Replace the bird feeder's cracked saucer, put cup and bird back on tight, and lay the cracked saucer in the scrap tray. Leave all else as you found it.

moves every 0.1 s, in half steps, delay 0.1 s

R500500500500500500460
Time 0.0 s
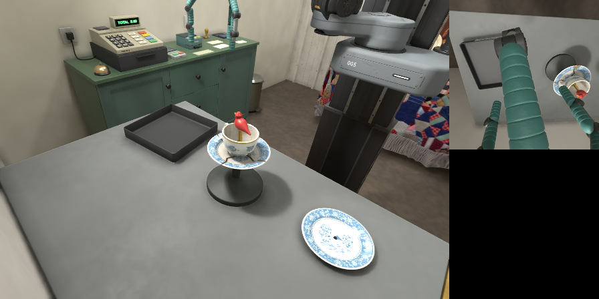C537 R496545433499600497600502504128e551449444

R503500489500504500460
R507502471500508500460
R512504446502514499500
R517506422502520499500
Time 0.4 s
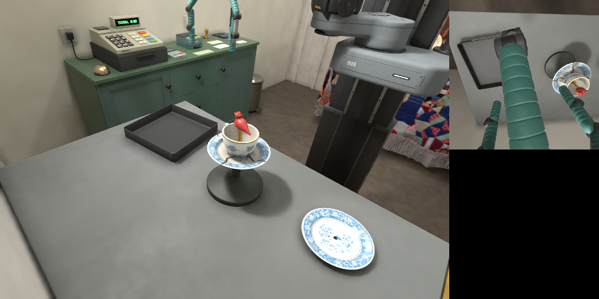C537 R497545429499600498600501499127e552449442

R523508408502524499460
R524508403502526499465
R524506403502528499500
R523506401500528500500
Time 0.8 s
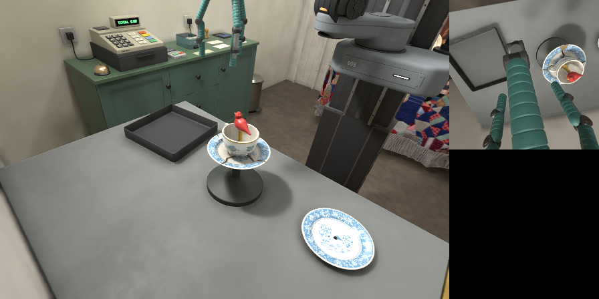C537 R502547409499600499598501481096e552450431

R523508403500526500500
R523508408499526498500
R518506424499522498500
R513504448500514500500
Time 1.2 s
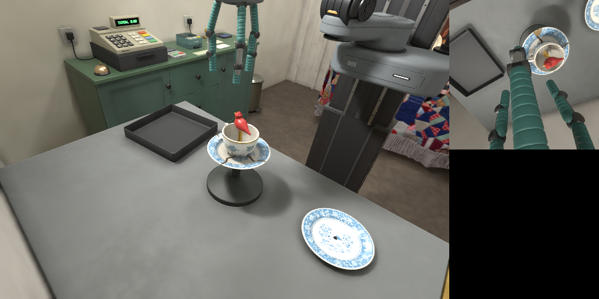C537 R507548388500600500592500461083e553451417

R507502471500508500500
R503500489
hold
hold
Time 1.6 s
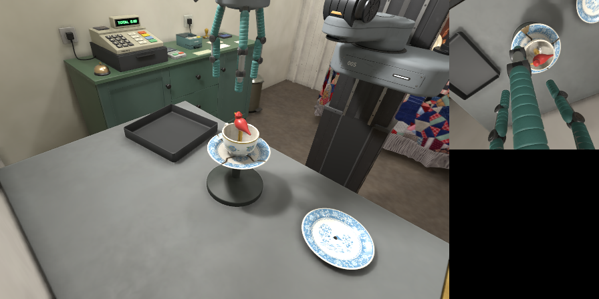C537 R508549382500600500590500456083e553452412

R506508485
R512520468
R517540452
R519558447
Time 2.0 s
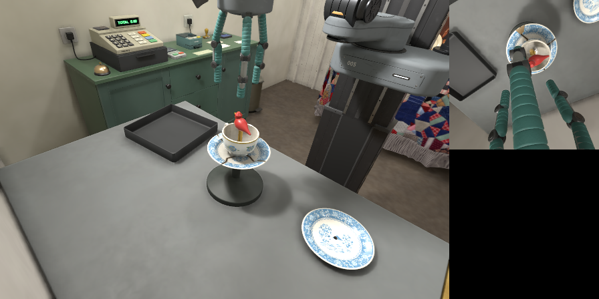C537 R510552378500600500590500456083e553453410

R513566461
R507566483
R502556499
R499540503
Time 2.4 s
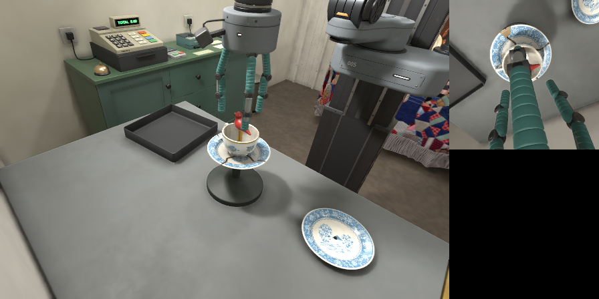C537 R512566371501600501590500457083e550457401

R500520500
R500506500
hold
hold
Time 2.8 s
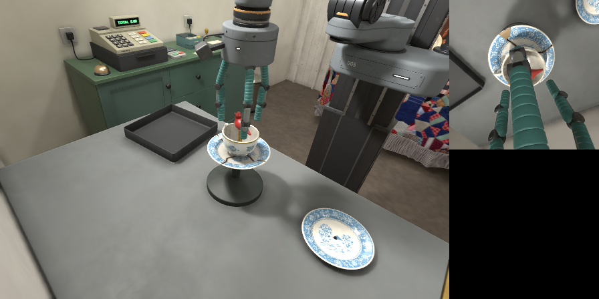C537 R512570371500600500590500457083e548459399

hold
R502510499500500500460
R503518501500498500460
R502514499500498500460
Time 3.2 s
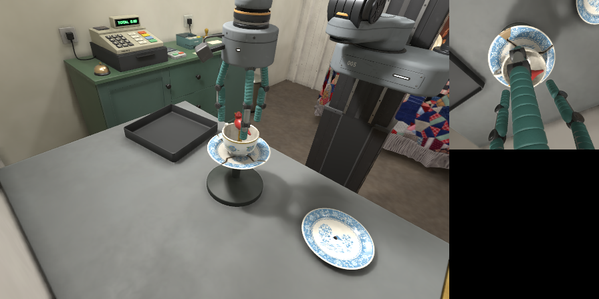C537 R512571371500600500590500457079e547459399

R500506500500500500460
R500500500500500500460
R501500502500500500460
R500500500500500500460
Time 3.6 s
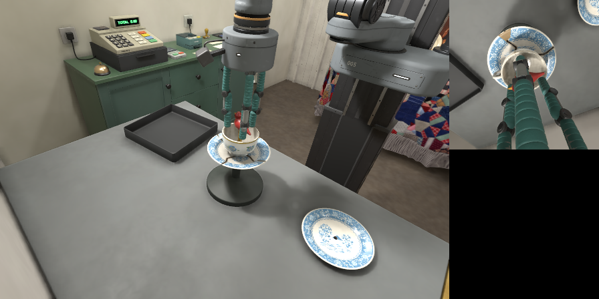C537 R512572371500600500590500457046e547460399

R500500500500500500460
R500500500500500500466
hold
hold
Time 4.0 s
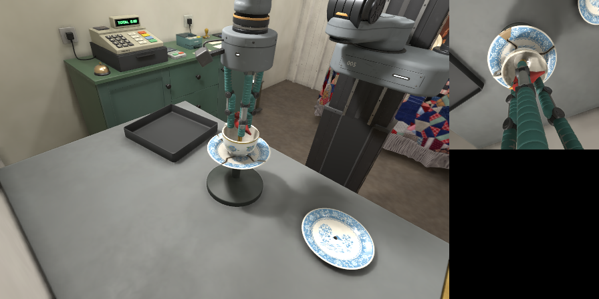C537 R512572371500600500590500457030e547460399

hold
R504506498500498500500
R504512498500494500500
R504514498500482500500
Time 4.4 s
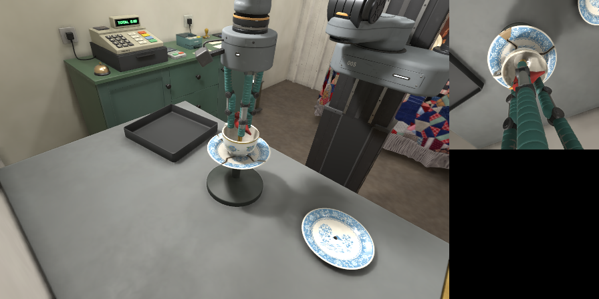C537 R512572371500600500591500458030e547460399

R504514498500466500500
R504514498500446500500
R504514500500428500500
R506514499500410500500e493506508
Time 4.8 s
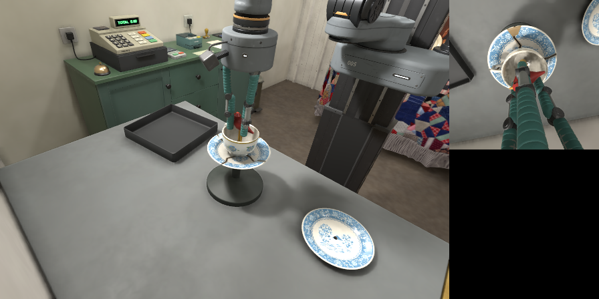C537 R512572371500600500598500481030e546460399

R506514499500400500500
R507514501499398498500
R507514501499396498500
R506514503499396498500
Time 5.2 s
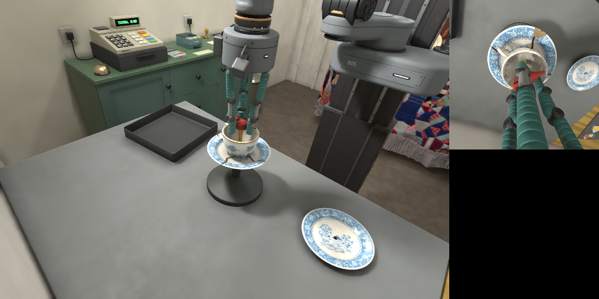C537 R512572371500600500582500557030e546461400

R506514503499396498500
R507512505499396498500
R506512506499396498500
R506512506501398497500
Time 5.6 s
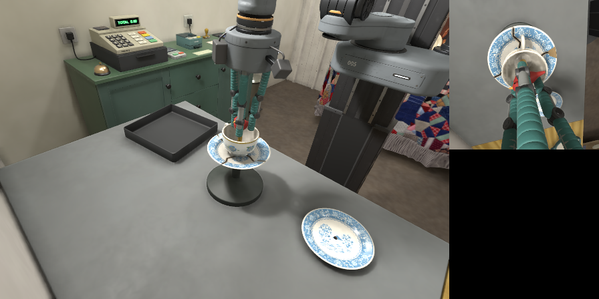C537 R513572371499600500518500598030e546461402

R504510507501398497500
R504510507501396497500
R502508508501396497500
R502508508501396497500
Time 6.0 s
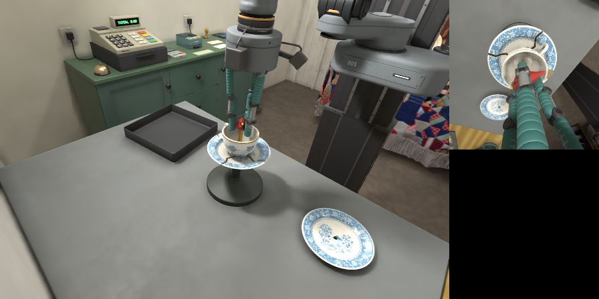C537 R513572371499600500445500583030e546461403

R499508507501396497500
R499506507503396496500
R498506505503396496500
R498504505504396498500
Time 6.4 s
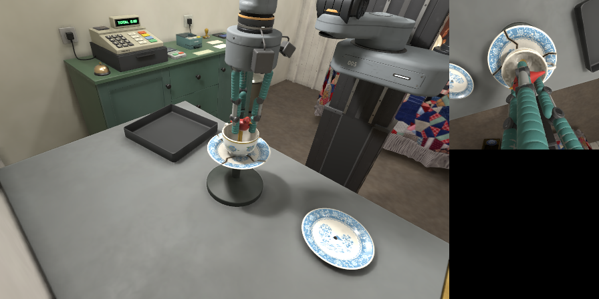C537 R513572372499600499405499530030e545462405

R496504505502396499500
R496504505502398499500
R496502502502396499500
R496502502502396499500
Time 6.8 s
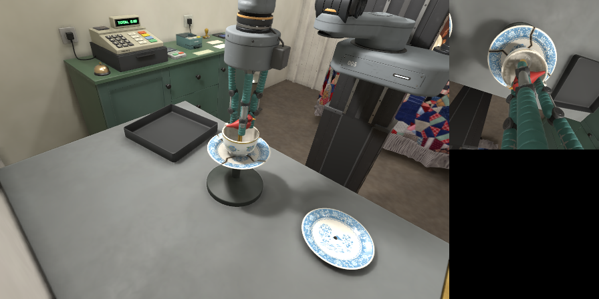C537 R513572372499600499411499455030e545462406

R496502500502396499500e496510505
R497500499502398499500
R497500499502404499540
R497500499502434499540
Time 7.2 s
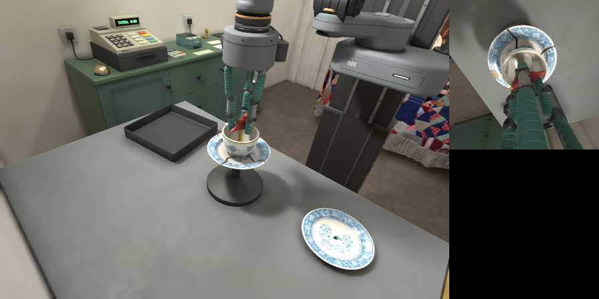C537 R512572372500600499476499403030e544464407

R500500500502468499540
R500500500501490502540
R500500500501498502538
R500500500500500500500
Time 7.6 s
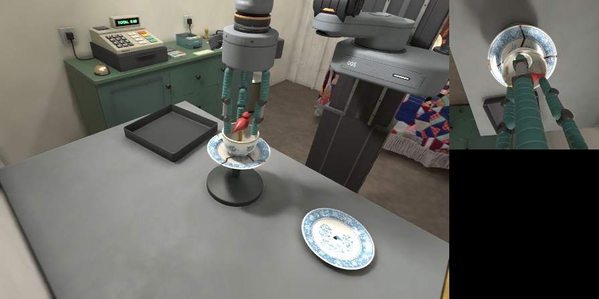C537 R512572372500600500499500400058e544464407

hold
hold
R500500500
R500500500500508500500
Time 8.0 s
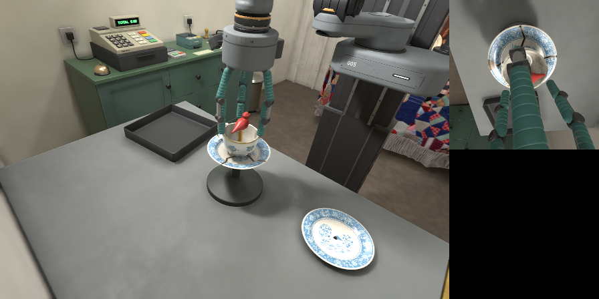C537 R512572372500600500499500400083e544464407

R502500499500546500500
R502500499500586500500
R502500499500604500500
R502500499501608502500
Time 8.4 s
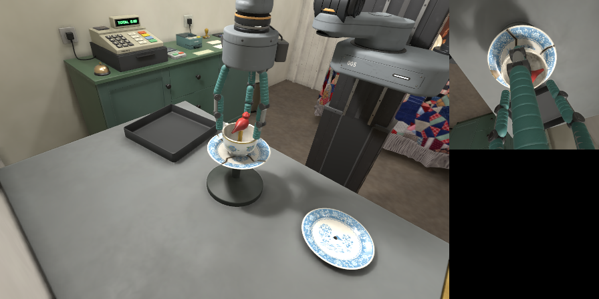C537 R513572372500600500457500410083e544463407

R502500499501608502500
R504500498500608500500
R502500499500608500500
R500500500500608500500
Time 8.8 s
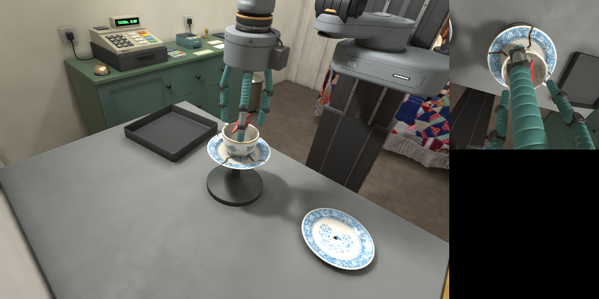C537 R513572372500600500405500470083e545463405

R500500500500608500500
R500500500500608500500e498502501
R500500500500608500500
R498500501500608500500
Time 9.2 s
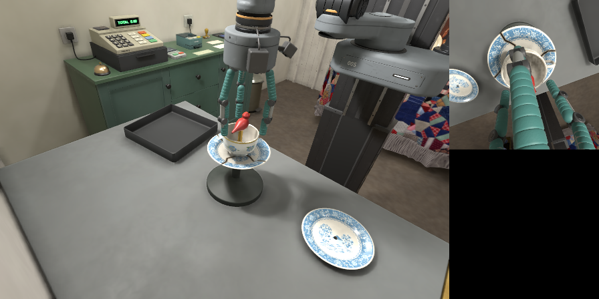C537 R513572372500600500413500549083e545462405

R500500500501608502500
R500500500503608501500
R502500499500608500500
R500500500500608500500
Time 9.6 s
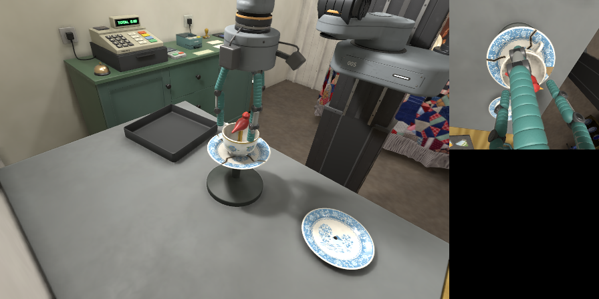C537 R513572372500600500476500597083e545462404

R500500500500608500500
R499500498501608502500
R500500500501608502500
R500500500501608502500
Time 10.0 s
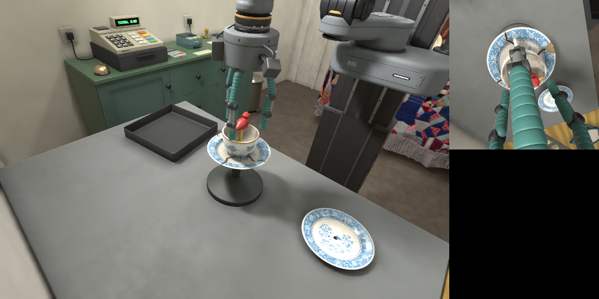C537 R513572372500600500554500584083e546461402

R502500499500608500500
R502500499500608500500
R502500499501608502500
R502500499503608501500
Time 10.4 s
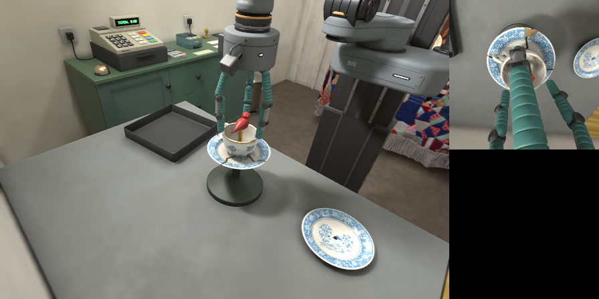C537 R513572372500600499598500517083e546460401

R502500499502608499500e503500496
R502500499500600500460
R500500500501568502460
R500500500501532502460
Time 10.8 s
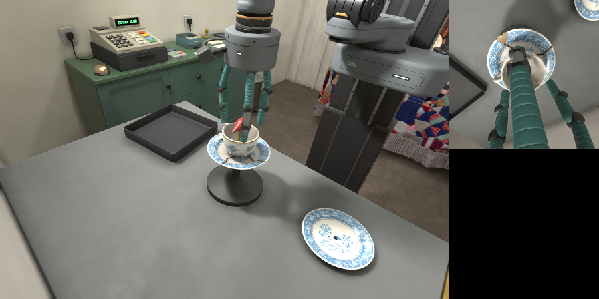C537 R513572371500600499583499445081e547460399

R502500499500510500460
R500500500500502500460
R499500503500500500460
R500500500500498500460
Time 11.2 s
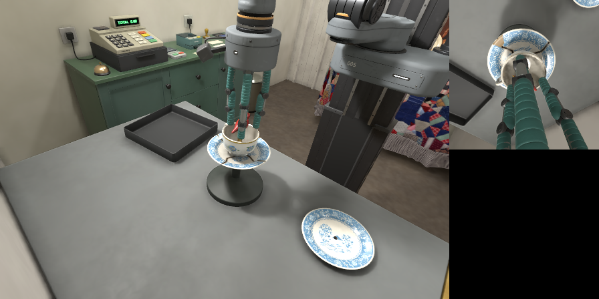C537 R513572371500600500578500438048e548460399

R502500499500498500460
R502500499500500500465
R500500500
hold
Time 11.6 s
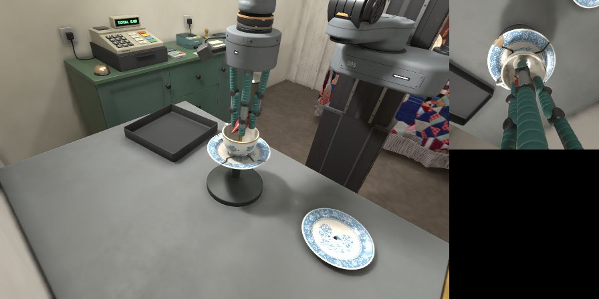C537 R514572371500600500579500438030e548459399

hold
R500500500502454499500
R501500502502408499500
R501500502500392500500
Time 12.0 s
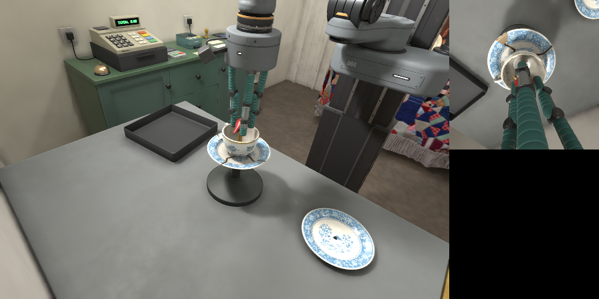C537 R514572372500600500591500458030e548459399

R501500502500392500500
R501500502502392499500
R501500502501392497500
R501500502501392497500
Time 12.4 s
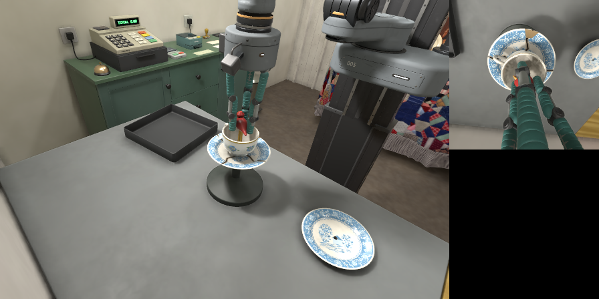C537 R513572372500600500593501537030e547460401

R501500502501392497500
R501500502501392497500
R501500502501392497500
R501500502501392497500
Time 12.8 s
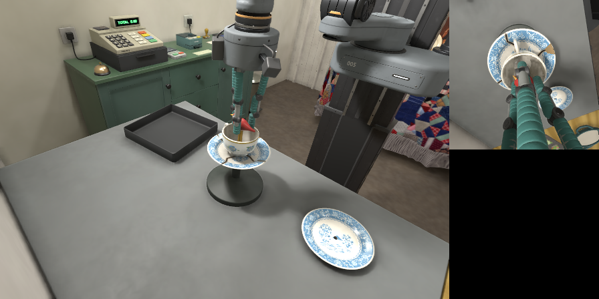C537 R512572372500600500536500593030e546460403

R503500501501392497500
R503500501501392497500e494508510
R503500501501392497500
R503500501501392497500
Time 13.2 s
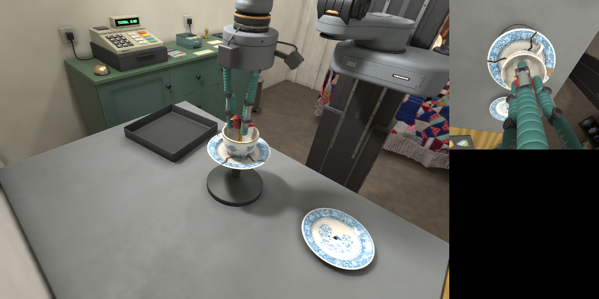C537 R512572372500600500457500590030e545461404

R503500501502392499500
R503500501502392499500
R504500503501392497500
R504500503502392499500
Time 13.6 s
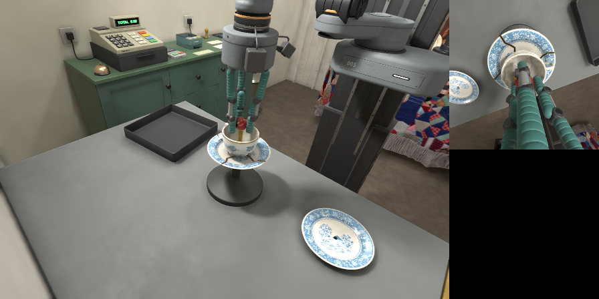C537 R512572371499600500405500530030e545462405

R504500503502392499500
R504500503502392499500
R502500504502390499500
R502500504502392499500
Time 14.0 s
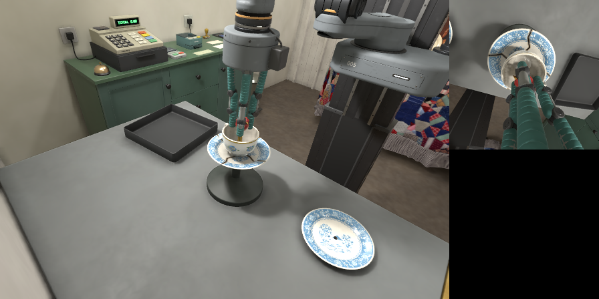C537 R512572371499600500413499451030e545463405

R502500504502392499500
R502500504502392499500
R502500504502398499540
R502500504502432499540
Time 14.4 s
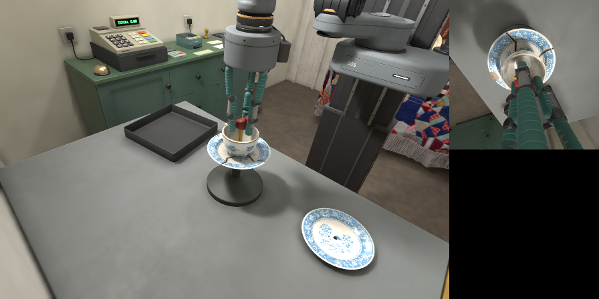C537 R513572371499600499476499403030e545463406

R499500503502468499540
R498500501500488500540
R499500498500498500540
R502500499500500500533
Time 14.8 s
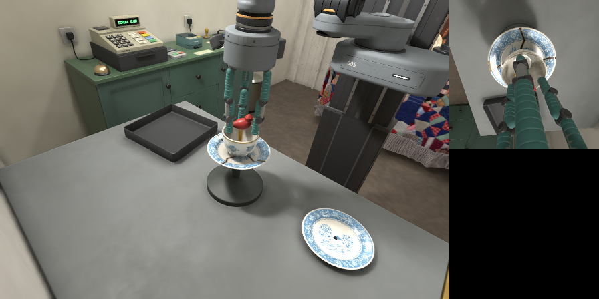C537 R513572371500600500500500400055e545464406

hold
R500500500
hold
hold
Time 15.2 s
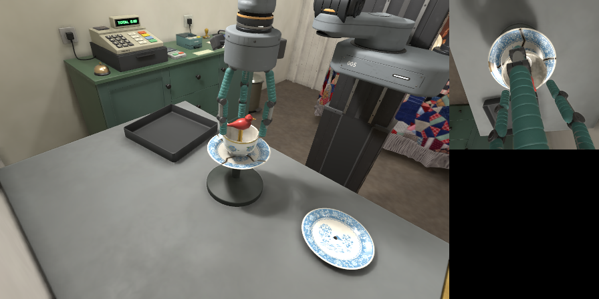C537 R513572371500600500500500400083e545463406

hold
R500500500500546500500
R499500503500592500500
R499500503500606500500
R499500503500606500500e498500501
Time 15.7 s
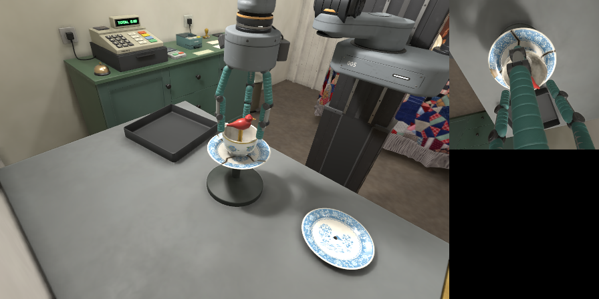C537 R513572371500600500466500406083e545463406

R501500502502608499500
R499500503503608501500
R500500500501606502500
R500500500501606502500
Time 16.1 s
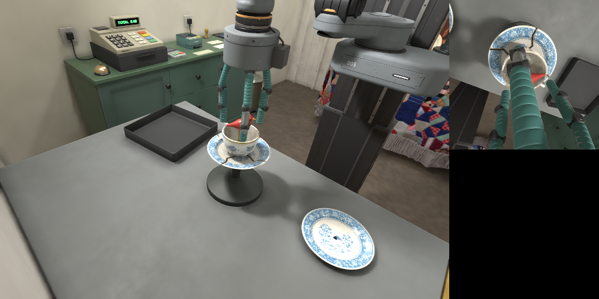C537 R513572372500600500409500459083e545463405

R500500500500608500500
R500500500500608500500
R500500500501608502500
R500500500501606502500
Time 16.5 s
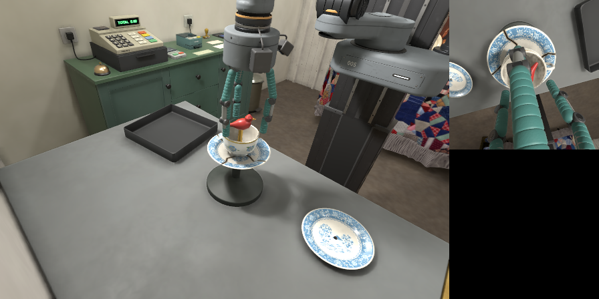C537 R513572372500600500408500538083e545462404

R500500500501606502500e499502503
R500500500500608500500
R498500501498608501500
R500500500501606502500
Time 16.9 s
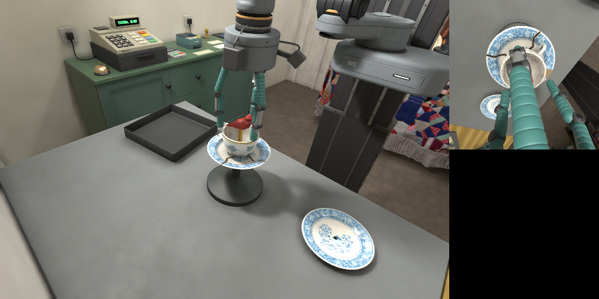C537 R513572372500600500464500593083e545462404

R502500499501606502500
R502500499500608500500
R500500500500608500500
R498500501501606502500
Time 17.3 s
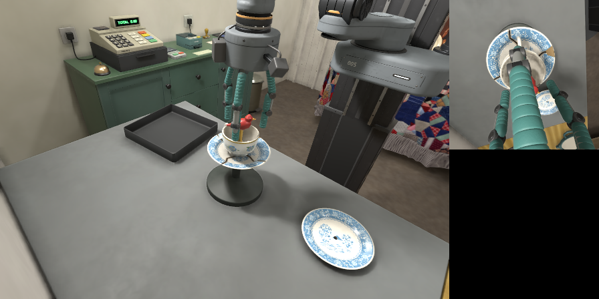C537 R513572372500600500543500590083e545461403

R500500500501606502500
R503500501500608500500
R503500501500608500500
R501500502501606502500
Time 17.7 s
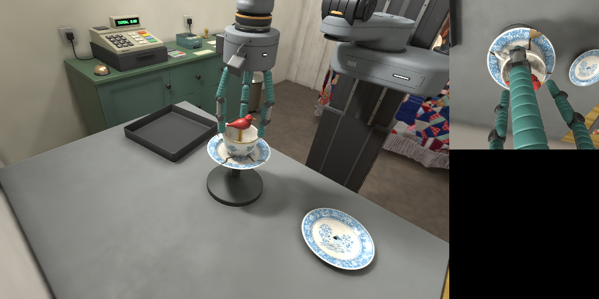C537 R513572372500600500595500531083e546460402

R501500502503606501500
R501500502503600501460
R501500502500568500460
R500500500500532500460
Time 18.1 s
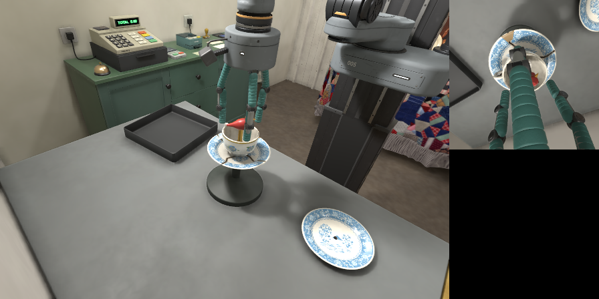C537 R513572372500600500589500454082e547459400

R500498500500510500460
R500500500500502500460
R500500500500500500460
R501500502500500500460
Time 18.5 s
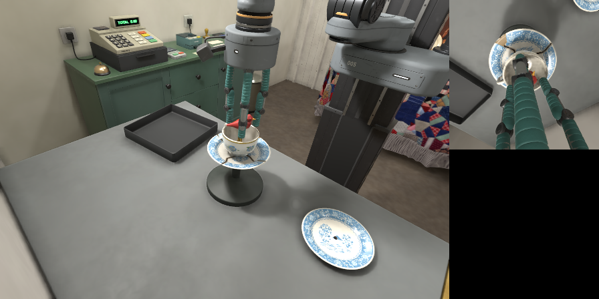C537 R513572372500600500581500441056e547459400

R500500500500500500460
R500500500500498500467
hold
R501500502500500500500
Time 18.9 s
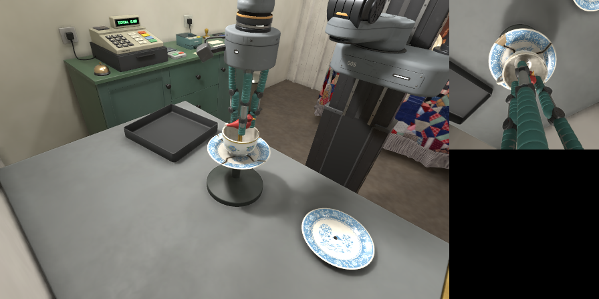C537 R513572372500600500581500442030e548459400

hold
R501500502500494500500
R499500503500456500500
R499500503500414500500
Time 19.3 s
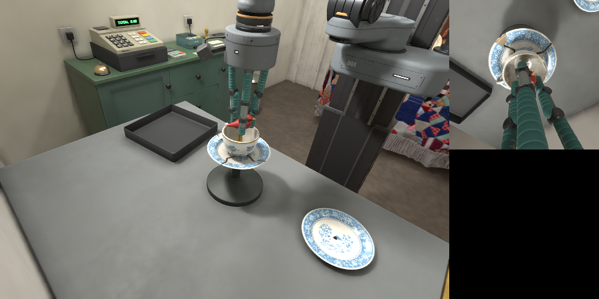C537 R513572372500600499582500443030e548459400

R499500503500394500500
R499500503500392500500
R498500501500392500500
R498500501500392500500
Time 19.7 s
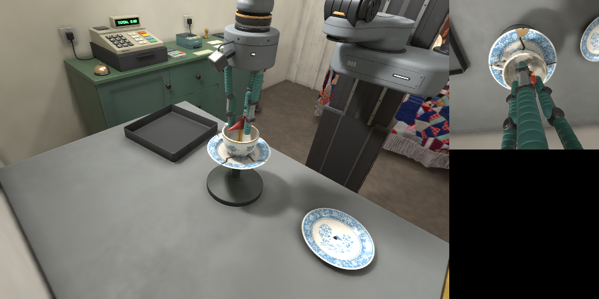C537 R513572372500600500599500511030e547460401

R498500501500392500500
R500500500499392498500
R500500500499392498500
R500500500499390498500e494508510
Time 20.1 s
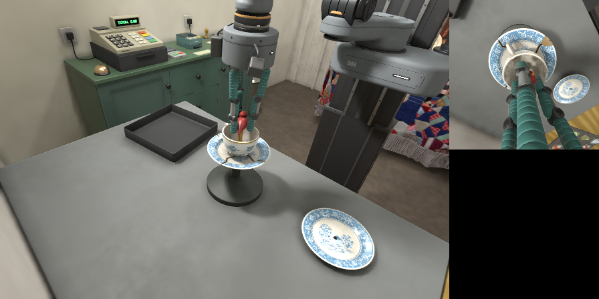C537 R512572372500600500561500579030e546460402

R502500499499390498500
R502500499501392497500
R502500499501392497500
R502500499500392500500
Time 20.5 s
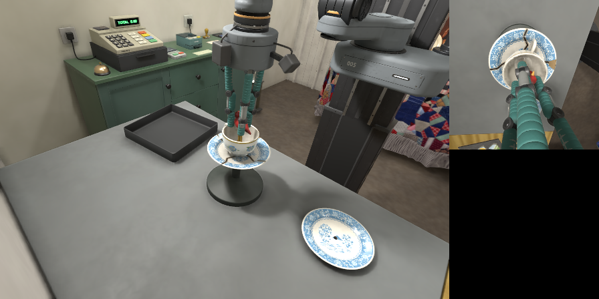C537 R512572371500600500484500599030e545462403

R503500501500392500500
R504500500500392500500
R504500500501392497500
R504500500501392497500
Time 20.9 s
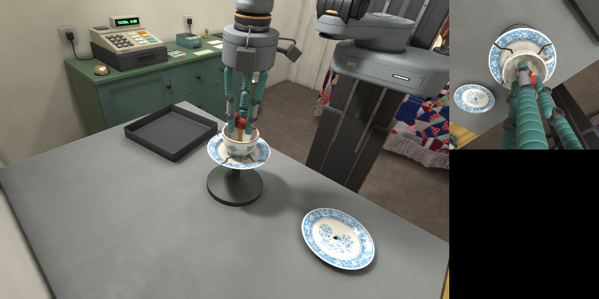C537 R512572371499600500417500556030e545462404

R505500502499392498500
R504500503499394498500
R504500503499394498500
R504500503499392498500
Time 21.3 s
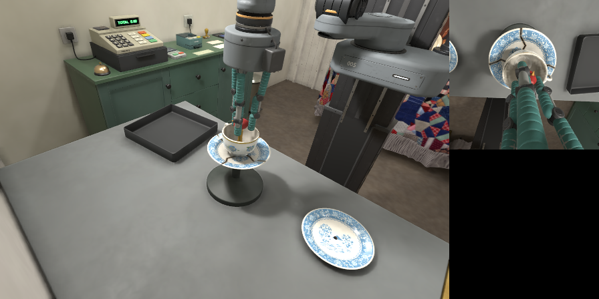C537 R513572371499600500402499479030e545463405

R505500504501392497500
R505500504501392497500
R503500505501392497500
R503500505501400497540
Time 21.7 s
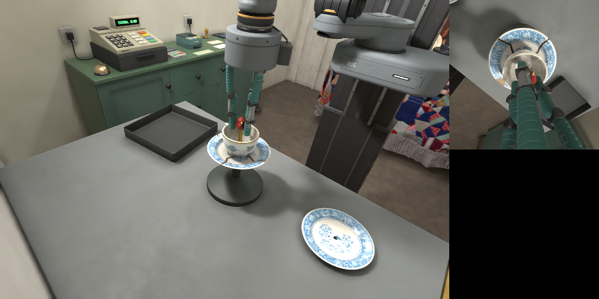C537 R513572371499600500449499414030e545463406

R502500504501432497540
R502500504502468499540
R502500504502490499540
R501500502501498497540
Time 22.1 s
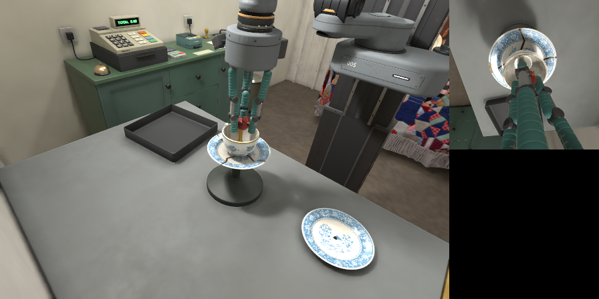C537 R513572371499600500497500400030e546463407

R501500502502500499540
R500500500500500500540
R501500497500502500540
R499500498500502500533
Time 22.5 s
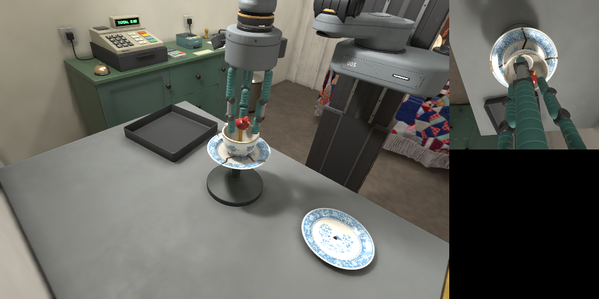C537 R514572372500600500500500400051e545463407

hold
hold
hold
hold
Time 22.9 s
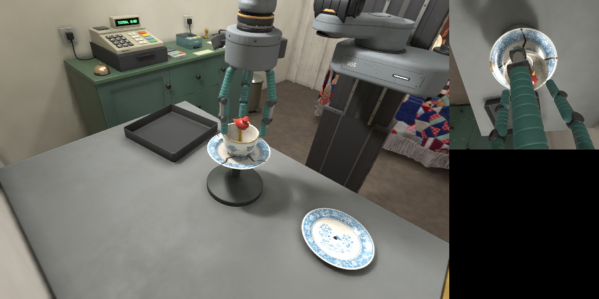C537 R514572372500600500499500400084e545463407

R500500500500544500500e498504505
R498500501500588500500
R496500502500604500500
R497500499500604500500
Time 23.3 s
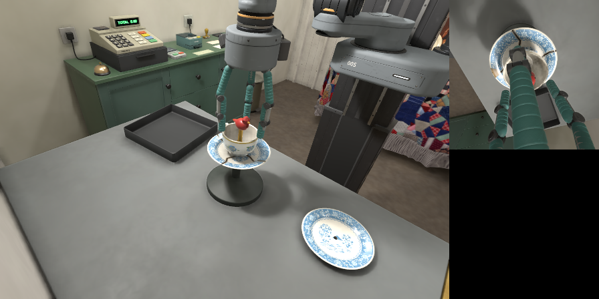C537 R513572372500600500467500405084e545464407

R499500498501604502500
R500500500501606502500
R498500501500606500500
R498500501500606500500
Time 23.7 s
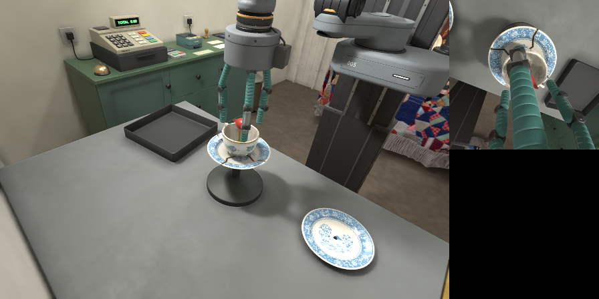C537 R513572372500600500410500457084e545463406

R500500500500604500500
R502500499500604500500
R500500500501606502500
R498500501501604502500
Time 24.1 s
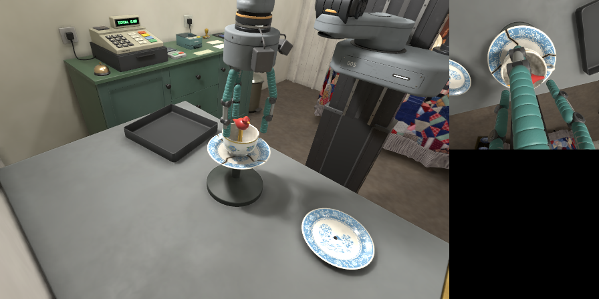C537 R513572372500600500406500534084e545462405

R500500500500604500500
R500500500500604500500
R500500500500606500500
R502500499500606500500
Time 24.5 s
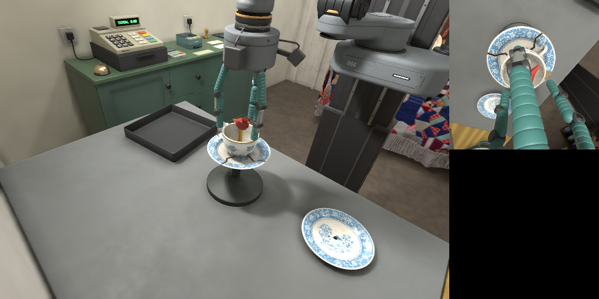C537 R513572372500600500450500587084e545461404

R500500500501604502500
R500498500501604502500e502500499
R500500500500604500500
R498500501500606500500
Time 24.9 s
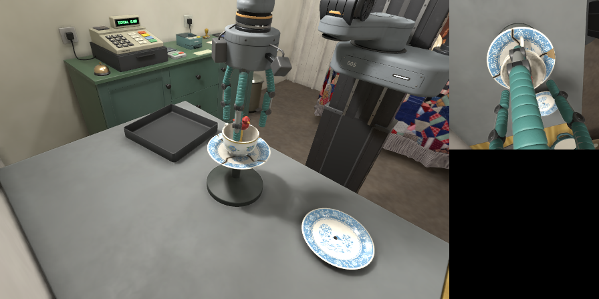C537 R513572372500600500536500593084e546461403

R499500498500606500500
R501500497501604502500
R501500497503604501500
R499500498502604499500
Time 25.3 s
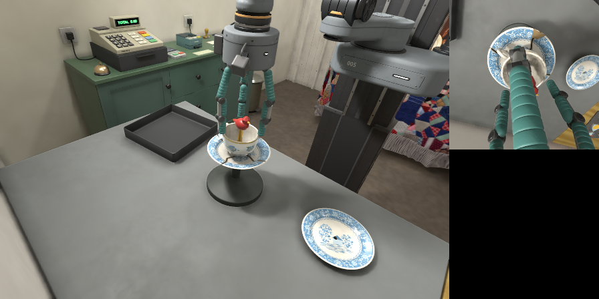C537 R513572371500600500592500539084e546460402

R498500496500606500500
R499500498501598502460
R500500500501566502460
R502500499501532502460
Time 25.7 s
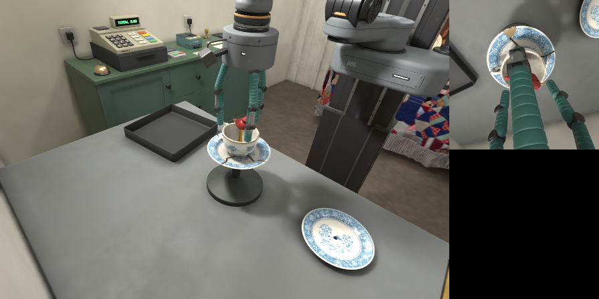C537 R512572371500600500593500464083e547460400

R500500500500510500460
R500500500500500500460
R498500501500500500460
R500500500500500500460
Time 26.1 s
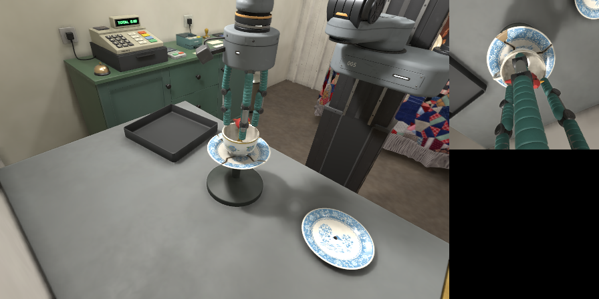C537 R513572371500600500587500451055e547460399

R500500500500500500460
R500500500500500500463
hold
hold
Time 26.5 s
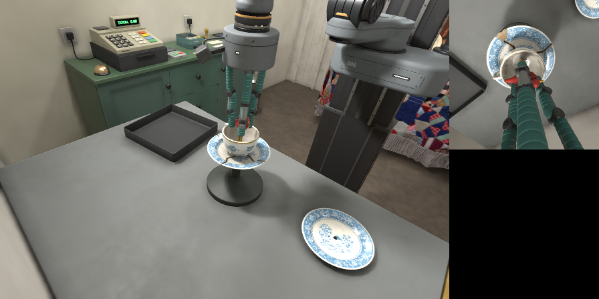C537 R512572371500600500587500451031e547460399

R503500501500456500500
R504500500499412498500
R505500502499396498500
R505500502499394498500
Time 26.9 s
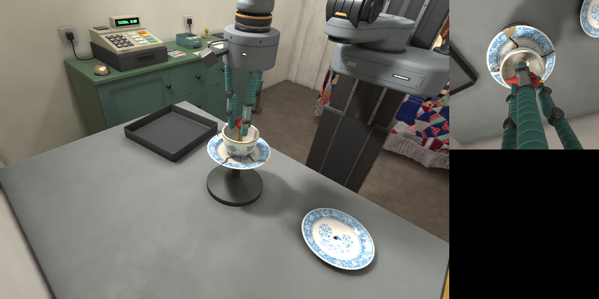C537 R513572371500600500598500481030e547460399

R504500503499394498500
R505500504499394498500
R505500504501396497500e492504515
R505500504501396497500
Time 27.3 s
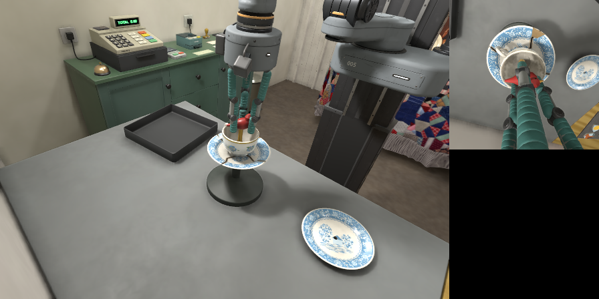C537 R513572371499600500582501557030e547460401

R503500505501394497500
R503500505501394497500
R503500505501396497500
R501500506501396497500
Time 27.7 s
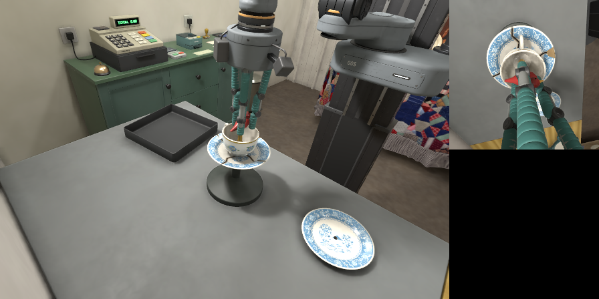C537 R513572371499600500517501599030e546461404

R500500504501394497500
R500500504501394497500
R500500504502396499500
R500500504502396499500
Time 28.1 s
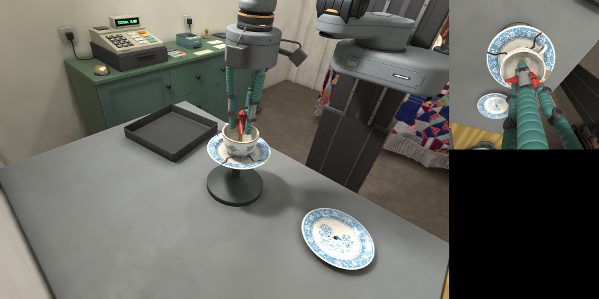C537 R513572372499600499442500581030e546461405

R497500504504394498500
R499500503504394498500
R499500503502396499500
R499500503502394499500
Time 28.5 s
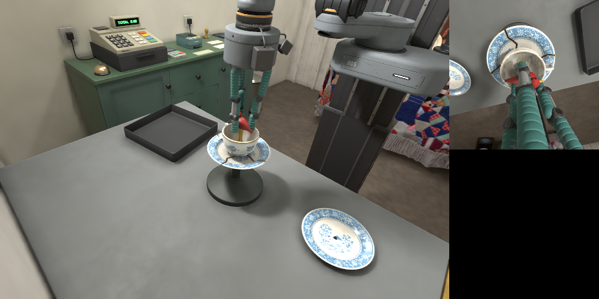C537 R513572372500600499401500515030e545462406

R498500501502394499500
R498500501502394499500
R500500500502394499500
R500500500502394499500
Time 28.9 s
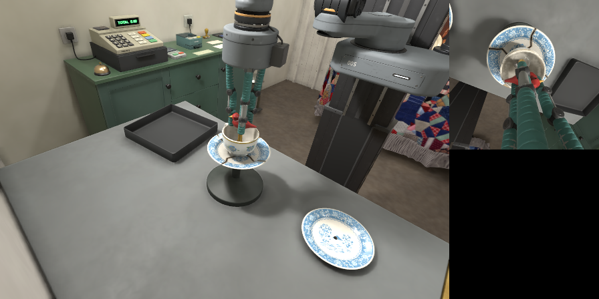C537 R512572372500600499420499440029e544463407

R500500500502396499500
R500500500500402500540
R500500500500432500540
R501500502502468499540
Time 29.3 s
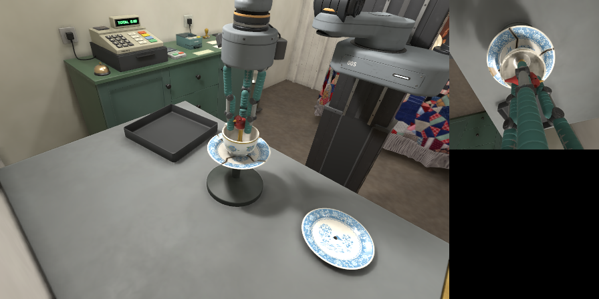C537 R512571372500600499484499401029e544463407

R500500500501488502540
R499500498501498502540
R501500497500500500535
hold
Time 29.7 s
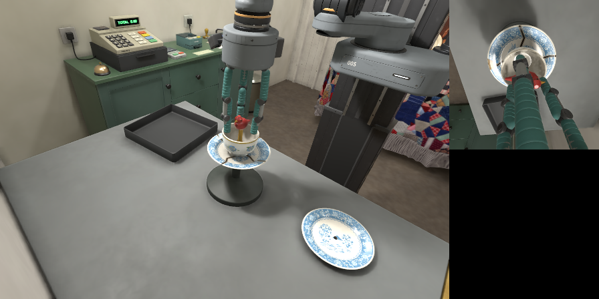C537 R512572372500600500499500400058e544463407

hold
hold
hold
R500500500500546500500e500504504
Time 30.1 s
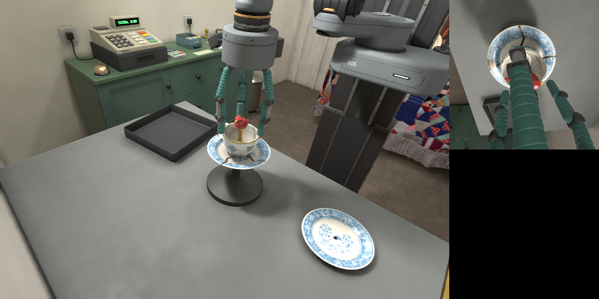C537 R512572372500600500500500400084e544464407

R503500501500592500500
R503500501500608500500
R503498501501608502500
R503500501501608502500
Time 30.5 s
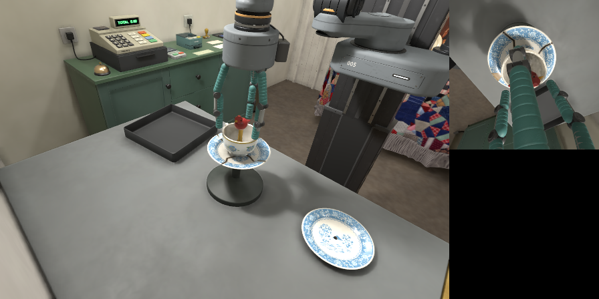C537 R513572372500600500448500414084e545464407

R502500499500608500500
R500500500500608500500
R500500500500608500500
R500500500500608500500
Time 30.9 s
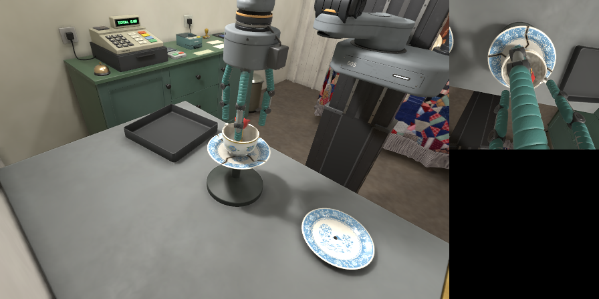C537 R513571372500600500405500469084e545463406

R500500500500608500500
R500500500501608502500
R500500500501608502500
R500500500500608500500
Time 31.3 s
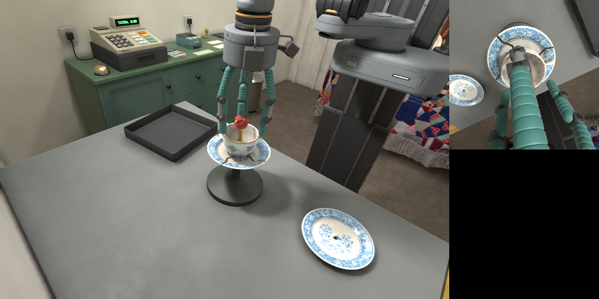C537 R513571372500600500418500557084e545462405

R500500500500606500500
R500500500500606500500e500500500
R500500500500608500500
R501500502500608500500
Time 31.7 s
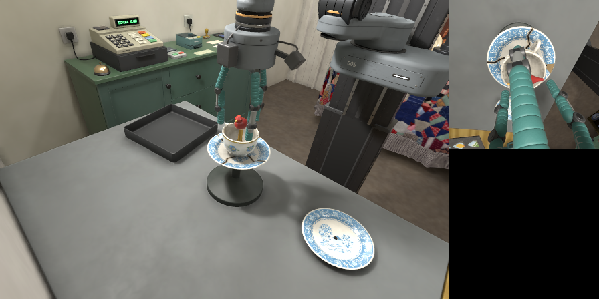C537 R513572371500600500485500599084e545461404

R500500500501608502500
R501500497503608501500
R502500499500608500500
R500500500500608500500
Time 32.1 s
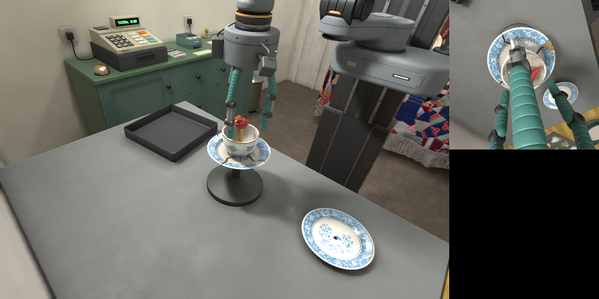C537 R513572372500600500562500578084e546461402

R500500500501608502500
R501500497501608502500
R503500496501608502500
R502500499502608499500
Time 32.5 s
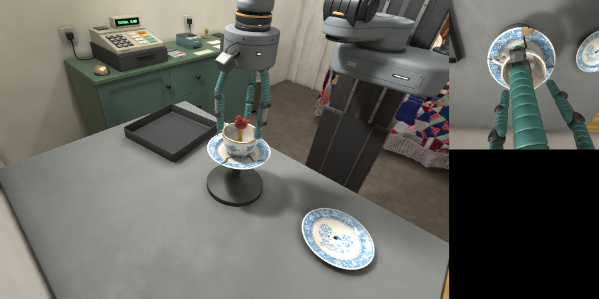C537 R513572371500600500600500508084e547460401

R500500500500600500460e501500497
R500500500501568502460
R500500500501532502460
R501500497500510500460
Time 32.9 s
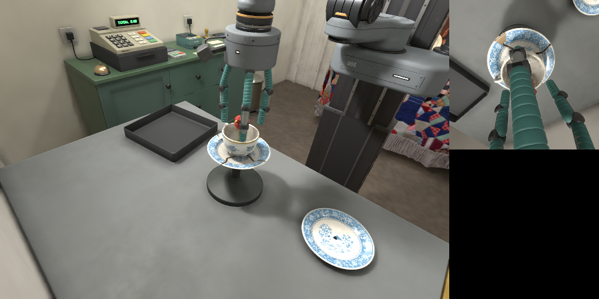C537 R513572371500600500582500442080e548460400

R502500499500502500460
R500500500500500500460
R498500501500498500460
R500500500500498500460
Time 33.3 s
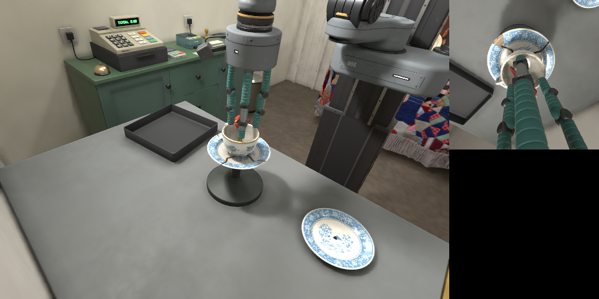C537 R513572371500600500579500438047e548459399

R500500500500500500462
hold
hold
R502498504500454500500
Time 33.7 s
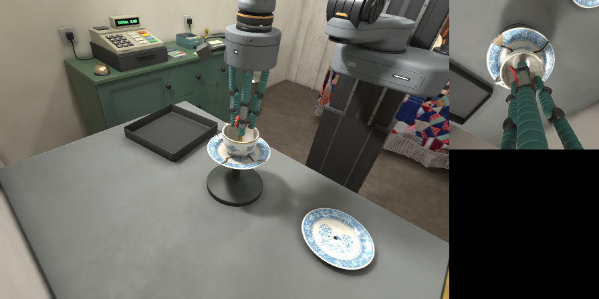C537 R513572371500600500579500439030e548459399

R502498504500408500500
R503498505500392500500
R502498504499390498500
R500498504501390497500
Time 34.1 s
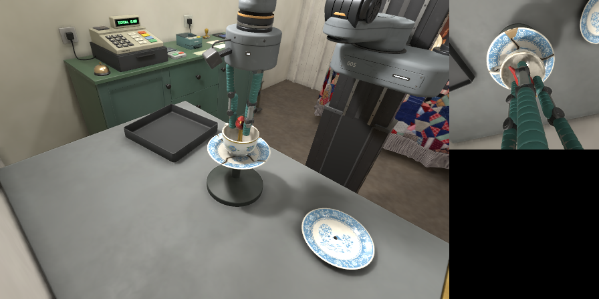C537 R513572371500600500599500488030e548460400

R500498504499390498500
R500498504499392498500
R500498504499392498500
R499498503499390498500
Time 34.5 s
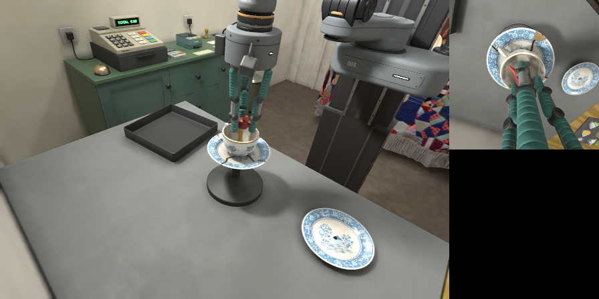C537 R513572372500600500582500557030e547460402

R499500503499390498500
R498502501502390499500
R498500501502392499500
R498500501499390498500
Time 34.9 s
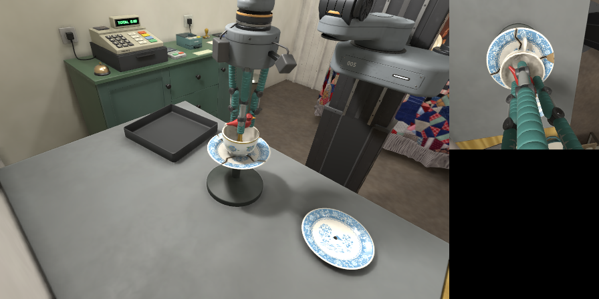C537 R513571372500600500504500600030e546461404

R498500501499390498500e493508513
R500500500499392498500
R500500500499392498500
R500500500502390499500
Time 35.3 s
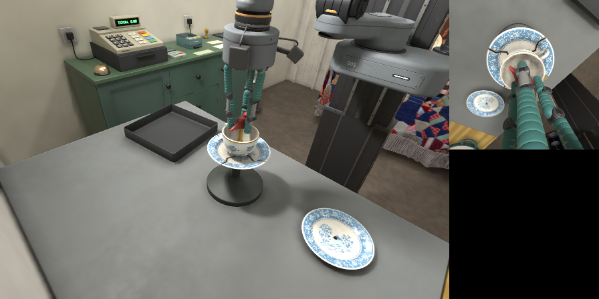C537 R512571372500600500430500571030e545462405

R500500500502390499500
R500498500502392499500
R502498499499392498500
R502500499499390498500
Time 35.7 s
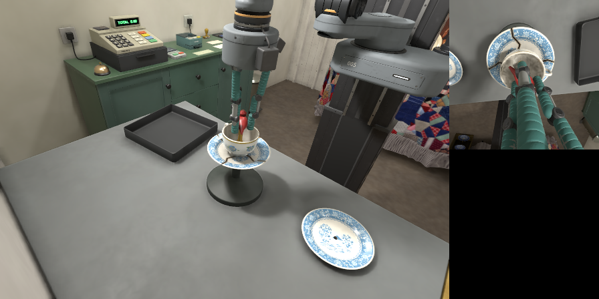C537 R512571372500600500400500497030e545463406

R502500499502390499500
R504500498502390499500
R504500498502390499500
R504500500500392500500
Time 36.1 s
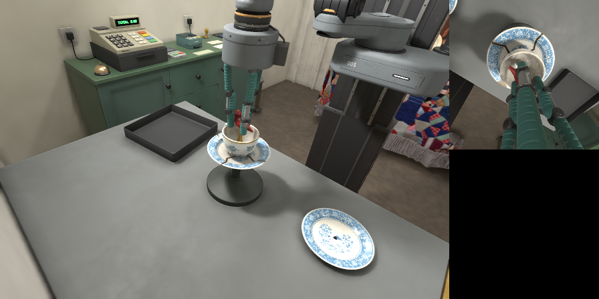C537 R512571371500600500435500424030e545463406

R504500500499392498500
R504496500501390497500
R505494502502398499500
R504496503500436500500
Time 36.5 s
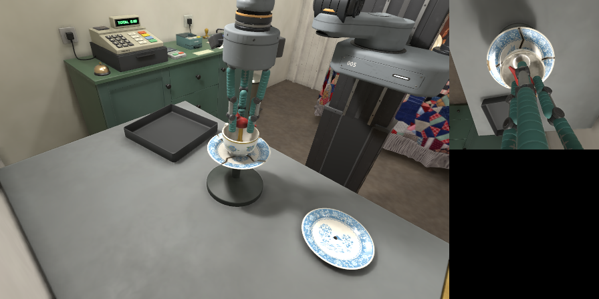C537 R513571371500600500511500401030e545464407

hold
hold
hold
R501486502
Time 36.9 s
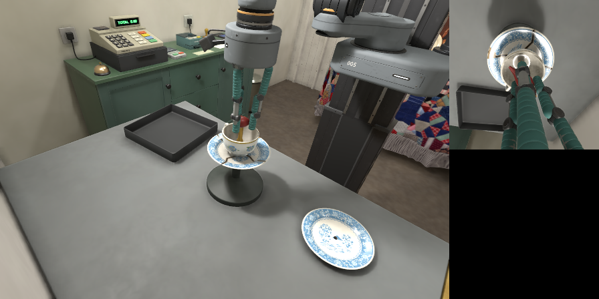C537 R513571371499600499539500408030e545463407

R503470501502504499500
R502452499502514499500
R501442493500526500500
R506446478500532500500
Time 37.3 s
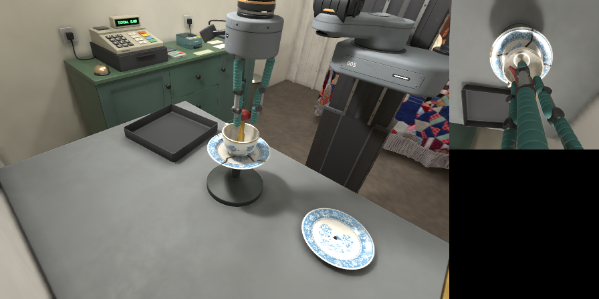C537 R513565371500600500534500406030e547461409

R511456462500536500500
R518470445502538499500
R523482433500538500500
R525492425501538502500
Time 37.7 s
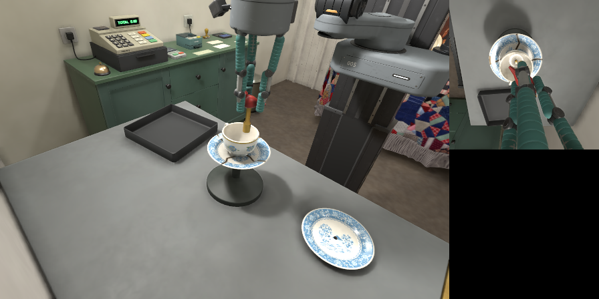C537 R516555364501600500508500400030e550459405

R527498419501536502500
R527502419500536500500
R528506421498538501500e507528446
R524514430498538501500
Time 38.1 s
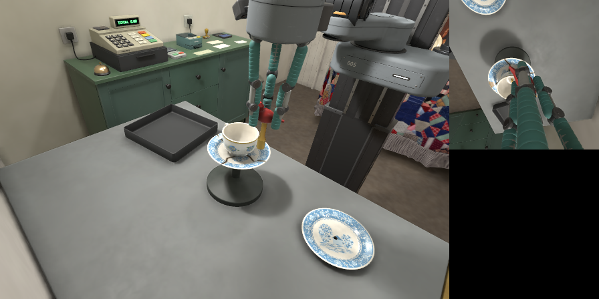C537 R521554347500600501480501402030e552463392

R520524441498536501500
R516538450498536501500
R514548458498538501500
R511556469498538501500
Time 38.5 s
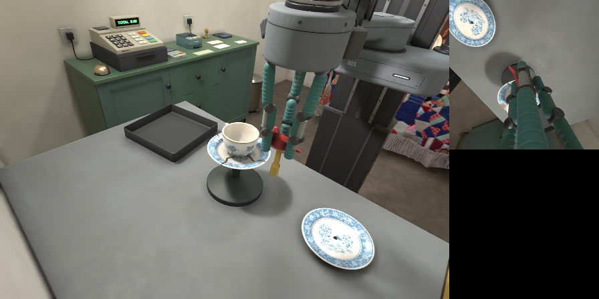C537 R526558334500600500456500410030e554470382

R508564477498538501500
R506572485500538500500
R505578488500536500500
R502582492498538501500
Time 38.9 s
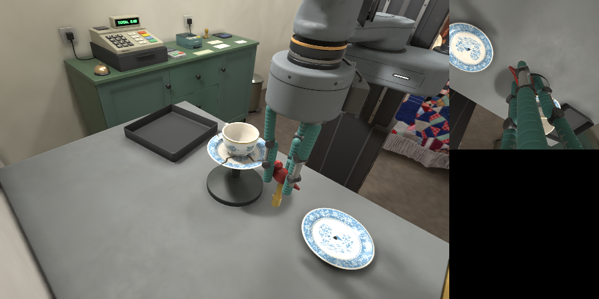C537 R528573328500600501430501429030e553477375

R502584495498538501500
R501582497498536501500
R501578497498532501500
R502560499498524501500
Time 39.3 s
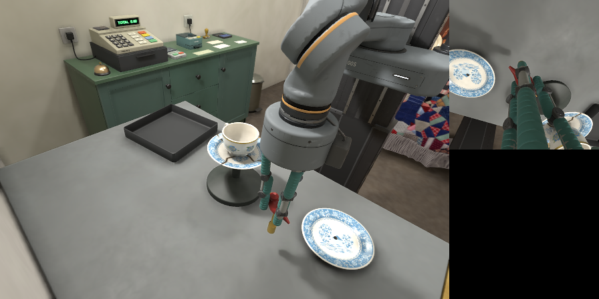C537 R528592326500600501413500451030e551487370

R502540499500516500500
R500526500500508500500
R500518500
hold
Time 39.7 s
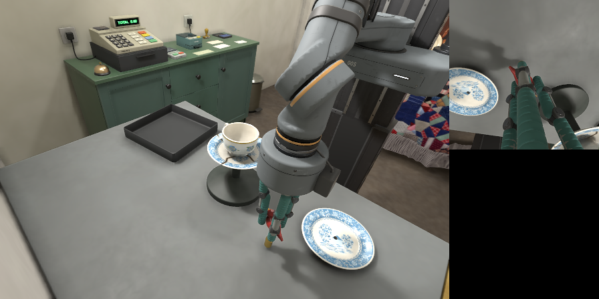C537 R528602326500600500407500463030e550493367

R500502500
hold
hold
R500502500500500500525
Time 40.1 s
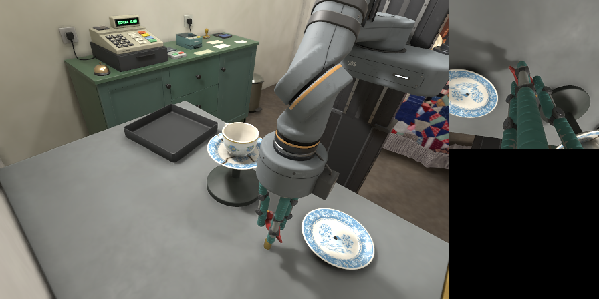C537 R528603326500600500407500463030e550494367

hold
hold
hold
hold
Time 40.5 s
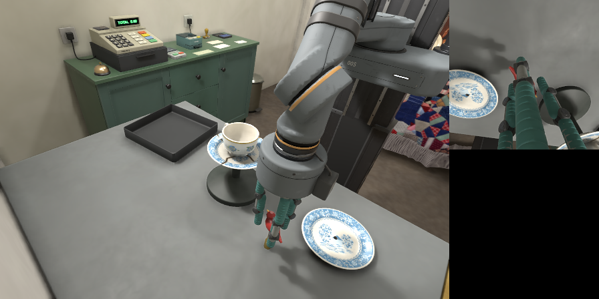C537 R528603326500600500407500463050e550494367

hold
R500490500
R500470500
R500450500500502500500
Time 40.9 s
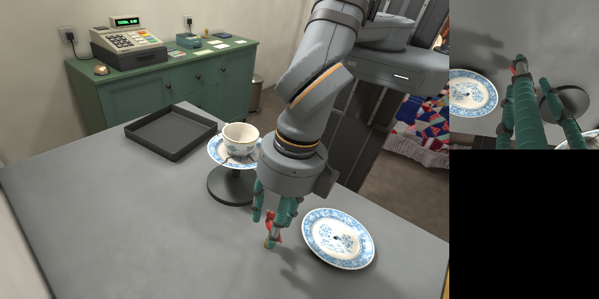C537 R528601326500600500407500463055e550493367

R500434500499508498500
R500430500496516497540
R500436500495526498540
R501444502494534497540
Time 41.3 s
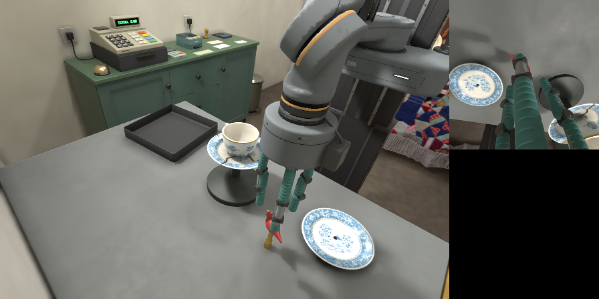C537 R528587326500600497404500472060e551485371

R499448503493536495540
R495452507494536494540
R495456512494536494500
R493462517493536492500
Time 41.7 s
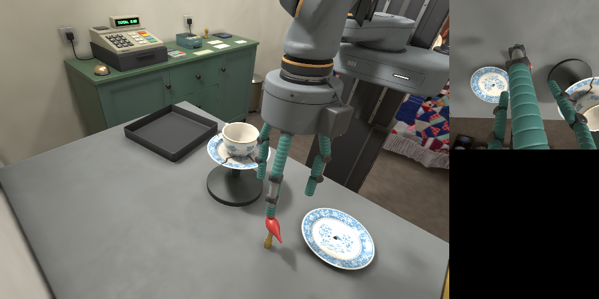C537 R528576327503600492400502499094e552476377

R493466520493536492500
R491472525493536492500
R491478530493534492500
R490482535495534491500e489484547
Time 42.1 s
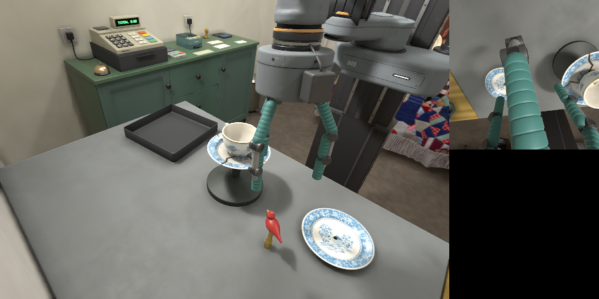C537 R526569332505599485404509526111e551470385

R487486539495534491500
R485492544494534489500
R485496547494536489500
R482500551496534489500
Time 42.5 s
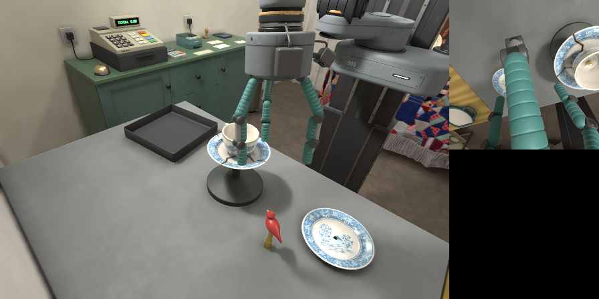C537 R523567341507598479415517549111e548466396

R481502553495534487500
R481504553495534487500
R482504555496534489500
R482506555498534488500
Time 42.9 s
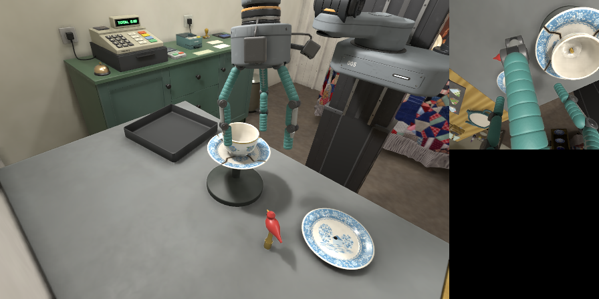C537 R519567352510596473432526569111e545463406

R483504552497534486500
R483504552497532486500
R481504553497532486500
R484504545496528489500
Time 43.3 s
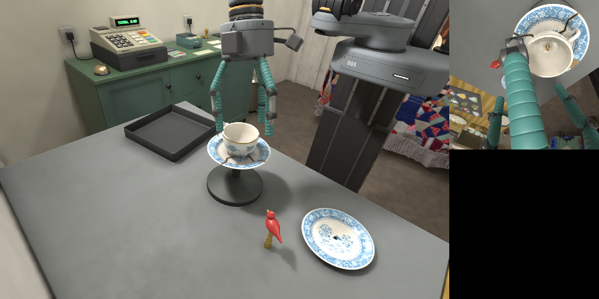C537 R516568364512594468455534583111e542462416

R489502531498520492500
R496502518499510494500
hold
R498500501
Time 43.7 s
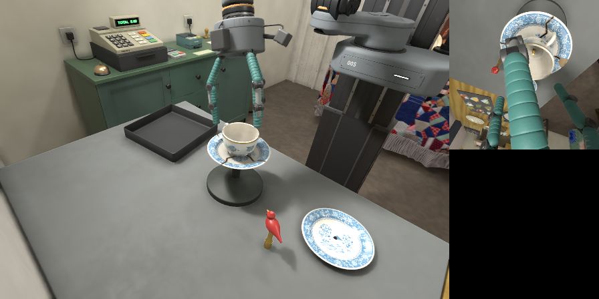C537 R514569370513593464468538587111e540461422

hold
R500500500
R500508500
R498520501
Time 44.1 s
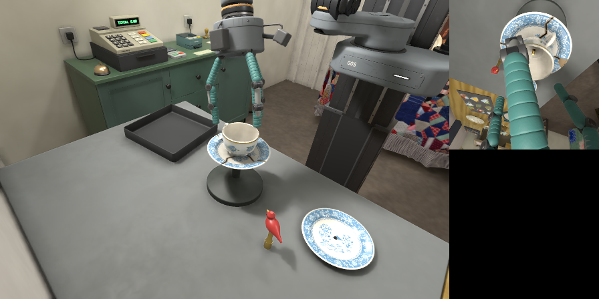C537 R514569370513593465468538587111e540462422

R496536500
R496550500
R496552500500500500460
R498540501501502502460
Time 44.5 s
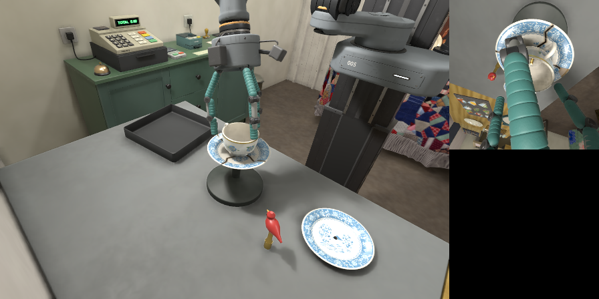C537 R513578370513593465468538587111e536465420

R501522502501502502460
R503508501500500500460
R500502500500500500460
R498500501500500500460
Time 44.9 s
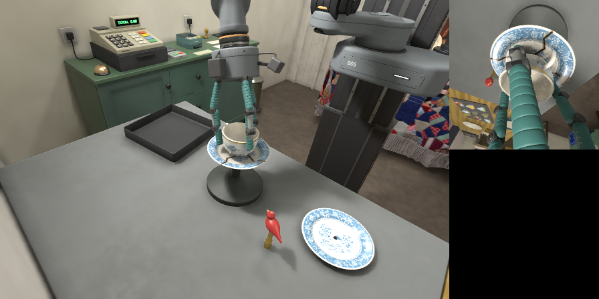C537 R513582370513593465468537587082e534469418

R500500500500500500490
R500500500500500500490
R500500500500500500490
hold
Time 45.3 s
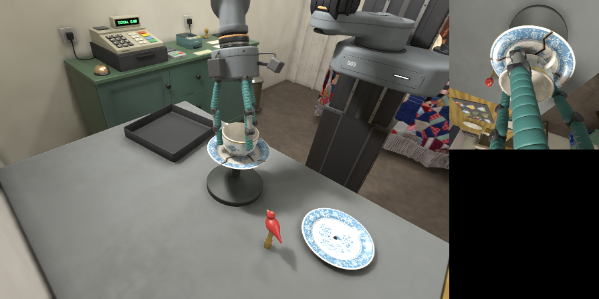C537 R513582371513593465468537587081e534469418

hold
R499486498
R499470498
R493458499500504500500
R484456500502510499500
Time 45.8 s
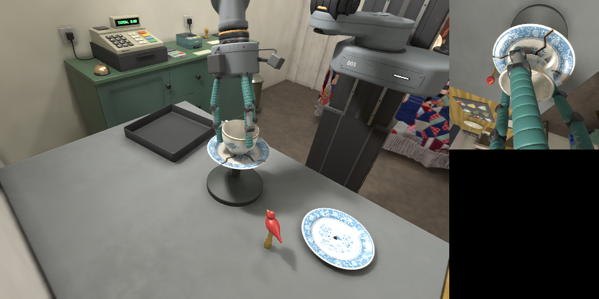C537 R512579370513593465468537587081e535467419

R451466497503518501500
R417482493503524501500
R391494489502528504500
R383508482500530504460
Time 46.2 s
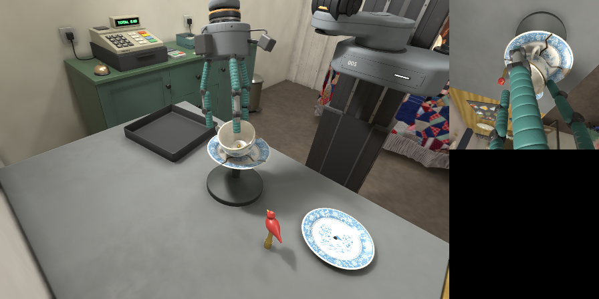C537 R506571371511593466477536591083e534465420

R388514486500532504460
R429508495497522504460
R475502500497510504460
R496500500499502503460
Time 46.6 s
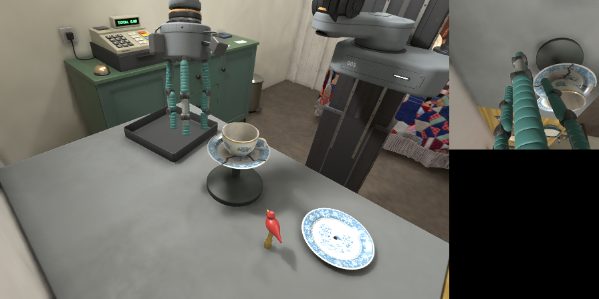C537 R483572368503594466497534594063e525474417

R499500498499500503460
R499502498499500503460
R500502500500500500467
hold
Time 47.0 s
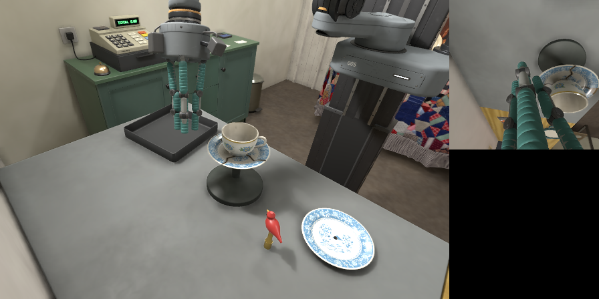C537 R481572368501594465498535594024e526473417

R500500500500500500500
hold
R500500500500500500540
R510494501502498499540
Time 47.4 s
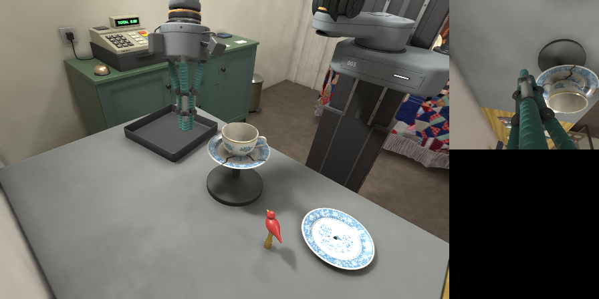C537 R481572369501594465498535594002e526473417

R522486502503492501540
R538482502505488502540
R547482506508486502540
R552486504508484502540
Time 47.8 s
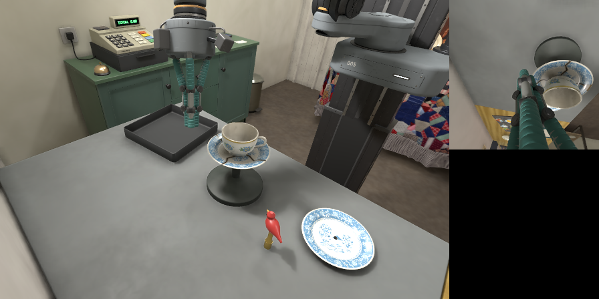C537 R486570369502594467493533594003e529470417

R555492504508484502540
R555498504507484501540
R553500505507484501540
R553502505509484500540
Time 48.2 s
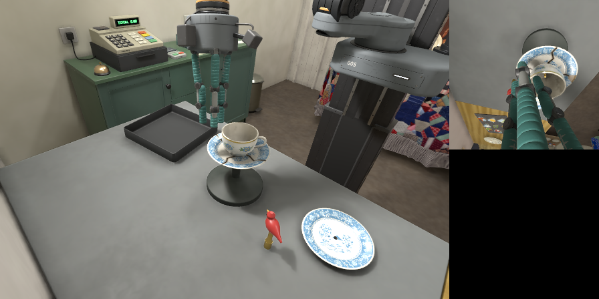C537 R498568370504596473481527594034e536464416

R555502504508484498540
R552502504506484499540
R543502504504486500540
R527500504504492500540
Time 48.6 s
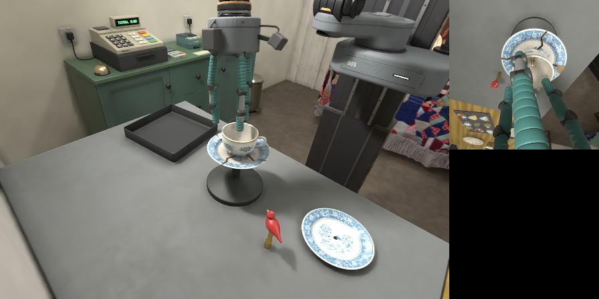C537 R509568371506597479470522593070e541461415

R512500500502496499533
hold
hold
R498502501
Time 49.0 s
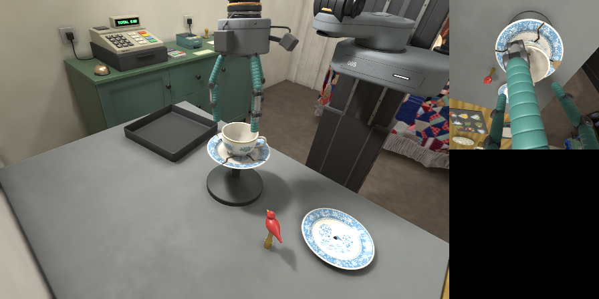C537 R513568371507598480466521592106e543460414

R498514501
R498528501
R498544501
R496552502500500500460
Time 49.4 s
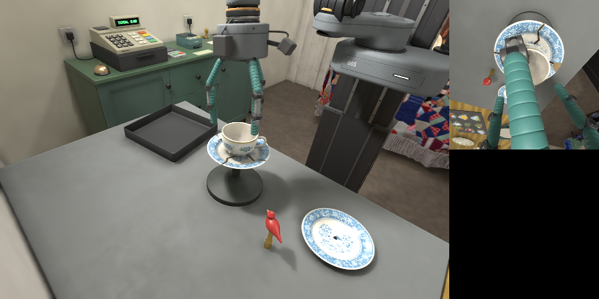C537 R513572371507598480466521592112e542461414

R498546501500500500460
R500532500500502500460
R501516502500502500460
R501504502501500502460
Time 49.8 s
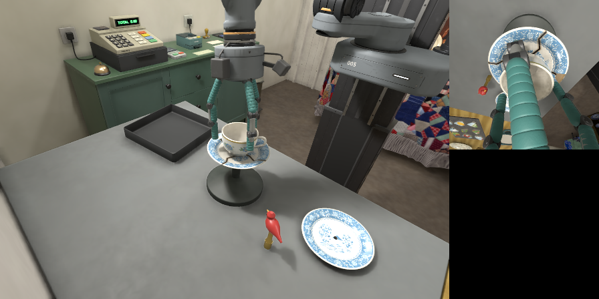C537 R512581371508598481467521592097e537466411

R500498500500500500460
R499500503500500500490
R498500501500500500490
R499500503500500500490
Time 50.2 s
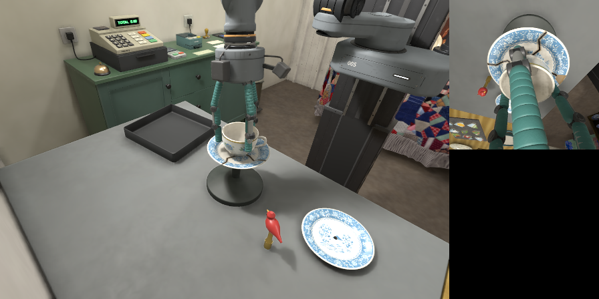C537 R512582371507598480467521592084e537466410

hold
hold
R500486500
R499470498
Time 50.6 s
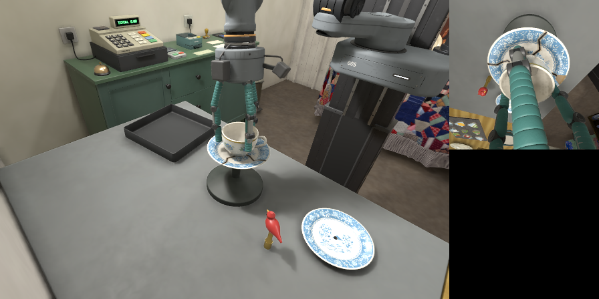C537 R512582371507598480467521592084e537466411

R495458498500504500500
R483456498500510500500
R450466495503518501500
R417480493503524501500
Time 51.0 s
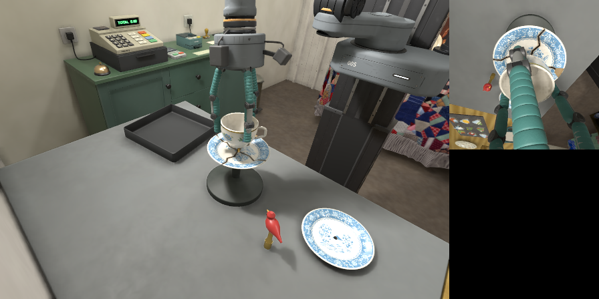C537 R511574371506598480470521593084e540462413

R398492492501528502500
R391500493501530502500
R391506493501530502500
R395518491499532503500
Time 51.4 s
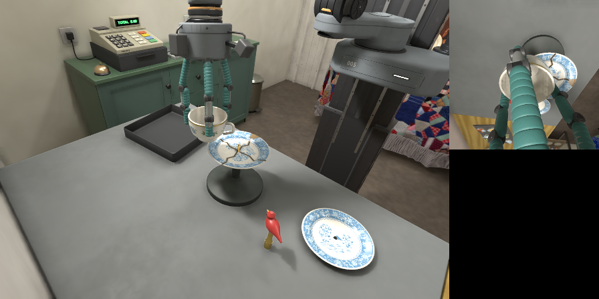C537 R490571370503598481490519598084e531469410

R407542492499534503500
R425566495500534504500
R452588496498534505500
R477600496497532504500
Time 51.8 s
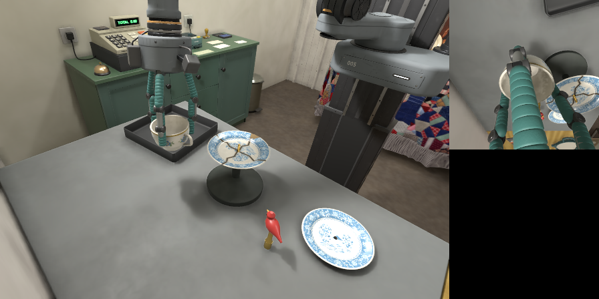C537 R470580369499598482514518597084e520485407

R494602497497530504500
R499598498497526504500
R502578499498518501500
R502554499498512501500
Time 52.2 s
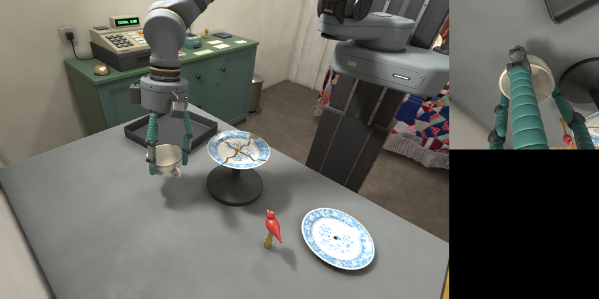C537 R467601369493598481535520591084e516496404

R502534499
R503524501
R500512500
R500504500
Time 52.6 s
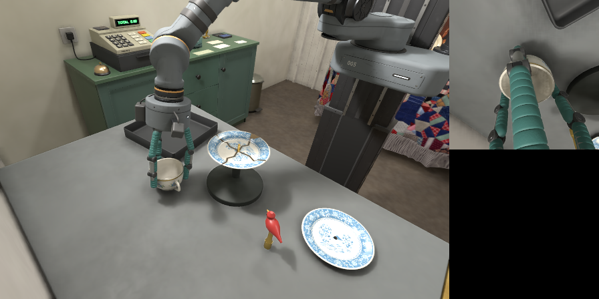C537 R467610368492598481540521589084e515502403

hold
hold
R500500500500500500500
hold
hold
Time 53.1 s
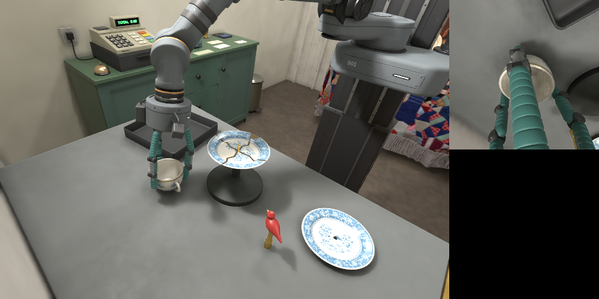C537 R467611368491598480540521589084e515502403

hold
R500500500500500500521
hold
hold
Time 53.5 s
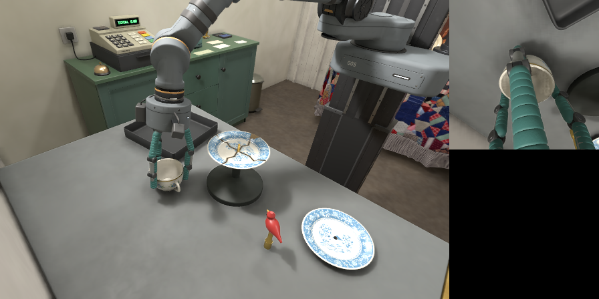C537 R467611368491598480540522589084e515502403

hold
hold
hold
hold
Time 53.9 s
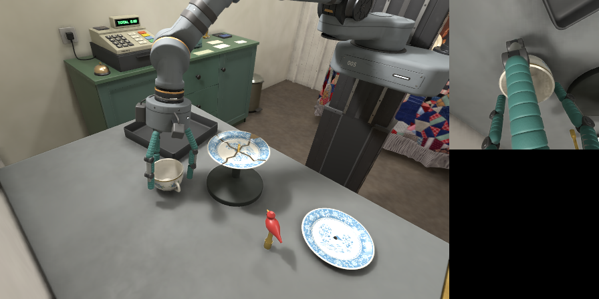C537 R467611368491598480540522589105e515502403

R500488500502500499500
R500470500
R500446500500500500500
R503426501495498498500
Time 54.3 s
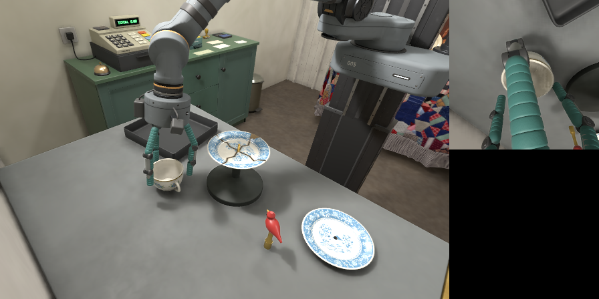C537 R467606368492598481540521589105e516500403

R505416504486490496500
R509416509477482496500
R519428522472480495500
R531446536469478494500
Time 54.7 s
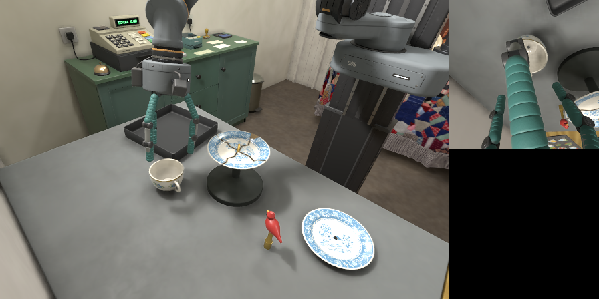C537 R469588370495595469532531589105e517488410

R541466550468478495500
R551480564469480497460
R558488573469480497460
R562494576467480498460
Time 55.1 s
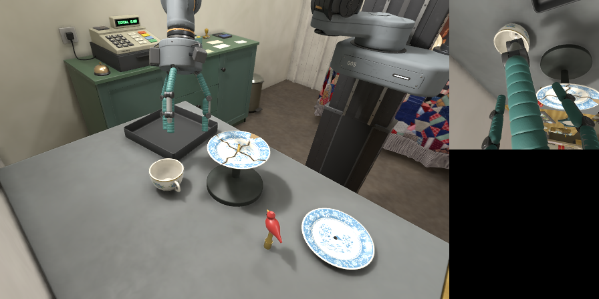C537 R476582380502587451521547585105e518479429

R561498578466480500460
R561498578466482500460
R562500571466482500460
R559502559467482502464
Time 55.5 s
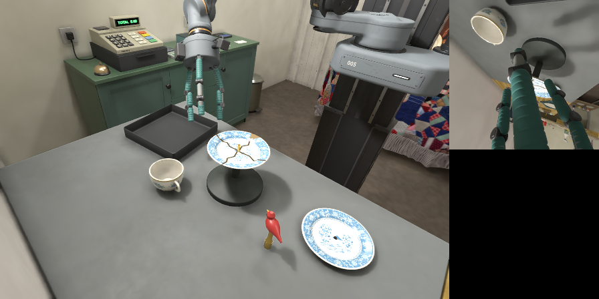C537 R491581398510571431508569572071e517479450

R554506541465484503500
R549510523465486503500
R540516499468488504500
R532518476469488506500
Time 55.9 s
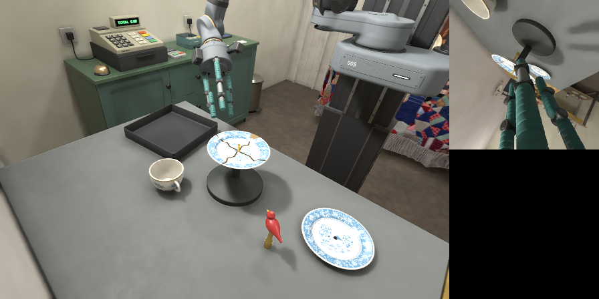C537 R501582406516555418499583555040e514489465

R525518462475490504500
R516516462481494503500
R509510475
R502504492496500502500
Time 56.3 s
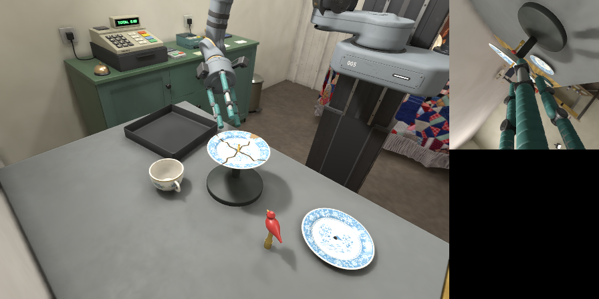C537 R507586398520538410492593537039e510502465

hold
hold
R500510484
R502520470502500499460e501522477
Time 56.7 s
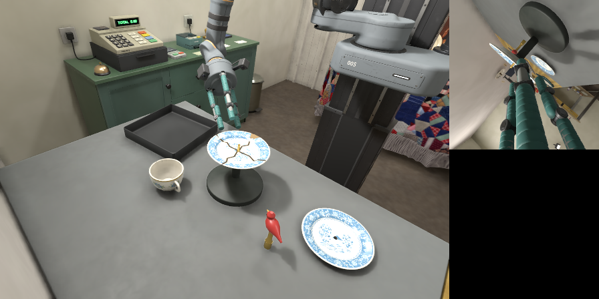C537 R507586398520537409492593536039e510503464

R505522463e497520470
R506516469e497516474
R503510480
R501502493
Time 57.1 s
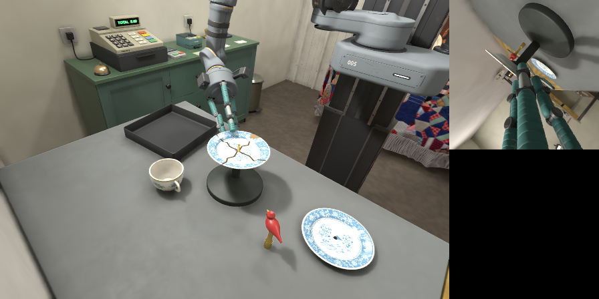C537 R508590391521538410492593537026e510506458

hold
hold
hold
hold
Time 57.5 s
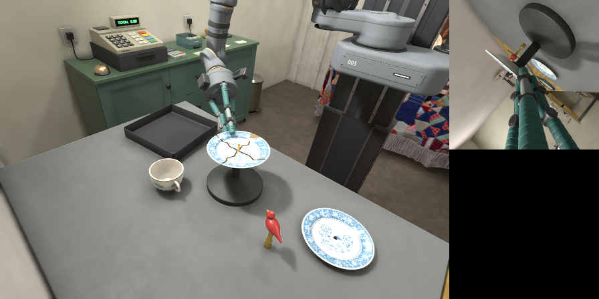C537 R508590390520538410492593537010e510506458

R498484501
R499468503
R497456504
R491454509500502500500
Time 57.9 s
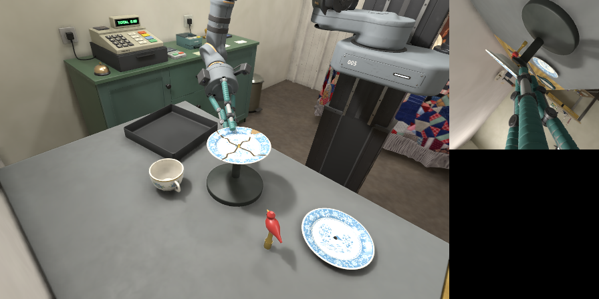C537 R508586390520538410492592538009e510503458

R471460534504506500500
R450472559507506501500
R434488575507508501500
R429502579509508500500
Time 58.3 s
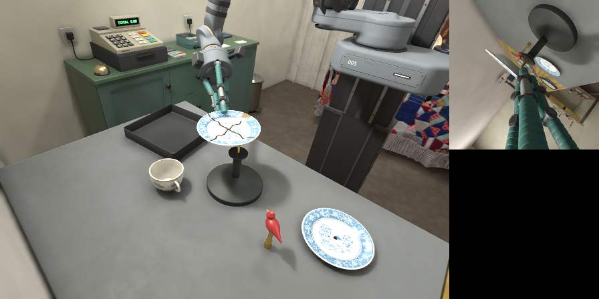C537 R500579399517543411493591542009e513494463

R429510582509510500500
R429514582507510501500
R431518583508510502500
R432520585510510501500
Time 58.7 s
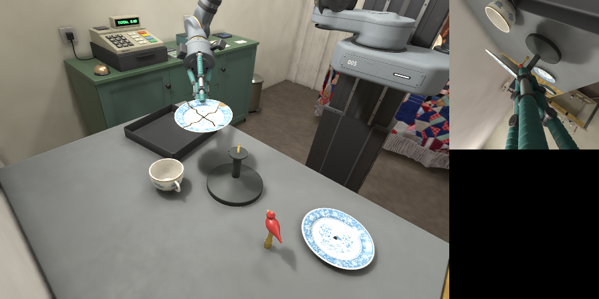C537 R485581417511548413496588548009e512498474

R434524584510510501500
R436530583508510502500
R437540577508512502500
R440554569508514502500
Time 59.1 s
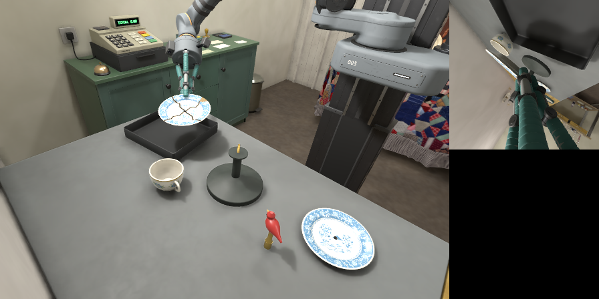C537 R471587436505554416499584554009e512509483

R453574544509514504500
R467586518509512504500
R483572498506508503500
R493554490504506503500
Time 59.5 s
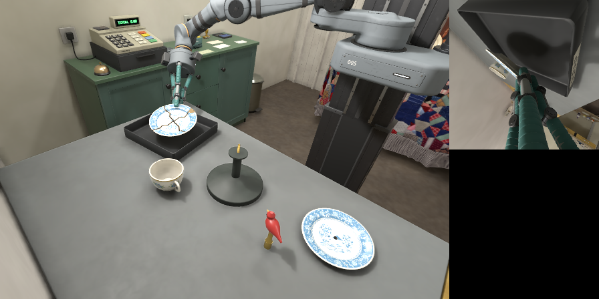C537 R463602445498560420503580560009e513529486

R497536490
R500526491500500500513
R499514494
Re501506497
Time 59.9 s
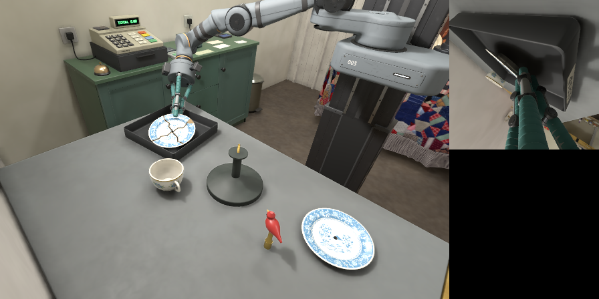C537 R462610443496560420503580560013e515538484

hold
hold
R500502500504500500500
R500504500512500500500
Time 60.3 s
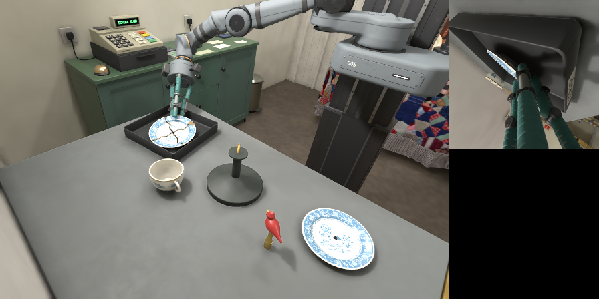C537 R462610443496561421503580561022e515539483

R500504500520500498500
R502506504526500497500
R501508502530500500500
R499510503531500499500e488436470
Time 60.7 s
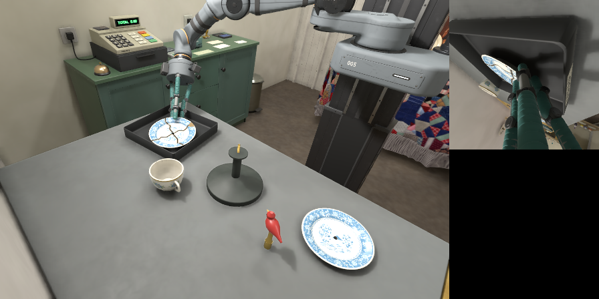C537 R462611443496570429504571570022e511525481

R499510503530498497500e492450468
R500510504529498498500e493464467
R500508500522500499500
R500506500513500500500
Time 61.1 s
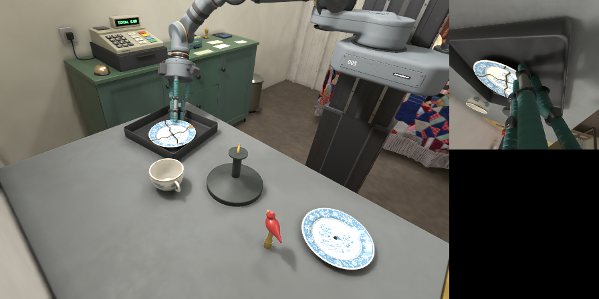C537 R462613444497585448504552585022e509514474

R500502500506500499500
hold
hold
hold
R500480500501498502522
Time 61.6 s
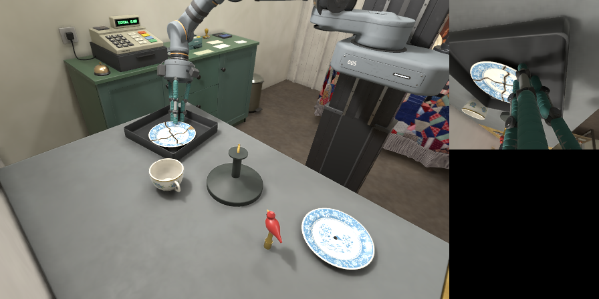C537 R462614444498587452505549587022e508512472

R501458502504494503500
R504430498504490503500
R509412491505488502500
R527412474508486502500
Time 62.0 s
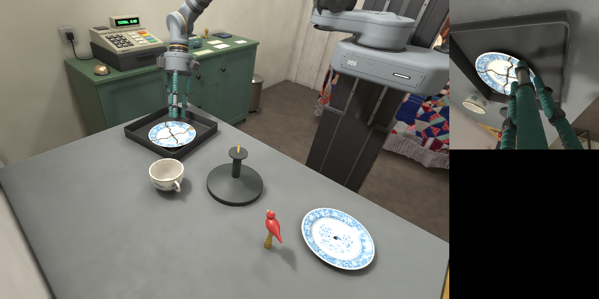C537 R462605444498588453501547588037e509504471

R545424453508484502500
R560442438506484503500
R566458430506484503500
R572470427505484502500
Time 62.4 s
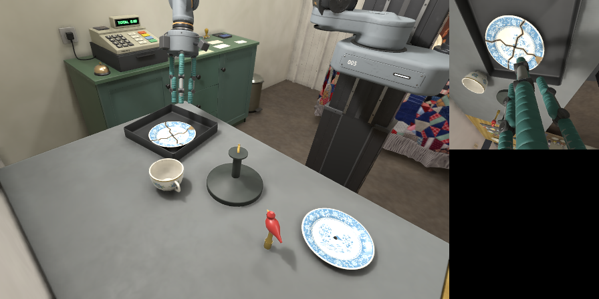C537 R471589435499591458490542590044e515484463

R573474424505484502500
R571474425507486501500
R572474427506486499500
R572474427504486500500
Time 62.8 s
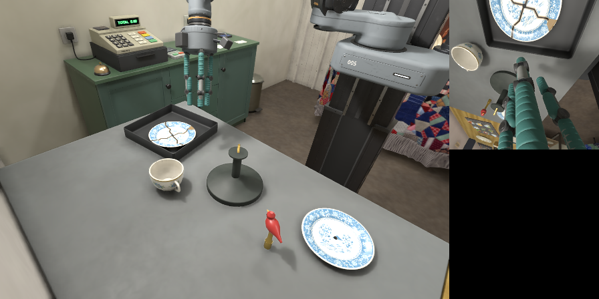C537 R486583419501593463479537591044e524471451

R572474427505486502500
R571474425505486502500
R571476425504484500500e546476450
R571482425506484499500e543482449
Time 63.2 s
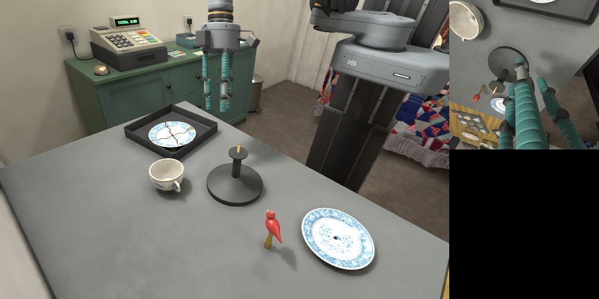C537 R502577402503594467469532589044e534462439

R574488426506484499500
R573496424504486500500
R573506424505486502500
R573514424505484502500
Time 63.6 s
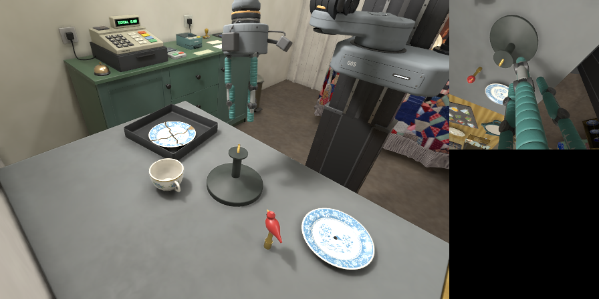C537 R515574388506596471460529587044e543458427

R571522425504484500500
R570530428504484500500
R567538431504484500500
R566546432504486500500
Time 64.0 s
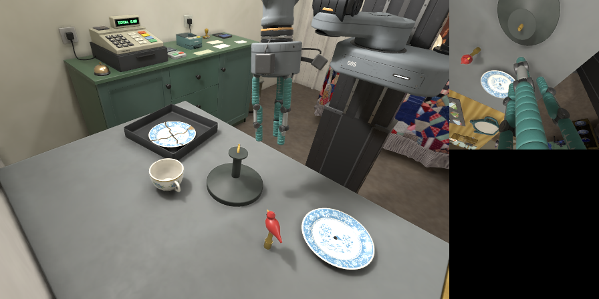C537 R533579369509597477449524582044e549459411

R562552434504486500500
R558560439504484500500
R554566444503484501500
R547574452503486501500
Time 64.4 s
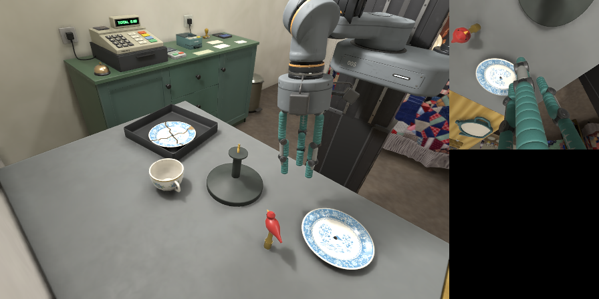C537 R547590355511598482440521577044e552467393

R538576461503488501500
R523562476502490499500
R511544487500492500500
R503522496
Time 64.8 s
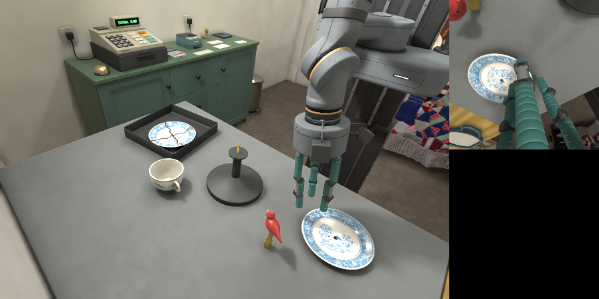C537 R555606346513598487432519571044e555480378

hold
hold
R499498498
R499500498
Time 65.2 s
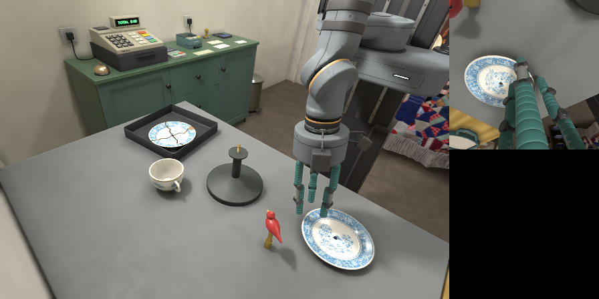C537 R556609346513598486431519570044e555483378

R499504498
R498508496
R497510495
R497510495
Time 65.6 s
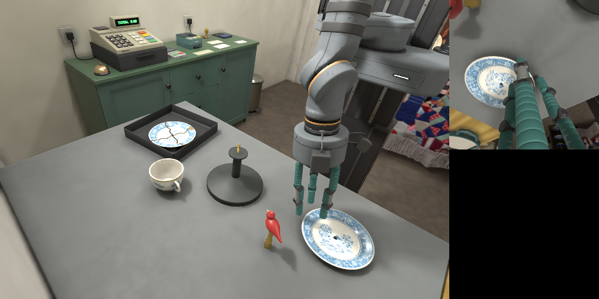C537 R555610345513598486431519570044e555484377

R498510496
R499510498
R499510498
R499510498
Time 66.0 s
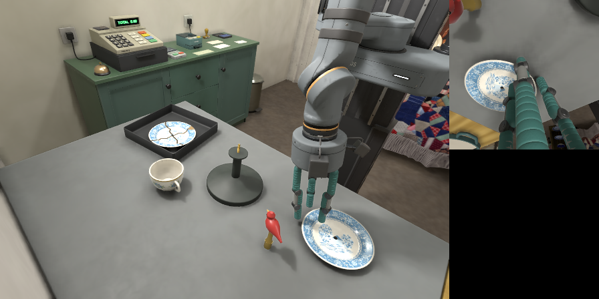C537 R555612344513598486431519570044e554486376

R500510500
R501510502
R500510500
R500510500
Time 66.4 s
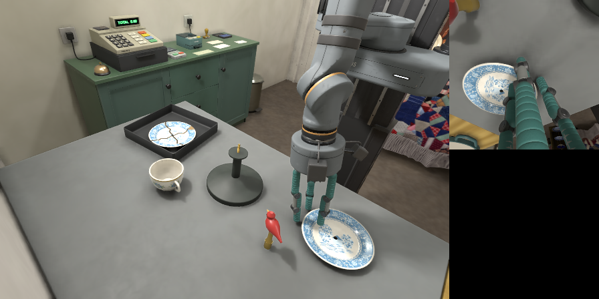C537 R555614344513598486431519570044e554488376

R500510500
R500510500
R500510500
R500500500
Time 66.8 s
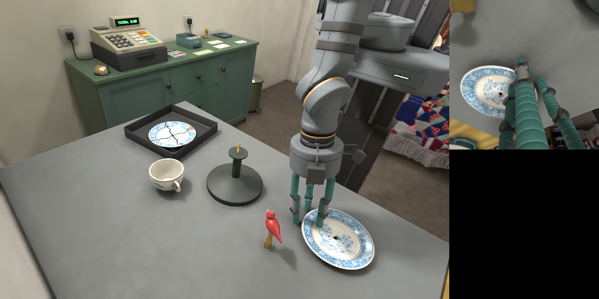C537 R555616344513598486431519570044e554490375

hold
hold
hold
hold
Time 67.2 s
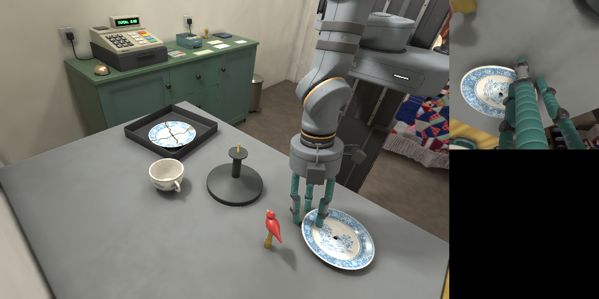C537 R555616344513598486431519570044e554490375

hold
R500500500502500499460
R500502500502500499460
R502502499500500500460
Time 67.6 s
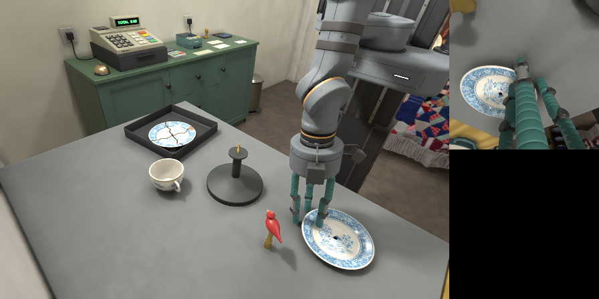C537 R555616344513598486431519570044e554490375

R503502501499500498460
R503502501500500500465
R500502500500500500500
hold
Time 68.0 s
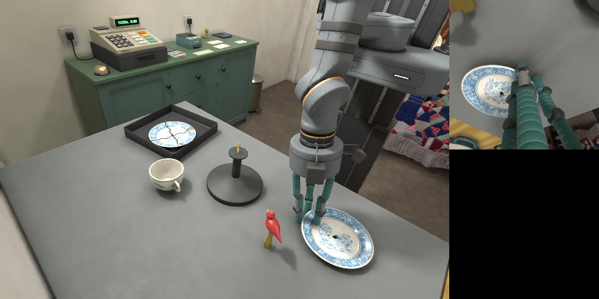C537 R555616344513598486432519570030e554490376

hold
hold
R499506503
hold
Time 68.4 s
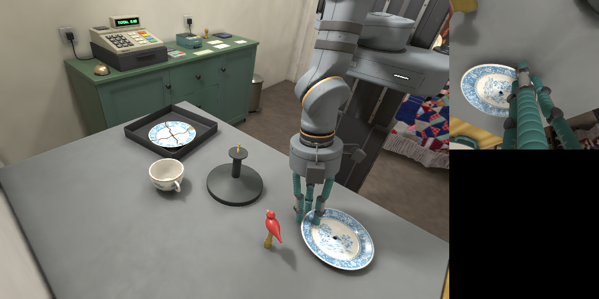C537 R555616344514598485432520570027e554490376

hold
hold
hold
R499506503502500499500
R499506503497500495500
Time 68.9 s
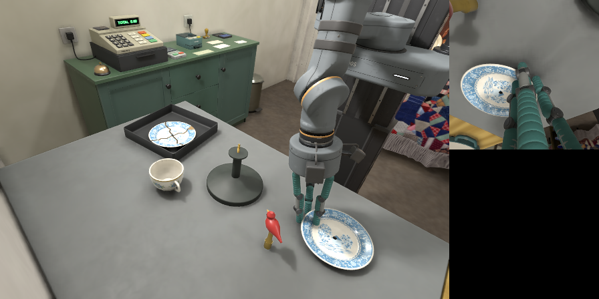C537 R555616344514598485431521570027e554490377

R499504503491500487500
R500502504484500479500
R501500502477500474500
R503498501474502473500
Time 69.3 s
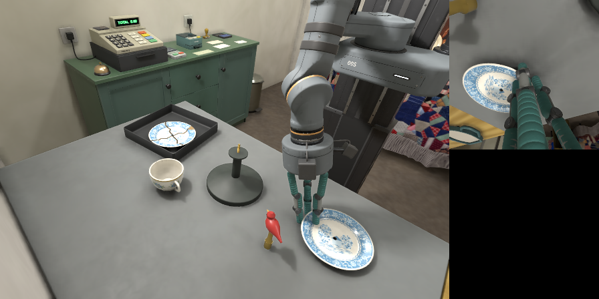C537 R555616344523595477434532567024e549494385

R502494499474502473500
R502488499473500471500
R501480497471500472500
R501470497471500472500
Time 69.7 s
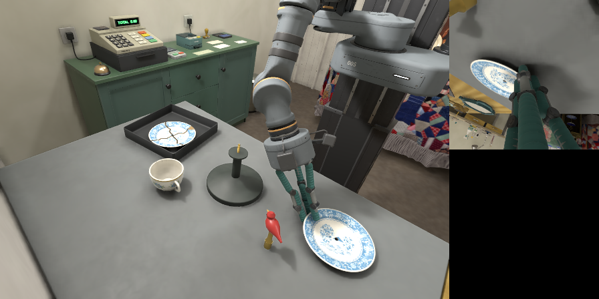C537 R555615344538584461442555560016e541503399

R499450498472504474500
R493426504475508479500
R484406513477514483500
R476396522479518482500
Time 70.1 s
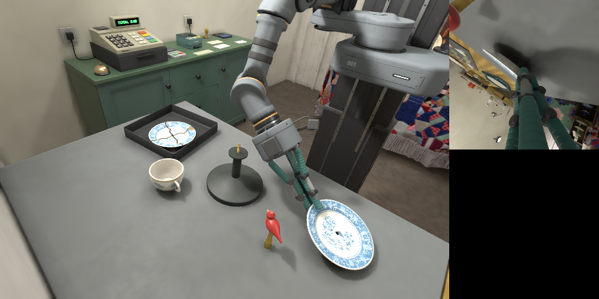C537 R555604344553563443457578546009e536507409

R465400533482518483500
R451414545483520486500
R438436559486522487500
R428460569491522491500
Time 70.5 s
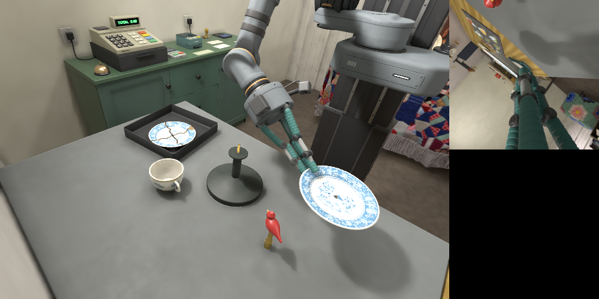C537 R547583351549549428472587540008e534497424

R422478574493522495500
R419494578494522497500
R419502578496520497500
R421504577497520499500
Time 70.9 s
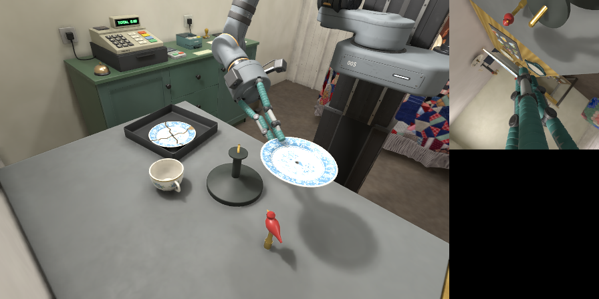C537 R533577365539542418481591538008e529495442

R421506577497520499500
R423508576495520498500e470520566
R437514564495518498500e470522553
R457524539496512497500e476522531
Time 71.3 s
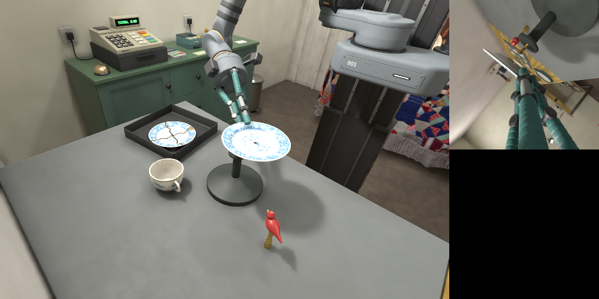C537 R514578385525539411489592537008e523498457

R478522519499506498500e488520516
R493512504
hold
hold
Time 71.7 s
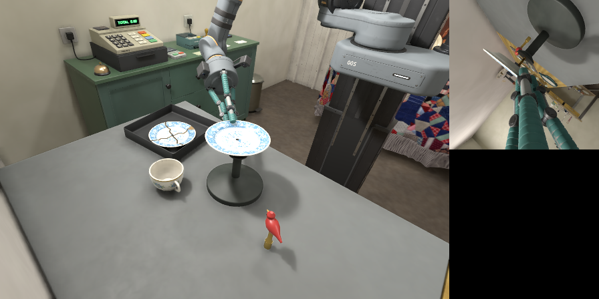C537 R508582391521537410492593536008e520503462

hold
R501502502
R505504502
R507506501
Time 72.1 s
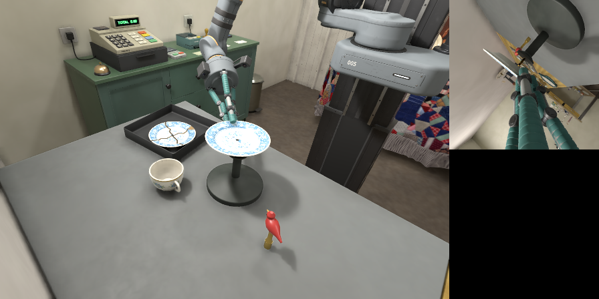C537 R508582391520538410492593537008e520503462

R507508501
R504510500
R502510499
R500510500
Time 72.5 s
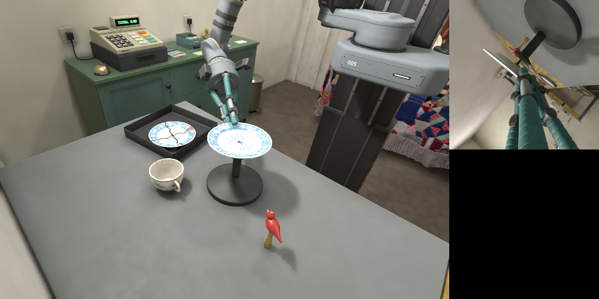C537 R509584391520538410492593537008e520504462

R498510501
R500510500
R500510500
R500510500
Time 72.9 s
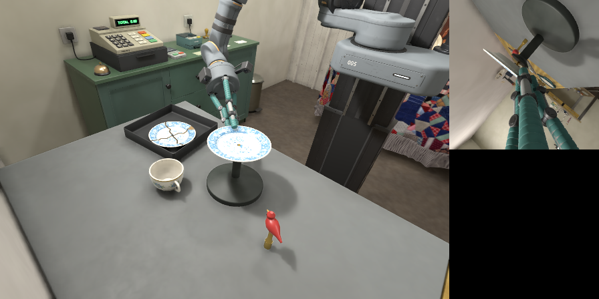C537 R509586391521538410492593537008e519506462

R500510500
R500510500
R501510502
R501510502
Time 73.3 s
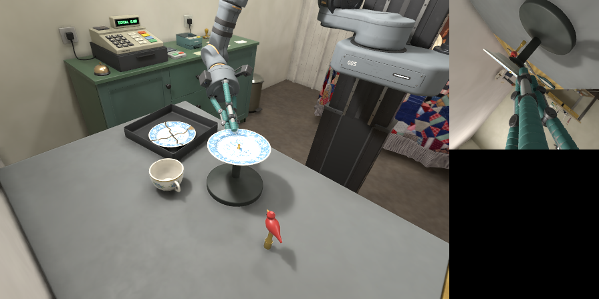C537 R509589391521538410492593537008e519508461

R500510500
R498510501
R500510500
R500500500
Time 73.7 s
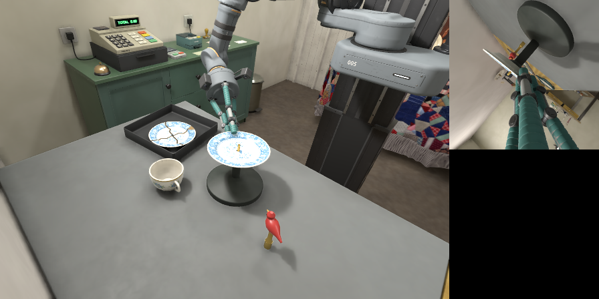C537 R509590391521537409492593536008e518510461

hold
hold
hold
hold
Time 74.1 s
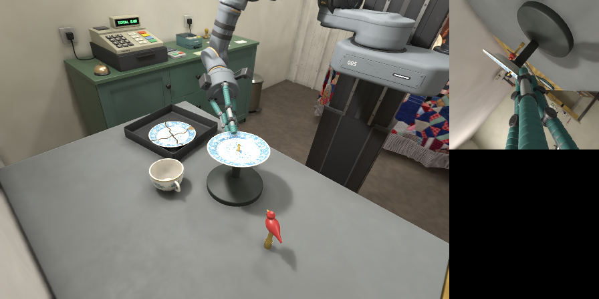C537 R509590391520538410492593537008e518510461

hold
R500500500500500500529
hold
hold
hold
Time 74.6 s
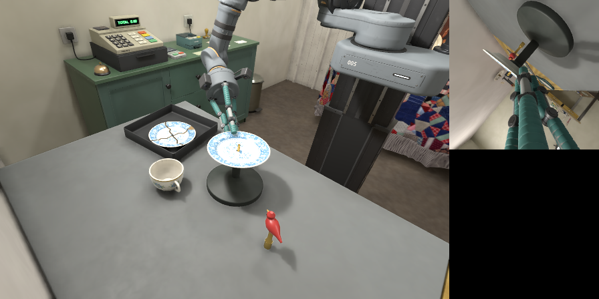C537 R509590391520538410492593537015e518510461

hold
hold
R500498504
R496492518
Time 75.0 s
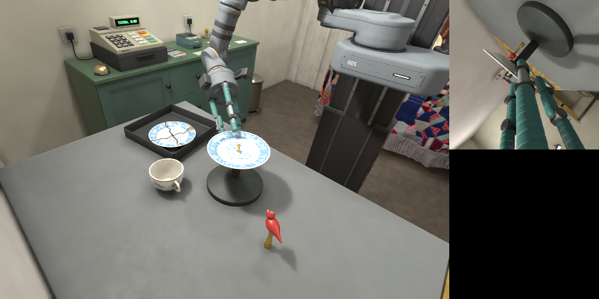C537 R509590391520538410492593537038e518510461

R491486534502500499500
R486480549512504498500
R479478553523508497500
R471480534529510495500
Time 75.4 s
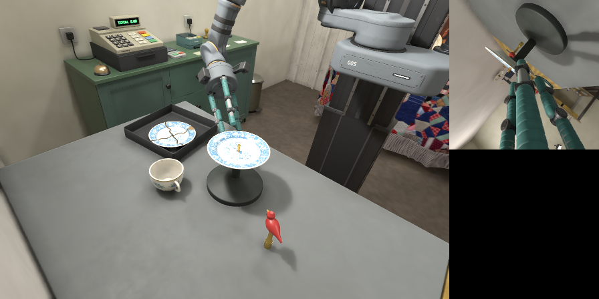C537 R507588398520541411493591540038e519505466

R463486511533510493500
R453494485535512493500
R448498467536514494500
R444500451537516496500
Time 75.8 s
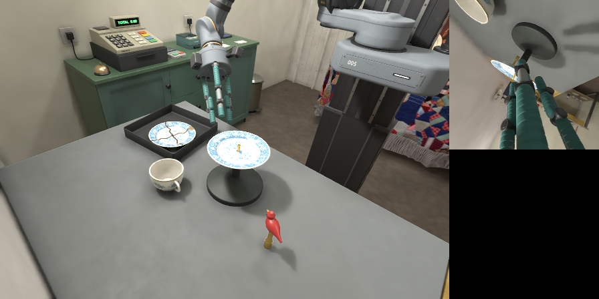C537 R501584402515557419501581558038e521492463

R440502439535518497540
R438504431535518497540
R438504429534520500540
R438504427535520501540
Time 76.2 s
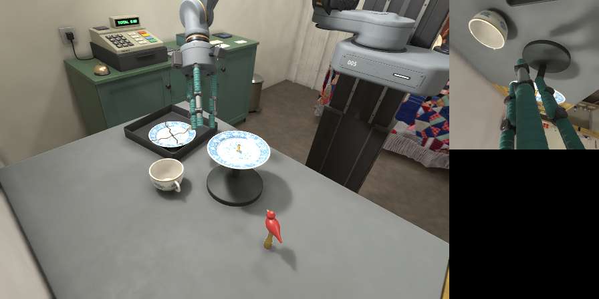C537 R487585389509578438513561578042e519485446

R439506430533520502540
R443514438533522502540
R451524447532522505540
R461538457531522506536
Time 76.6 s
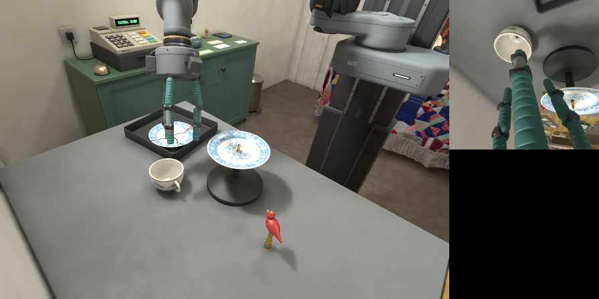C537 R475585376502589455524543587071e517486425

R473548471529522507500
R485548485523516505500
R494540497516510505500
R499524503
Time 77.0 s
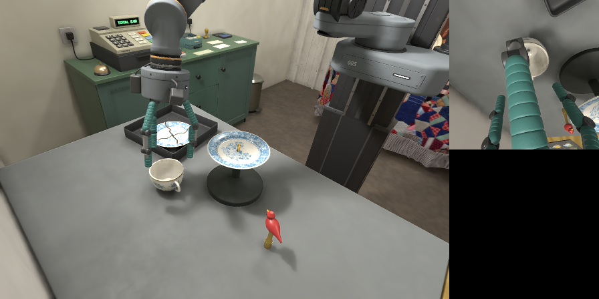C537 R467595368494597477538523589111e517493408

R501508502
R501502502501500502500
hold
hold
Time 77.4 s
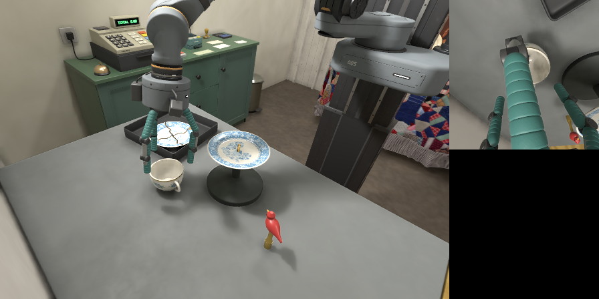C537 R467598369491598481540521589111e517494406

R500514500
R501528502
R500544500
R499550498500500500460
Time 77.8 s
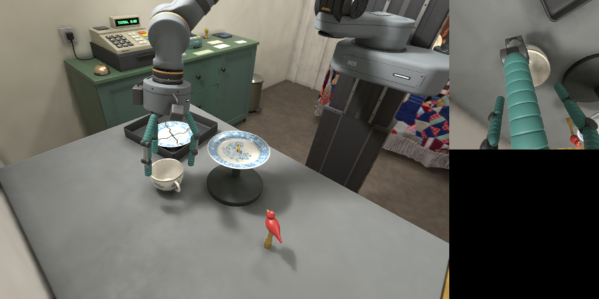C537 R467600368491598481540521589111e517496406

R502544499500502500460
R500530500500502500460
R501516502500500500460
R500504500498498501460
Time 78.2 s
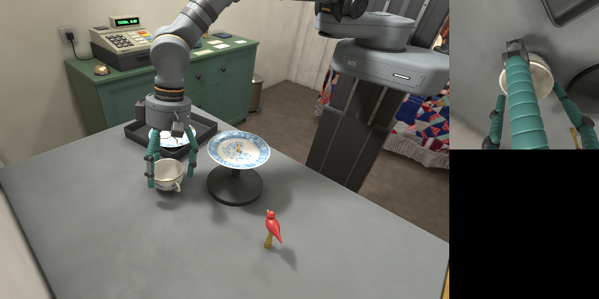C537 R467610368492598481541520589101e515503404

R500500500500500500460
R500500500500500500460
R500500500500500500490
R500500500500500500490
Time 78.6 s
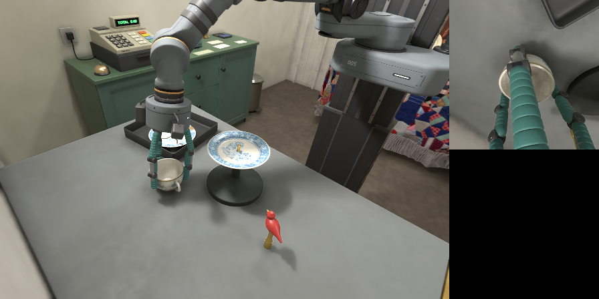C537 R467610368492598481540521589083e515503405

R500500500500500500490
R500500500500500500490
R500500500500500500490
R500498500
R500480500500498500500
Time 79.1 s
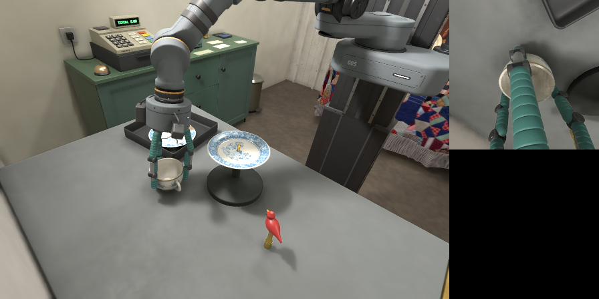C537 R467610368491598481540521589082e515503405

R500456500500492500500
R500426500502484499500
R503404501502476499500
R504392500502472499500e514450517
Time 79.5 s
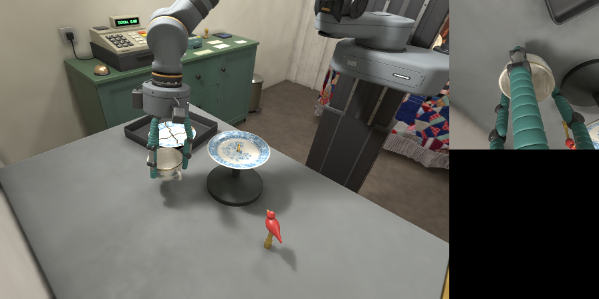C537 R467599368493598481533520592082e516497406

R510392501502468499500
R527400504502466499500
R550416505501464497500
R580442504501462497500
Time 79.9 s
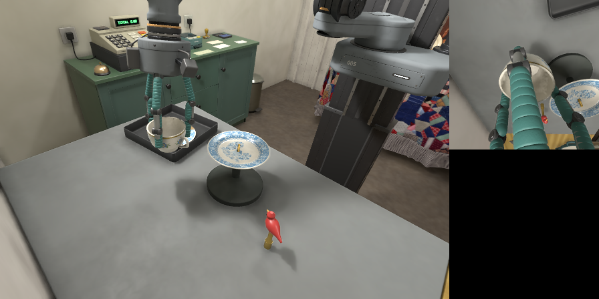C537 R472577369497598481509520598081e521485409

R600464507499464498500
R609482509499466498500
R610494511501468497500
R609504507501470497500
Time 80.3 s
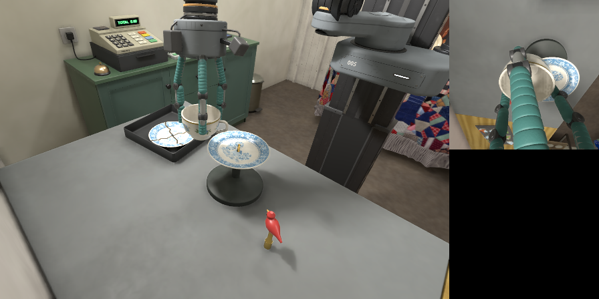C537 R493570370502598480483520597081e531470414

R600510507498474496500
R572518506498482496500
R540524506501490497500
R514518501
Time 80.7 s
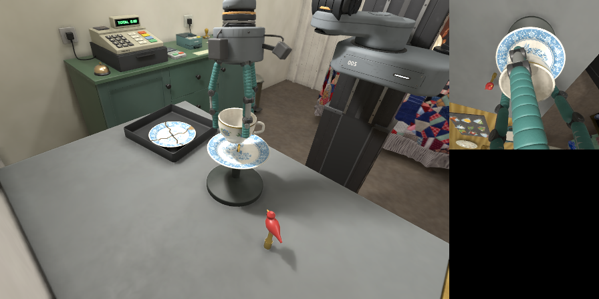C537 R511573371506598480468521592081e540464416

R504508500
hold
hold
hold
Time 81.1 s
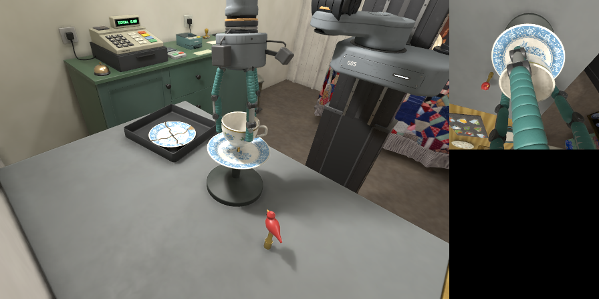C537 R512575371507598481467520592081e540464415

R501502497
R503506494500498500500
R504508495
R504508498
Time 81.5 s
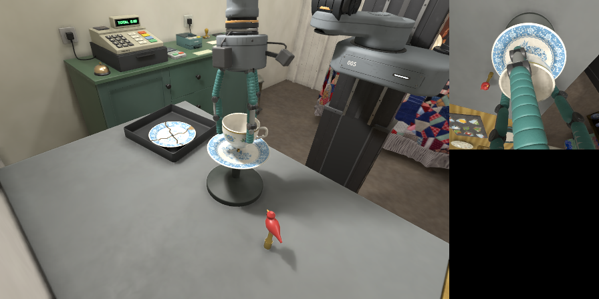C537 R513576371507598481466520592081e540465414

R502510499
R500510500
R498508501
R498508501
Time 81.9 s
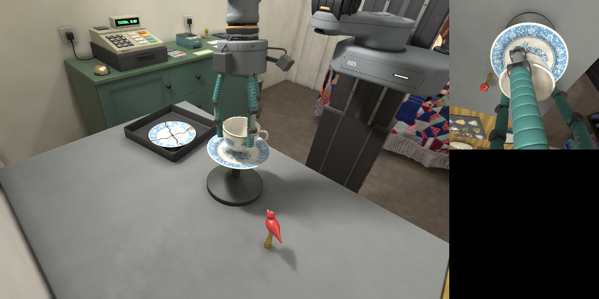C537 R513578370507598481466520592081e540466414

R500510500
R500510500
R500508500
R500508500
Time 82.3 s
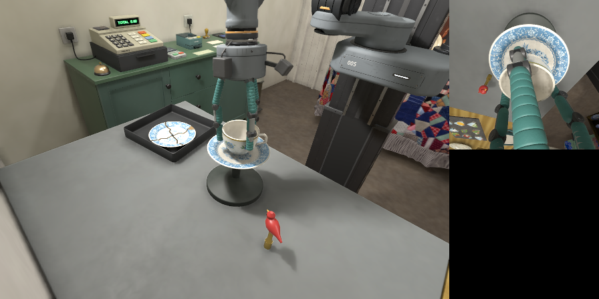C537 R513580370507598481466520592081e539467413

R500510500
R501510502
R501510502
R500500500
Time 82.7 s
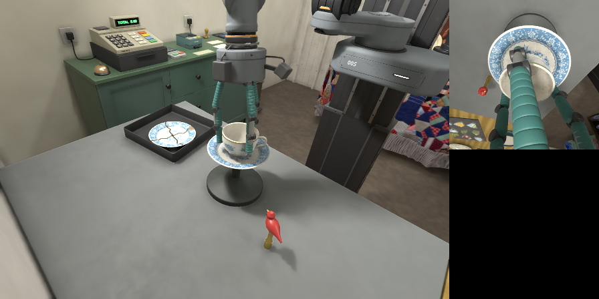C537 R513582370507598480466521592081e538468412

hold
hold
hold
hold
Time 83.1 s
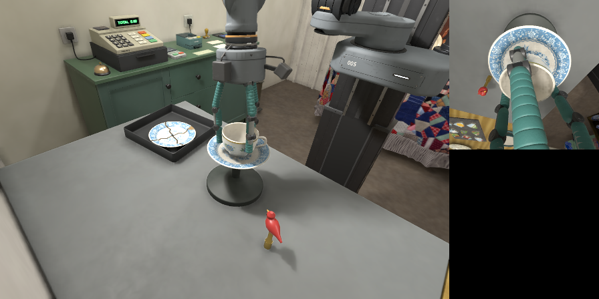C537 R513582370507598481466521592081e538468412

hold
R500500500500500500522
hold
hold
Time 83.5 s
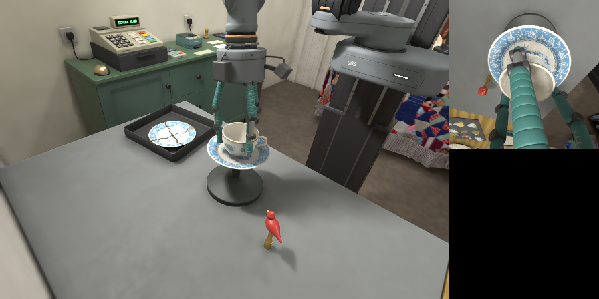C537 R513582370507598481466521592083e538468412

hold
hold
hold
R500494500
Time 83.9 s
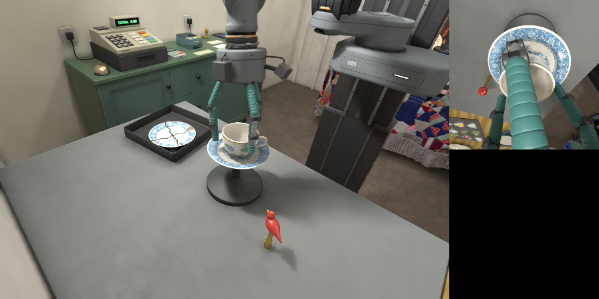C537 R513582370507598481466521592104e538468412

R501476502
R500456500500498500500
R501440497501488502500
R502436492500478504500
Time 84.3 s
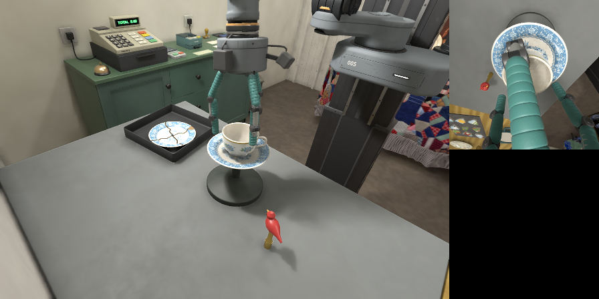C537 R513577370507598481466521592104e540465414

R507448480501470506500
R510462467504466507500
R515476456504464507500
R518486445502462508460
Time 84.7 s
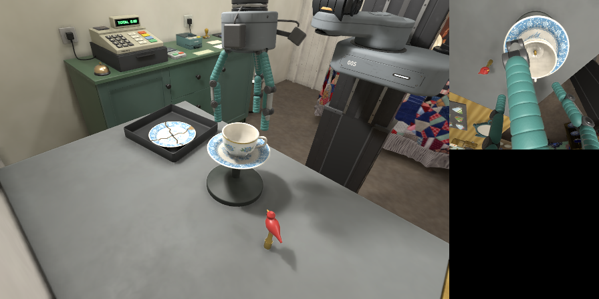C537 R514564365506598484444517581104e545461413

R521494438502462508460
R524498435504464507460
R523500433504464507460
R522502431501464506500
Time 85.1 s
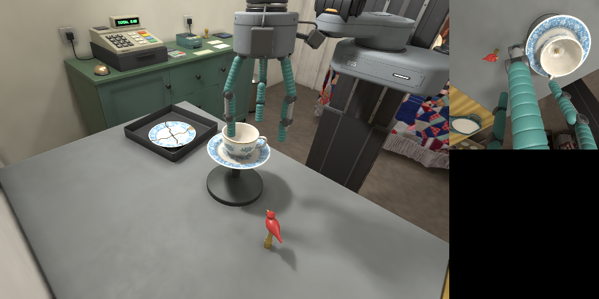C537 R519563352505599488422511562088e547463404

R521504434501462506500
R521506438503462505500
R520512444503464505500
R518520449503464505500
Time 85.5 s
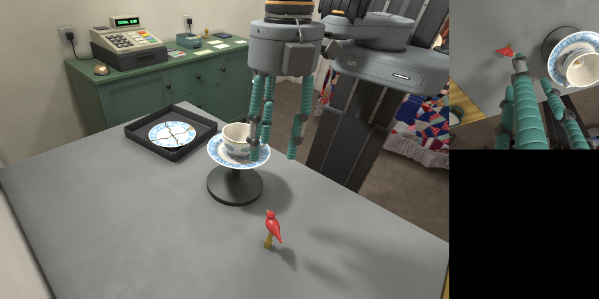C537 R524564338504600491408507538060e550467391

R515526456503464505500
R510532465503462505500
R509540470502462504500
R508546477502464504500
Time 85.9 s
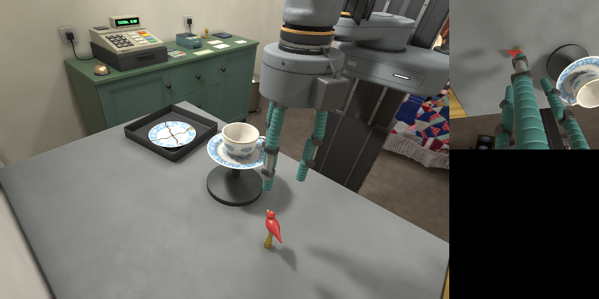C537 R527570329502600495401503510060e551473381

R505552484502464504500
R505558488504462503500
R501562493504464503500
R501558497502468504500
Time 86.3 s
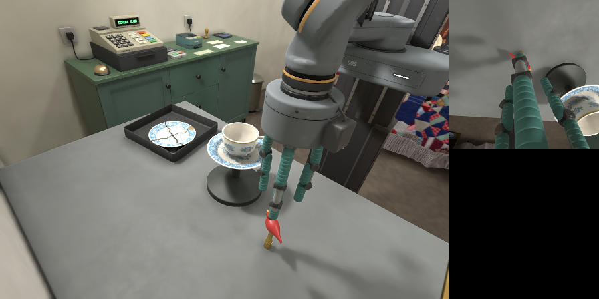C537 R528582325501600498402501482060e551481374

R500544500501476502500
R501528502501484502500
R500514500
R502504499500498500500
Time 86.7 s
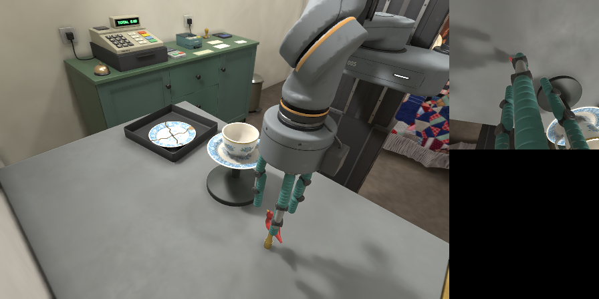C537 R528591325500600500406500466060e551487370

hold
hold
R498512501
R498526501500498500500
R501540502500496500500
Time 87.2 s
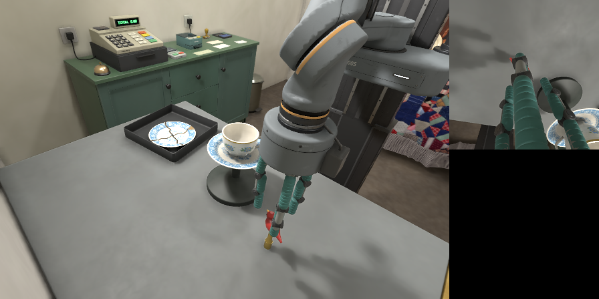C537 R528592325500600500406500466060e551488370

R501548502500496500460
R501542502500498500460e495530496
R500528500498500501460e496526500
R500514500500500500460e499512503
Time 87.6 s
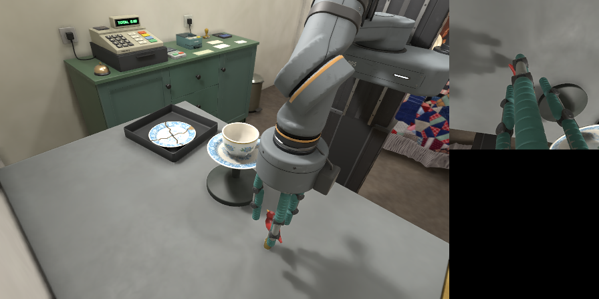C537 R528601325500600500407500463052e550494368

R500504500500500500460
R502500499500500500465
R500500500
R500496500
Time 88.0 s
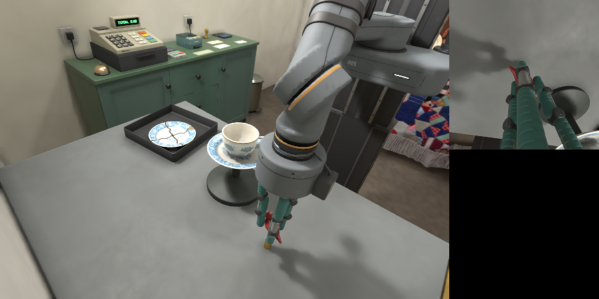C537 R528603325500600500407500464031e550496368

R500482500500496500500
R500462500500490500500
R500440500500480500500
R500422500500470500500
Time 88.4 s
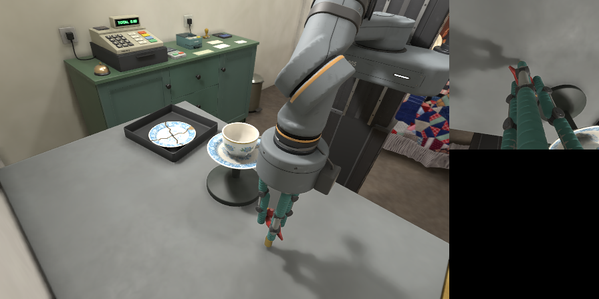C537 R528599325500600500408500460030e550493369

R500416500500464500500
R500414500502462499500
R500414500502462499500
R498416501502462499500
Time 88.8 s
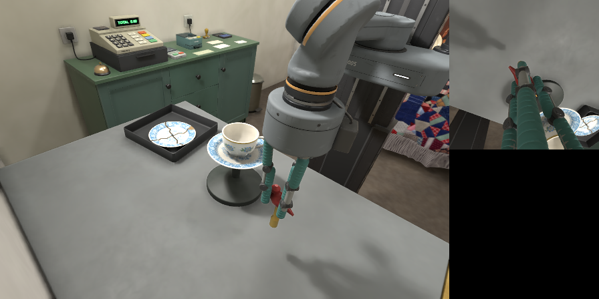C537 R528581325500600499421500438030e552482373

R498420505502462499500
R496426509500462500500
R493434517500462500500
R491442525502462499500
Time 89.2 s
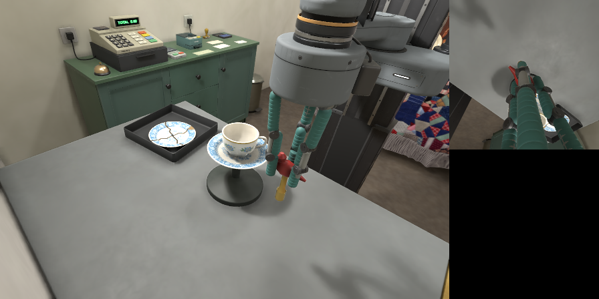C537 R528565326500600500439500421030e554474377

R488452536502462499500
R484462545500462500500
R481474558500462500500
R477484567502460499500
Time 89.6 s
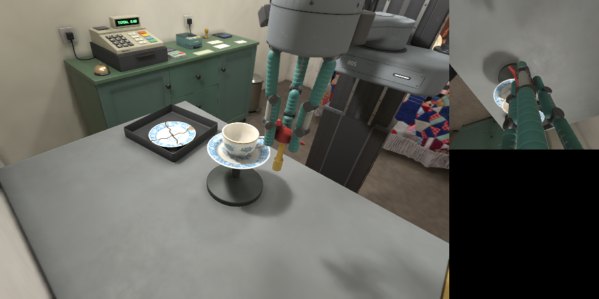C537 R526553333500600500465500406030e554467384

R475492575502462499500
R472498579500462500500
R474500582499462498500
R472502583502462499500
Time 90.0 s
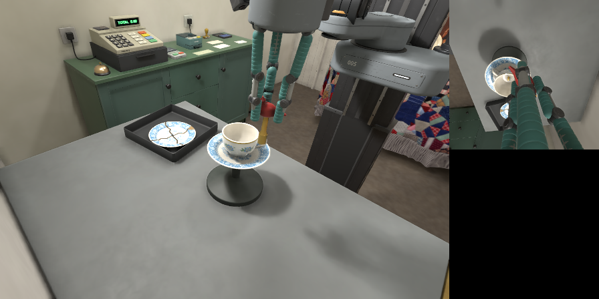C537 R520550350499600499497499400030e552461397

R473510581502462499500
R476522572502466499500
R484532550500478500500
R493536524500490500500
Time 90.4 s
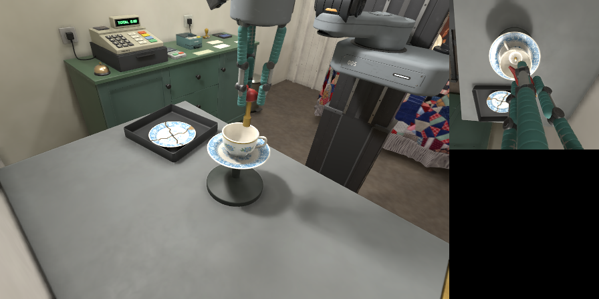C537 R515552366500600500522500402030e550458409

R499524507
hold
R500498500500500500500
R500498500
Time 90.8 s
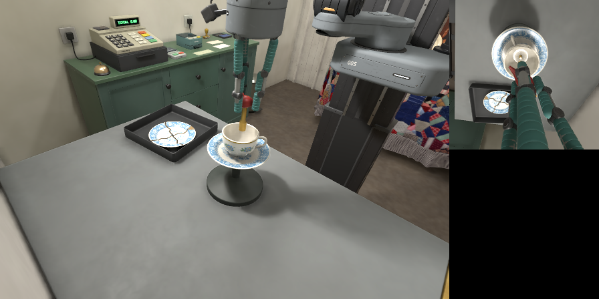C537 R513558370500600500529500404030e548459410

hold
R497504499
R495508498
R495510498
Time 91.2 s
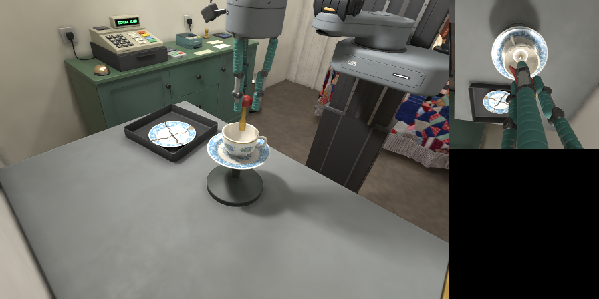C537 R513558370500600500529500404030e548459410

R497510499
R498510501
R500510500
R500510500
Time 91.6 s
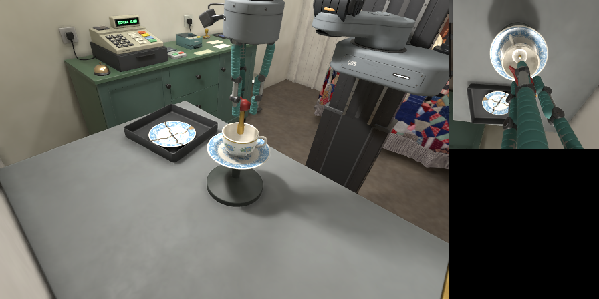C537 R512560370500600500529500404030e547460410

R500510500e496510502
R500510500
R500510500
R500510500
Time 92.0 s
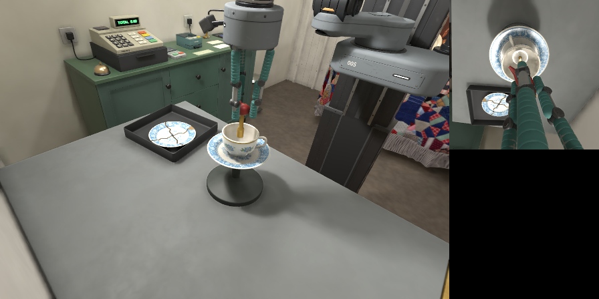C537 R512563370500600500529500404030e546462409

R500510500
R500510500
R500510500
R500510500
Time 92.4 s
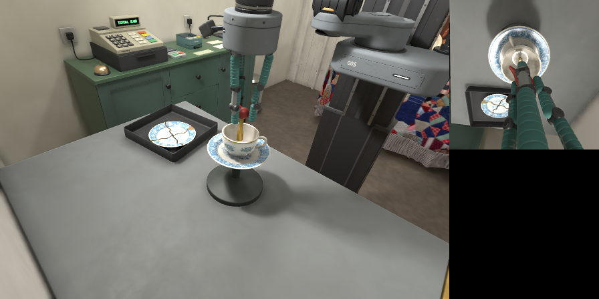C537 R512565370500600500529500404030e546463409

R500510500
R500512500
R500512500
R501510502
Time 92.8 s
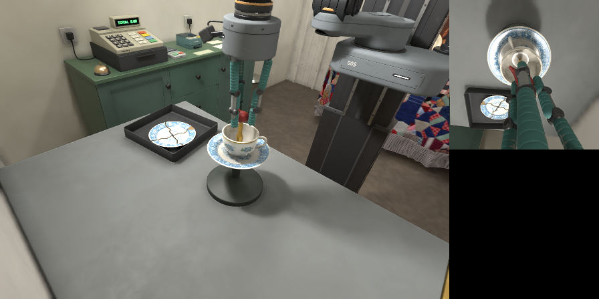C537 R512567370500600500529500404030e545464408

R501508502
R500510500
R500510500
R500510500
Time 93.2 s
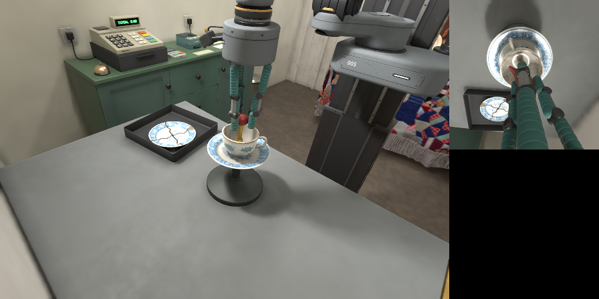C537 R512570370500600500529500404030e545464408

R500510500
R500510500
R500510500
R499500498
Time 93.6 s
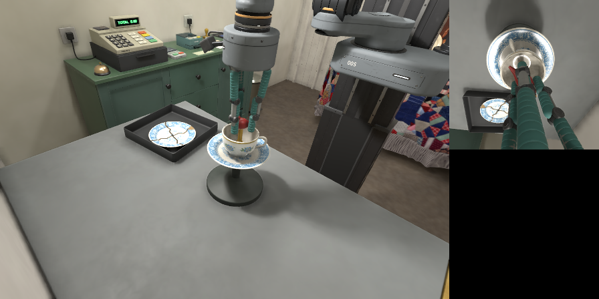C537 R513572371500600500529500404030e544465407

hold
hold
hold
hold
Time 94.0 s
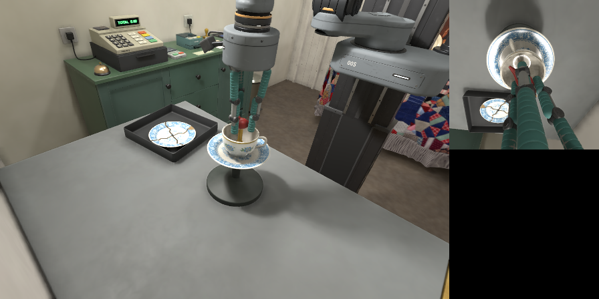C537 R513572371500600500529500404030e544465407

hold
R497500499500544500500
R497502499501588502500
R498502501501602502500
R498502501500604500500
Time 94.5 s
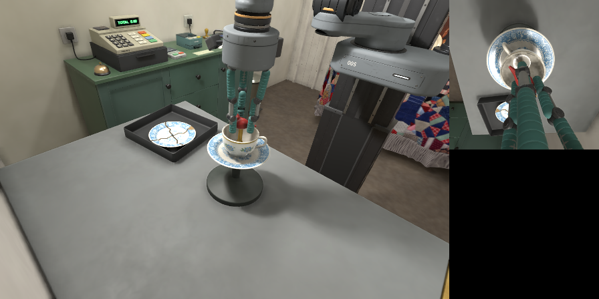C537 R512572371500600500498500400030e544465407

R498502501500606500500
R501502502501606502500
R501502502501604502500
R503502501502606499500
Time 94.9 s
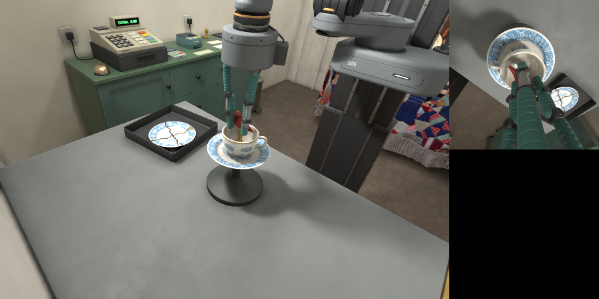C537 R512572371500600500427500431030e544464407

R503502501502606499500
R503502501501604502500
R504502500503604501500
R504502500502606499500
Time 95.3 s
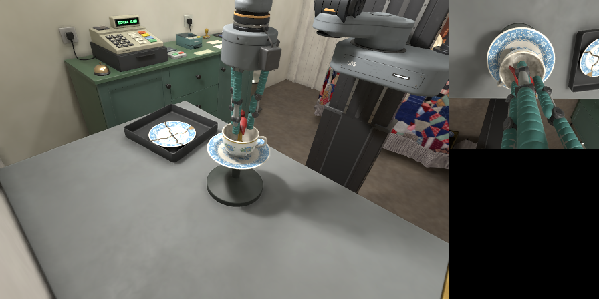C537 R512572372500600499400500494030e544463406

R506502499503606501500e504500498
R505502497503604501500
R505502497502604499500
R504500495502604499500
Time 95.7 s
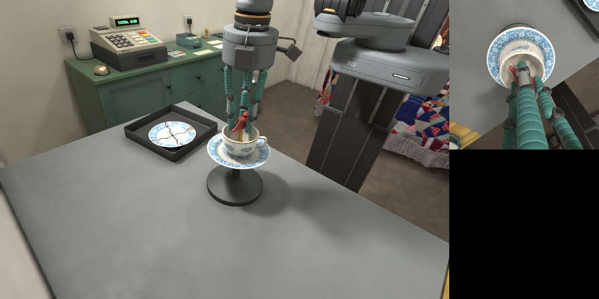C537 R512572372500600499432500574030e545463406

R504500495502606499500
R504500495502606499500
R503500494502604499500
R503500494502604499500
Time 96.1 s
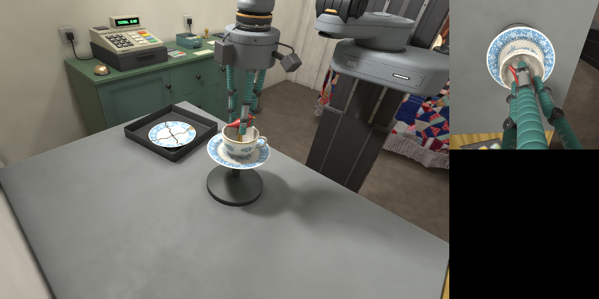C537 R513572372500600499495501600030e545461405

R502500492502606499500
R501500493502606499500
R501500493502604499500
R501500493502604499500
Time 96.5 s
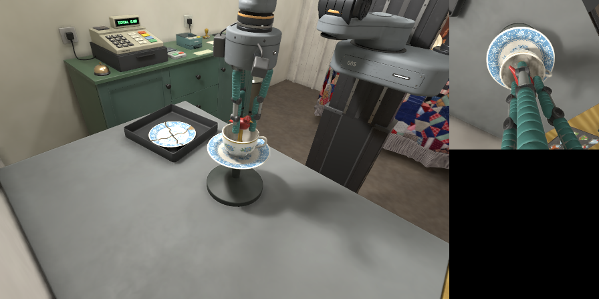C537 R513572372499600499568501573030e546461403

R499500494502604499500
R499500494502606499500e497504495
R497500495500606500500
R497500495500598500540
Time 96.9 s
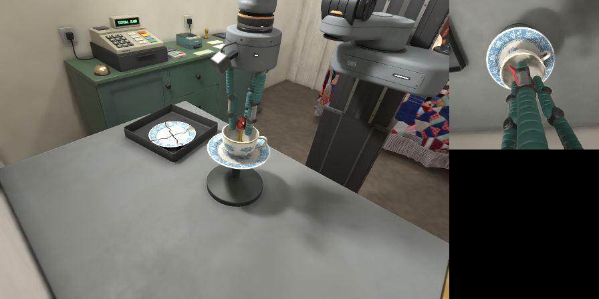C537 R513572371499600500600501494030e546460402

R497500495500566500540
R498500496500532500540
R499500503500512500540
R499498503500502500540
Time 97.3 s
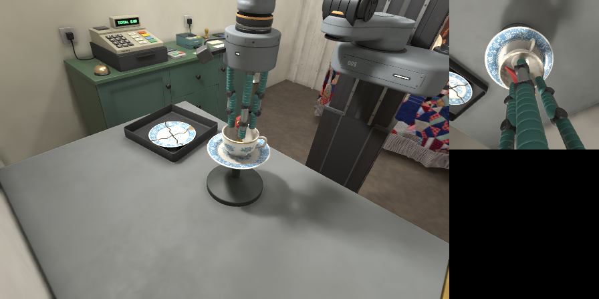C537 R513572370500600500585500447039e546461400

hold
hold
hold
hold
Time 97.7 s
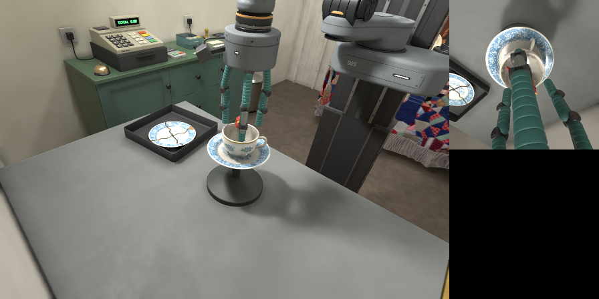C537 R513572370500600500583500445078e546460401

hold
R501500502500454500500
R499500503499410498500
R499500503499392498500
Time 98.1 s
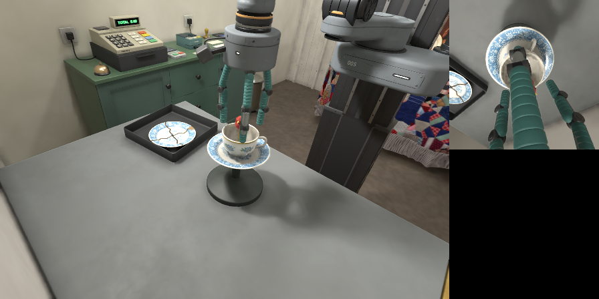C537 R513572370500600500590500456083e546460401

R498502501500392500500
R500500500500392500500
R500500500499390498500
R499500503499392498500
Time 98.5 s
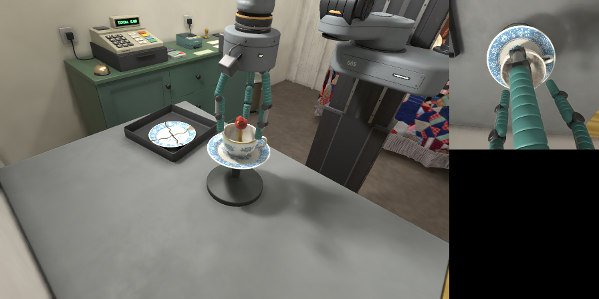C537 R513572371500600501594500535083e546461402

R499500503499392498500
R500500500499392498500
R502500499499392498500
R500500500500392500500
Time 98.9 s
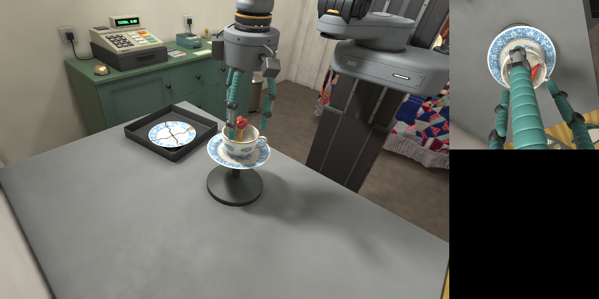C537 R513572371500600500538500593083e545462403

R500500500498390501500
R500500500499390498500
R500500500499392498500e496508509
R498502501499392498500
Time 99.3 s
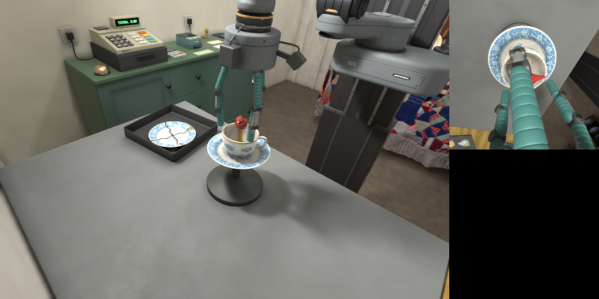C537 R513572371500600500458500591083e545462404

R500500500500392500500
R502500499500392500500
R502500499499392498500
R500500500499392498500
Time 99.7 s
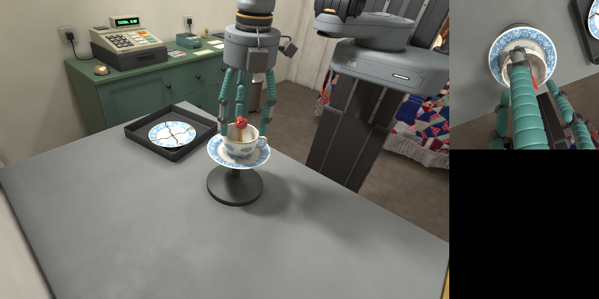C537 R513572371500600500409500540083e545463406

R498500501500392500500
R498500501500392500500
R497500499500392500500
R497500499500392500500
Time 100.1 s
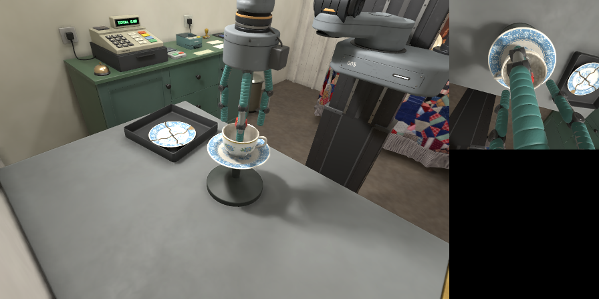C537 R513572371500600500412500452083e545464406

R497500499500392500500
R497500499499392498500
R497500499499398498460
R500502500500430500460
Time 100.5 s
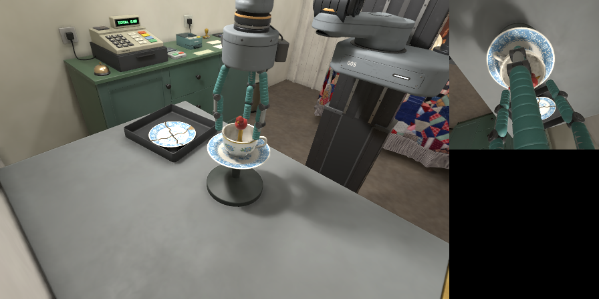C537 R512572371500600500466500406083e544464407

R500502500500466500460
R500500500500490500460
R500500500500500500460
R500500500500500500460
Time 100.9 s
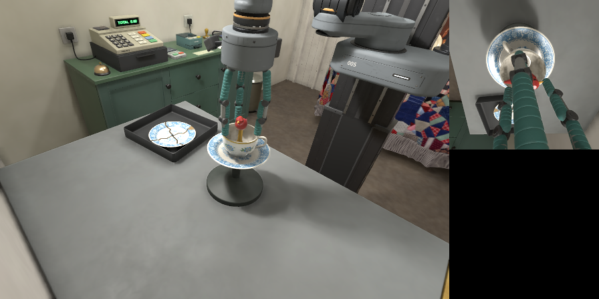C537 R512572371500600500509500400063e544465407

R500500500500500500460
R500500500500500500460
R500500500500500500464
hold
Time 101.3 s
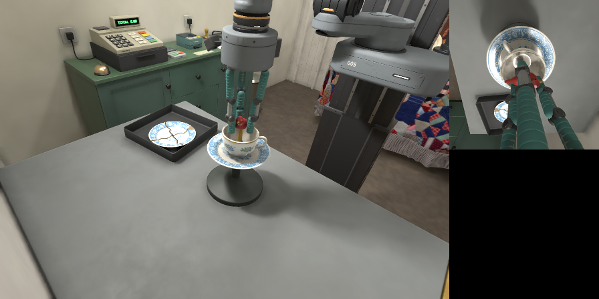C537 R512572371500600500509500400031e544465407

hold
R501500497500546500500e500504504
R500502500501592502500
R500502500501608502500
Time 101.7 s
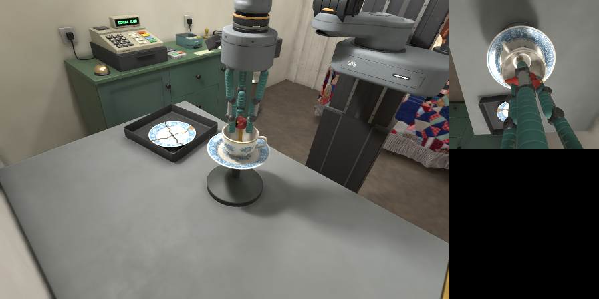C537 R512572371500600500505500400030e544465407

R502502499501610502500
R502502499501610502500
R502502499501610502500
R502502499503608501500
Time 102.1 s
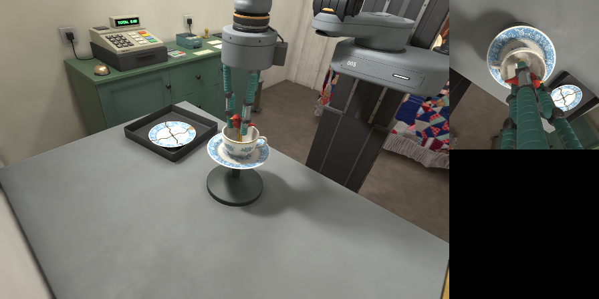C537 R512572372500600499424500435030e544464407

R504502498503608501500
R504502498503608501500
R504500498503608501500
R503500496503610501500
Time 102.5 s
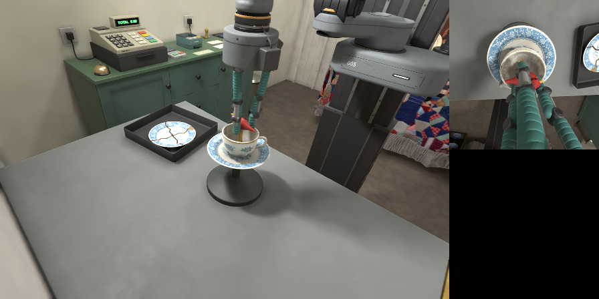C537 R513572372500600499400500500030e544463407

R503500496503610501500
R503502496503608501500
R503502496502608499500e499502494
R502500495504610498500
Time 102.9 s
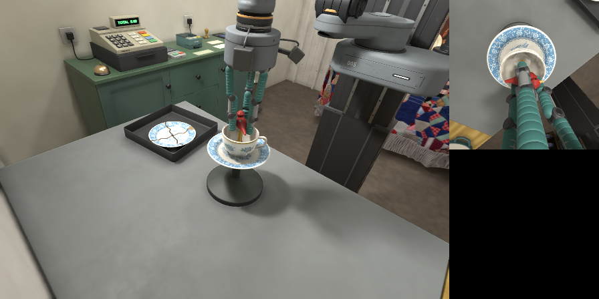C537 R513572372499600499440501580030e545462406

R502500495504610498500
R502500495502608499500
R502500495502608499500
R500500496502608499500
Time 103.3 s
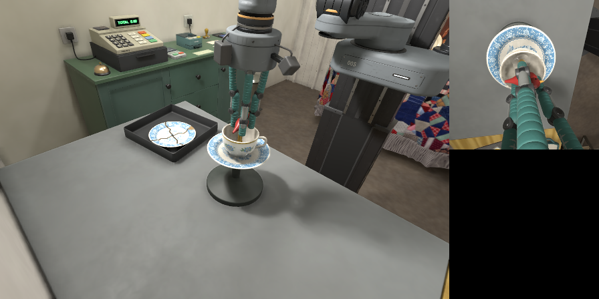C537 R513572371499600499518501598030e545462404

R500500496502610499500
R500500496502610499500
R500500496502608499500
R498500496502608499500e497504495
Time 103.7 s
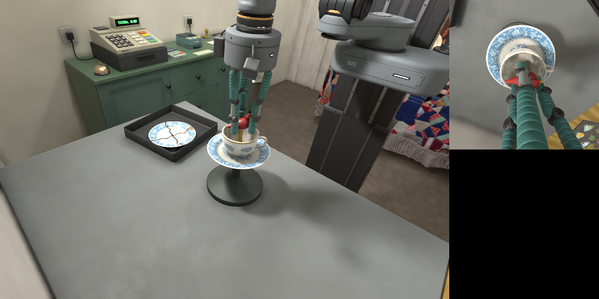C537 R513572371499600500584501554030e546461402

R498500496502610499500
R498500496502610499500
R498498496502602499540
R500498496502568499540
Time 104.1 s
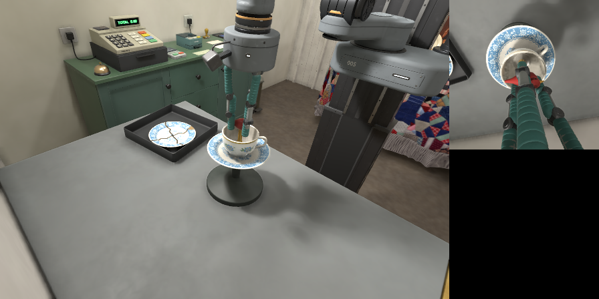C537 R512572371500600500597500475030e546461401

R501498497502532499540
R501500502500512500540
R499500503500502500540
hold
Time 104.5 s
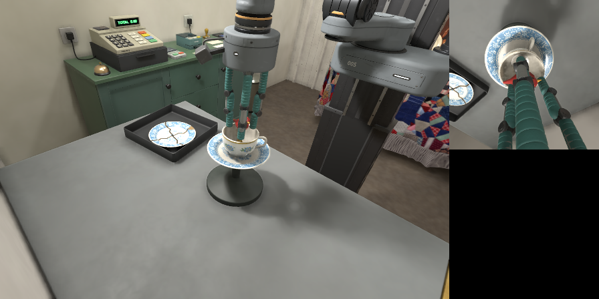C537 R513572370500600500583500444051e546461400

hold
hold
hold
hold
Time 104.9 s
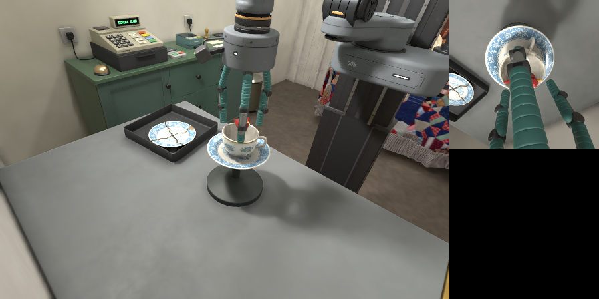C537 R512572370500600500583500445083e546461400

R500500500500456500500
R501502502499412498500
R500500504499394498500
R499500503500392500500
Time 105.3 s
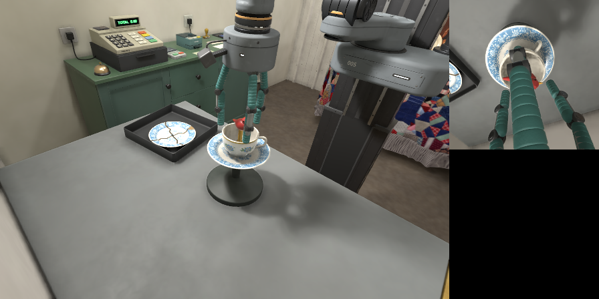C537 R513572370500600500597500474083e546461401

R501500502500392500500
R503500501499394498500
R501500502499394498500
R501500502499394498500
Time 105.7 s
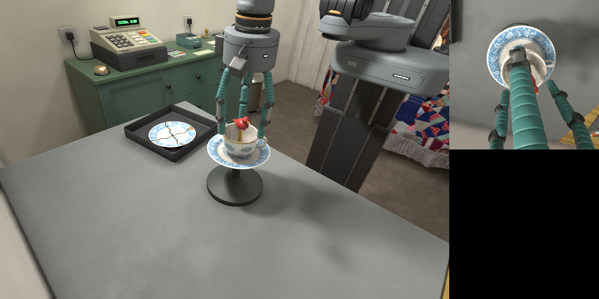C537 R513572371500600500585500552083e545461402

R500500500499394498500
R500500500499394498500
R500500500500392500500e497508511
R500500500498392501500
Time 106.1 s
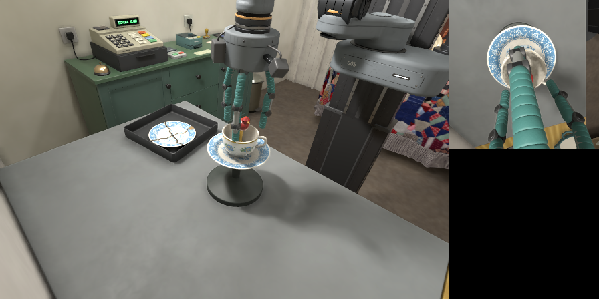C537 R513572371500600500522500598083e545462403

R499500503499394498500
R500500500499396498500
R501502497499394498500
R500500500499394498500
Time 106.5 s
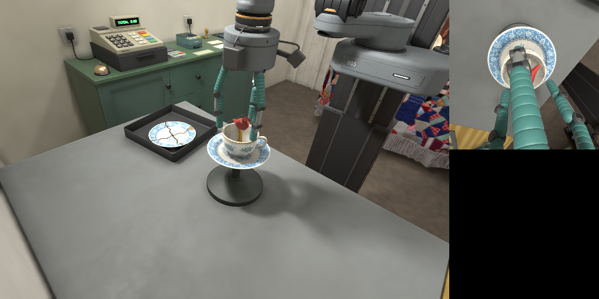C537 R513572371500600500444500583083e545463405

R498500501500394500500
R500500500500392500500
R502500499500392500500
R500500500499394498500
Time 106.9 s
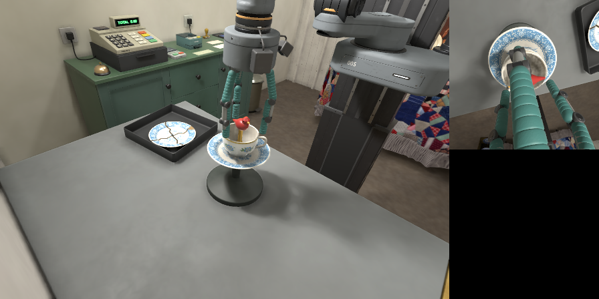C537 R513572371500600500401500517083e545463406

R500500500499394498500
R502500499500394500500
R502500499500394500500
R503500501500392500500
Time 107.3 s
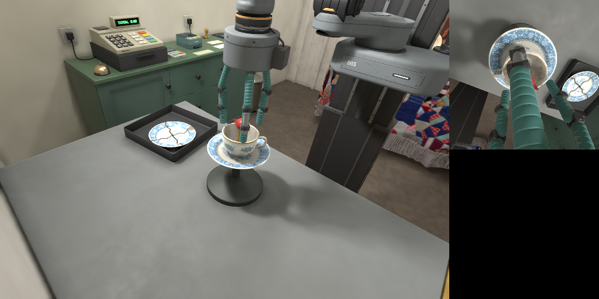C537 R513572371500600500419500441083e545464406

R503500501500394500500
R502500499500400500460
R502500499499432498460
R500500500500468500460
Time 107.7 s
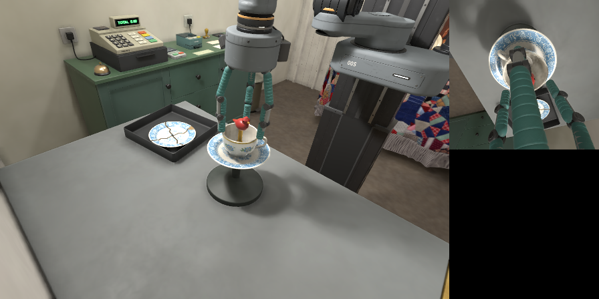C537 R513572371500600500485500401083e545464407

R500500500500490500460
R500500500500498500460
R500500500500502500460
R500500500500502500460
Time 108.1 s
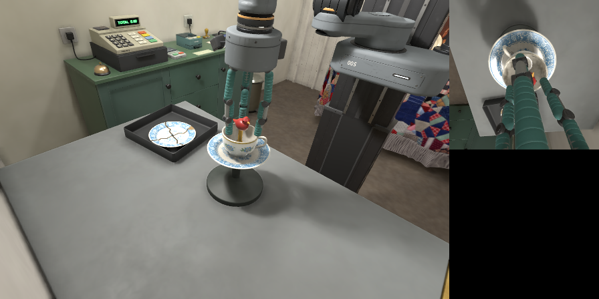C537 R514572371500600500500500400053e545464407

R500500500500500500460
R500500500500500500465
hold
hold
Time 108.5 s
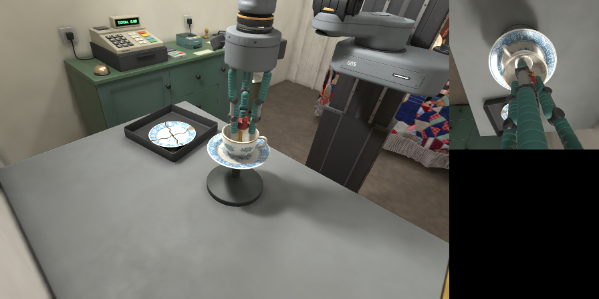C537 R513572371500600500500500400031e545464407

R501500497500544500500
R500502496500590500500e498506501
R500502496500606500500
R500502496500606500500
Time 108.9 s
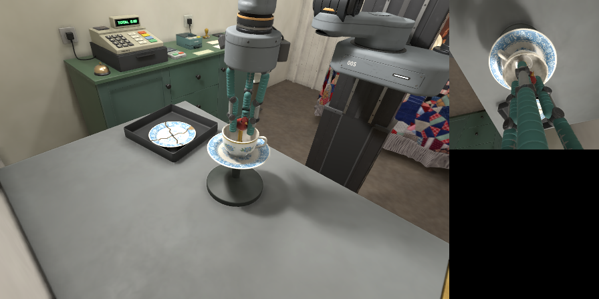C537 R513572371500600500467500405030e545464407

R498502496500608500500
R498502496501608502500
R498502496501606502500
R498502496501606502500
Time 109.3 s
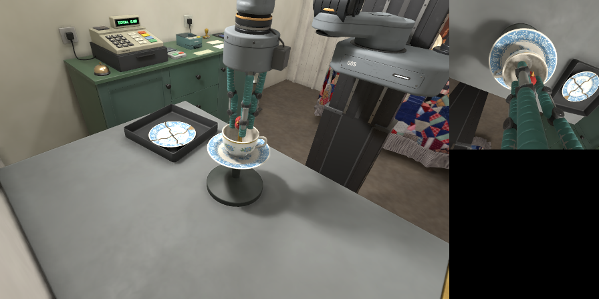C537 R513572371500600500409500458030e544464406

R499502498501606502500
R499502498501608502500
R499502498501608502500
R499502498501606502500
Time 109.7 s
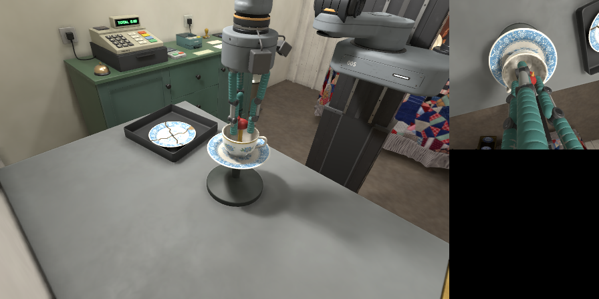C537 R512572371501600500407501537030e544464405

R500502500501606502500
R500502500503608501500
R500502500503608501500
R502502499504606503500
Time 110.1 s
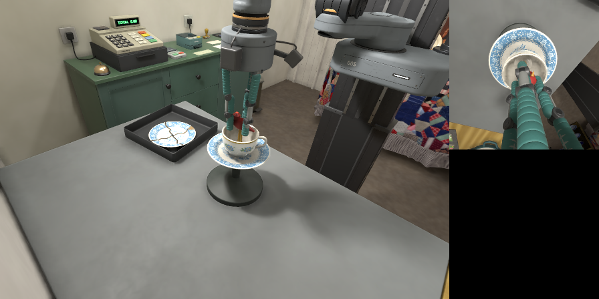C537 R512572371501600499462501592029e544463405

R502502499503606501500e503500496
R502502499503608501500
R502502499504608500500
R504502498504606500500
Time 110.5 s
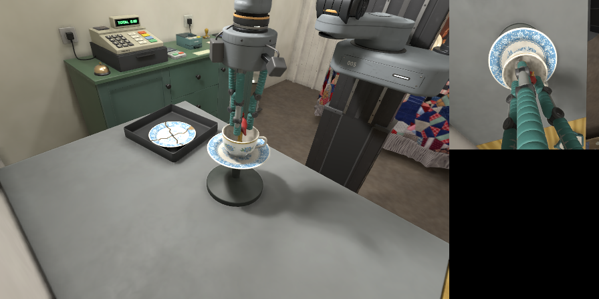C537 R512572372500600499541501591029e544462405

R504502498504606500500
R504502498502606499500
R504500498502608499500
R503500496502608499500
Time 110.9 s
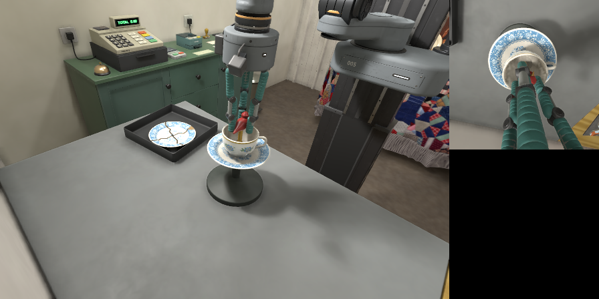C537 R512572372499600499590501543029e545461403

R503500496502606499500
R503500496502600499540e499502494
R503500496502568499540
R501500497501532497540
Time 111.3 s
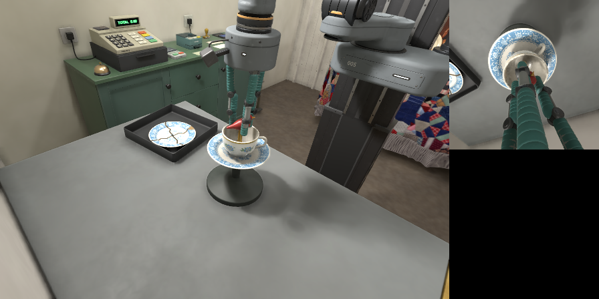C537 R513572372499600499590501457030e546460402

R501500497501510497540
R500500500502502499540
R499500503500500500534
hold
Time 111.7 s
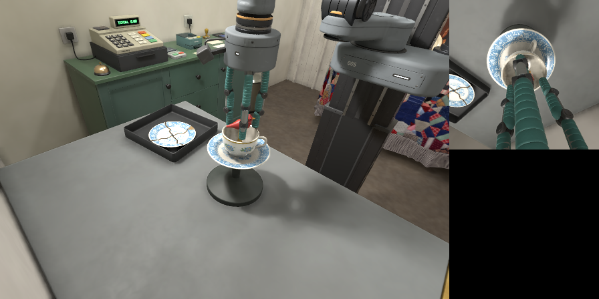C537 R513572371500600500583500445054e546461401

R500500500500500500500
hold
hold
hold
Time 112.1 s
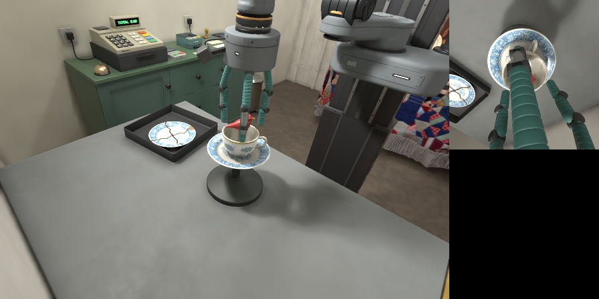C537 R513572372500600500583500445083e546460402

R500500500500456500500
R499500498500410500500
R497500499500392500500
R499500498499392498500
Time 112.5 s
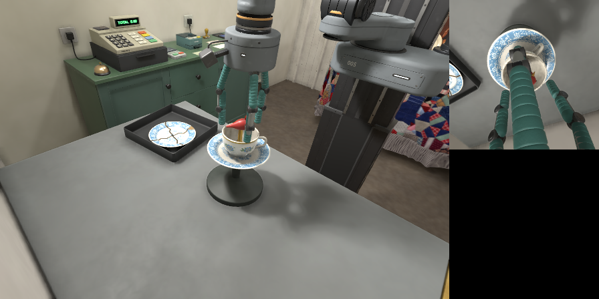C537 R513572371500600500594500465083e546461402

R499500498499392498500
R497500499500392500500
R499500498500394500500
R500500500499394498500
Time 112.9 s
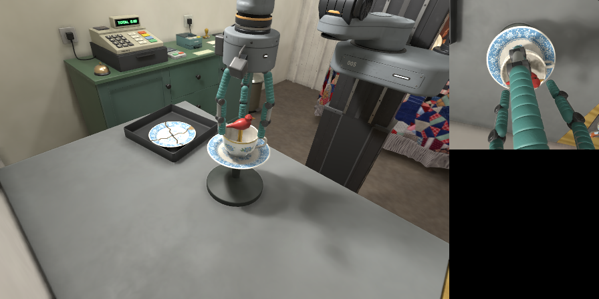C537 R513572371500600500585500553083e545462403

R500500500499392498500
R500500500499392498500
R500500500499394498500
R500500500499394498500
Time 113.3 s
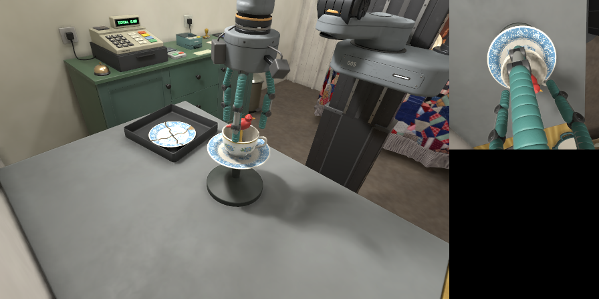C537 R513572371500600500520500598083e545462403

R500500500500392500500
R500500500498392501500e499506510
R500500500499392498500
R498500501499394498500
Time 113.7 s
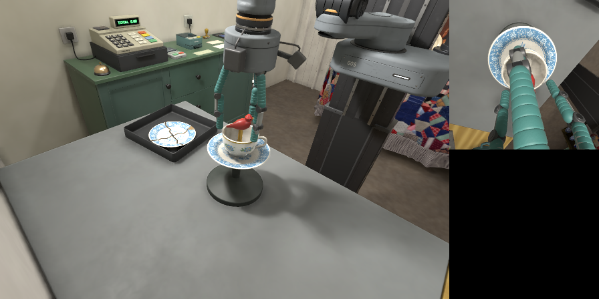C537 R513572371499600500443500582083e545463405

R500500500499394498500
R502500499500392500500
R500500500500392500500
R498500501500394500500
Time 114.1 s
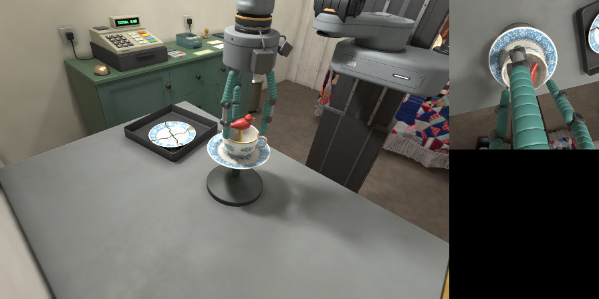C537 R513572371500600500401500515083e545464406

R500500500499392498500
R501500497499392498500
R501500497500392500500
R501500497500394500500
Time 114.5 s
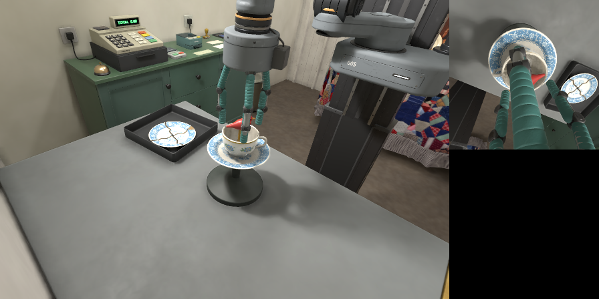C537 R513572371500600500421500438083e544464406

R501500497500394500500
R499500498500400500460
R500500500500432500460
R500500500500468500460
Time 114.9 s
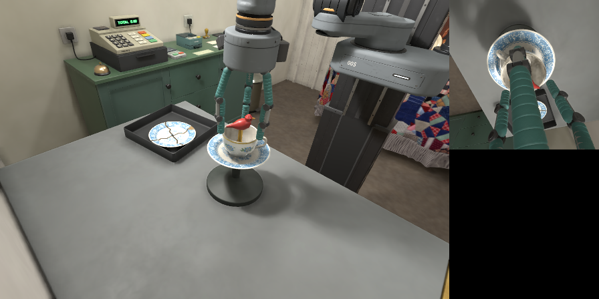C537 R513572370500600500489500401082e544465406

R500500500500490500460
R500500500500498500460
R500502500500500500460
R500500500500500500460
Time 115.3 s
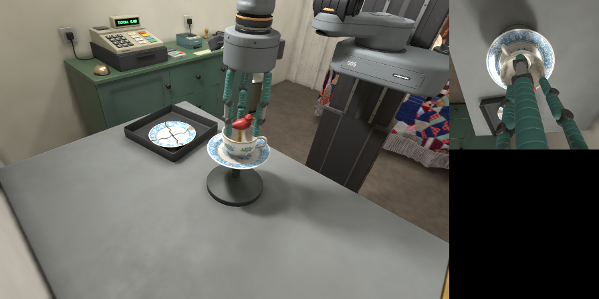C537 R513572370500600500504500400050e544465406

R503500501500502500460
R502500499
hold
hold
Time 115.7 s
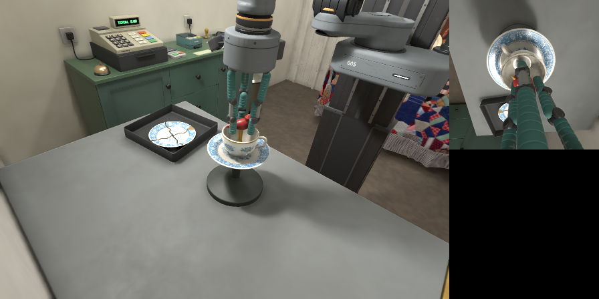C537 R513572371500600500503500400031e544465406

R499500498500544500500
R499502498500590500500e496506502
R499502498500606500500
R499502498500608500500
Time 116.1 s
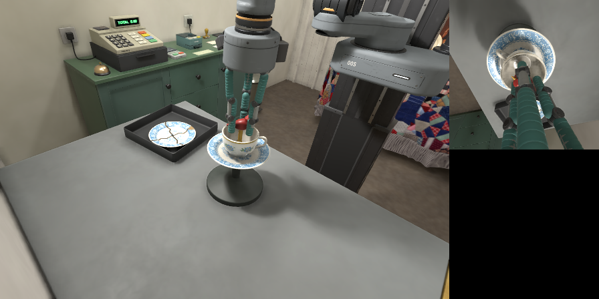C537 R513572371500600500471500404030e544465407

R499502498500608500500
R500502500500608500500
R500502500500608500500
R500502500500608500500
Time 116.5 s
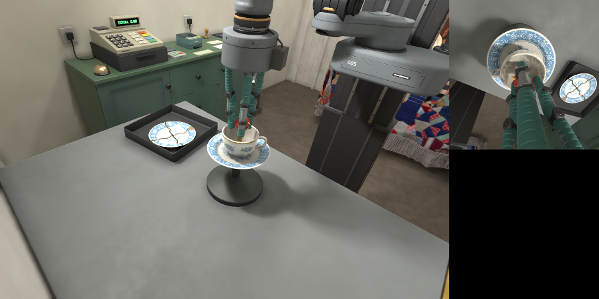C537 R512572371500600500410500455030e544465406

R502502499500608500500
R502502499501608502500
R502502499501608502500
R502502499500606500500
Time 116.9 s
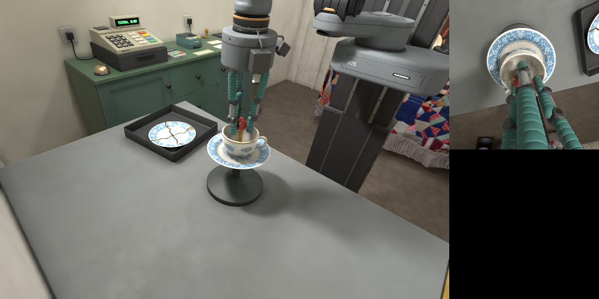C537 R512572372500600500406500535030e544464406

R502502499500606500500
R504502498501608502500
R503502496501608502500
R503502496503608501500
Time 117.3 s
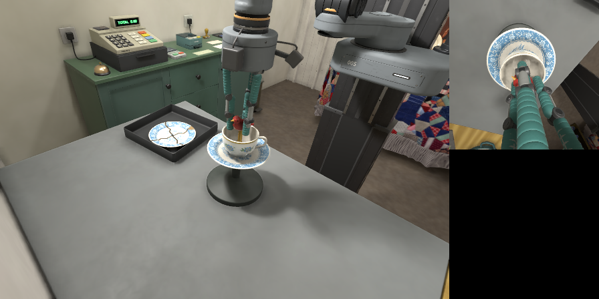C537 R512573372500600500460500592030e544463405

R503502496503608501500e503502496
R503502496503608501500
R503502496501608502500
R502502495501608502500
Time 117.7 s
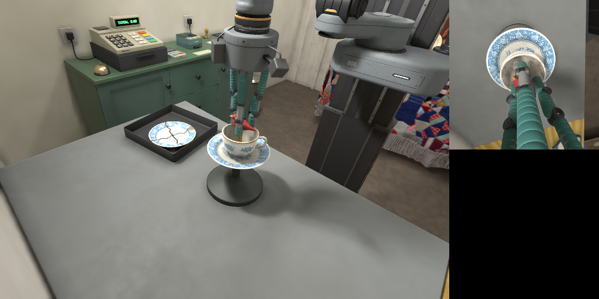C537 R513573372500600500540500592030e545462405

R502500495503608501500
R502500495503606501500
R502500495502606499500
R502500495502608499500
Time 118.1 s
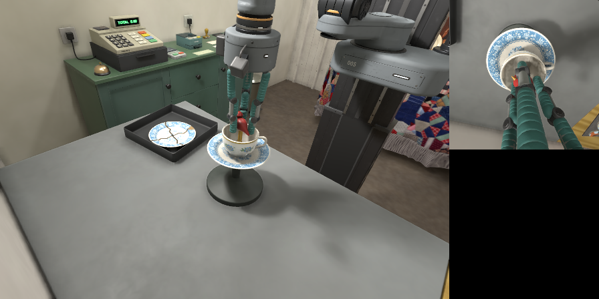C537 R513573372500600499594500535030e545461403

R500500496502608499500
R500498496502602499540
R500498496502568499540
R501500497502532499540
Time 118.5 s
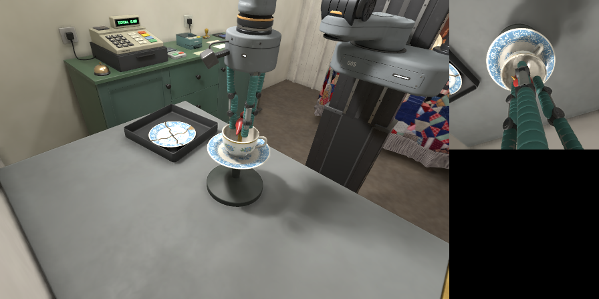C537 R513573371500600500590500457032e546460401

R500502500500510500540
R498500501500502500538
hold
hold
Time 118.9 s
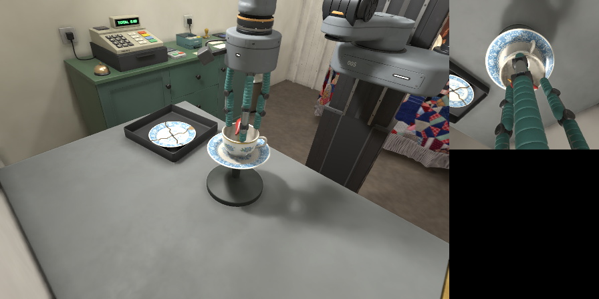C537 R514573371500600500583500445059e546460401

hold
hold
hold
R498500501500454500500
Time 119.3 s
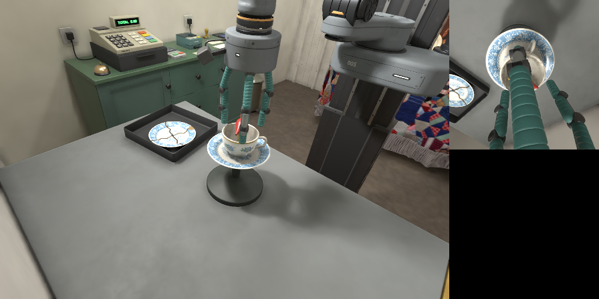C537 R513573371500600500583500445084e546461400

R498500501500408500500
R498500501499392498500
R498500501499390498500
R498500501499390498500e494506515
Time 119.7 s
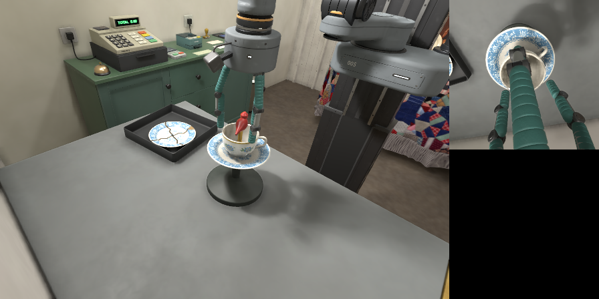C537 R513573371500600500599500485084e546461401

R498500501500390500500
R499500503500390500500
R500500500499390498500
R499500498499390498500
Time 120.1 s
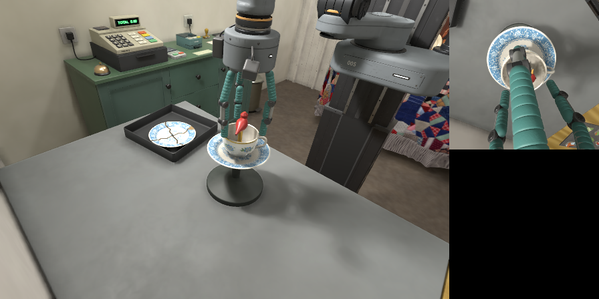C537 R513572371500600501570500571084e545462403

R498500501499392498500
R500500500499392498500
R500500500499390498500
R500500500499390498500
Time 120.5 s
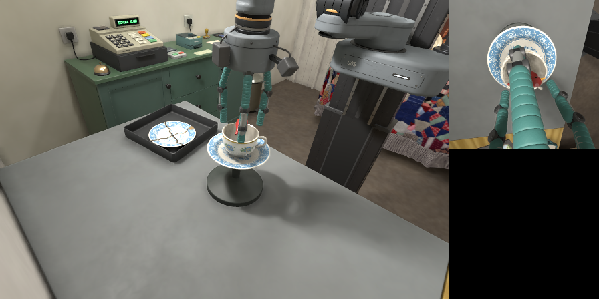C537 R513572371500600500496500600084e545463404

R500500500500390500500
R500502500500390500500
R500500500499390498500
R500500500499392498500
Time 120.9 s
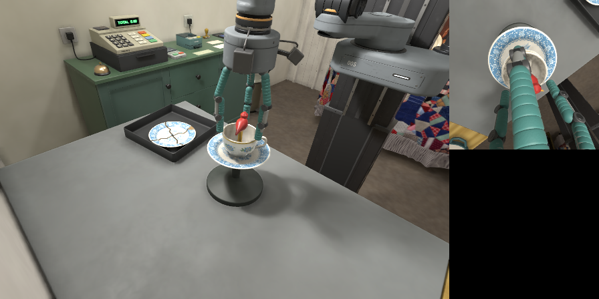C537 R513573371500600500423499564084e545463405

R500500500499392498500
R500500500500390500500
R500500500500390500500e500508509
R500500500500390500500
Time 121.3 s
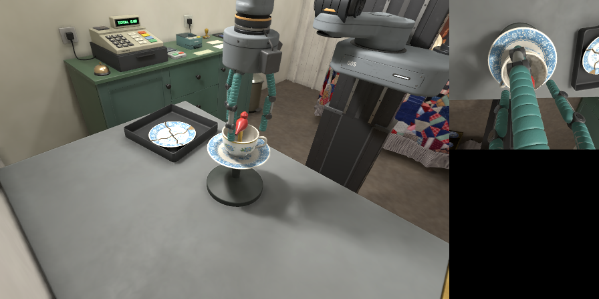C537 R513573371500600500401500487084e544464406

R498500501499390498500
R498500501499390498500
R498502501500390500500
R498500501500392500500
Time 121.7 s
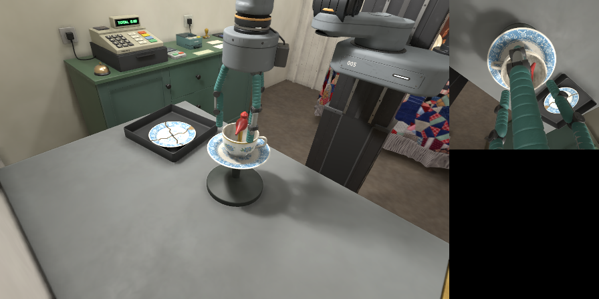C537 R512572371500600500443500418084e544465407

R498500501500398500460
R497500499500430500460
R499500498500468500460
R500500500500490500460
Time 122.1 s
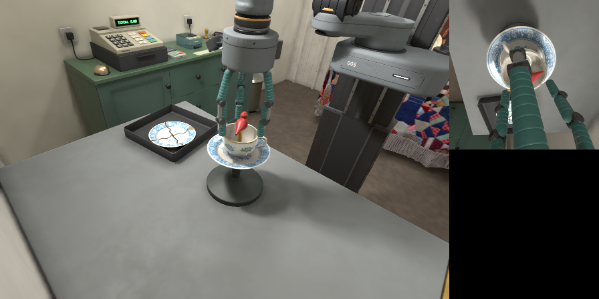C537 R512573371500600500510500401079e544465407

R500500500500498500460
R500500500500500500460
R500500500500500500460
R500500500500500500460
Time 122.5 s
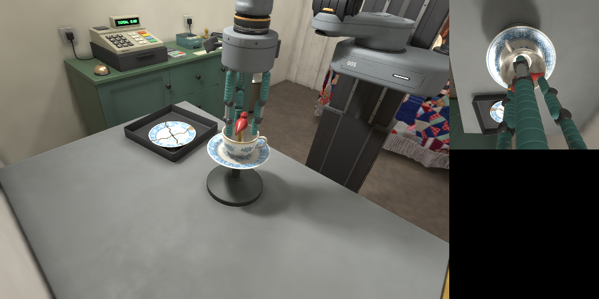C537 R512573371500600500515500401045e544465407

R500500500500502500464
hold
hold
R501498497500546500500
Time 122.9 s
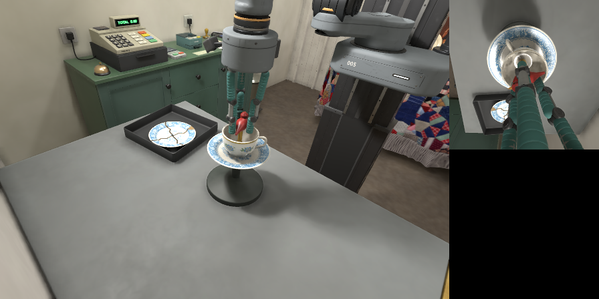C537 R512573372500600500514500401031e544465407

R503500496500592500500
R503502496500610500500
R503506496500610500500
R503508496501612502500
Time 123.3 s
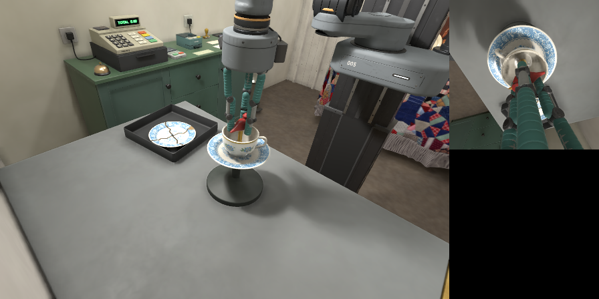C537 R512573372500600500461500408030e544465407

R503512496501612502500
R503512496500612500500e497506499
R502512495500612500500
R502512495500612500500
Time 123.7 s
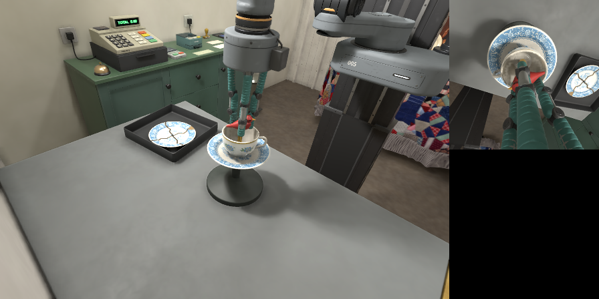C537 R513573372500600500410500457030e544464407

R502512495501608502500
R496502497500460500500
hold
hold
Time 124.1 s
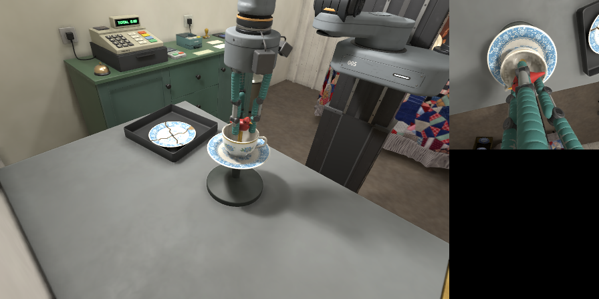C537 R513573372500600500401500512030e544464406

R498502496500486500500
hold
R498506496500498500500
R499512498500502500500
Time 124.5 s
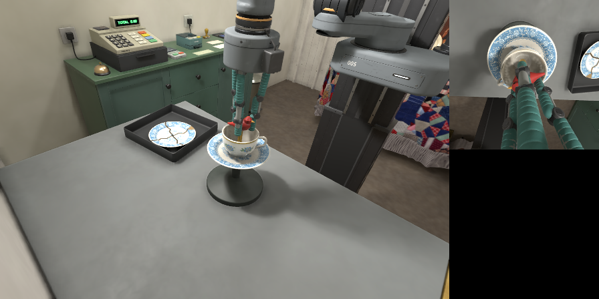C537 R513573372500600500401500490030e544464407

R499516498500506500500
R498516496500512500500
R498516496500516500500
R499516498500516500500
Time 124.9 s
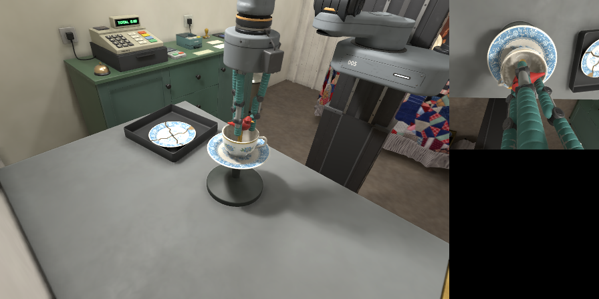C537 R513573372500600500400500493030e544464406

R499516498500512500500
hold
R498516496502508499500
hold
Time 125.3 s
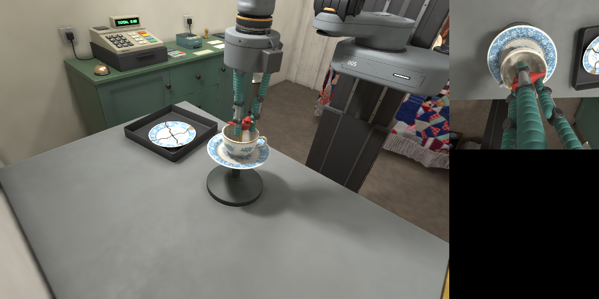C537 R513573372500600499400500497030e544464407

hold
R499510498502504499515
R499504498502504499535
R499500498
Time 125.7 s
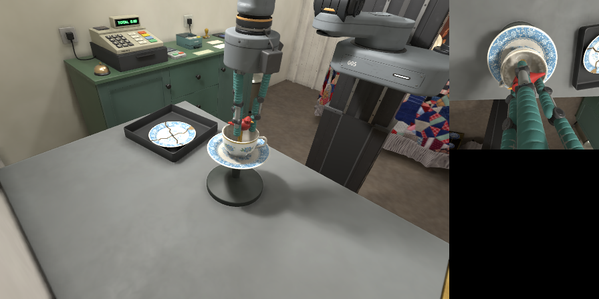C537 R513573372500600499400500499034e544464406

hold
hold
hold
hold
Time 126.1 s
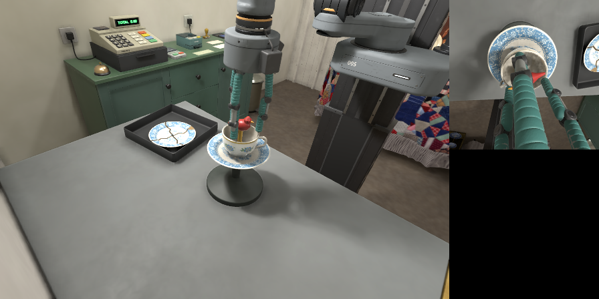C537 R513573372500600500400500500062e544464406

R499498498
R500480500
R500458500
R500434500496500505500
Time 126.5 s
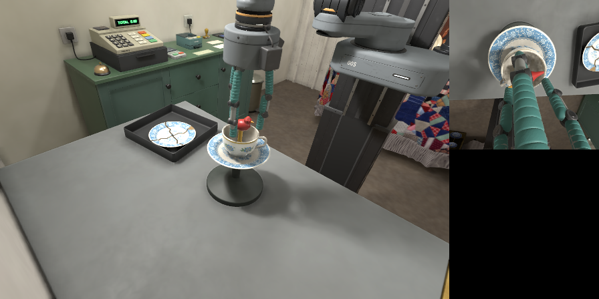C537 R513570372500600500400500500065e545463407

R503418501491500512500
R511416508485500519500
R520424516482500526500
R535438527480500527500
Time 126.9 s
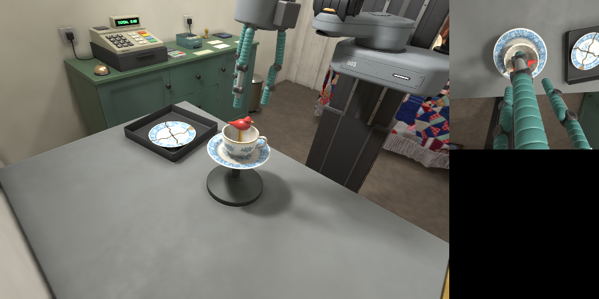C537 R514553373489599491401489500065e554454416

R543452533479500525500
R540468531484500520500
R529480523491500512500
R514492508497500504500
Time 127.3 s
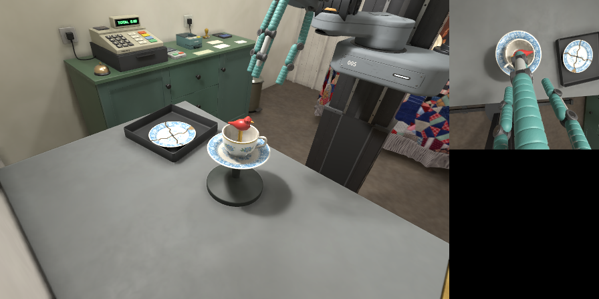C537 R522544378472594479404472503065e570445436

R503500501
R500502500502500499500
hold
hold
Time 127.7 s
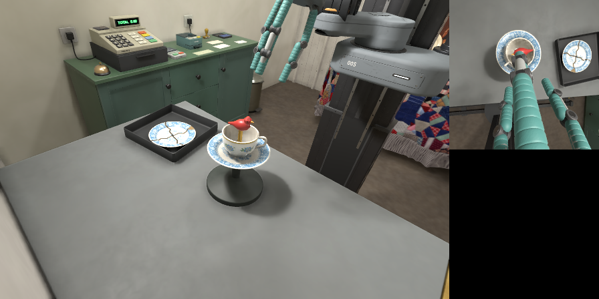C537 R524543380470593477405470503065e573445440

hold
R499502498
hold
hold
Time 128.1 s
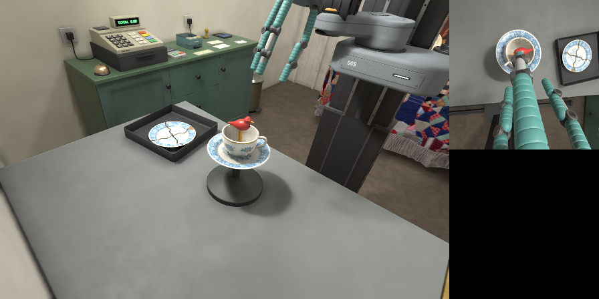C537 R524543380470593477405470503065e573445439

hold
hold
hold
hold
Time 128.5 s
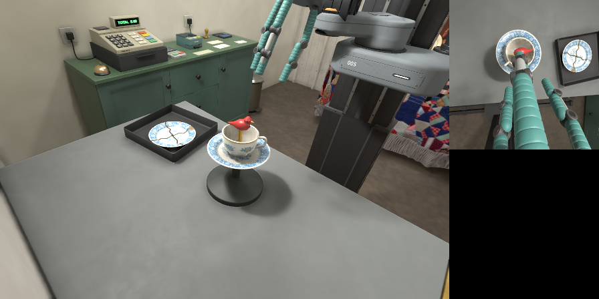C537 R524543380470593477405470503065e572445439

hold
hold
hold
hold
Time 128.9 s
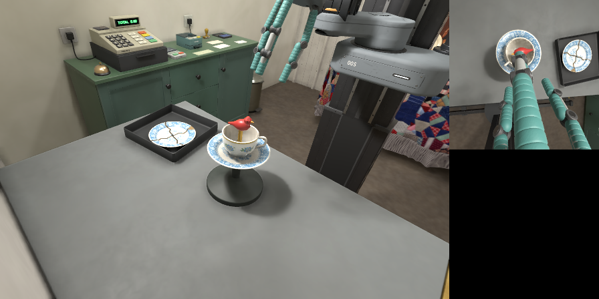C537 R524543380470593477405470503065e572445439

done
